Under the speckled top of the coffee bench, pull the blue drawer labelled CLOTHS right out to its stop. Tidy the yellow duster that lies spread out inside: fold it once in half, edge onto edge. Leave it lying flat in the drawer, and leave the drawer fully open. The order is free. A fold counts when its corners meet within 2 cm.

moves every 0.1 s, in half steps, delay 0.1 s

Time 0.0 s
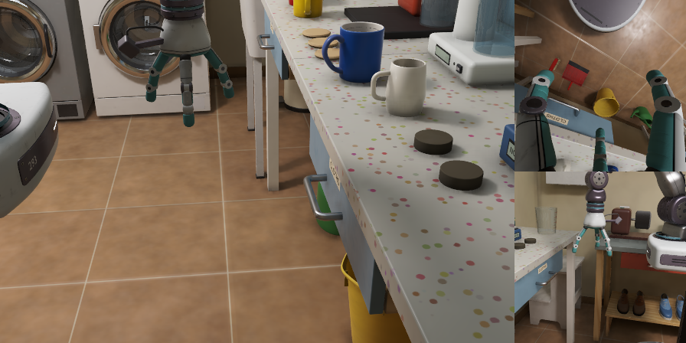C529 R471583454500600500492500600119t500431623i559534623m441534623e438484433

R499500498
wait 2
Re506496503
Re510492506
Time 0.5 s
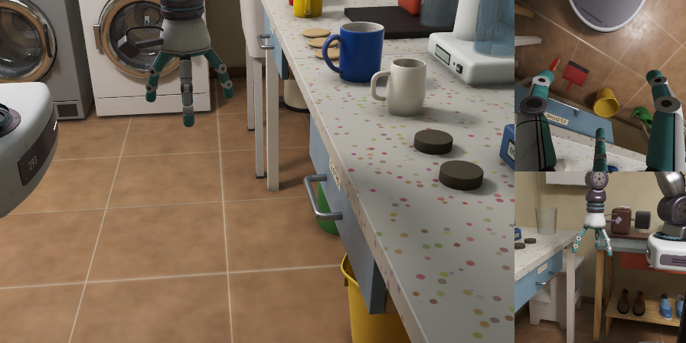C529 R471583454500600500492500600119t500431623i559534623m441534623e438484433

Re511490508
R501502497e512490509
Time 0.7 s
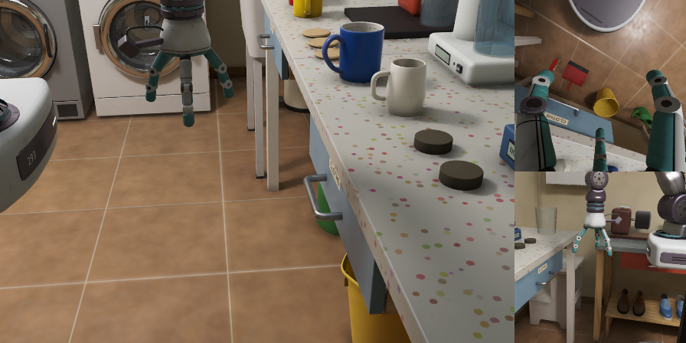C529 R471583454500600500492500600119t500431623i559534623m441534623e439483433

Re515488510
Re516486512
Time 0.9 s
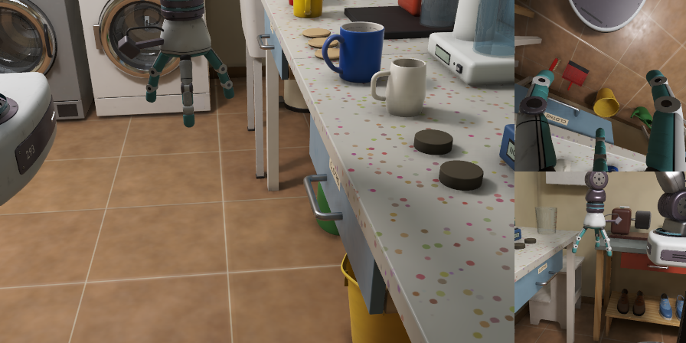C529 R472583454500600500492500600119t500431623i559534623m441534623e440482434

Re518484513
Re519484514
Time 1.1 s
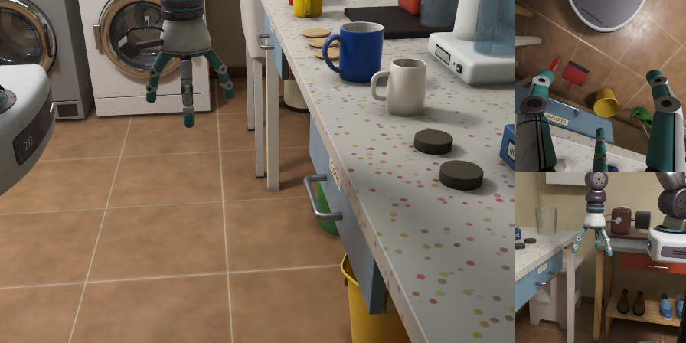C529 R472583454500600500492500600119t500431623i559534623m441534623e442481435

Re521484513
Re522484515
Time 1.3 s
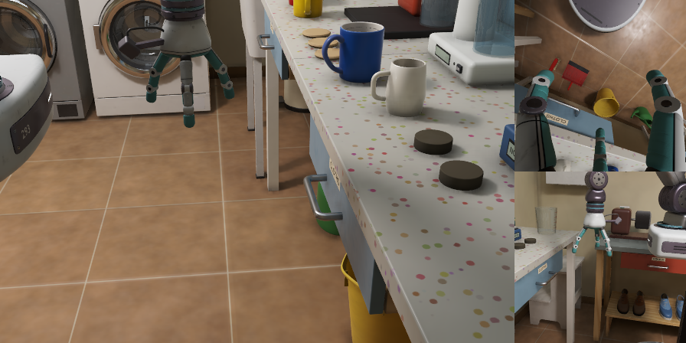C529 R472583454500600500492500600119t500431623i559534623m441534623e444479437

R499500498e523484517
Re525484516
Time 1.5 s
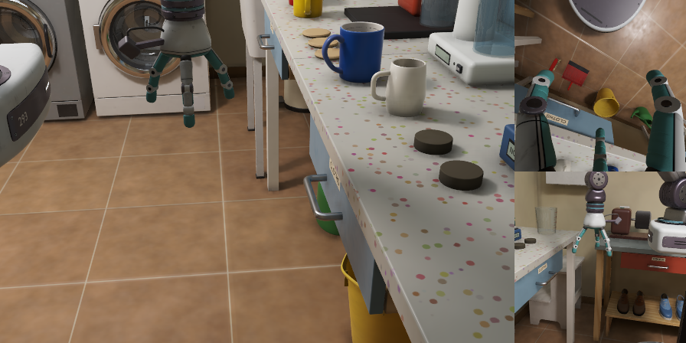C529 R472583454500600500492500600119t500431623i559534623m441534623e447477438

Re525486516
Re523488517
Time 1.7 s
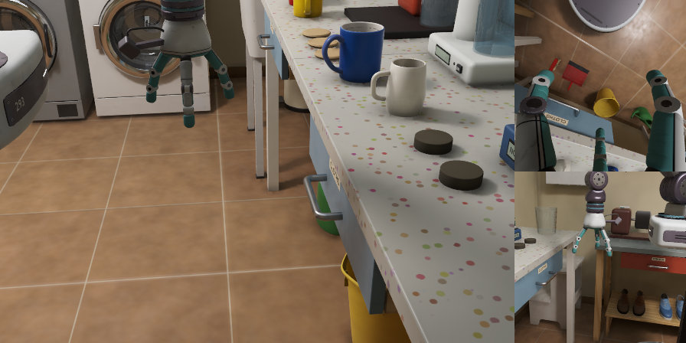C529 R472583454500600500492500600119t500431623i559534623m441534623e449475440

Re522488515
Re522490515
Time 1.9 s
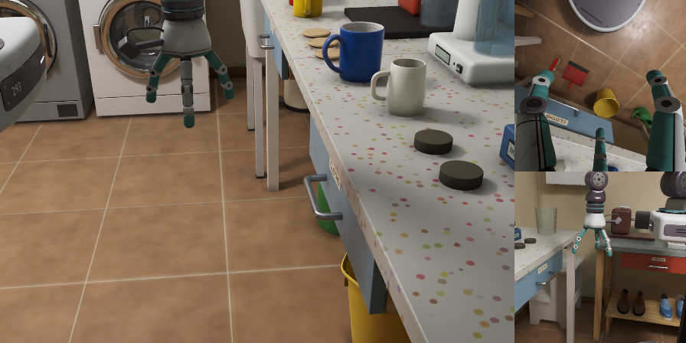C529 R472583454500600500492500600119t500431623i559534623m441534623e452474441

Re522490515
Re522492515
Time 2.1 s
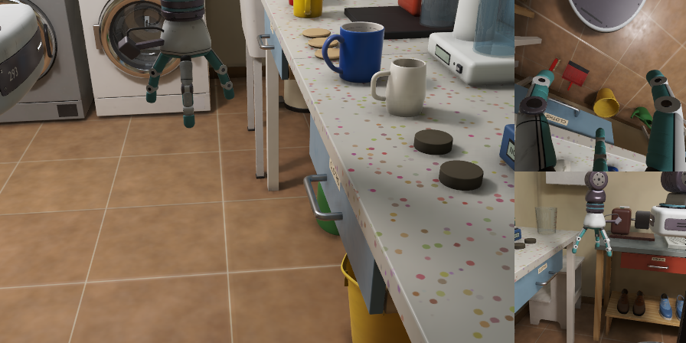C529 R472583454500600500492500600119t500431623i559534623m441534623e454473443

Re521492513
Re519494514
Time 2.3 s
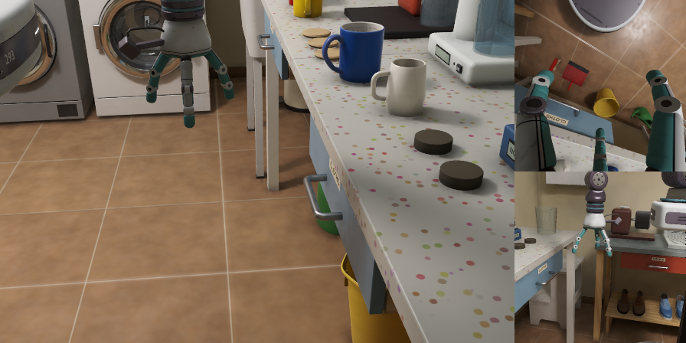C529 R472583454500600500492500600119t500431623i559534623m441534623e457472444

Re518494513
Re518494513
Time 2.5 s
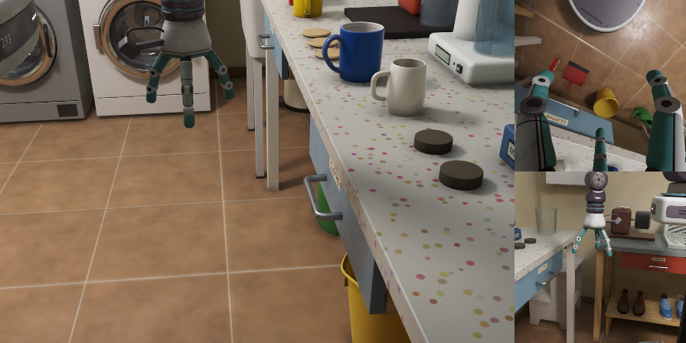C529 R472583454500600500492500600119t500431623i559534623m441534623e459471446

Re516496512
Re515496510
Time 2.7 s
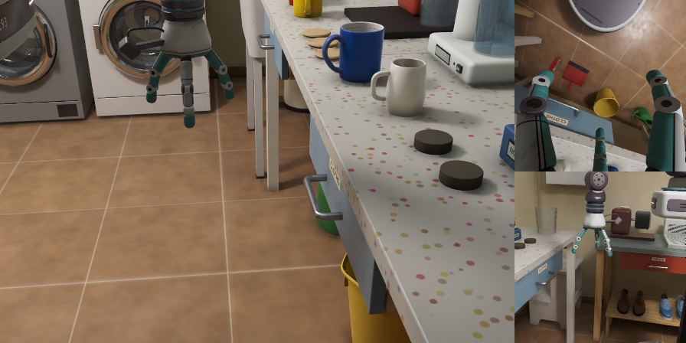C529 R472583454500600500492500600119t500431623i559534623m441534623e461470447

Re512496509
R499498498e511496508
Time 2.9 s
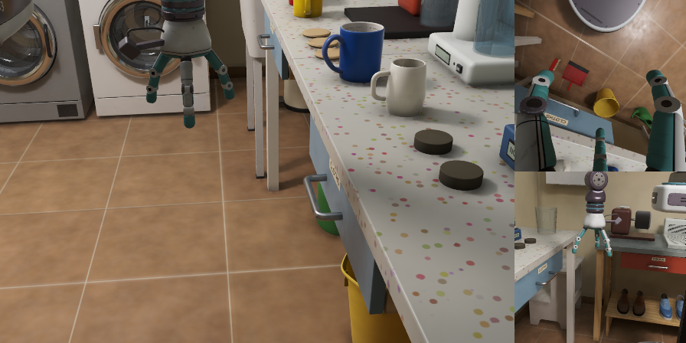C529 R472583454500600500492500600119t500431623i559534623m441534623e463470448

Re508498507
Re506498506
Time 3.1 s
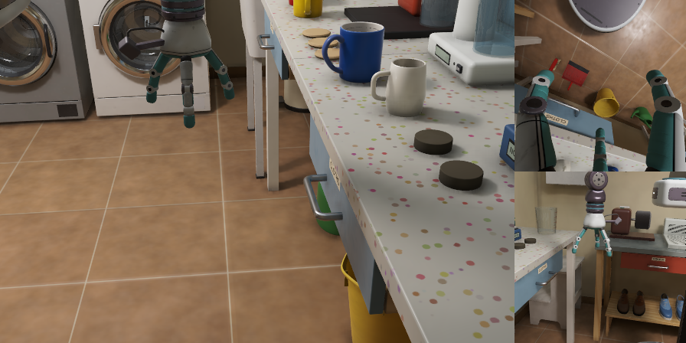C529 R472583454500600500492500600119t500431623i559534623m441534623e464469449

Re505498504
R499496498
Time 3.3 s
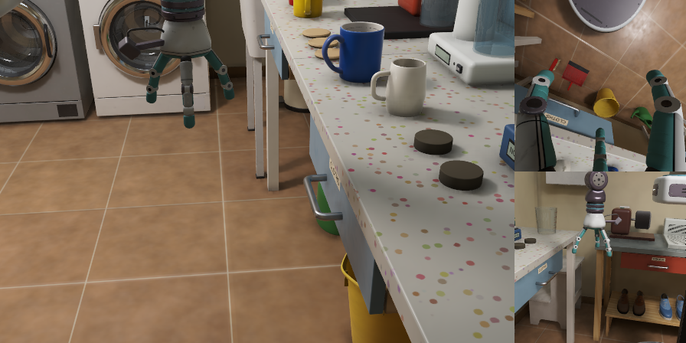C529 R472583454500600500492500600119t500431623i559534623m441534623e465469450

Re501498502
hold
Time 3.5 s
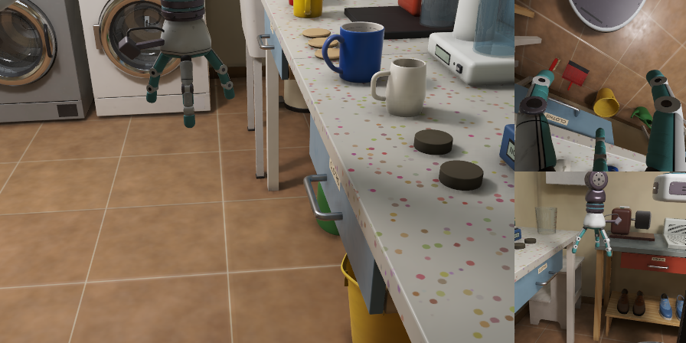C529 R472583454500600500492500600119t500431623i559534623m441534623e465469450

hold
hold
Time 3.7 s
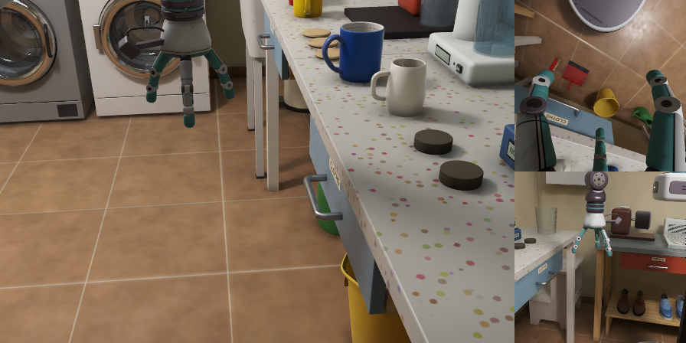C529 R472583454500600500492500600119t500431623i559534623m441534623e465469450

R504502495501508497500t500502500i498499500m502499500
R510506494504518495500t500512500i490494500m510494500
R517510493505526493500i490494500m510494500
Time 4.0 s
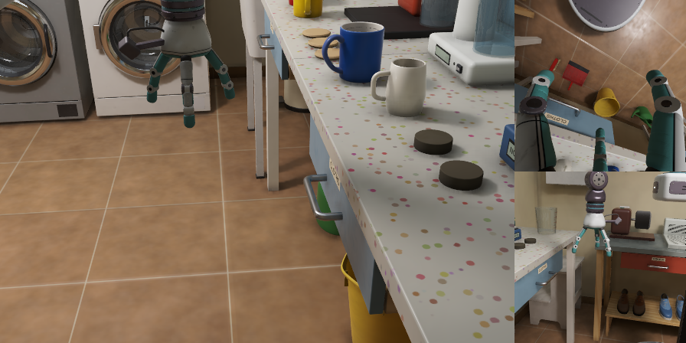C529 R472583454500600500495500600119t500432623i559534623m441534623e466469450

R520514491507530492500t500510499i491495499m509495499
R521516488507534492500t500506499i491495499m509495499
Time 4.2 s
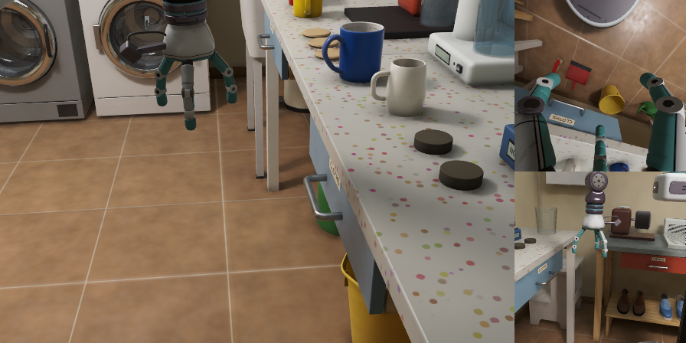C529 R474584453503600502504498600104t500441624i551529624m449529624e466470449

R521516488507536492500t500506500i490494500m510494500
R522516490509534491500t500505500i489494500m511494500
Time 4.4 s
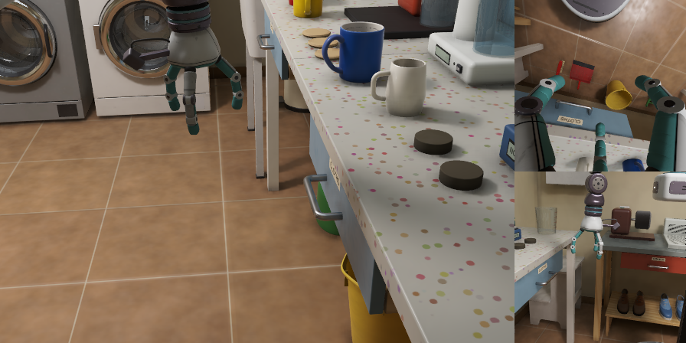C529 R476586452506600503517496599094t500446623i546527623m454527623e468472447

R524514489509534491500t500506500i489494500m511494500
R524514489510534492500t500507500i490494500m510494500
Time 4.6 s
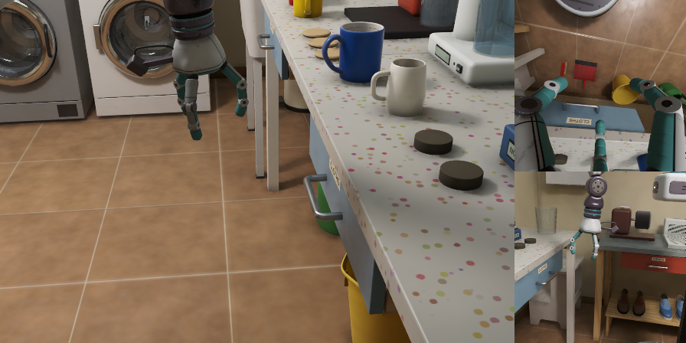C529 R479588452510599505529492595082t500449623i540523623m460523623e469474446

R522516490510534492500t500508500i490494500m510494500
R522516490510534492500t500509500i490494500m510494500
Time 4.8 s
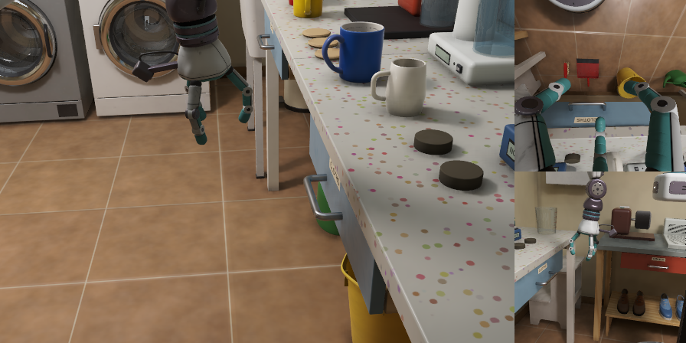C529 R482590451514599507541488590070t500453623i534519623m466519623e470476445

R523516487510534492500t500509500i490494500m510494500
R523514487511534491500t500512500i496497500m504497500
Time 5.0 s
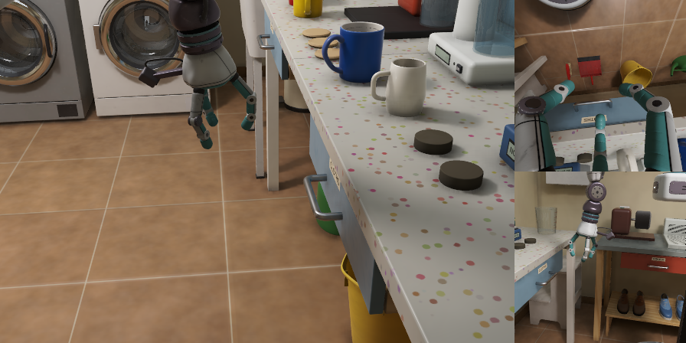C529 R484592450517598508552484584057t500458623i528516623m472516623e471479444

R523516487512534493500t500512500i496497500m504497500
R524516489512534493500t500512500
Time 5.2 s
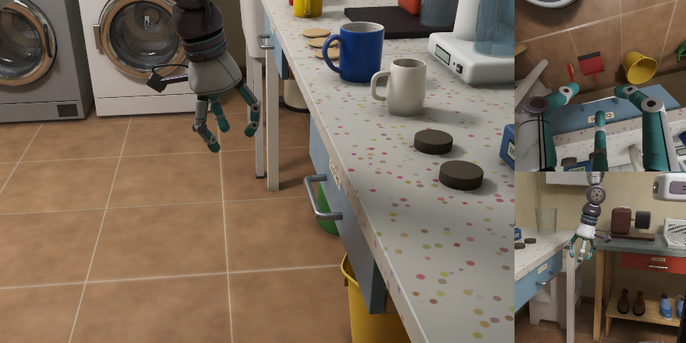C529 R487594449521597509562479576046t500465623i523513623m477513623e473481443

R525516488512534493500t500506498i488493496m512493496
R526516490512534493500t500504500i499499500m501499500
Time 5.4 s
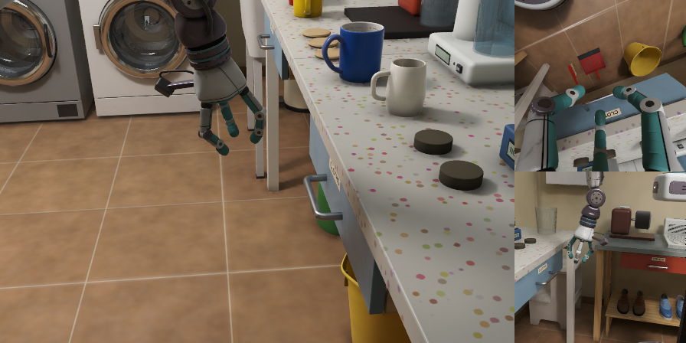C529 R490596448525596511571474566038t500473623i522513623m478513623e473483441

R528518489512532493500t500510497i488493495m512493495
R530520488514532492500t500501501i504502502m496502502
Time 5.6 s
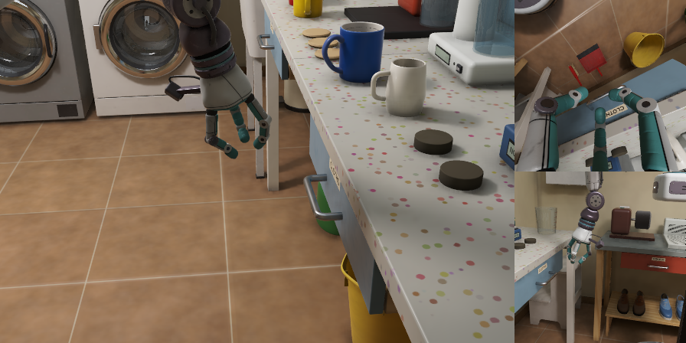C529 R493597447529595511578470555028t500475622i516509622m484509622e474486440

R533520489514534492500
R537520488515534494500
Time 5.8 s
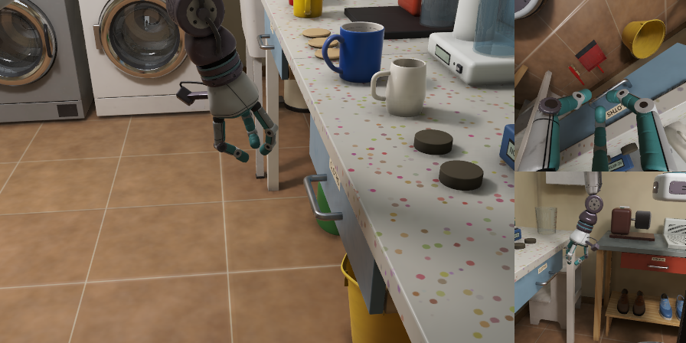C529 R496600447533594512583465544020t500481621i513508621m487508621e475489439

R540522489515532494500
R545524491515530494500i502501500m498501500
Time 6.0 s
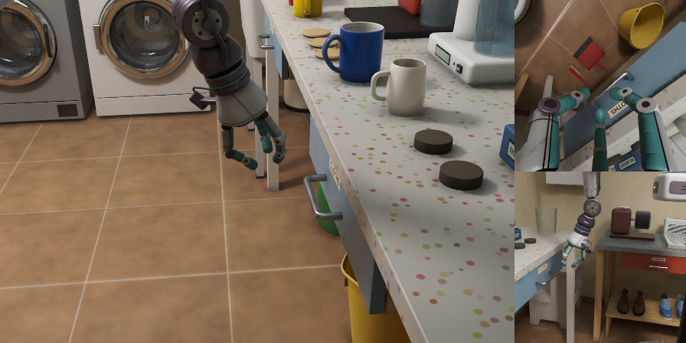C529 R500602446536592513587462531031t500477623i519511623m481511623e476492437

R547524490513528495500
R541518491510522494500
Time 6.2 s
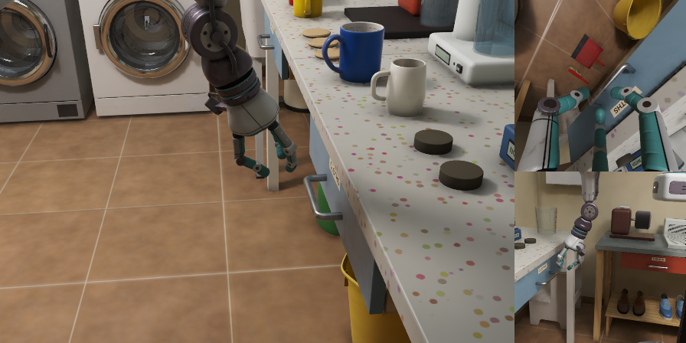C529 R505605445540591513589458518033t500477623i520511623m480511623e476496436

R531512494507514496500
R516506496503506498500
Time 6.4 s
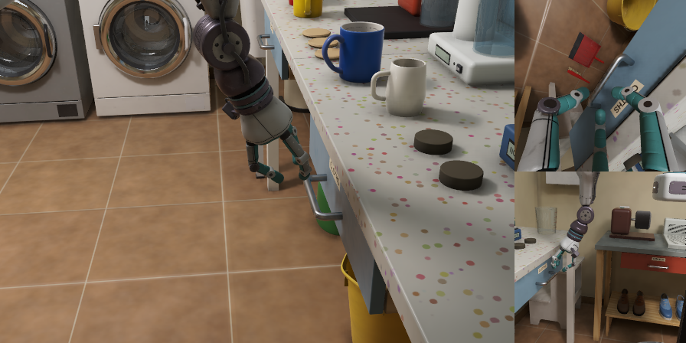C529 R510607444543590513590456509034t500477623i520512623m480512623e477500434

hold
hold
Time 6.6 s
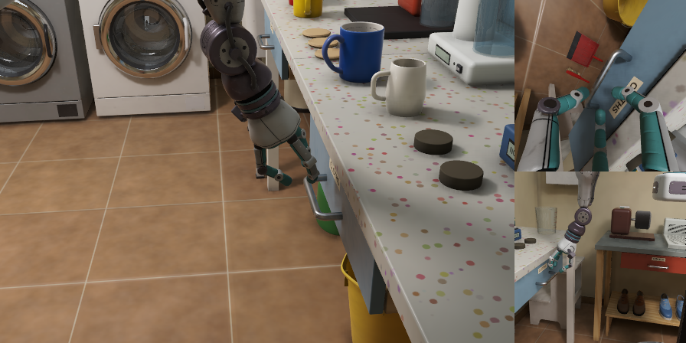C529 R513608444543589513589456505034t500477623i521512623m479512623e477501434

hold
hold
hold
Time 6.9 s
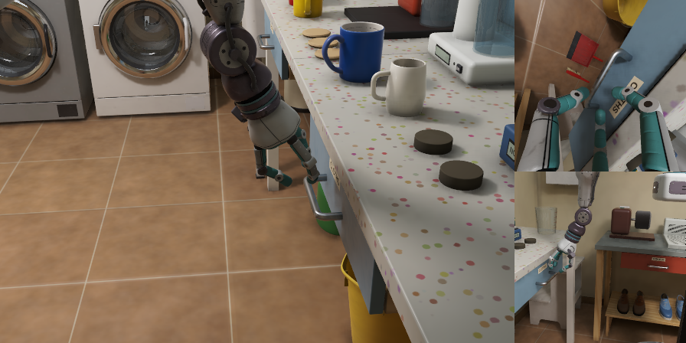C529 R512608444544589513589455506034t500477623i521512623m479512623e477501434

R498498497
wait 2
R507514501
R515532503
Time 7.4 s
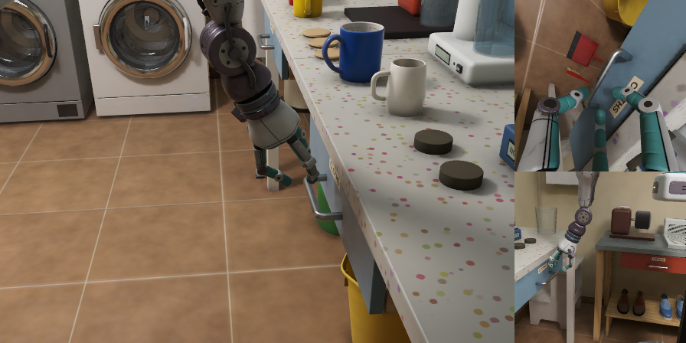C529 R512608444544589513589455506034t500477623i521512623m479512623e477501434

R520542503
R520542503
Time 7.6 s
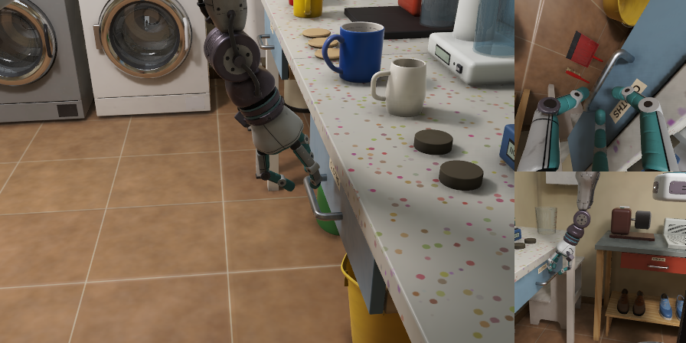C529 R514612445544589513589455506034t500477623i521512623m479512623e476505433

R515536503
R513526502
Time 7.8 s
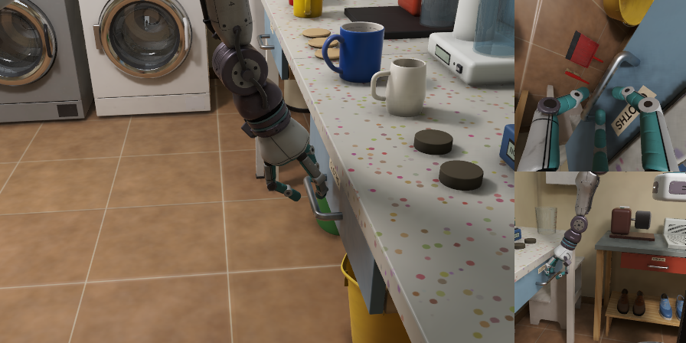C529 R517617445543589513589456506034t500477623i521512623m479512623e475511433

R507514501
hold
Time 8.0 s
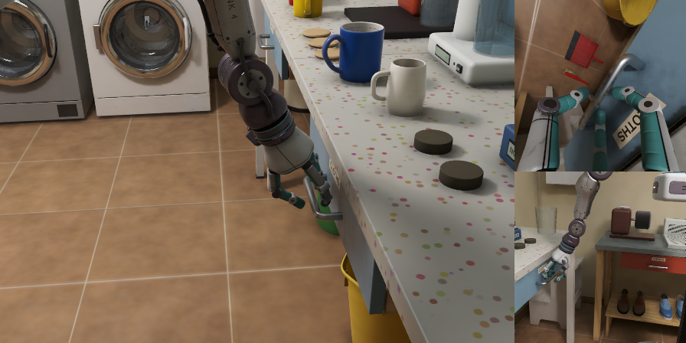C529 R518620446543589513589456506034t500477623i521512623m479512623e474515433

hold
Rt500505500i495497500m505497500
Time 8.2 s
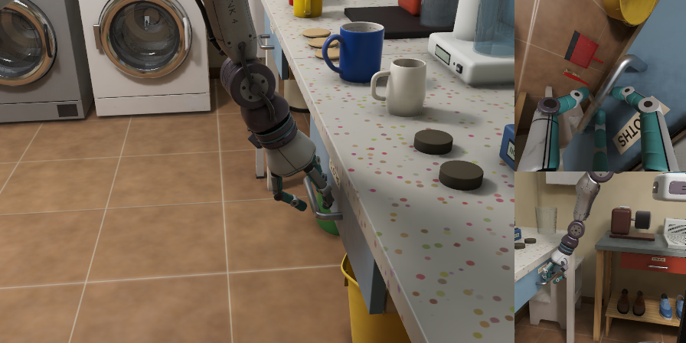C529 R518620446544589513589456506034t500477623i521512623m479512623e473516433

hold
Rt500505500
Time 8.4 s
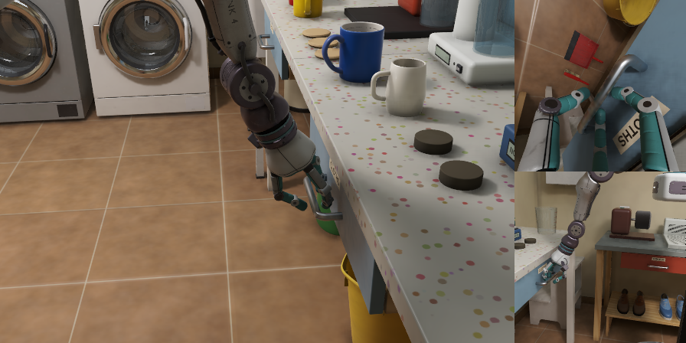C529 R518620446544589513589455506029t500479623i519511623m481511623e473516433

Rt500505500i495497500m505497500
Rt500505500i495497500m505497500
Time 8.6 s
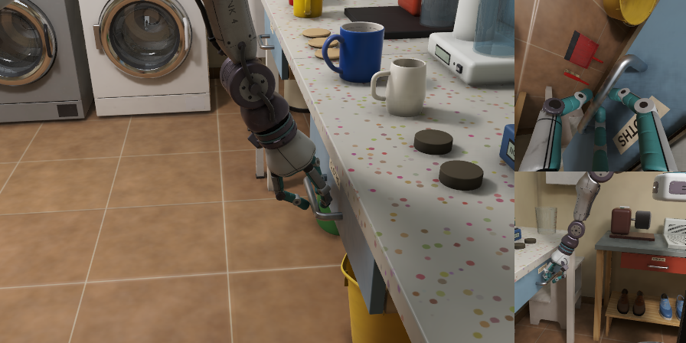C529 R518620446544589513589455506023t500482623i516509623m484509623e473516433

Rt500505500i495497500m505497500
Rt500505500i495497500m505497500
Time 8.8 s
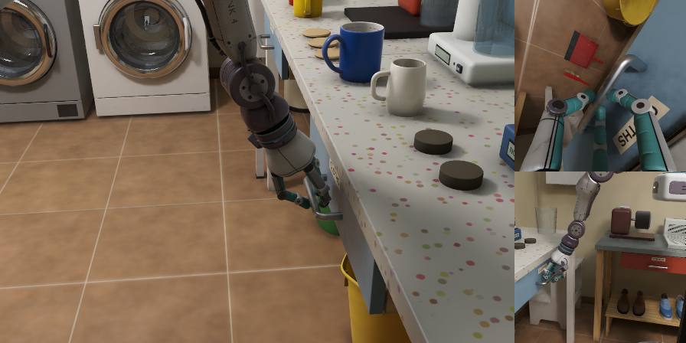C529 R518620446544589513589455506017t500485623i513508623m487508623e473516433

Rt500501500i495497500m505497500
Ri494497500m505497500
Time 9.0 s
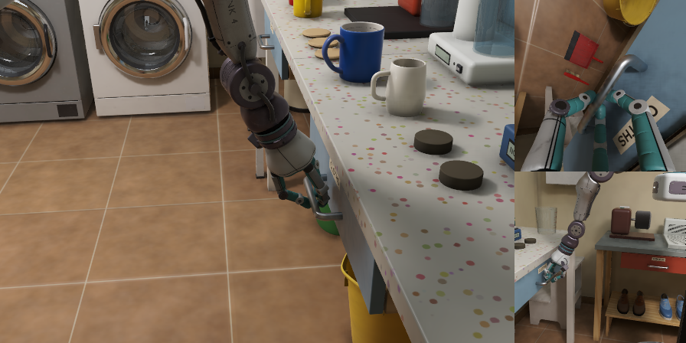C529 R518620446544589513589455506012t500487624i511506624m489506624e473516433

Rt500499499i494496499m506497499
Ri493496499m506496499
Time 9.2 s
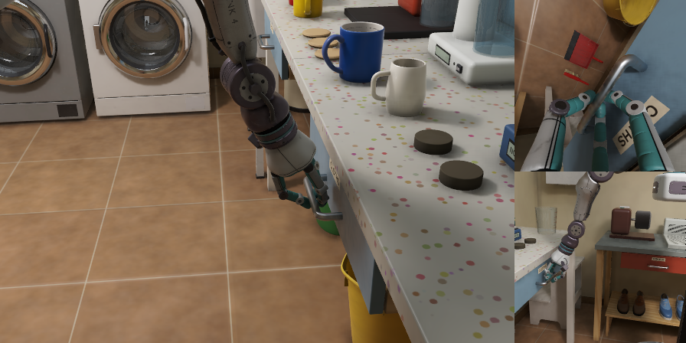C529 R519620446544589513589455506010t500486624i509505625m491505624e473516433

Rt500507497i491495494m509495495
Rt500520490i477487481m522487482
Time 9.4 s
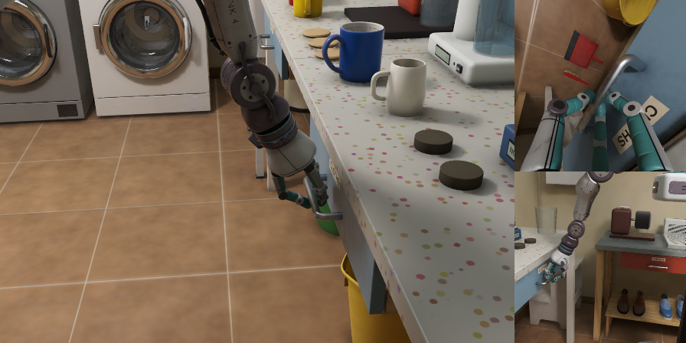C529 R519620446544589513589455506007t500485623i507504625m493504624e473516433

Rt500529481i468482465m531482466
Rt500530477i467481461m532481461
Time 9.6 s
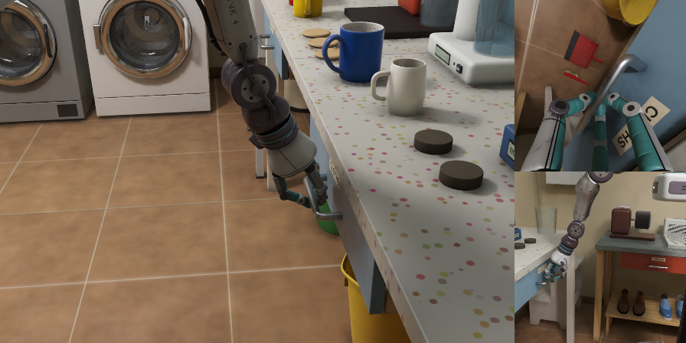C529 R519621446544589513589455506001t500489622i505503622m496502622e473516433

Rm531482463
Rt500527479i468482463m531482464
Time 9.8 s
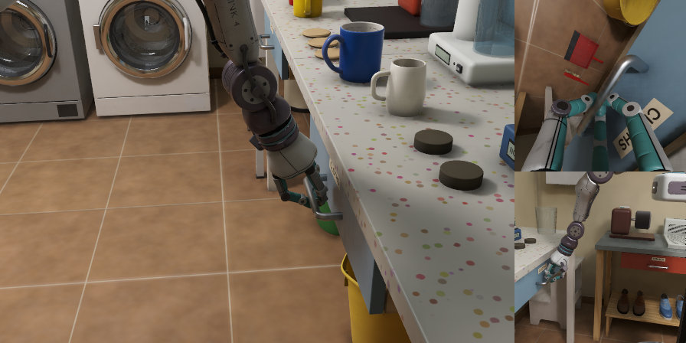C529 R519621446543589513589456506000t500491621i504502622m497502621e473517433

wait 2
R473490497501500502500
R450490493500500504500
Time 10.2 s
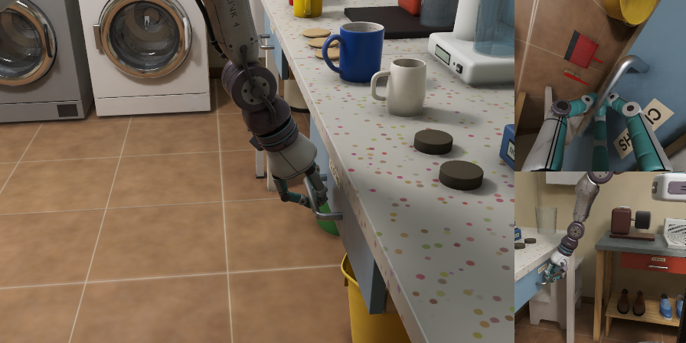C529 R519622446544589513589455506000t500491621i504502622m497502621e473517432

R426492491499500507500
R410492491499500507500
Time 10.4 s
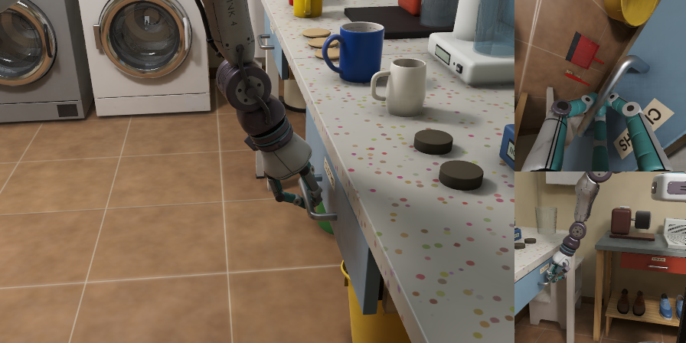C529 R516622446543590513590456505000t500491621i504502622m497502621e474515433

R397492489500500509500
R393492489500500509500
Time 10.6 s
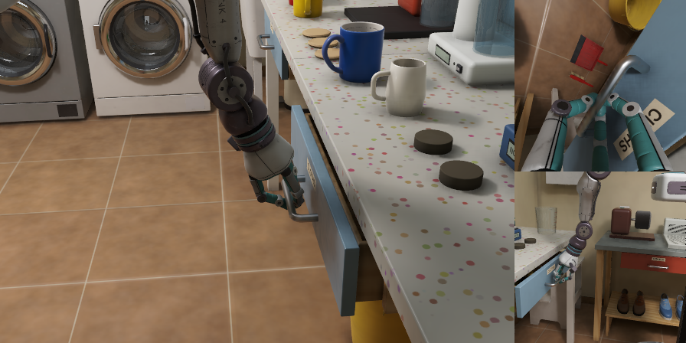C529 R507622445541590513591458505000t500491621i504502622m497502621e474513434

R390494488500500512500
R388494487500498512500
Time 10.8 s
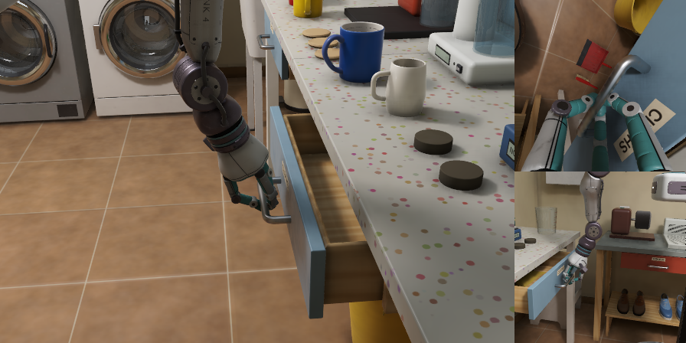C529 R497622444539591513592461505000t500491621i504502622m497502621e474512436

R388494487500498512500
R388494487500500512500
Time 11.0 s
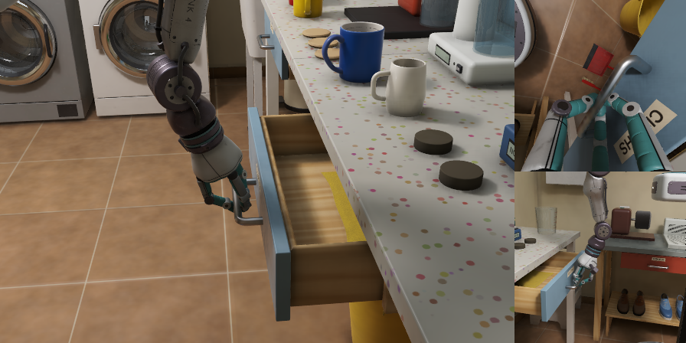C529 R487622443535593513593464506000t500492621i504502622m497502621e473512438

R388494487500500512500
R388494487500498512500
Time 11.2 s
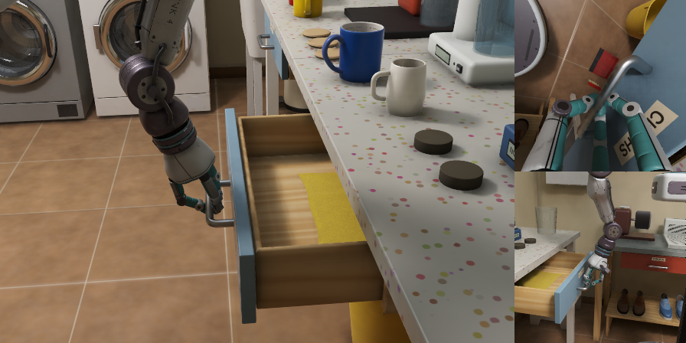C529 R476622442532594514594467506000t500492621i504502622m497502621e472513440

R388494487500498512500
R389494486501500513500
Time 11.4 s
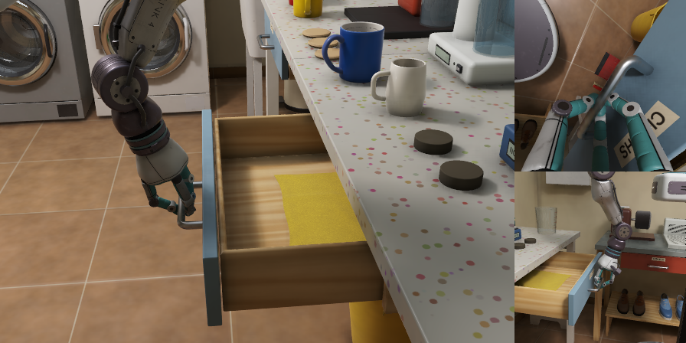C529 R466622442529595514595470506000t500492621i504502622m497502621e469515443

R395494488501500513500
R404494487500498512500
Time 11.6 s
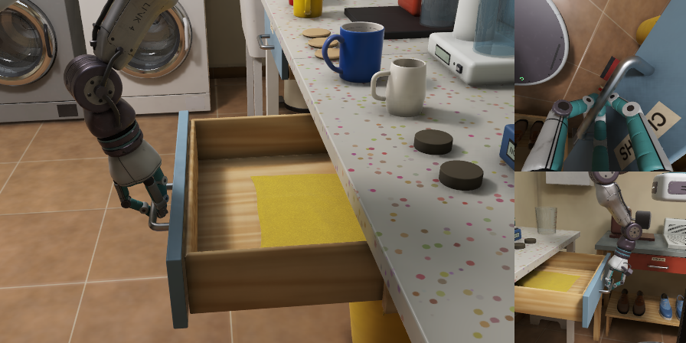C529 R455622441525596514596474506000t500493621i504502622m497502621e466519447

R418494488500498509500
R432494490500500509500
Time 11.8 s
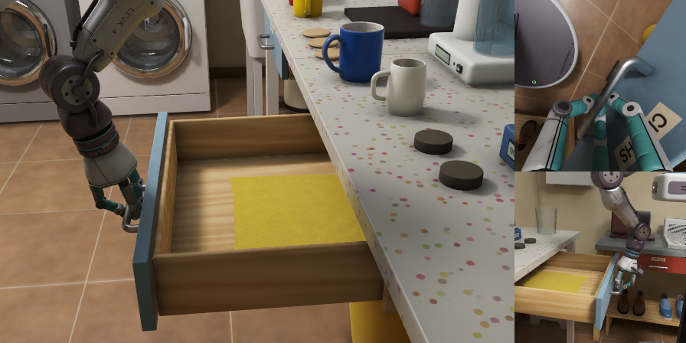C529 R446622440522597515597477506000t500493621i504502622m497502621e462522451

R449494490
R463494491500498504500
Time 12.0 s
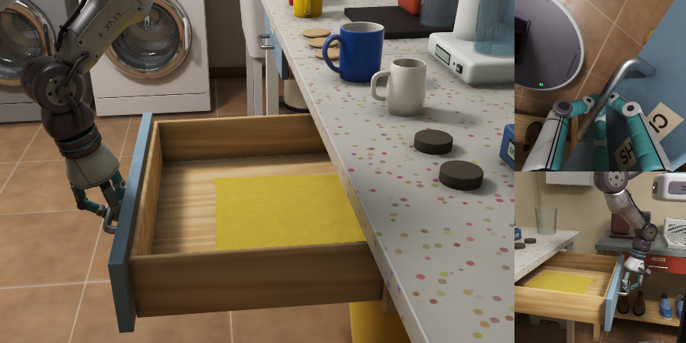C529 R440622439519597515598480506000t500493620i504502622m497502621e459524454

Rt500524481
hold
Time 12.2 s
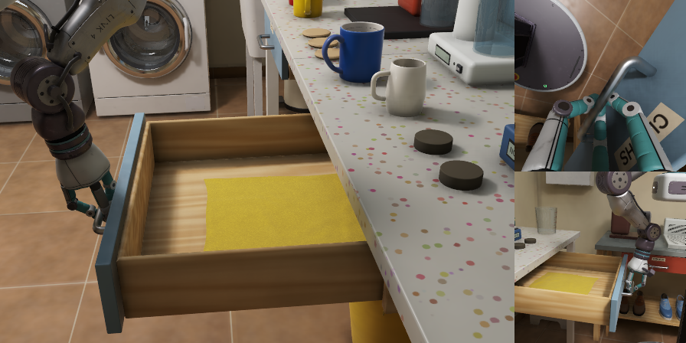C529 R437622439518597515598481506000t500493620i504502622m497502621e456526456

hold
R484492493
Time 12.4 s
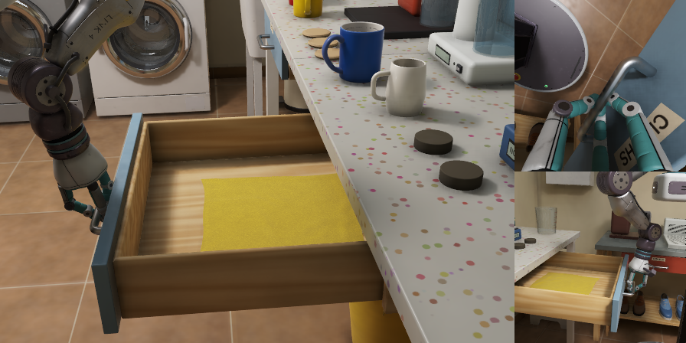C529 R437622439518597515598481507000t500493620i504502622m497502621e456526456

R482492492
R484494493
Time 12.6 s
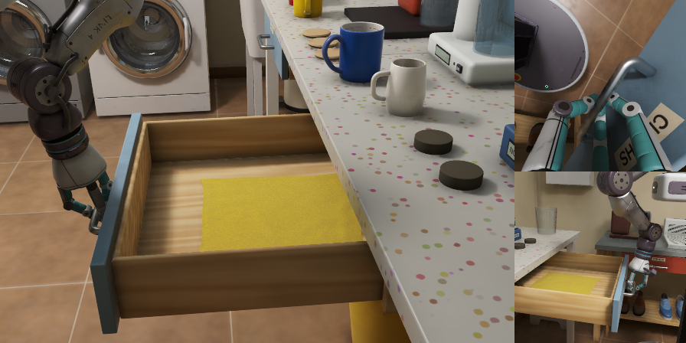C529 R436622439518597516598481507000t500493620i504502622m497502621e456526457

hold
hold
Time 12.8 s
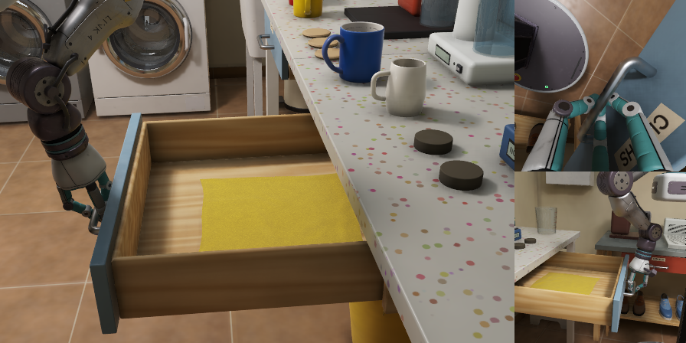C529 R436622439517597516598481507000t500494620i504502622m497502621e455526457

R482492492499500503500
R479492491
R496498500500500500500
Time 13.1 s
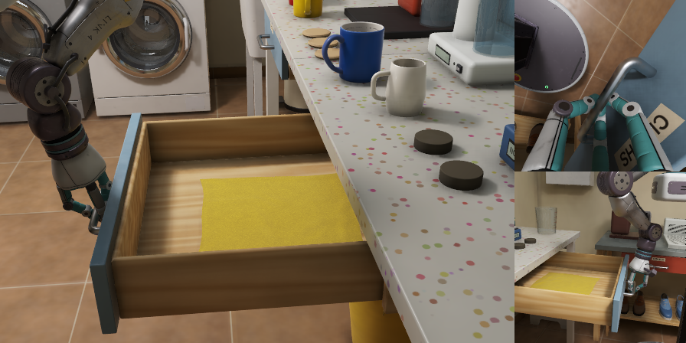C529 R436622439517597516598482506000t500494620i504502622m497502621e455526457

hold
R495496498
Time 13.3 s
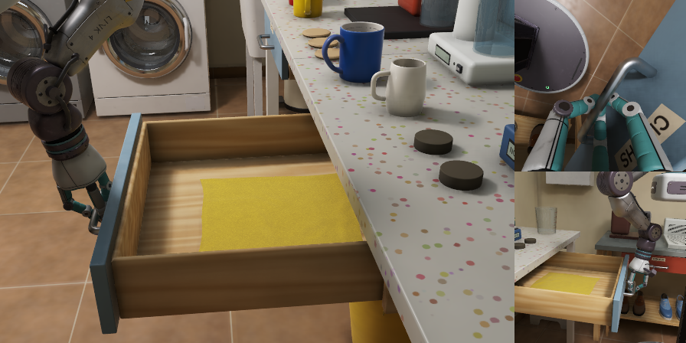C529 R436623439517597516598482506000t500494620i504502622m497502621e455526457

hold
hold
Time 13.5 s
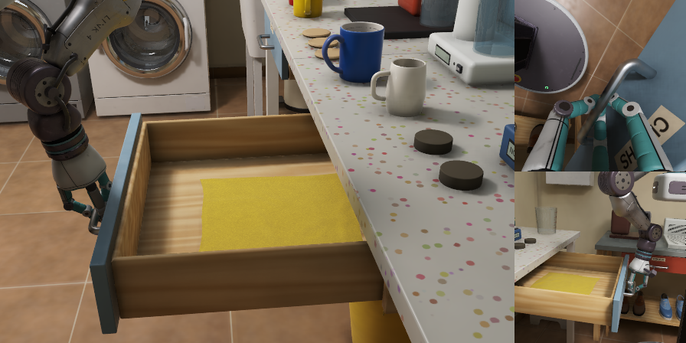C529 R436623440517597516598481506000t500495620i504502622m497502621e455526457

Rt500521484i470483468m529483469
R494492497t500510494i484491488m515491489
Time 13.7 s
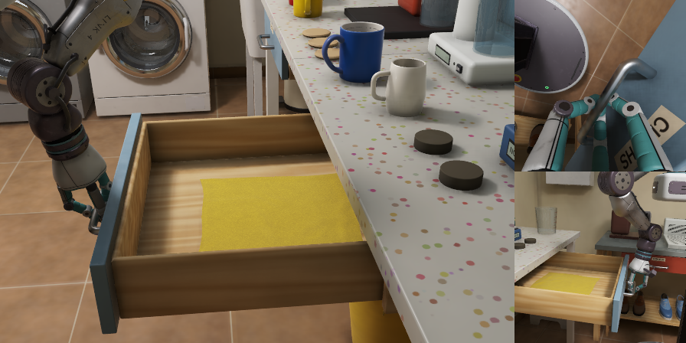C529 R436623440517597516598482506000t500495620i504502622m497502621e455526457

R494472497497498504500t500499500i500500501m500500501
R489450497491498509500t500498500i502501500m498501500
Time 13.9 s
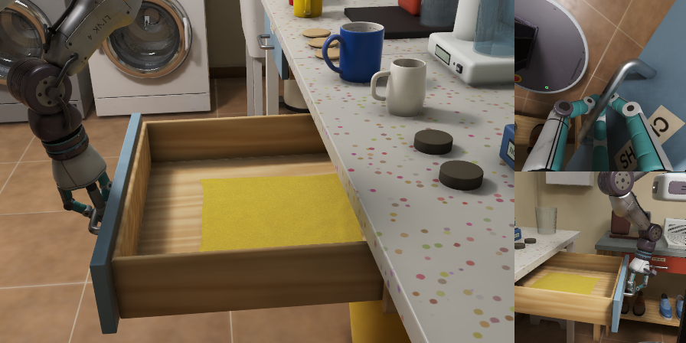C529 R436623440517597516598482506000t500494620i504502622m497502621e455526457

R489432497485498515500t500498499i503501499m497501499
R496508497503500496500t500509496i496498496m504497496
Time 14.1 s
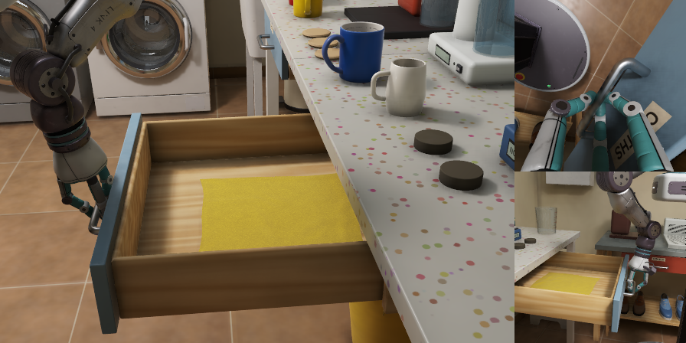C529 R436619440514598513599485507011t500486624i509505625m491505625e456522459

Rt500506499i498499499m504498498
R502500499500500500500t500504501m500500502
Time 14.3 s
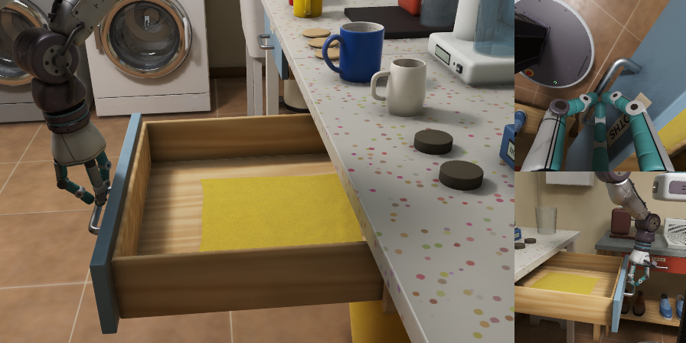C529 R436616440513598512599486508004t500490621i507504622m493504621e457519460

Rt500500502i501500501
R503502501m498501502
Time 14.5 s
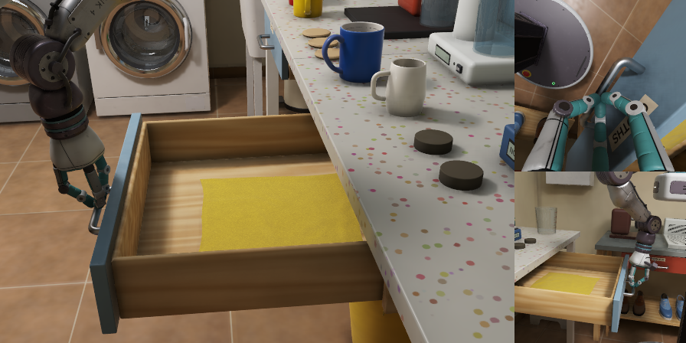C529 R435616440513598512599486508001t500493621i507504623m494503621e457519460

R502498499t500493500i506503500m492505502
R500482500495500507500t500487500i511506500m484509502
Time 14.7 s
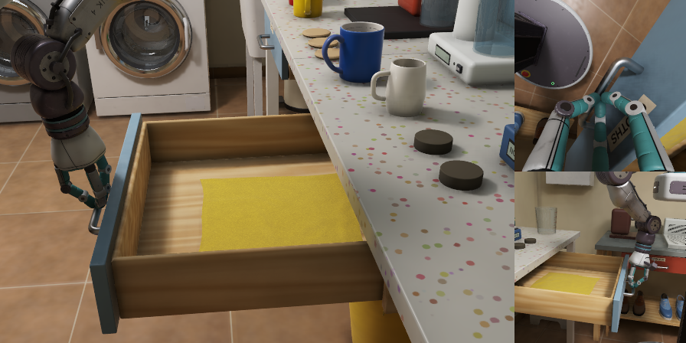C529 R436616440513598512599486508001t500493622i507504623m495503621e457519460

R500462500487500514500t500488500m485509501
R506440499481500520500i507504500m492504500
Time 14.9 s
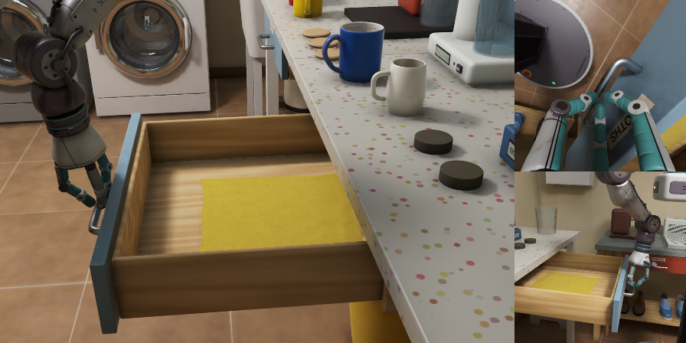C529 R436615440511599510599488508014t500487622i512507623m488507623e457516460

R514428497479500523500t500496501m498501500
R535430492485500518500
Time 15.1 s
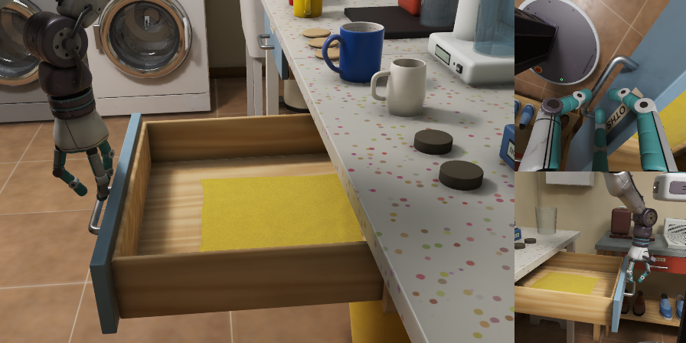C529 R436609440504600504600496508028t500480622i517510623m480511623e459507462

R558440486492500511500
R579464477498500505500
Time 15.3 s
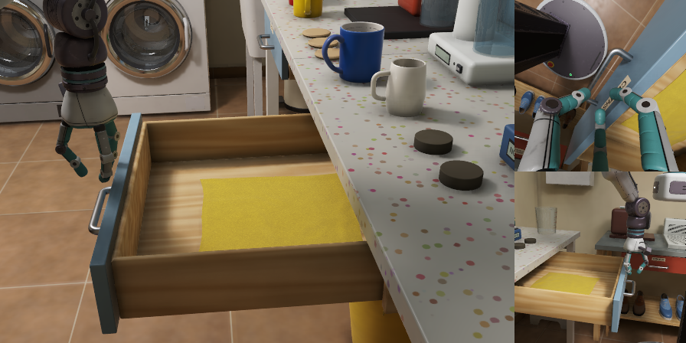C529 R439601439497600497600503509030t500479623i518510623m481511623e464495459

R591486470503500501500
R594498468503500498500
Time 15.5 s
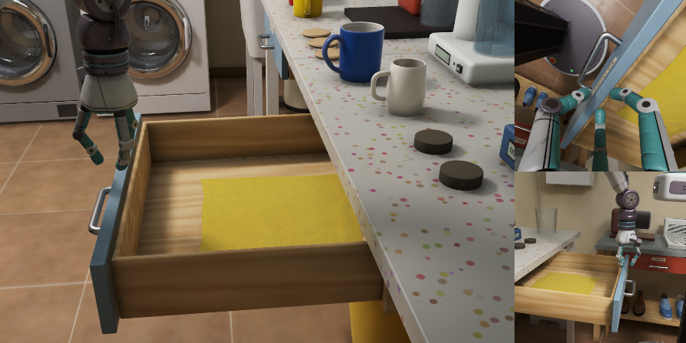C529 R447596437495600497599506508030t500478623i518511623m481511623e470487450

R594502468
R594510468501500502500
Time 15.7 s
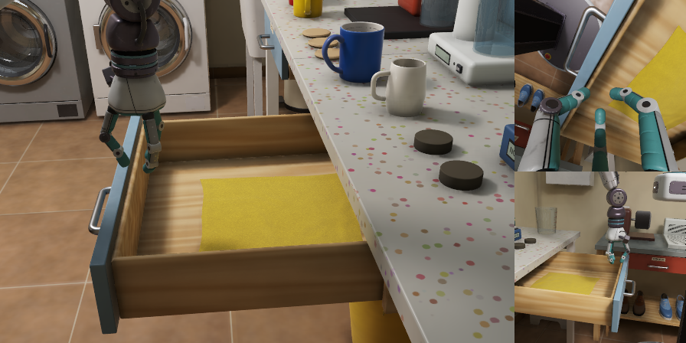C529 R458596433495600498599505508030t500478623i518511623m481511623e474484440

R594516468501500506500
R592520467500500509500
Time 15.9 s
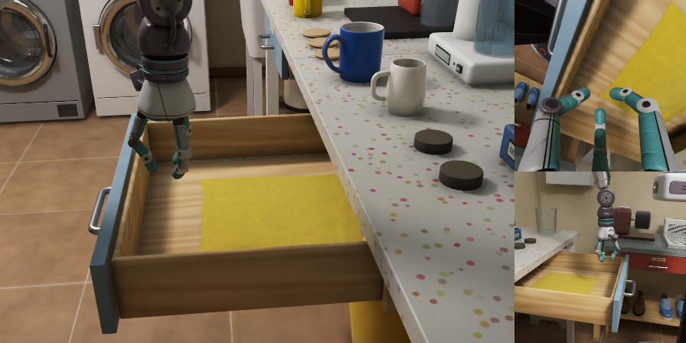C529 R468597430494600498599506509030t500478623i518511623m481511623e477483432

R588522469500500509500
R583520472500500512500
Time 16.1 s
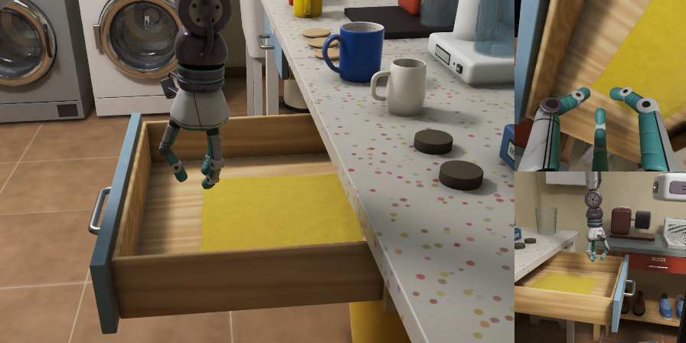C529 R478600426490600498599510509030t500478623i518511623m481511623e478486426

R573516475500500512500
R554510481500500509500
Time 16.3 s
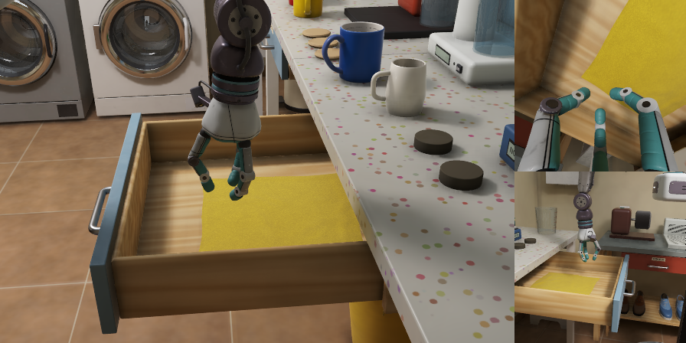C529 R488602423486599498599514509030t500478623i518511623m481511623e479491422

R534506488500500509500
R516504496
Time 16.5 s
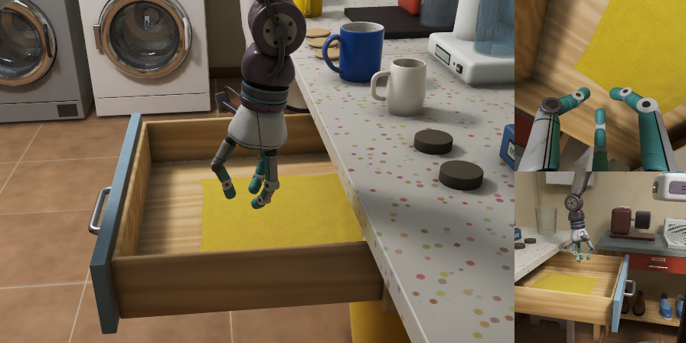C529 R494603421482598498598519509030t500478623i518511623m481511623e480495420

hold
hold
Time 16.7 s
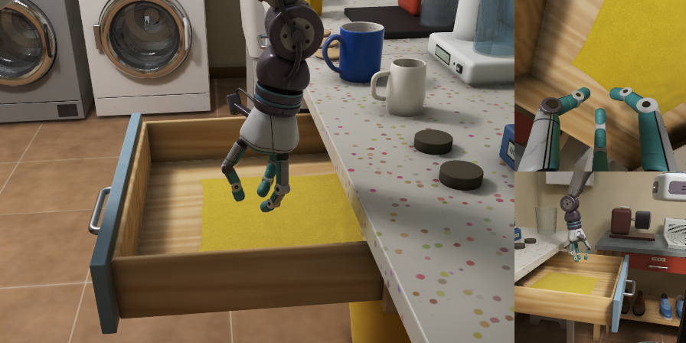C529 R496604420479598498597521509030t500478623i518511623m481511623e480498419

R499498498
R499500498
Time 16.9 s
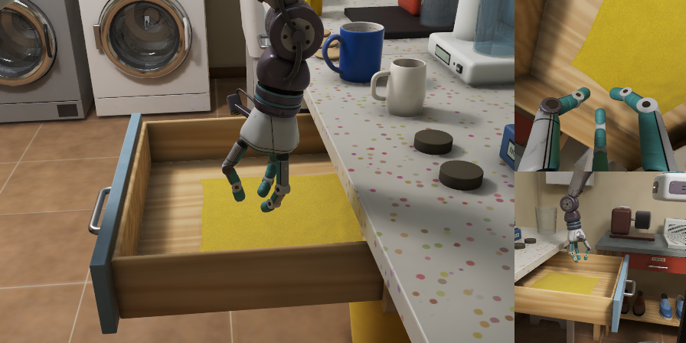C529 R496604420479598498597521509030t500478623i518511623m481511623e480498419

R499510498e500510500
R499524498e500526500
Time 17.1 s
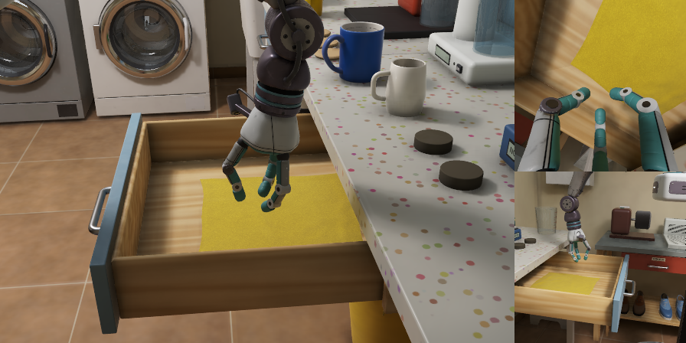C529 R496604420479598498597521509030t500478623i518511623m481511623e480498419

R499538498e500538500
R499542498e500544500
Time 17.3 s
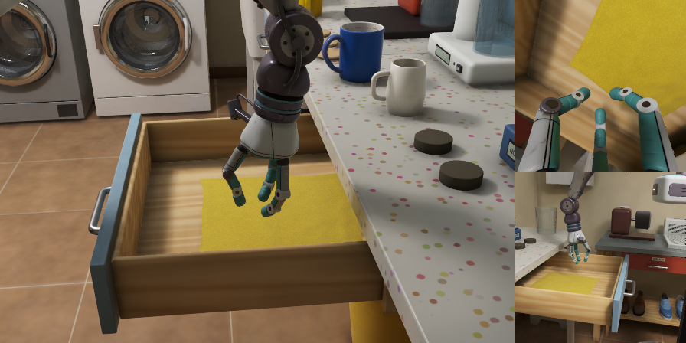C529 R496607420479598498597521509030t500478623i518511623m481511623e480501419

R499538498e500540500
R499526498e500526500
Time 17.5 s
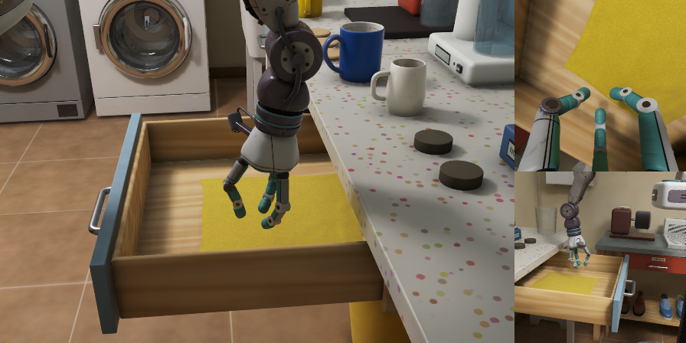C529 R496612420479598498597521509030t500478623i518511623m481511623e480506419

hold
hold
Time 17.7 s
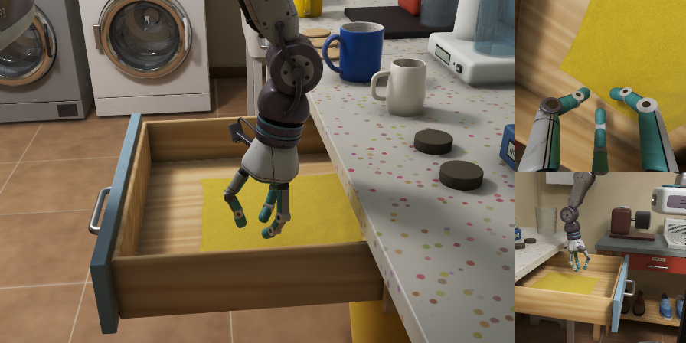C529 R496615420479598498597521509030t500478623i518511623m481511623e480509419

hold
hold
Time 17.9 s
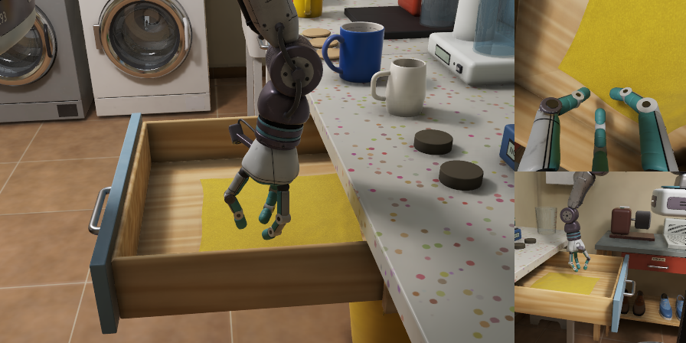C529 R496615420479598498597521509030t500478623i518511623m481511623e480509419

R494514497
R491530496500502500500
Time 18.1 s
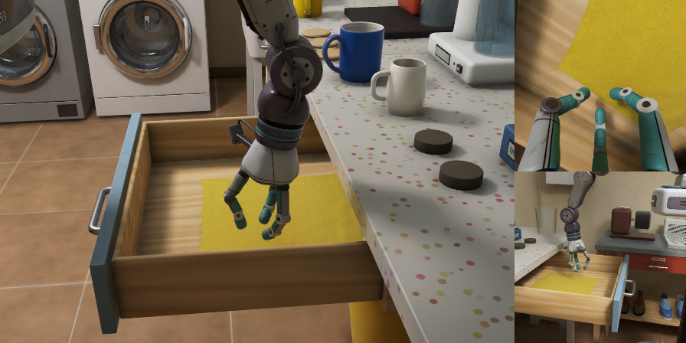C529 R496615420479598498597521509030t500478623i518511623m481511623e480509419

R493534495
R495530496
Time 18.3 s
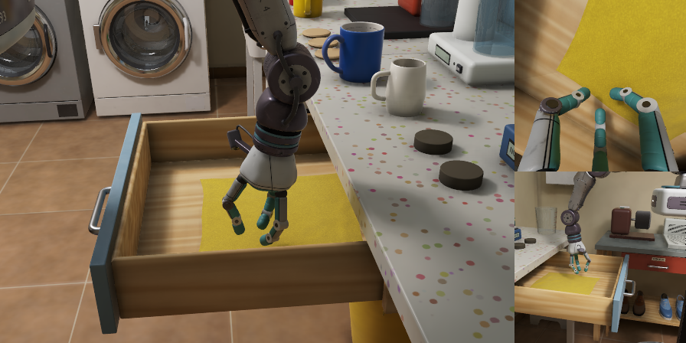C529 R495618420479598498597521508030t500478623i518511623m481511623e479512419

R496524497
R496518497
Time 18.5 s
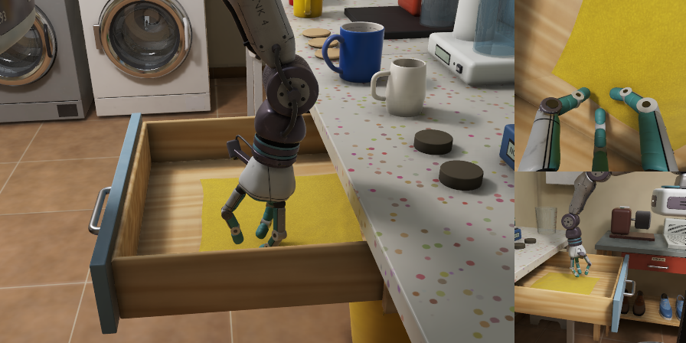C529 R495622420479598498597521508030t500478623i518511623m481511623e479516419

hold
hold
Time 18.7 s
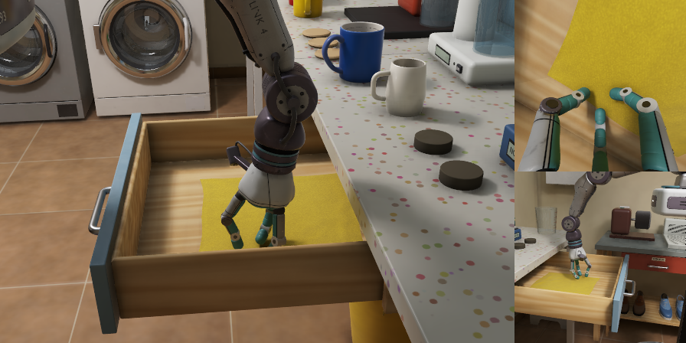C529 R495623420479598498598521508029t500478623i518510623m481511622e478518418

Ri501501501
Rt500506500i497498501m503498501
R499502498
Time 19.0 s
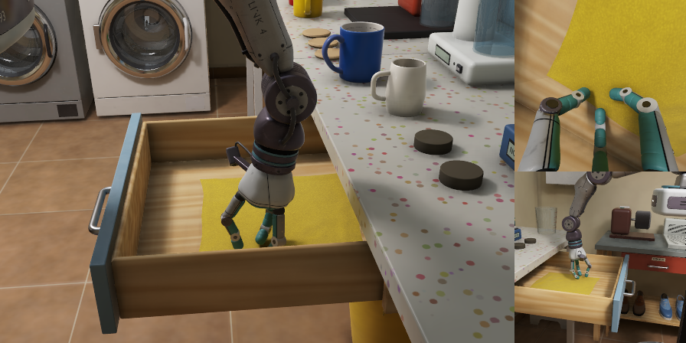C529 R495624420480598498598520508029t500478623i518510622m482511622e478518418

Rt500506500
R499504498t500506499i496498500m504498500
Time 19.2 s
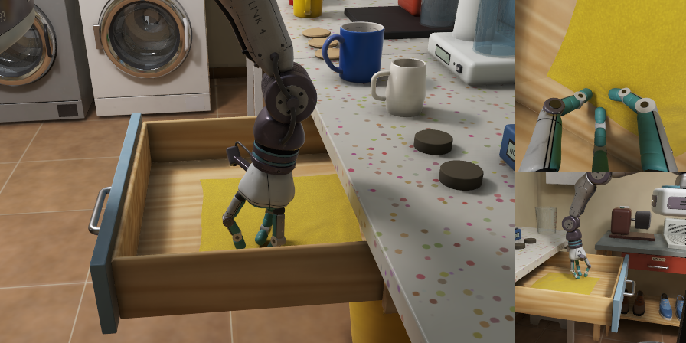C529 R495623420480598498598520508023t500482623i516509623m484509623e479518419

R501504497t500506499i496498500m504498500
Rt500505500
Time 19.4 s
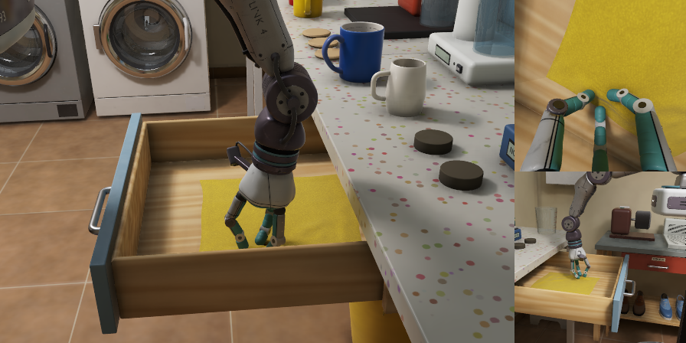C529 R495624420480598498598521508018t500486623i514508623m486508623e478518419

R502502499t500504501i497498501m503498501
Ri497498501
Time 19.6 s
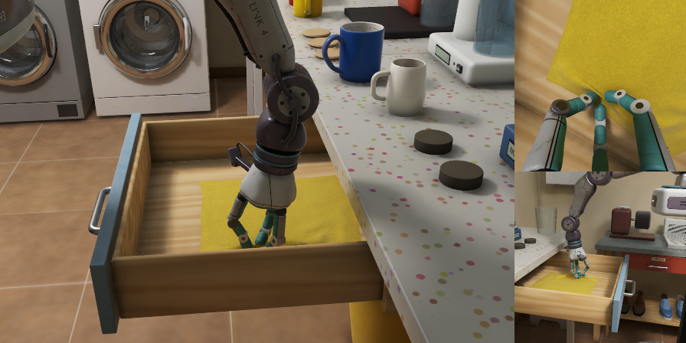C529 R496624420480598498598520508012t500489623i511507622m488507622e478518418

R502502499i497498501m503498501
Rt500506497i494497497m506497497
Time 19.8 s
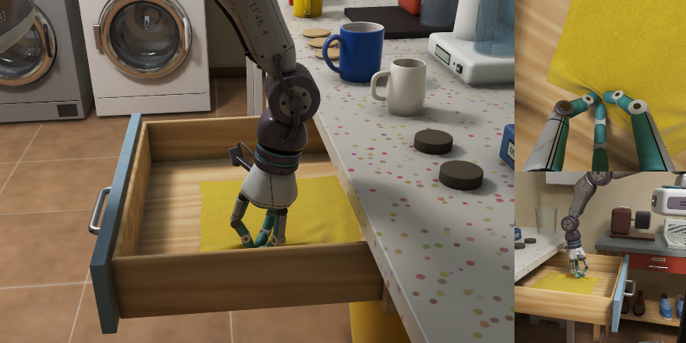C529 R496624420479598498598521508007t500491624i509505623m490506623e478519418

Rt500517490i482489487m518489487
Rt500522485i476486479m524486480
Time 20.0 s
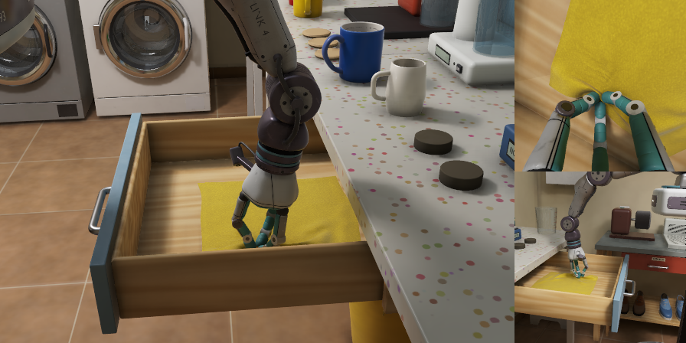C529 R496624420479598498598521508003t500493623i508504623m492504622e478519418

R499500498t500517490i480489485m518490486
Rt500515491i483490487m516491488
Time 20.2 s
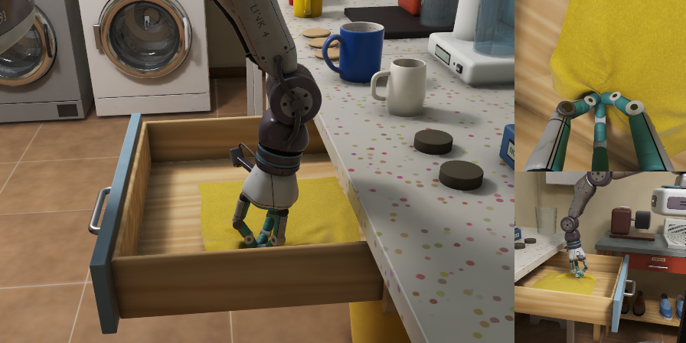C529 R496624420479598498598521508000t500495622i507504622m494503621e478519418

R499500498t500513492i485491489m514492490
R499498498t500511494i487492491m512493492
R498488501i488493492m511494493
R499478503t500510494m510494493
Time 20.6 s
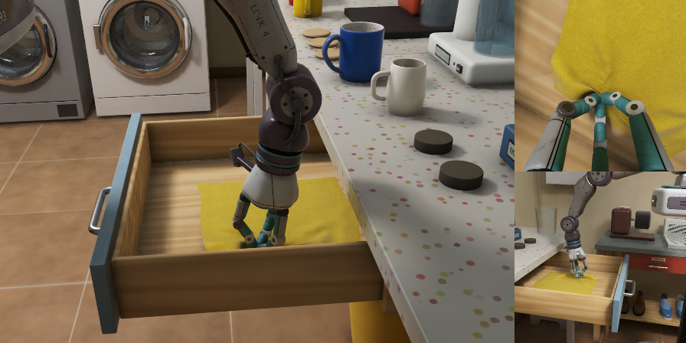C529 R496624420479598498598521508000t500494622i507504622m494503621e478519418

R500476509t500510495i489494493m510494494
R497478515t500509495m509495494
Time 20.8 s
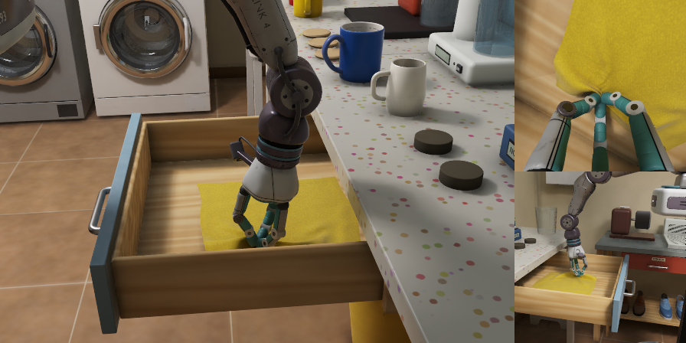C529 R496621420479598498598521508000t500494622i507504622m494503621e479517419

R497486523498500501500i490494494m508495495
R497492527t500508496i491495495
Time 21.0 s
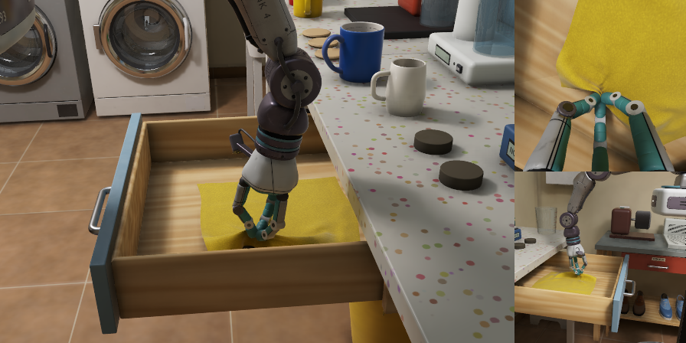C529 R496619423479598498598521508000t500494622i507504622m494503621e479514420

R494498531t500507496m507496496
R495498532499498498500i492495495m506496496
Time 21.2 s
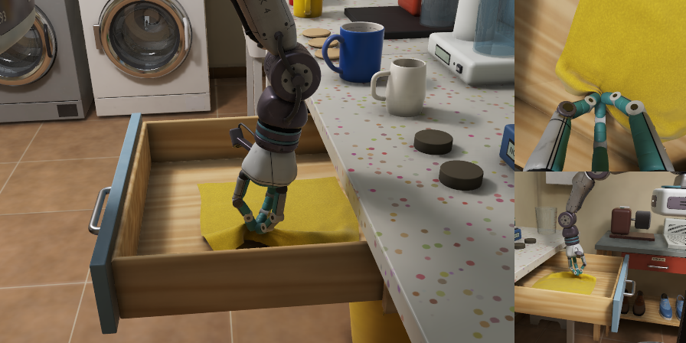C529 R496619426479598497597521507000t500494623i507504622m494503621e479514423

R497498531t500506497i493496496m505497497
R496498530497500499500
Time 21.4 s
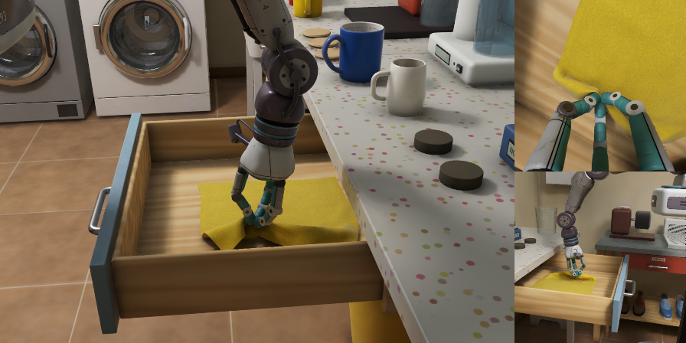C529 R495619430480598496598521508000t500494623i507504622m494503621e478514426

R494500531i494496496
R495502532m504497497
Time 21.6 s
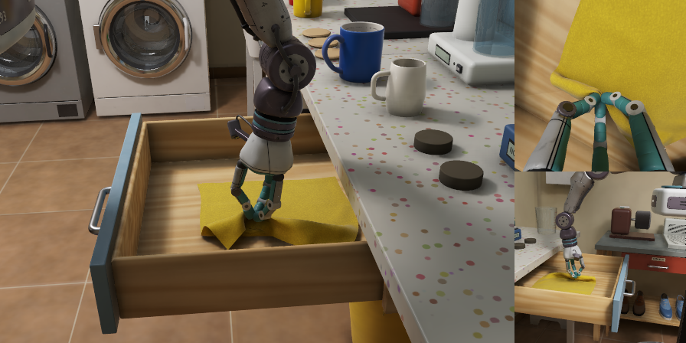C529 R495619434480598495598521508001t500494623i507504622m494503621e478514429

R495502532t500505498i494497497m504498498
R497502531499500498500
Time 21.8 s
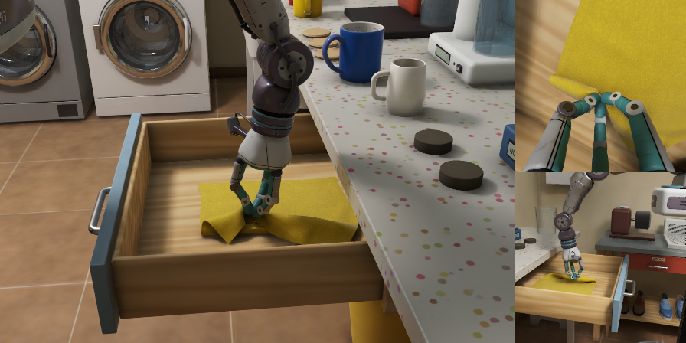C529 R495619438480598494598521508001t500494623i507504622m494503621e477514432

R495504532499500498500
R495504532497500499500i495497497m503498498
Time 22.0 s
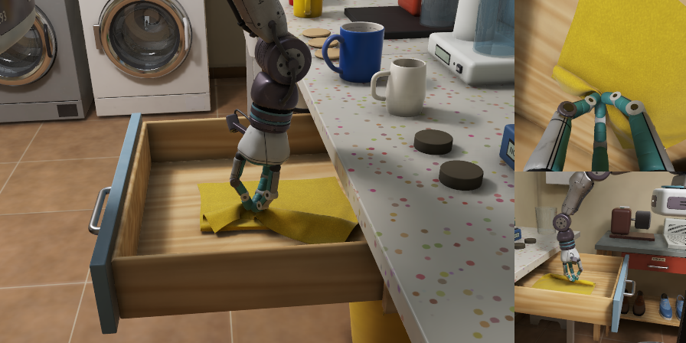C529 R494619441480598494598520508001t500494623i507504622m494503621e476515435

R493502533t500504498i496498498m502499499
R493500533t500503499i497498499m501500500
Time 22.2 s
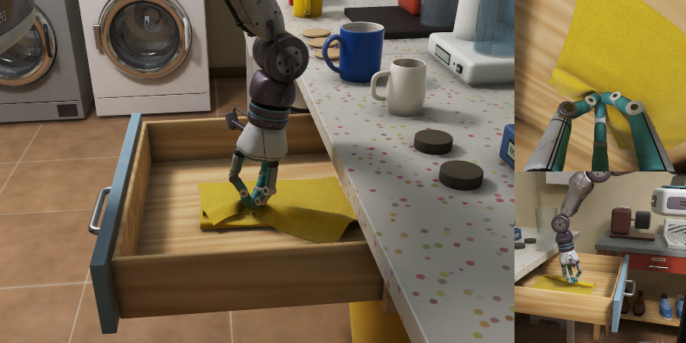C529 R494620445480598493598520507001t500494623i507504622m494503621e475517437

R491498533499500498500t500502499i498499499
R490498531499500498500m499500500
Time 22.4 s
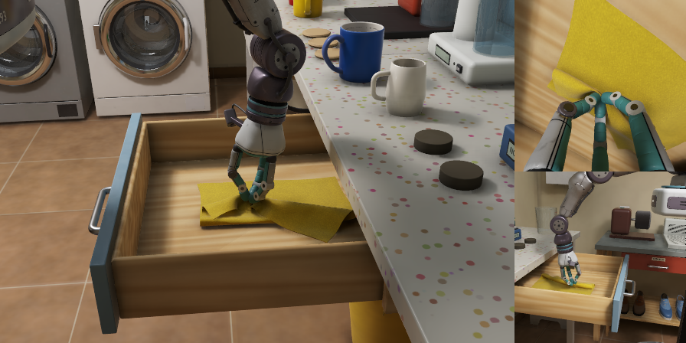C529 R493620449481598492598520507001t500494623i507504623m494504622e473517440

R491498533i499499499
R491500533497500499500t500502499m499500500
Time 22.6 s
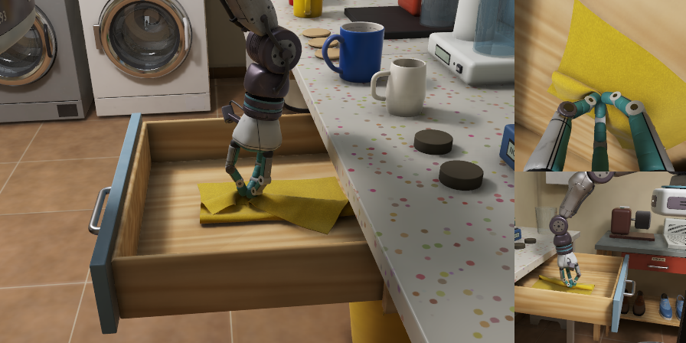C529 R492620453481598491598519507001t500494623i507504623m493504622e472518443

R491500528i499500500
R492498523t500501500m500500501
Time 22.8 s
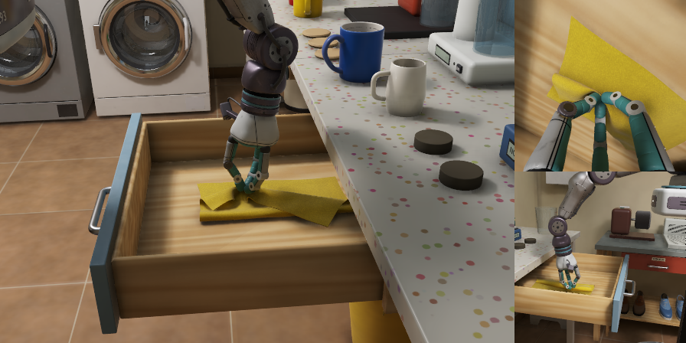C529 R491620457481598490598519507002t500494623i508504623m493504622e471519445

hold
R498498501
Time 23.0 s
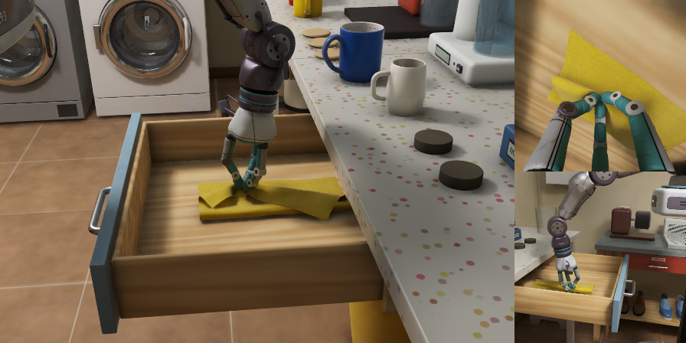C529 R491620459482598490598519507002t500494623i508505623m493504622e469519447

hold
Rt500502499
hold
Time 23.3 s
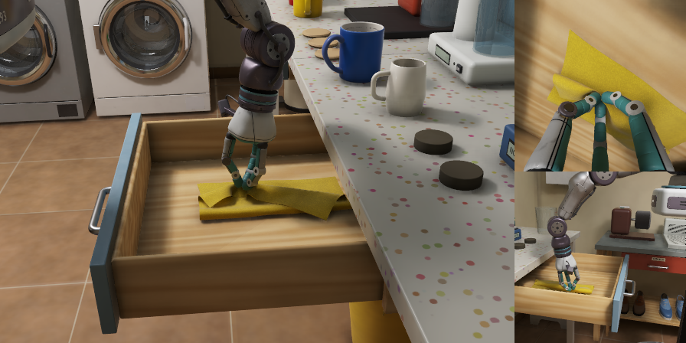C529 R491620459482598490598519507002t500494624i508505623m493504623e469519448

R498500505
R499502510500502500500
R497502511499504498500
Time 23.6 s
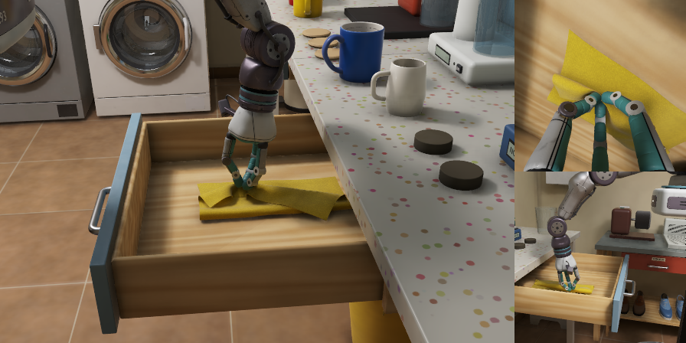C529 R491620460482598490598519507002t500494623i508505623m493504623e469520448

R499502510
R498500505500502500500t500499500i501500500m498501500
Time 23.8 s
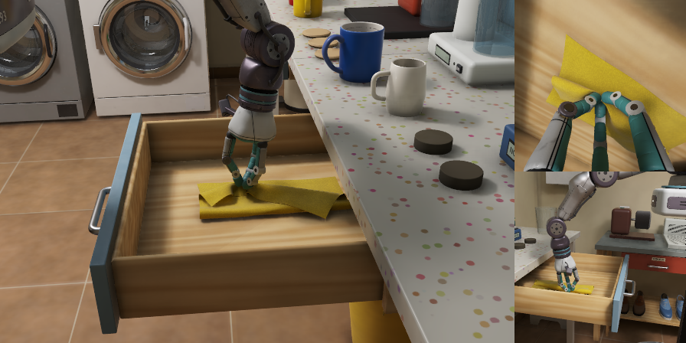C529 R491620461482598490598519505002t500494623i508505623m493504623e468521448

Rt500494500i504502500m496502500
Rt500491500i505503500m494503500
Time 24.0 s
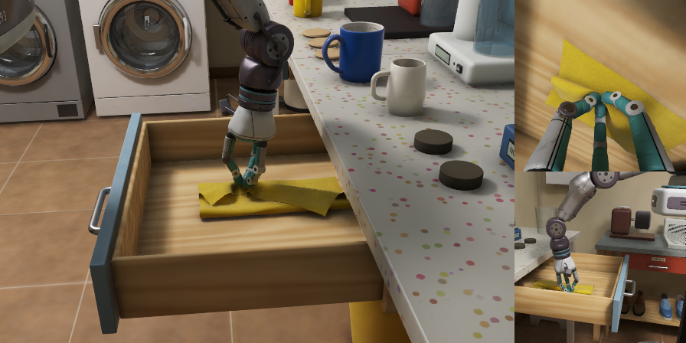C529 R491621462482598489598519505003t500494624i508505623m492504623e468522449

Ri505503500
hold
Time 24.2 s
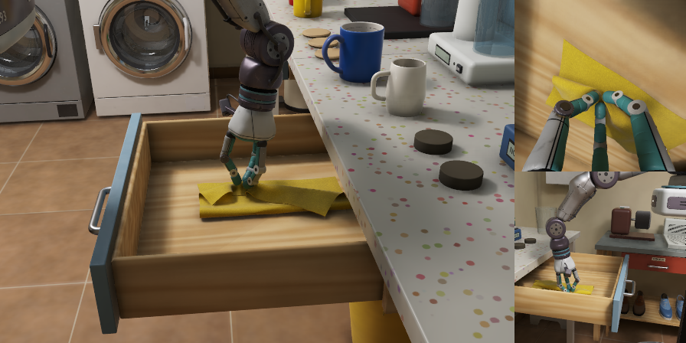C529 R491621462482598489598519505010t500489623i510506623m490506623e468522449

hold
hold
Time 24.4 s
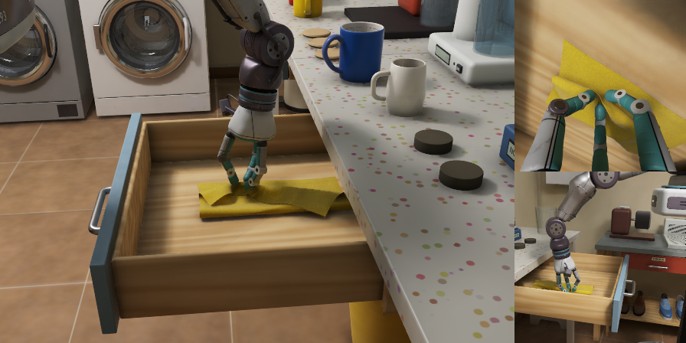C529 R491621462482598489598519505017t500485624i513508623m487507623e468522449

R499498498502500499500t500494499i505503500m495503500
R500486496504500495500t500488499i510506500m490506500
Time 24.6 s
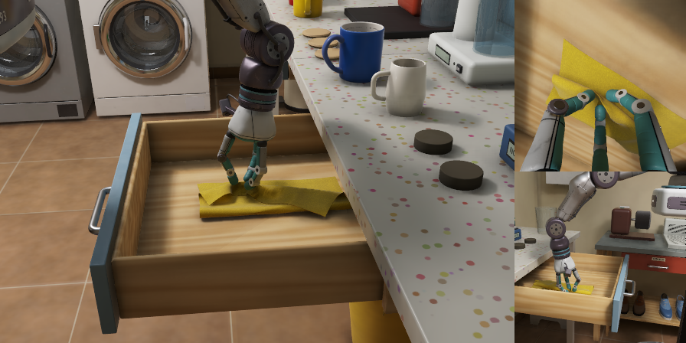C529 R491621462482598489598519505018t500485623i514508623m487508623e468522449

R499470489506498490500t500490500i509505500
R499464482509492488500
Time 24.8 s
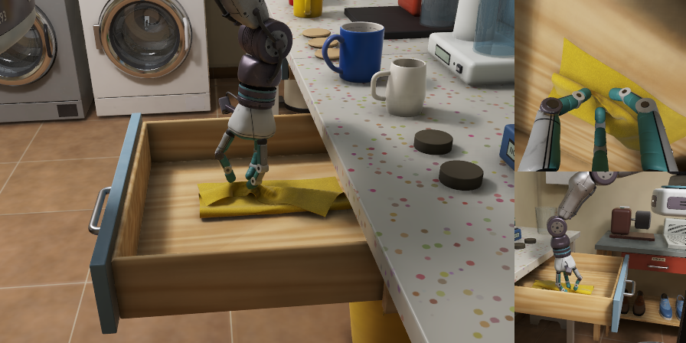C529 R491619461485598491599516505031t500477623i519511623m481511623e469519449

R503466477511486487500
R509478472510476490500t500499500
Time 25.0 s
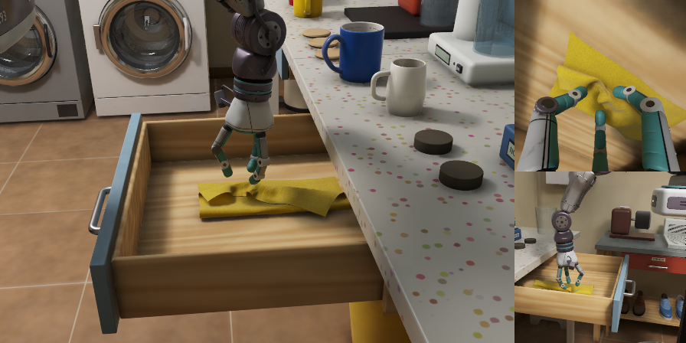C529 R491615459490599494599511510039t500474623i523513623m478513623e470511449

R514488467507468492500
R514494467508466493500
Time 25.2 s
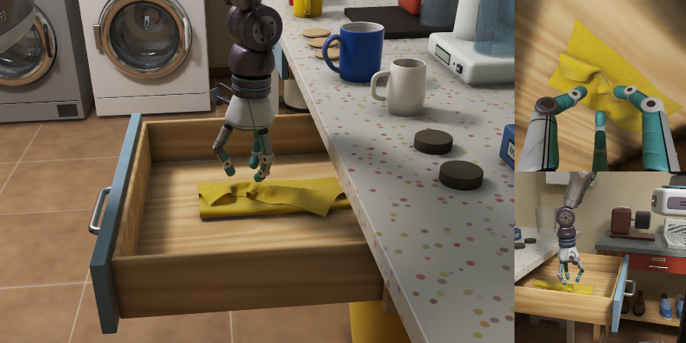C529 R493613456494600497598507520040t500474623i523513623m477513623e472506447

R515496469505466493500
R511498475503472494500
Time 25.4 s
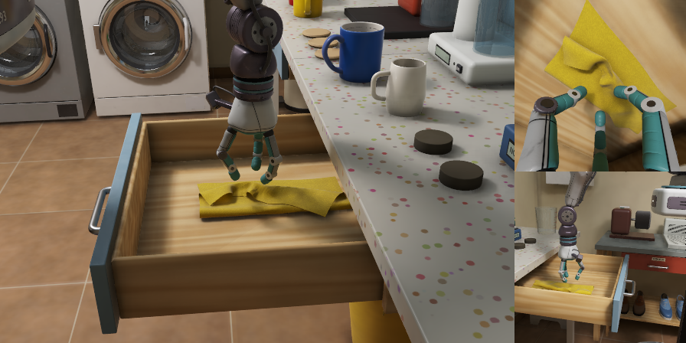C529 R495613453497600498595503532040t500473623i523513623m477513623e473504444

R508498482503472496500
R503498489501444497500
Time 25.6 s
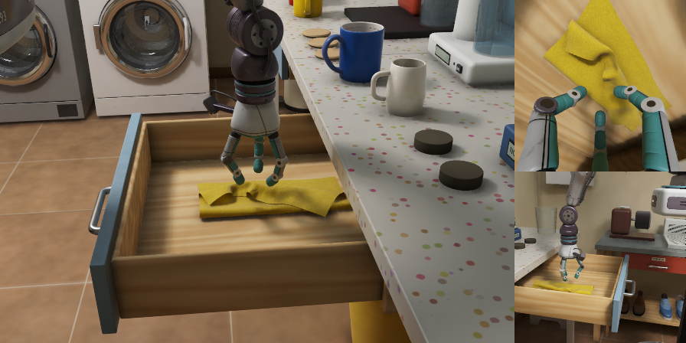C529 R496612451499600499591501542040t500473623i523513623m477513623e474503442

R500498496502410499500
R499498498500394500500
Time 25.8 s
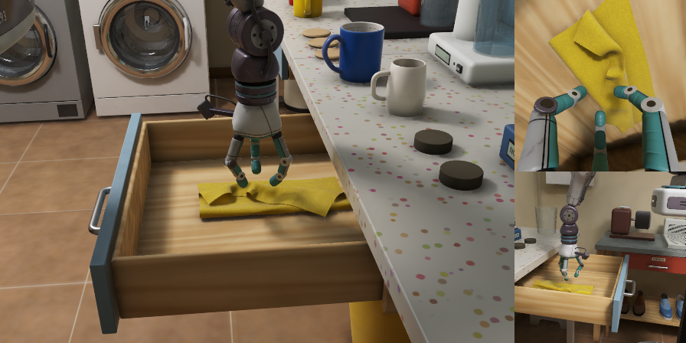C529 R496612450500600500577500564040t500473623i523513623m477513623e474503441

R499498498500392500500
R499498498500392500500
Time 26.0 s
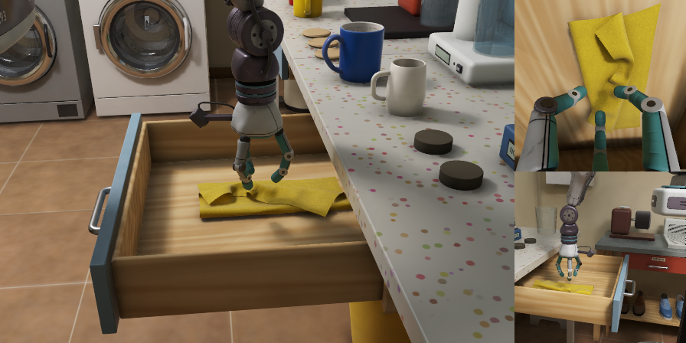C529 R496612450500600500546500589040t500473623i523513623m477513623e474503441

R499498498500398500500
R497500499500436500500
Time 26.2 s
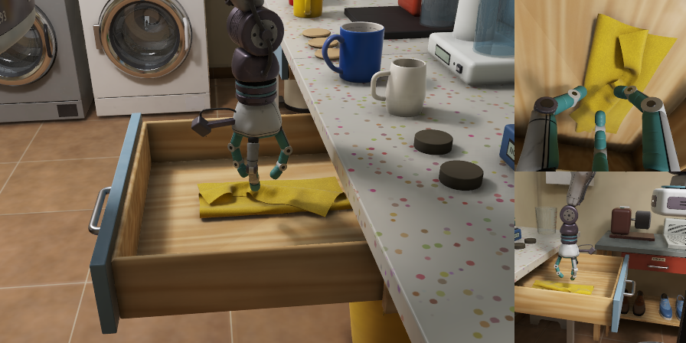C529 R496612450500600500508500600040t500473623i523513623m477513623e474503441

R497500499500476500500
hold
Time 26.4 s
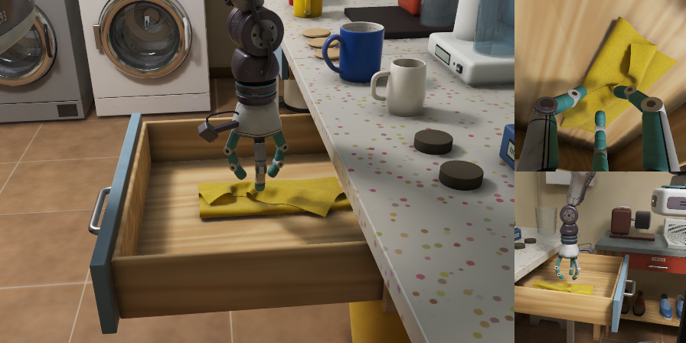C529 R496612450500600500489500599040t500473623i523513623m477513623e474503441

R499498498
hold
Rt500508501i498499502m502499502
Rt500525501i495497505m504497505
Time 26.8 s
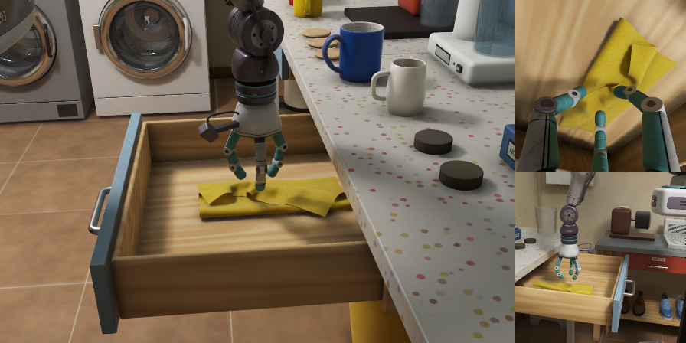C529 R496612450500600500488500599040t500473623i523513623m477513623e474503441

Rt500541494i491495507m508495507
Rt500543487i493496505m510494505
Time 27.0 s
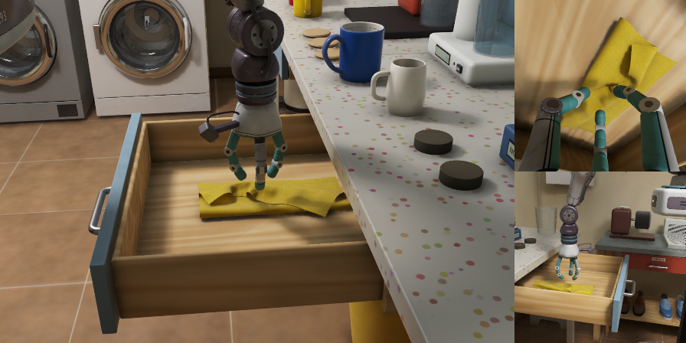C529 R496612450500600500488500599033t500482625i522513626m478513625e474503441

Rt500530487i492495502m508495502
hold
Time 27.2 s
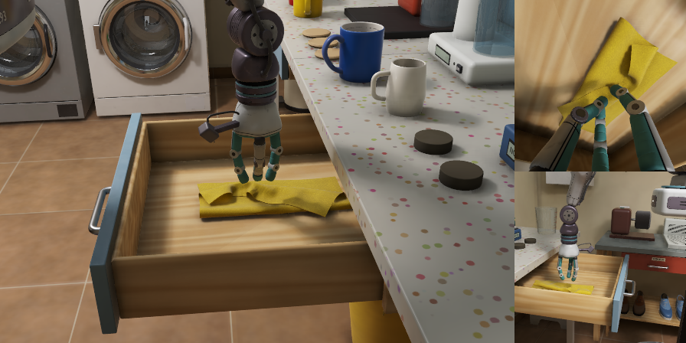C529 R496612450500600500488500599023t500511620i518511630m482511630e474503441

Rt500507495i497498500
Rt500499500i497498497m503498497
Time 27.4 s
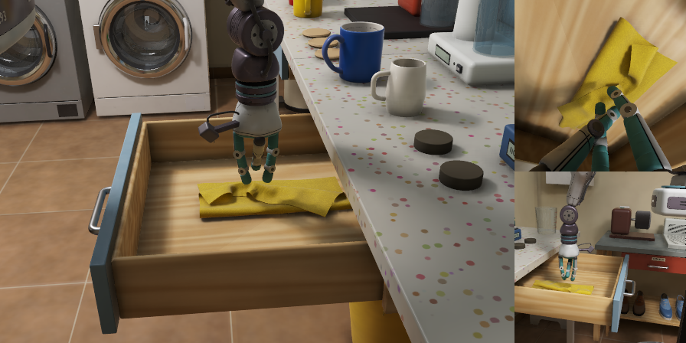C529 R496612450500600500488500599025t500525612i515508631m486508631e474503441

Rt500487509i496498487m504498488
Rt500479512i498499472m502499473
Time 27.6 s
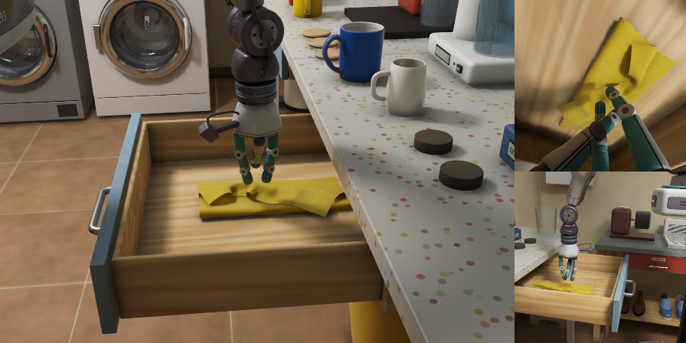C529 R496612450500600500488500599023t500526611i513507630m488507630e474503441

Rt500481509i502501466m496502466
Rt500485505i506503476m493504474
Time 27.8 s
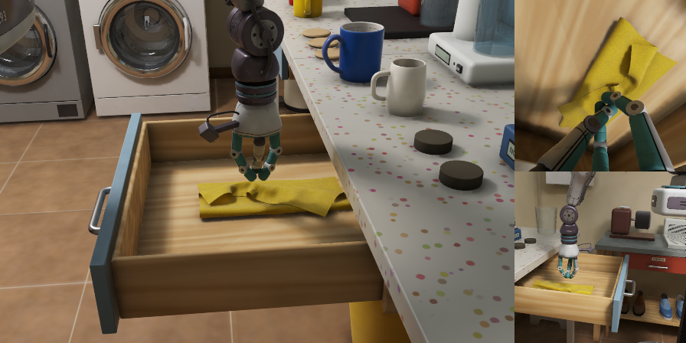C529 R496612450500600500488500599008t500516618i507504618m493504618e474503441

Ri503502484
Ri503502496m497501496
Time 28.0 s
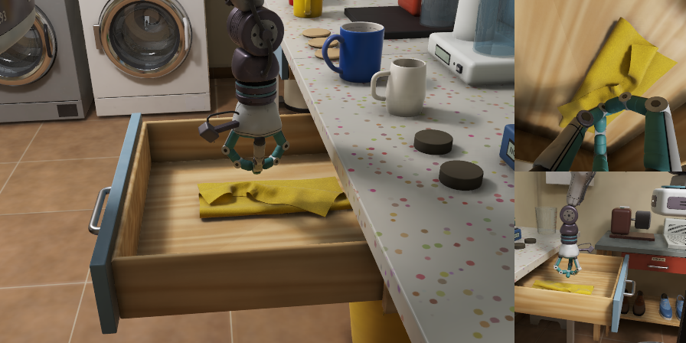C529 R496612450500600500488500599011t500510619i511507599m488507598e474503441

Rt500496501i502501497m499501498
R496500497
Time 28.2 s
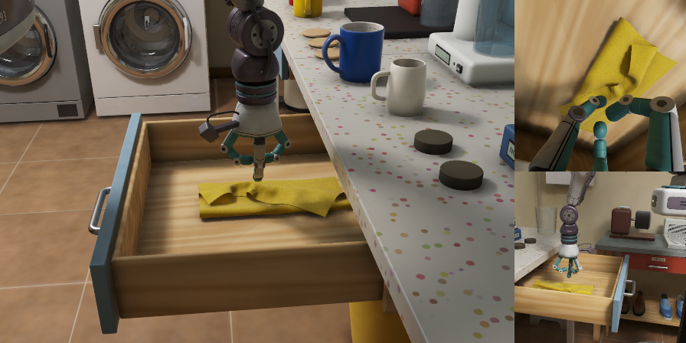C529 R496612450500600500488500599008t500502623i513507593m486508593e474503441

R489510497500496500500m500500498
R482522496500490500500i500500499
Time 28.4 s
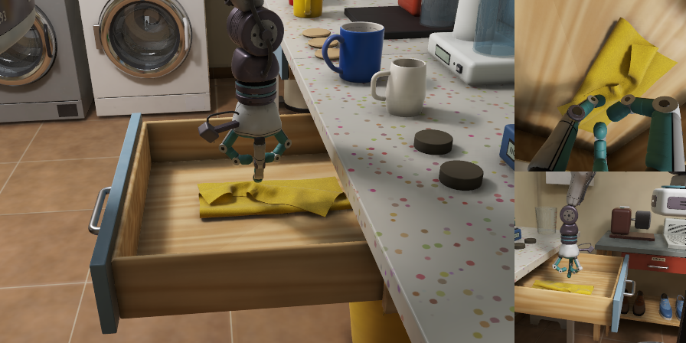C529 R496612450500600500488500599008t500500623i514508592m486508592e474503441

R477526497500486500500
R476526495500486500500
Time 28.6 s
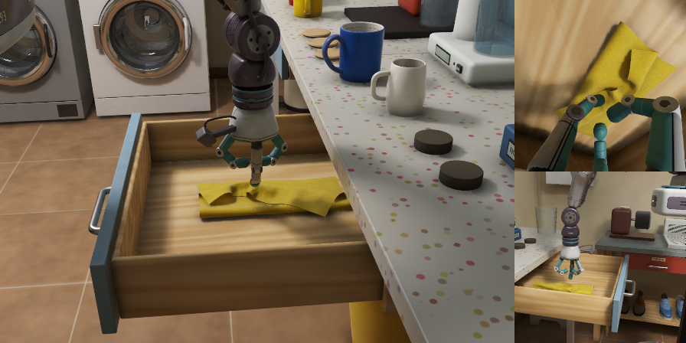C529 R495615450500600500485500599008t500500623i514508591m486508591e474505441

R476526495500488500500
R477526497500488500500
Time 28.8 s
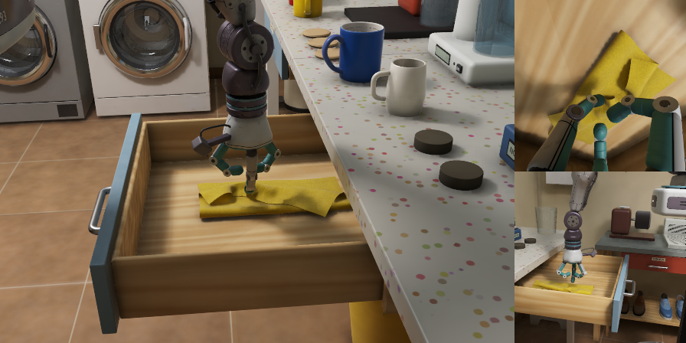C529 R492618449500600500480500598008t500500623i514508591m486508591e474507442

R478522501502488499500
R474518507502490499500
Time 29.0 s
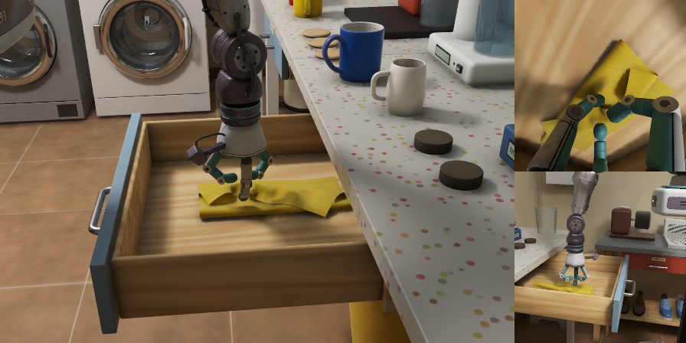C529 R490621449499600500475500597008t500500623i514508591m486508591e474509442

R474510515500492500500
R473504522
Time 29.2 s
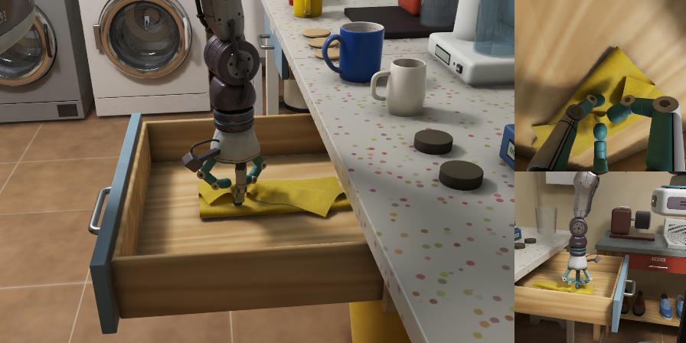C529 R487623450500600500472500596008t500500623i514508591m486508591e473511444

R475500525
R477498524500502500500
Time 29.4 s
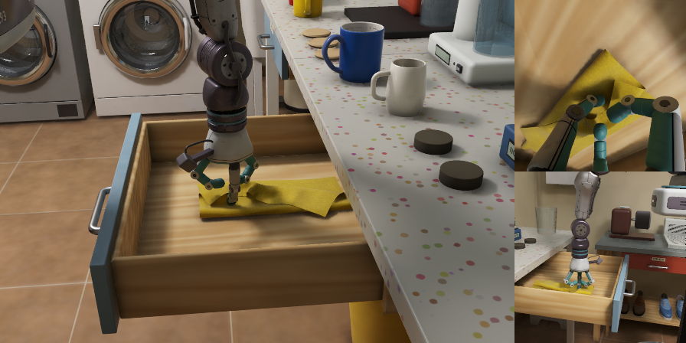C529 R484624452500600500470500595008t500500623i514508591m486508591e472511446

R477496524500506500500
R475496525500508500500
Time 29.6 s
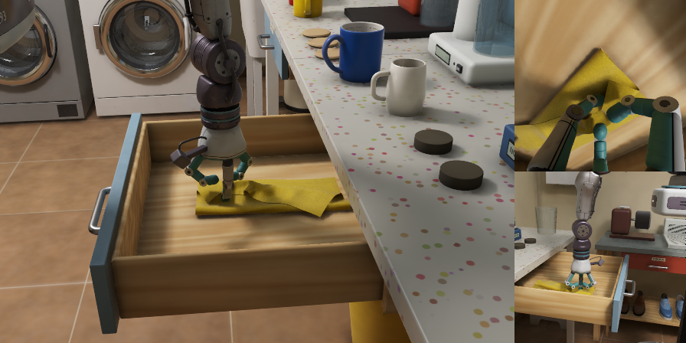C529 R482623455500600500470500595008t500500623i514508591m486508591e470511449

R478496526500510500500
R478496526500514500500
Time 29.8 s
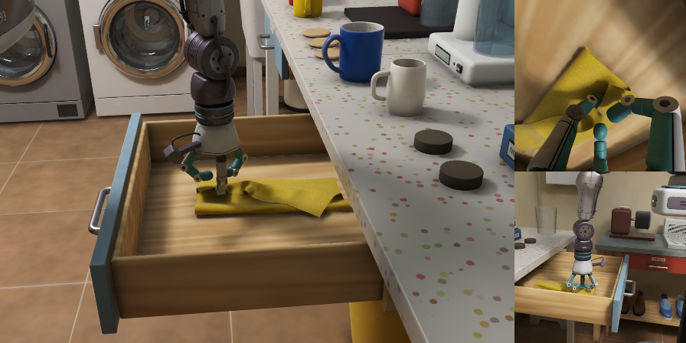C529 R480623458500600500473500596008t500500623i514508591m486508591e469510452

R478496526500518500500
R480494525502522499500
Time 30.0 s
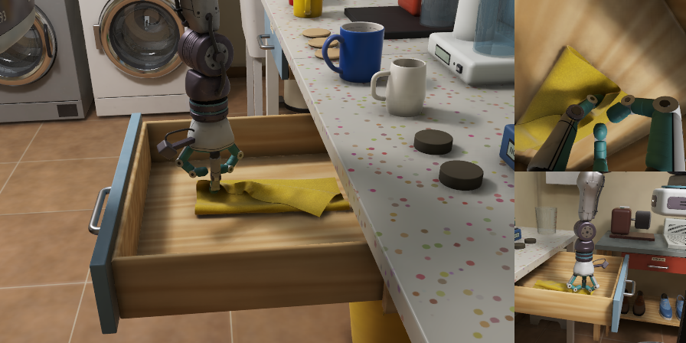C529 R477623461500600500478500598008t500500623i514508591m486508591e467510454

R481492527502522499500
R481490527500524500500
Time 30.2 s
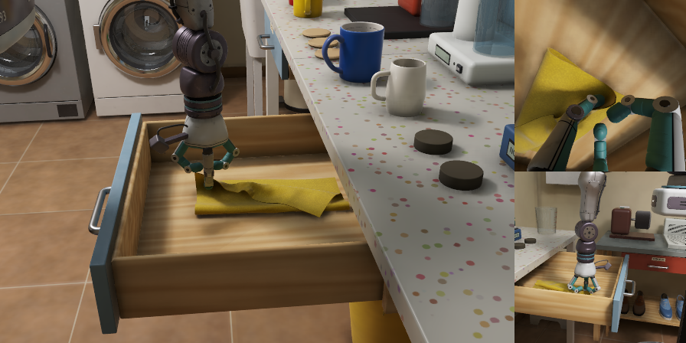C529 R475622464500600500486500599008t500500623i514508591m486508591e465509457

R486484524500524500500
R490476519500526500500
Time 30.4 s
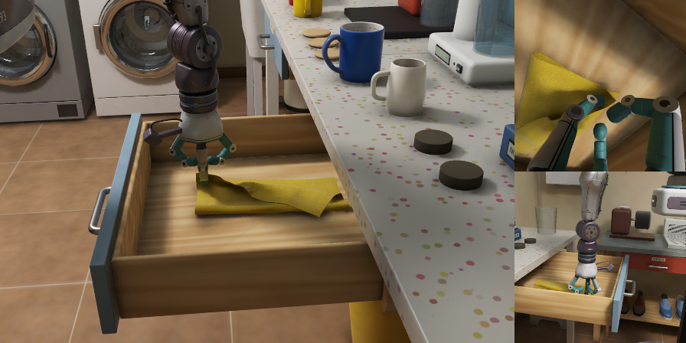C529 R473621467500600500495500600008t500500623i514508591m486508591e463509459

R493472516500528500500
R499472510500528500500
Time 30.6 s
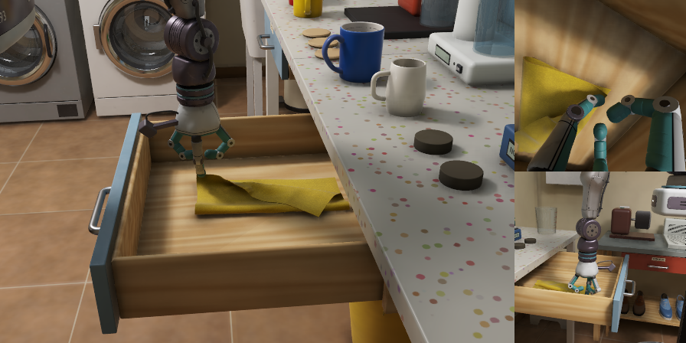C529 R472619470500600500504500600008t500500623i514508591m486508591e462506461

R510480494500532500500
R521490477500534500500
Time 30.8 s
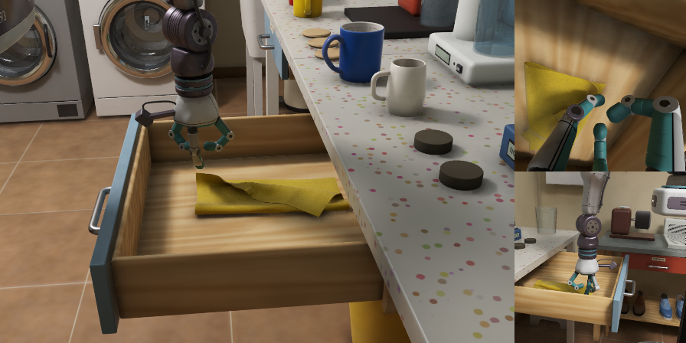C529 R472616471500600500515500599008t500500623i514508591m486508591e461503462

R530496467500536500500
R531500465500536500500
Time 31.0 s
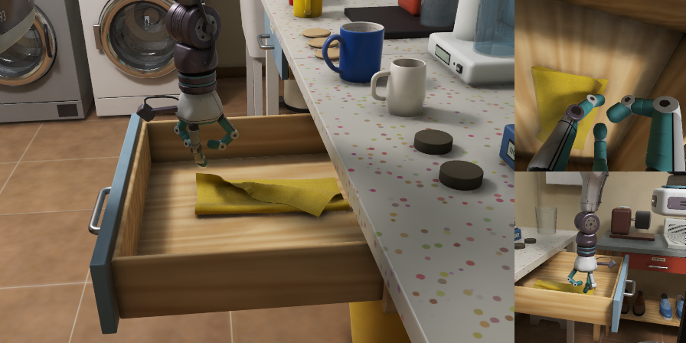C529 R474615469500600500528500596008t500500623i514508591m486508591e463502460

R530500463500536500500
R530498463500536500500
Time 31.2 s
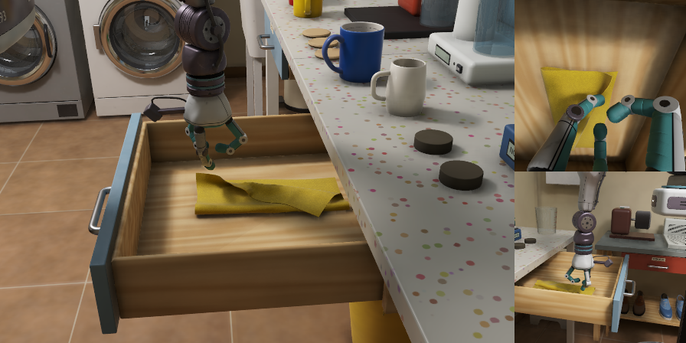C529 R478615465500600500541500591008t500500623i514508591m486508591e465503457

R529498466502534499500
R528500468502532499500
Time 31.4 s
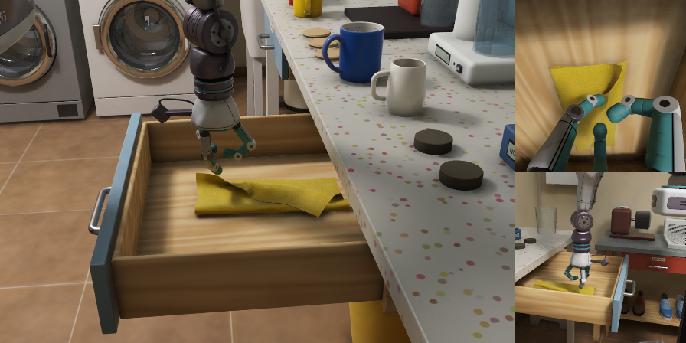C529 R481615462500600500553501585008t500500623i514508591m486508591e468503453

R522500474500524500500
R513498482500516500500
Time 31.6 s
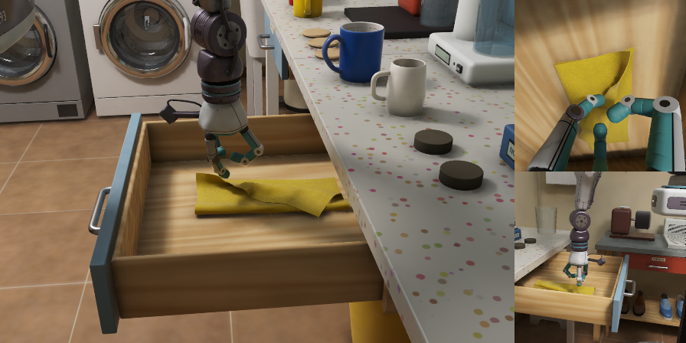C529 R484615458500600500563500578008t500500623i514508591m486508591e470503450

R504498491500508500500
hold
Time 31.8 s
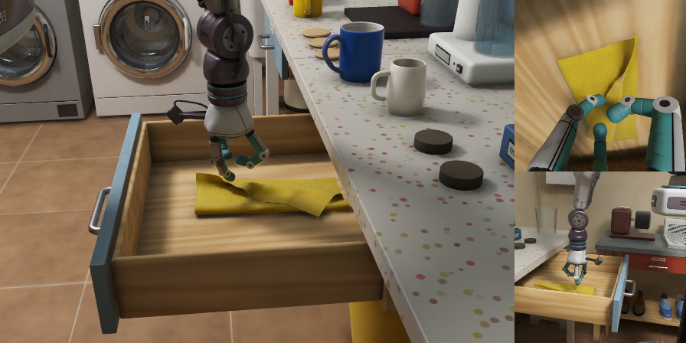C529 R486615456500600500568500573008t500500623i514508591m486508591e471503448

hold
R494512497500506500500
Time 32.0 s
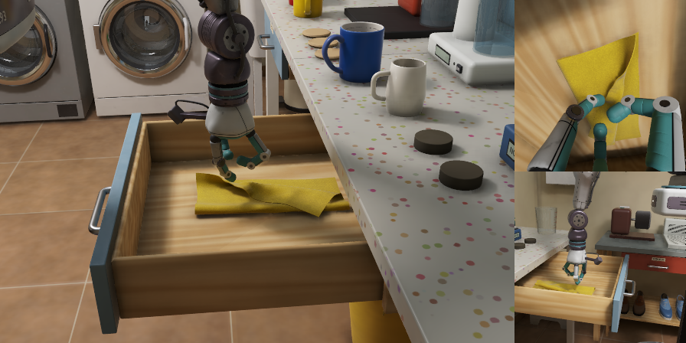C529 R486615456500600500569500573008t500500623i514508591m486508591e471503448

R488526495500512500500
R486532496502514499500
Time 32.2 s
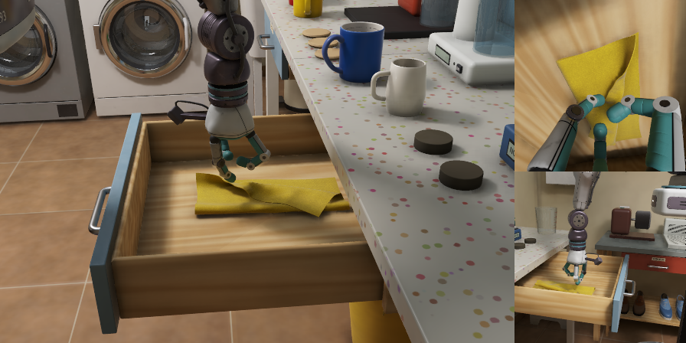C529 R486616456500600500570501571008t500500623i514508591m486508591e471504448

R488530500502514499500
R499522507501512497500
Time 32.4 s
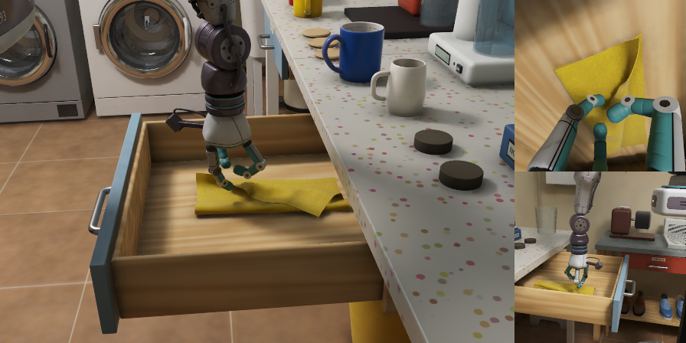C529 R484620456500600500574500568008t500500623i514508591m486508591e471507448

R513512516503510496500
R522504520504508495500
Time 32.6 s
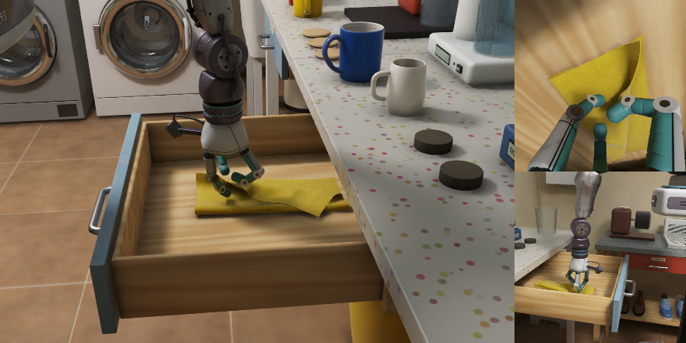C529 R484622456500600500577500564008t500500623i514508591m486508591e470510449

R525500520504506495500
R529498518505506493500
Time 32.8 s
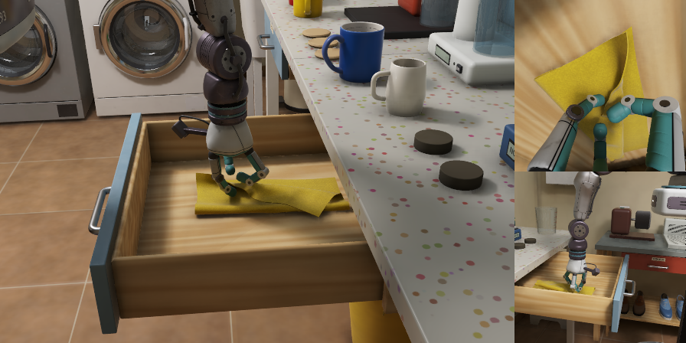C529 R487623459502600501579498561008t500500623i514508591m486508591e470512449

R530498513505506493500
R531500506506508490500
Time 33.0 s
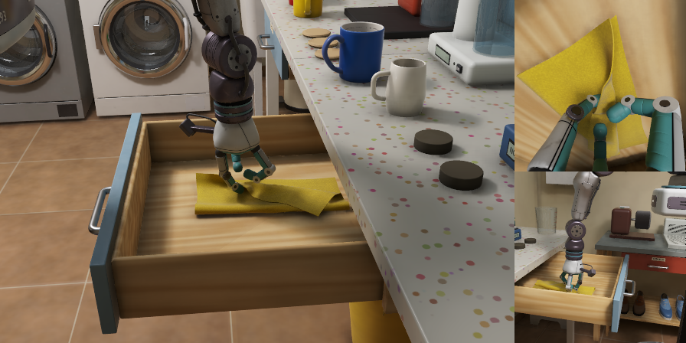C529 R490623461505600502580495559008t500500623i514508591m486508591e470512449

R532500500508508489500
R534498499508508489500
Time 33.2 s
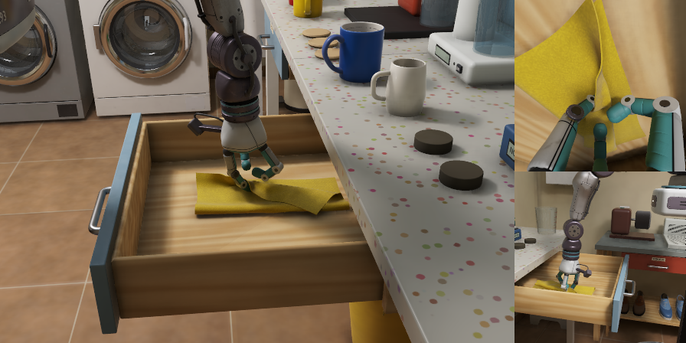C529 R493623462508600504582491557008t500500623i514508591m486508591e470513449

R534498499508508489500
R533500498508508489500
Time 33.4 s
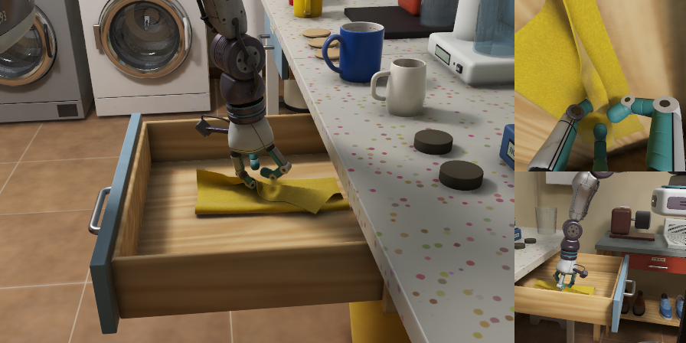C529 R497623462512599506583486554008t500500623i514508591m486508591e470514448

R535500497508508489500
R535498497507508487500
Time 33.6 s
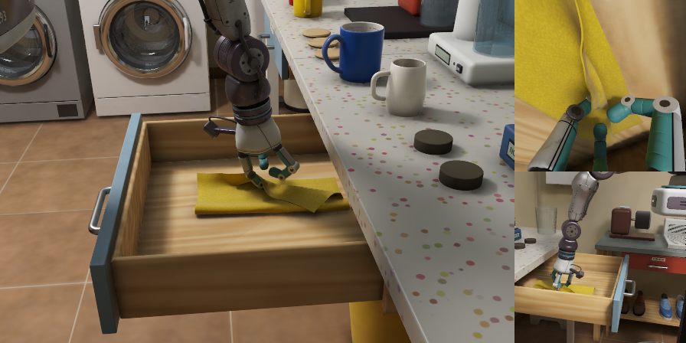C529 R501623463516598508584482551008t500500623i514508591m486508591e471515447

R534498495508508486500
R532498496508508486500
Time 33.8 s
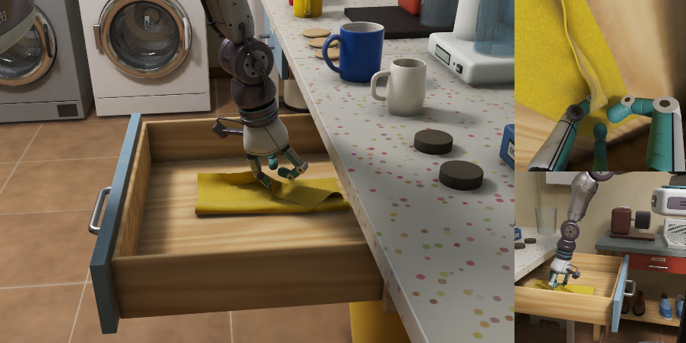C529 R505623463521597510584477548008t500500623i514508591m486508591e471516446

R531498499508506486500
R527498508508506489500
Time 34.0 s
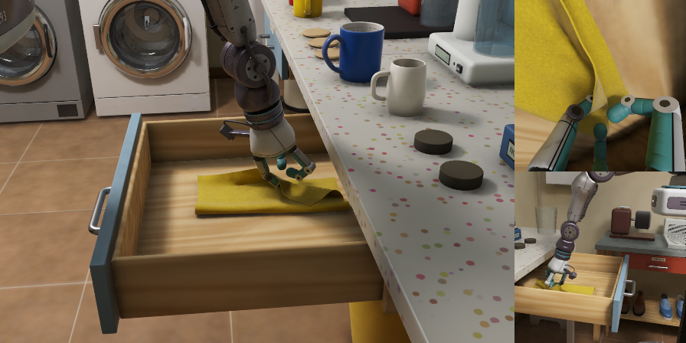C529 R509623462526596512585471545008t500500623i514508591m486508591e472517444

R521498518507506492500
R513498527507506496500
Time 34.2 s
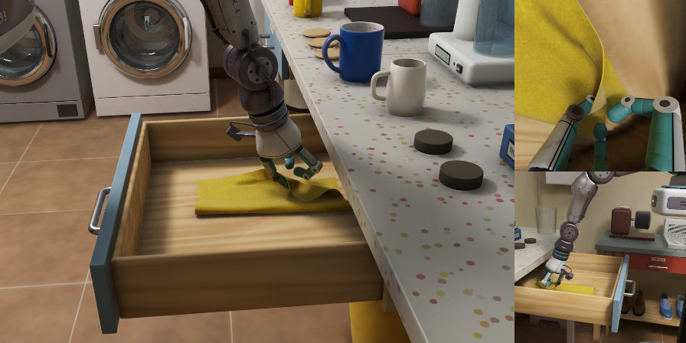C529 R512623463530594514584466542008t500500623i514508591m486508591e471518444

R507496533505504497500
R502494533504502500500
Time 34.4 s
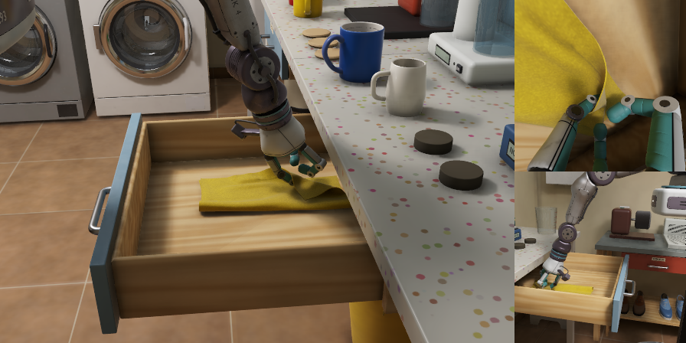C529 R514623466532593516585464539008t500500623i514508591m486508591e471520445

R494494531503500501500
R484492525502498503500
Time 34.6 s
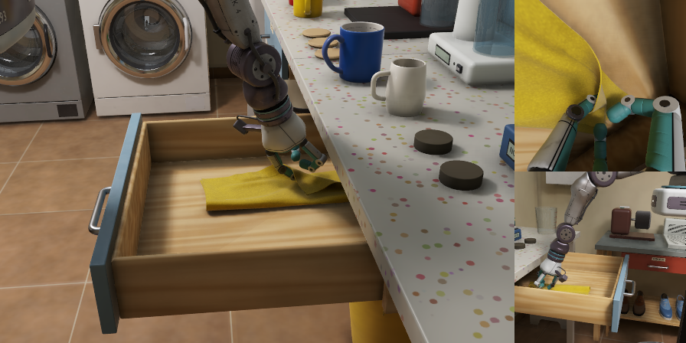C529 R514623470532593517585463538008t500500623i514508591m486508591e470520446

R475488516499500507500
R470488508498500508500
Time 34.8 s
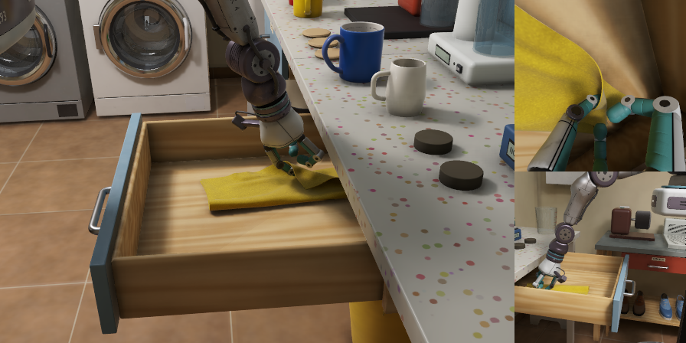C529 R513622473531593518585464538008t500500623i514508591m486508591e469520448

R467488502496500509500
R465488499495500512500
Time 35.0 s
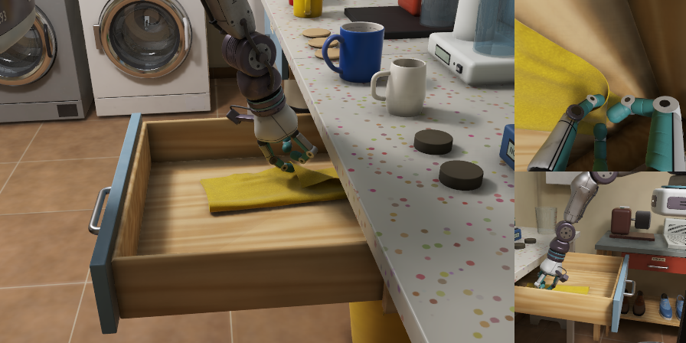C529 R510621474529594517586467539008t500500623i514508591m486508591e468518450

R463484495493500513500
R461470483492500514500
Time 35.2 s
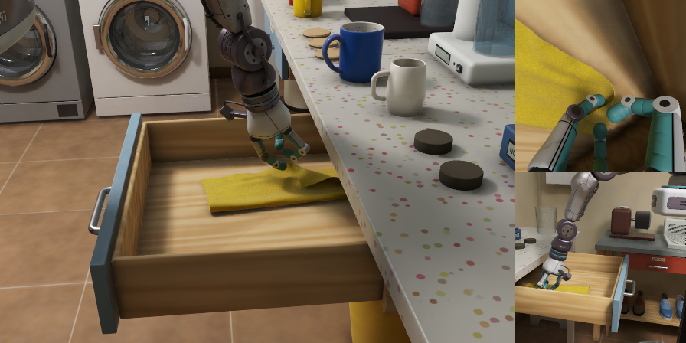C529 R506620475525596515588471539008t500500623i514508591m486508591e468515451

R458454471492500514500
R458444462490500515500
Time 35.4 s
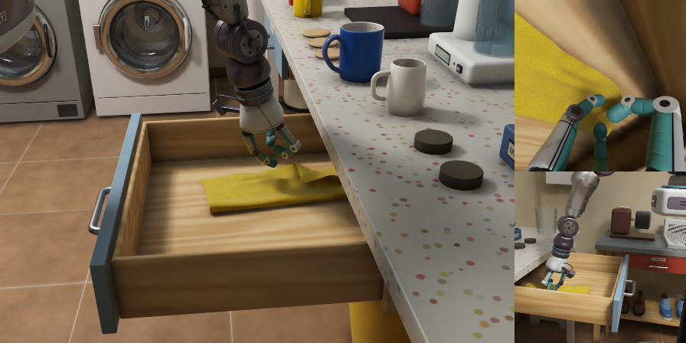C529 R502617473520597512589477540008t500500623i514508591m486508591e468510452

R457438455490500515500
R457434455490500515500
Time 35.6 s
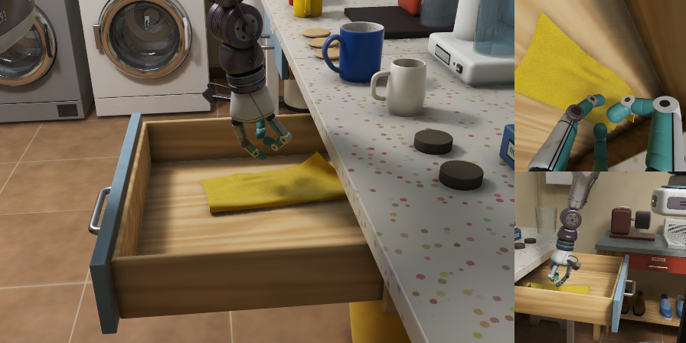C529 R497611469515598509590483540008t500500623i514508591m486508591e469503452

R459432459490500515500
R461432462492500514500
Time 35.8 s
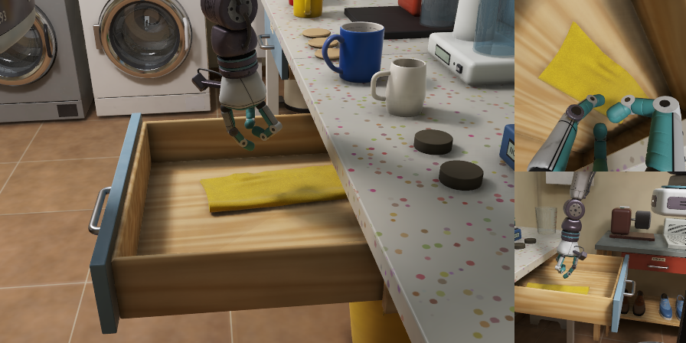C529 R492604465510599506591489541008t500500623i514508591m486508591e469494450

R463436466492500511500
R471450473496500509500
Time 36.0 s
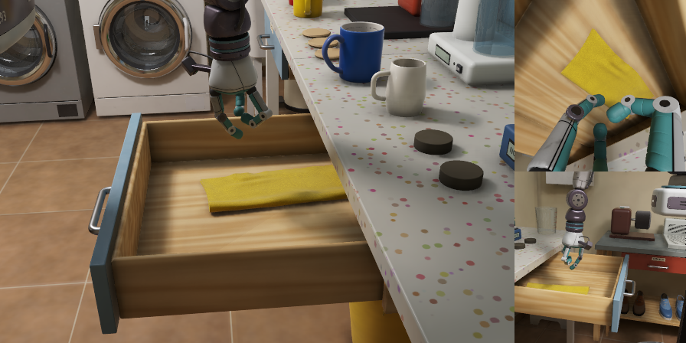C529 R488597461505600503591494541008t500500623i514508591m486508591e468486449

R480466481497500506500
R489482488
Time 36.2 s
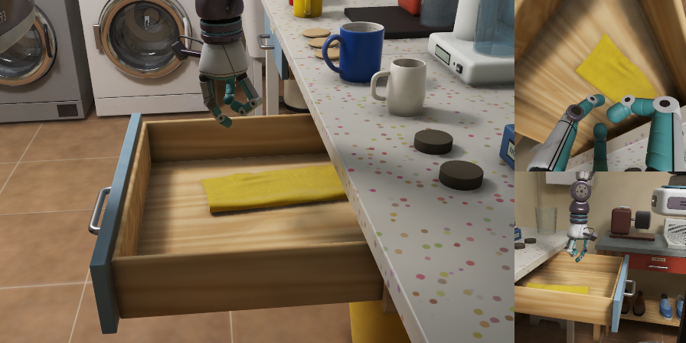C529 R485591458502600501591498541008t500500623i514508591m486508591e467480448

hold
R499498498
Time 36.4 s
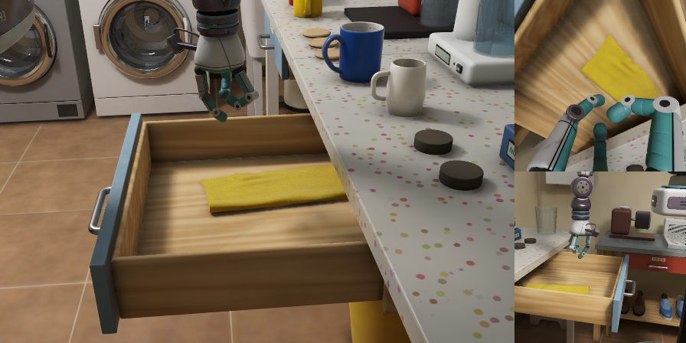C529 R483589457500600500591500541008t500500623i514508591m486508591e466478447

hold
hold
Rt500490504i503502509m497501509
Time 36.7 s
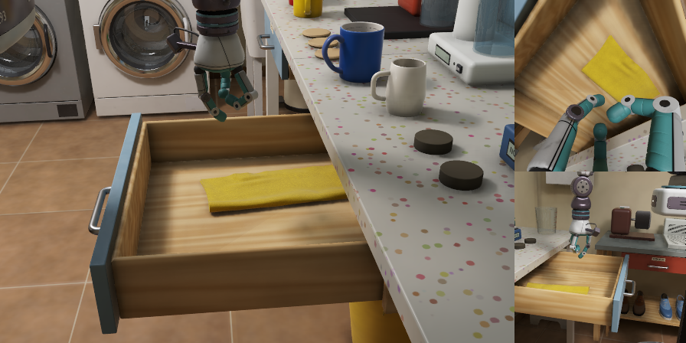C529 R483589457500600500591500541008t500500623i514508591m486508591e466478447

Rt500468508i515508526m485508526
Rt500448504i534519531m466519531
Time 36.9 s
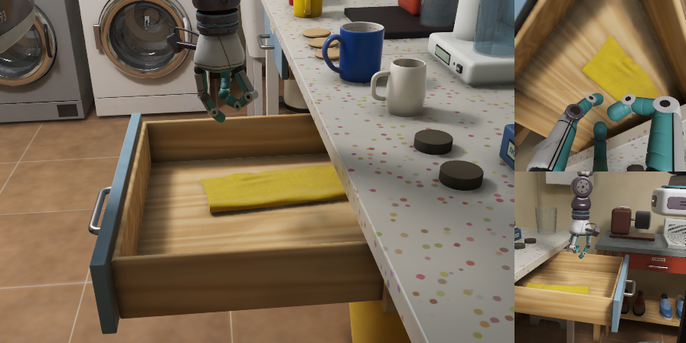C529 R483589457500600500591500541014t500494626i515509597m485509596e466478447

Rt500446496i540523521m460523521
Rt500462493i529517508m471517508
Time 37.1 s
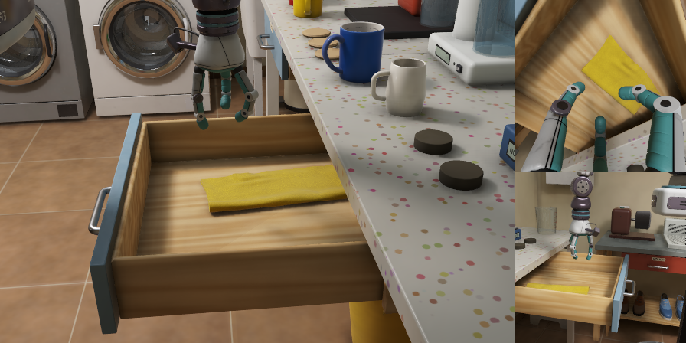C529 R483589457500600500591500541068t500459630i536521621m465520621e466478447

Rt500481494i517510499m483510500
Rm493504499
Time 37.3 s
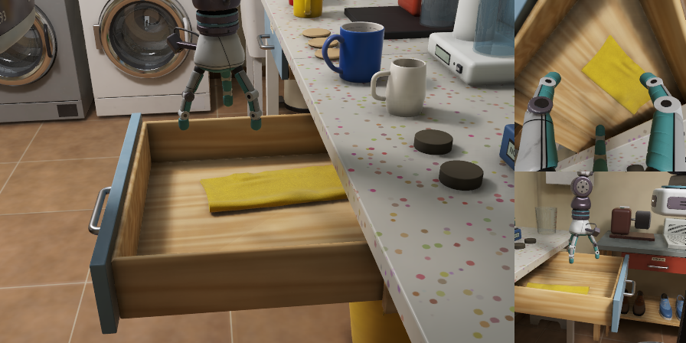C529 R483589457500600500591500541115t500435625i555532624m445532624e466478447

hold
hold
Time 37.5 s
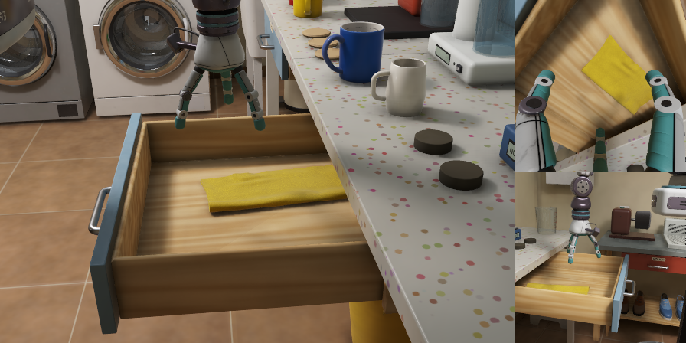C529 R483589457500600500591500541119t500432623i559534623m441534623e466478447

hold
hold
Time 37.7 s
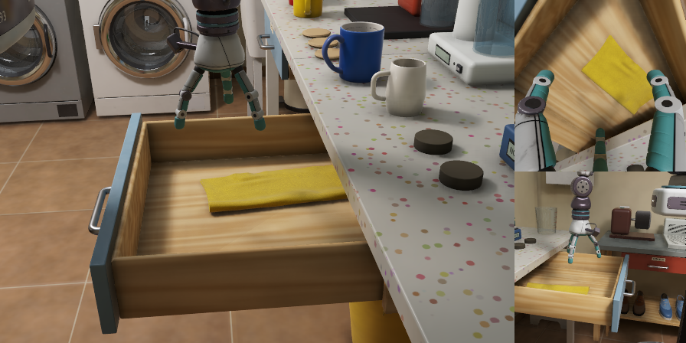C529 R483589457500600500591500541119t500432623i560534623m441534623e466478447

hold
hold
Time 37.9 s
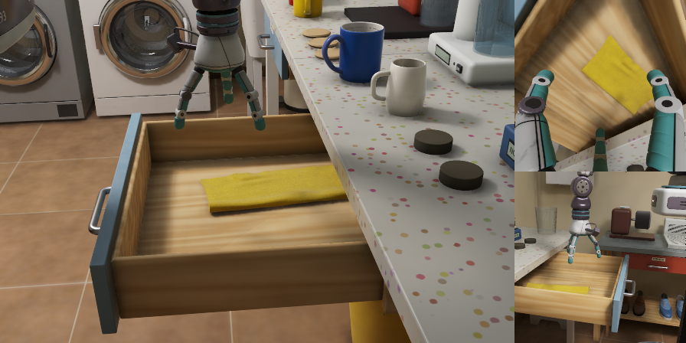C529 R483589457500600500591500541119t500431623i560534623m440534623e466478447

hold
hold
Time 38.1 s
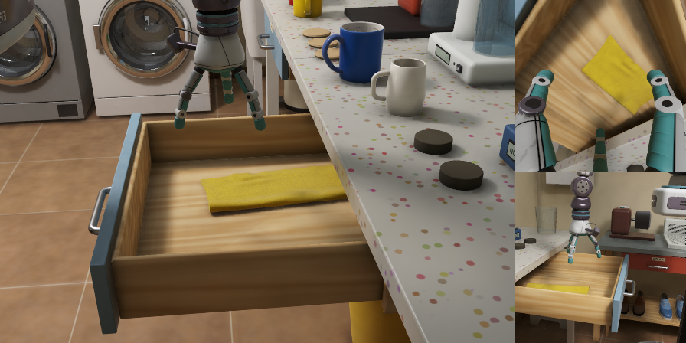C529 R483589457500600500591500541119t500431623i560534623m440534623e466478447

done
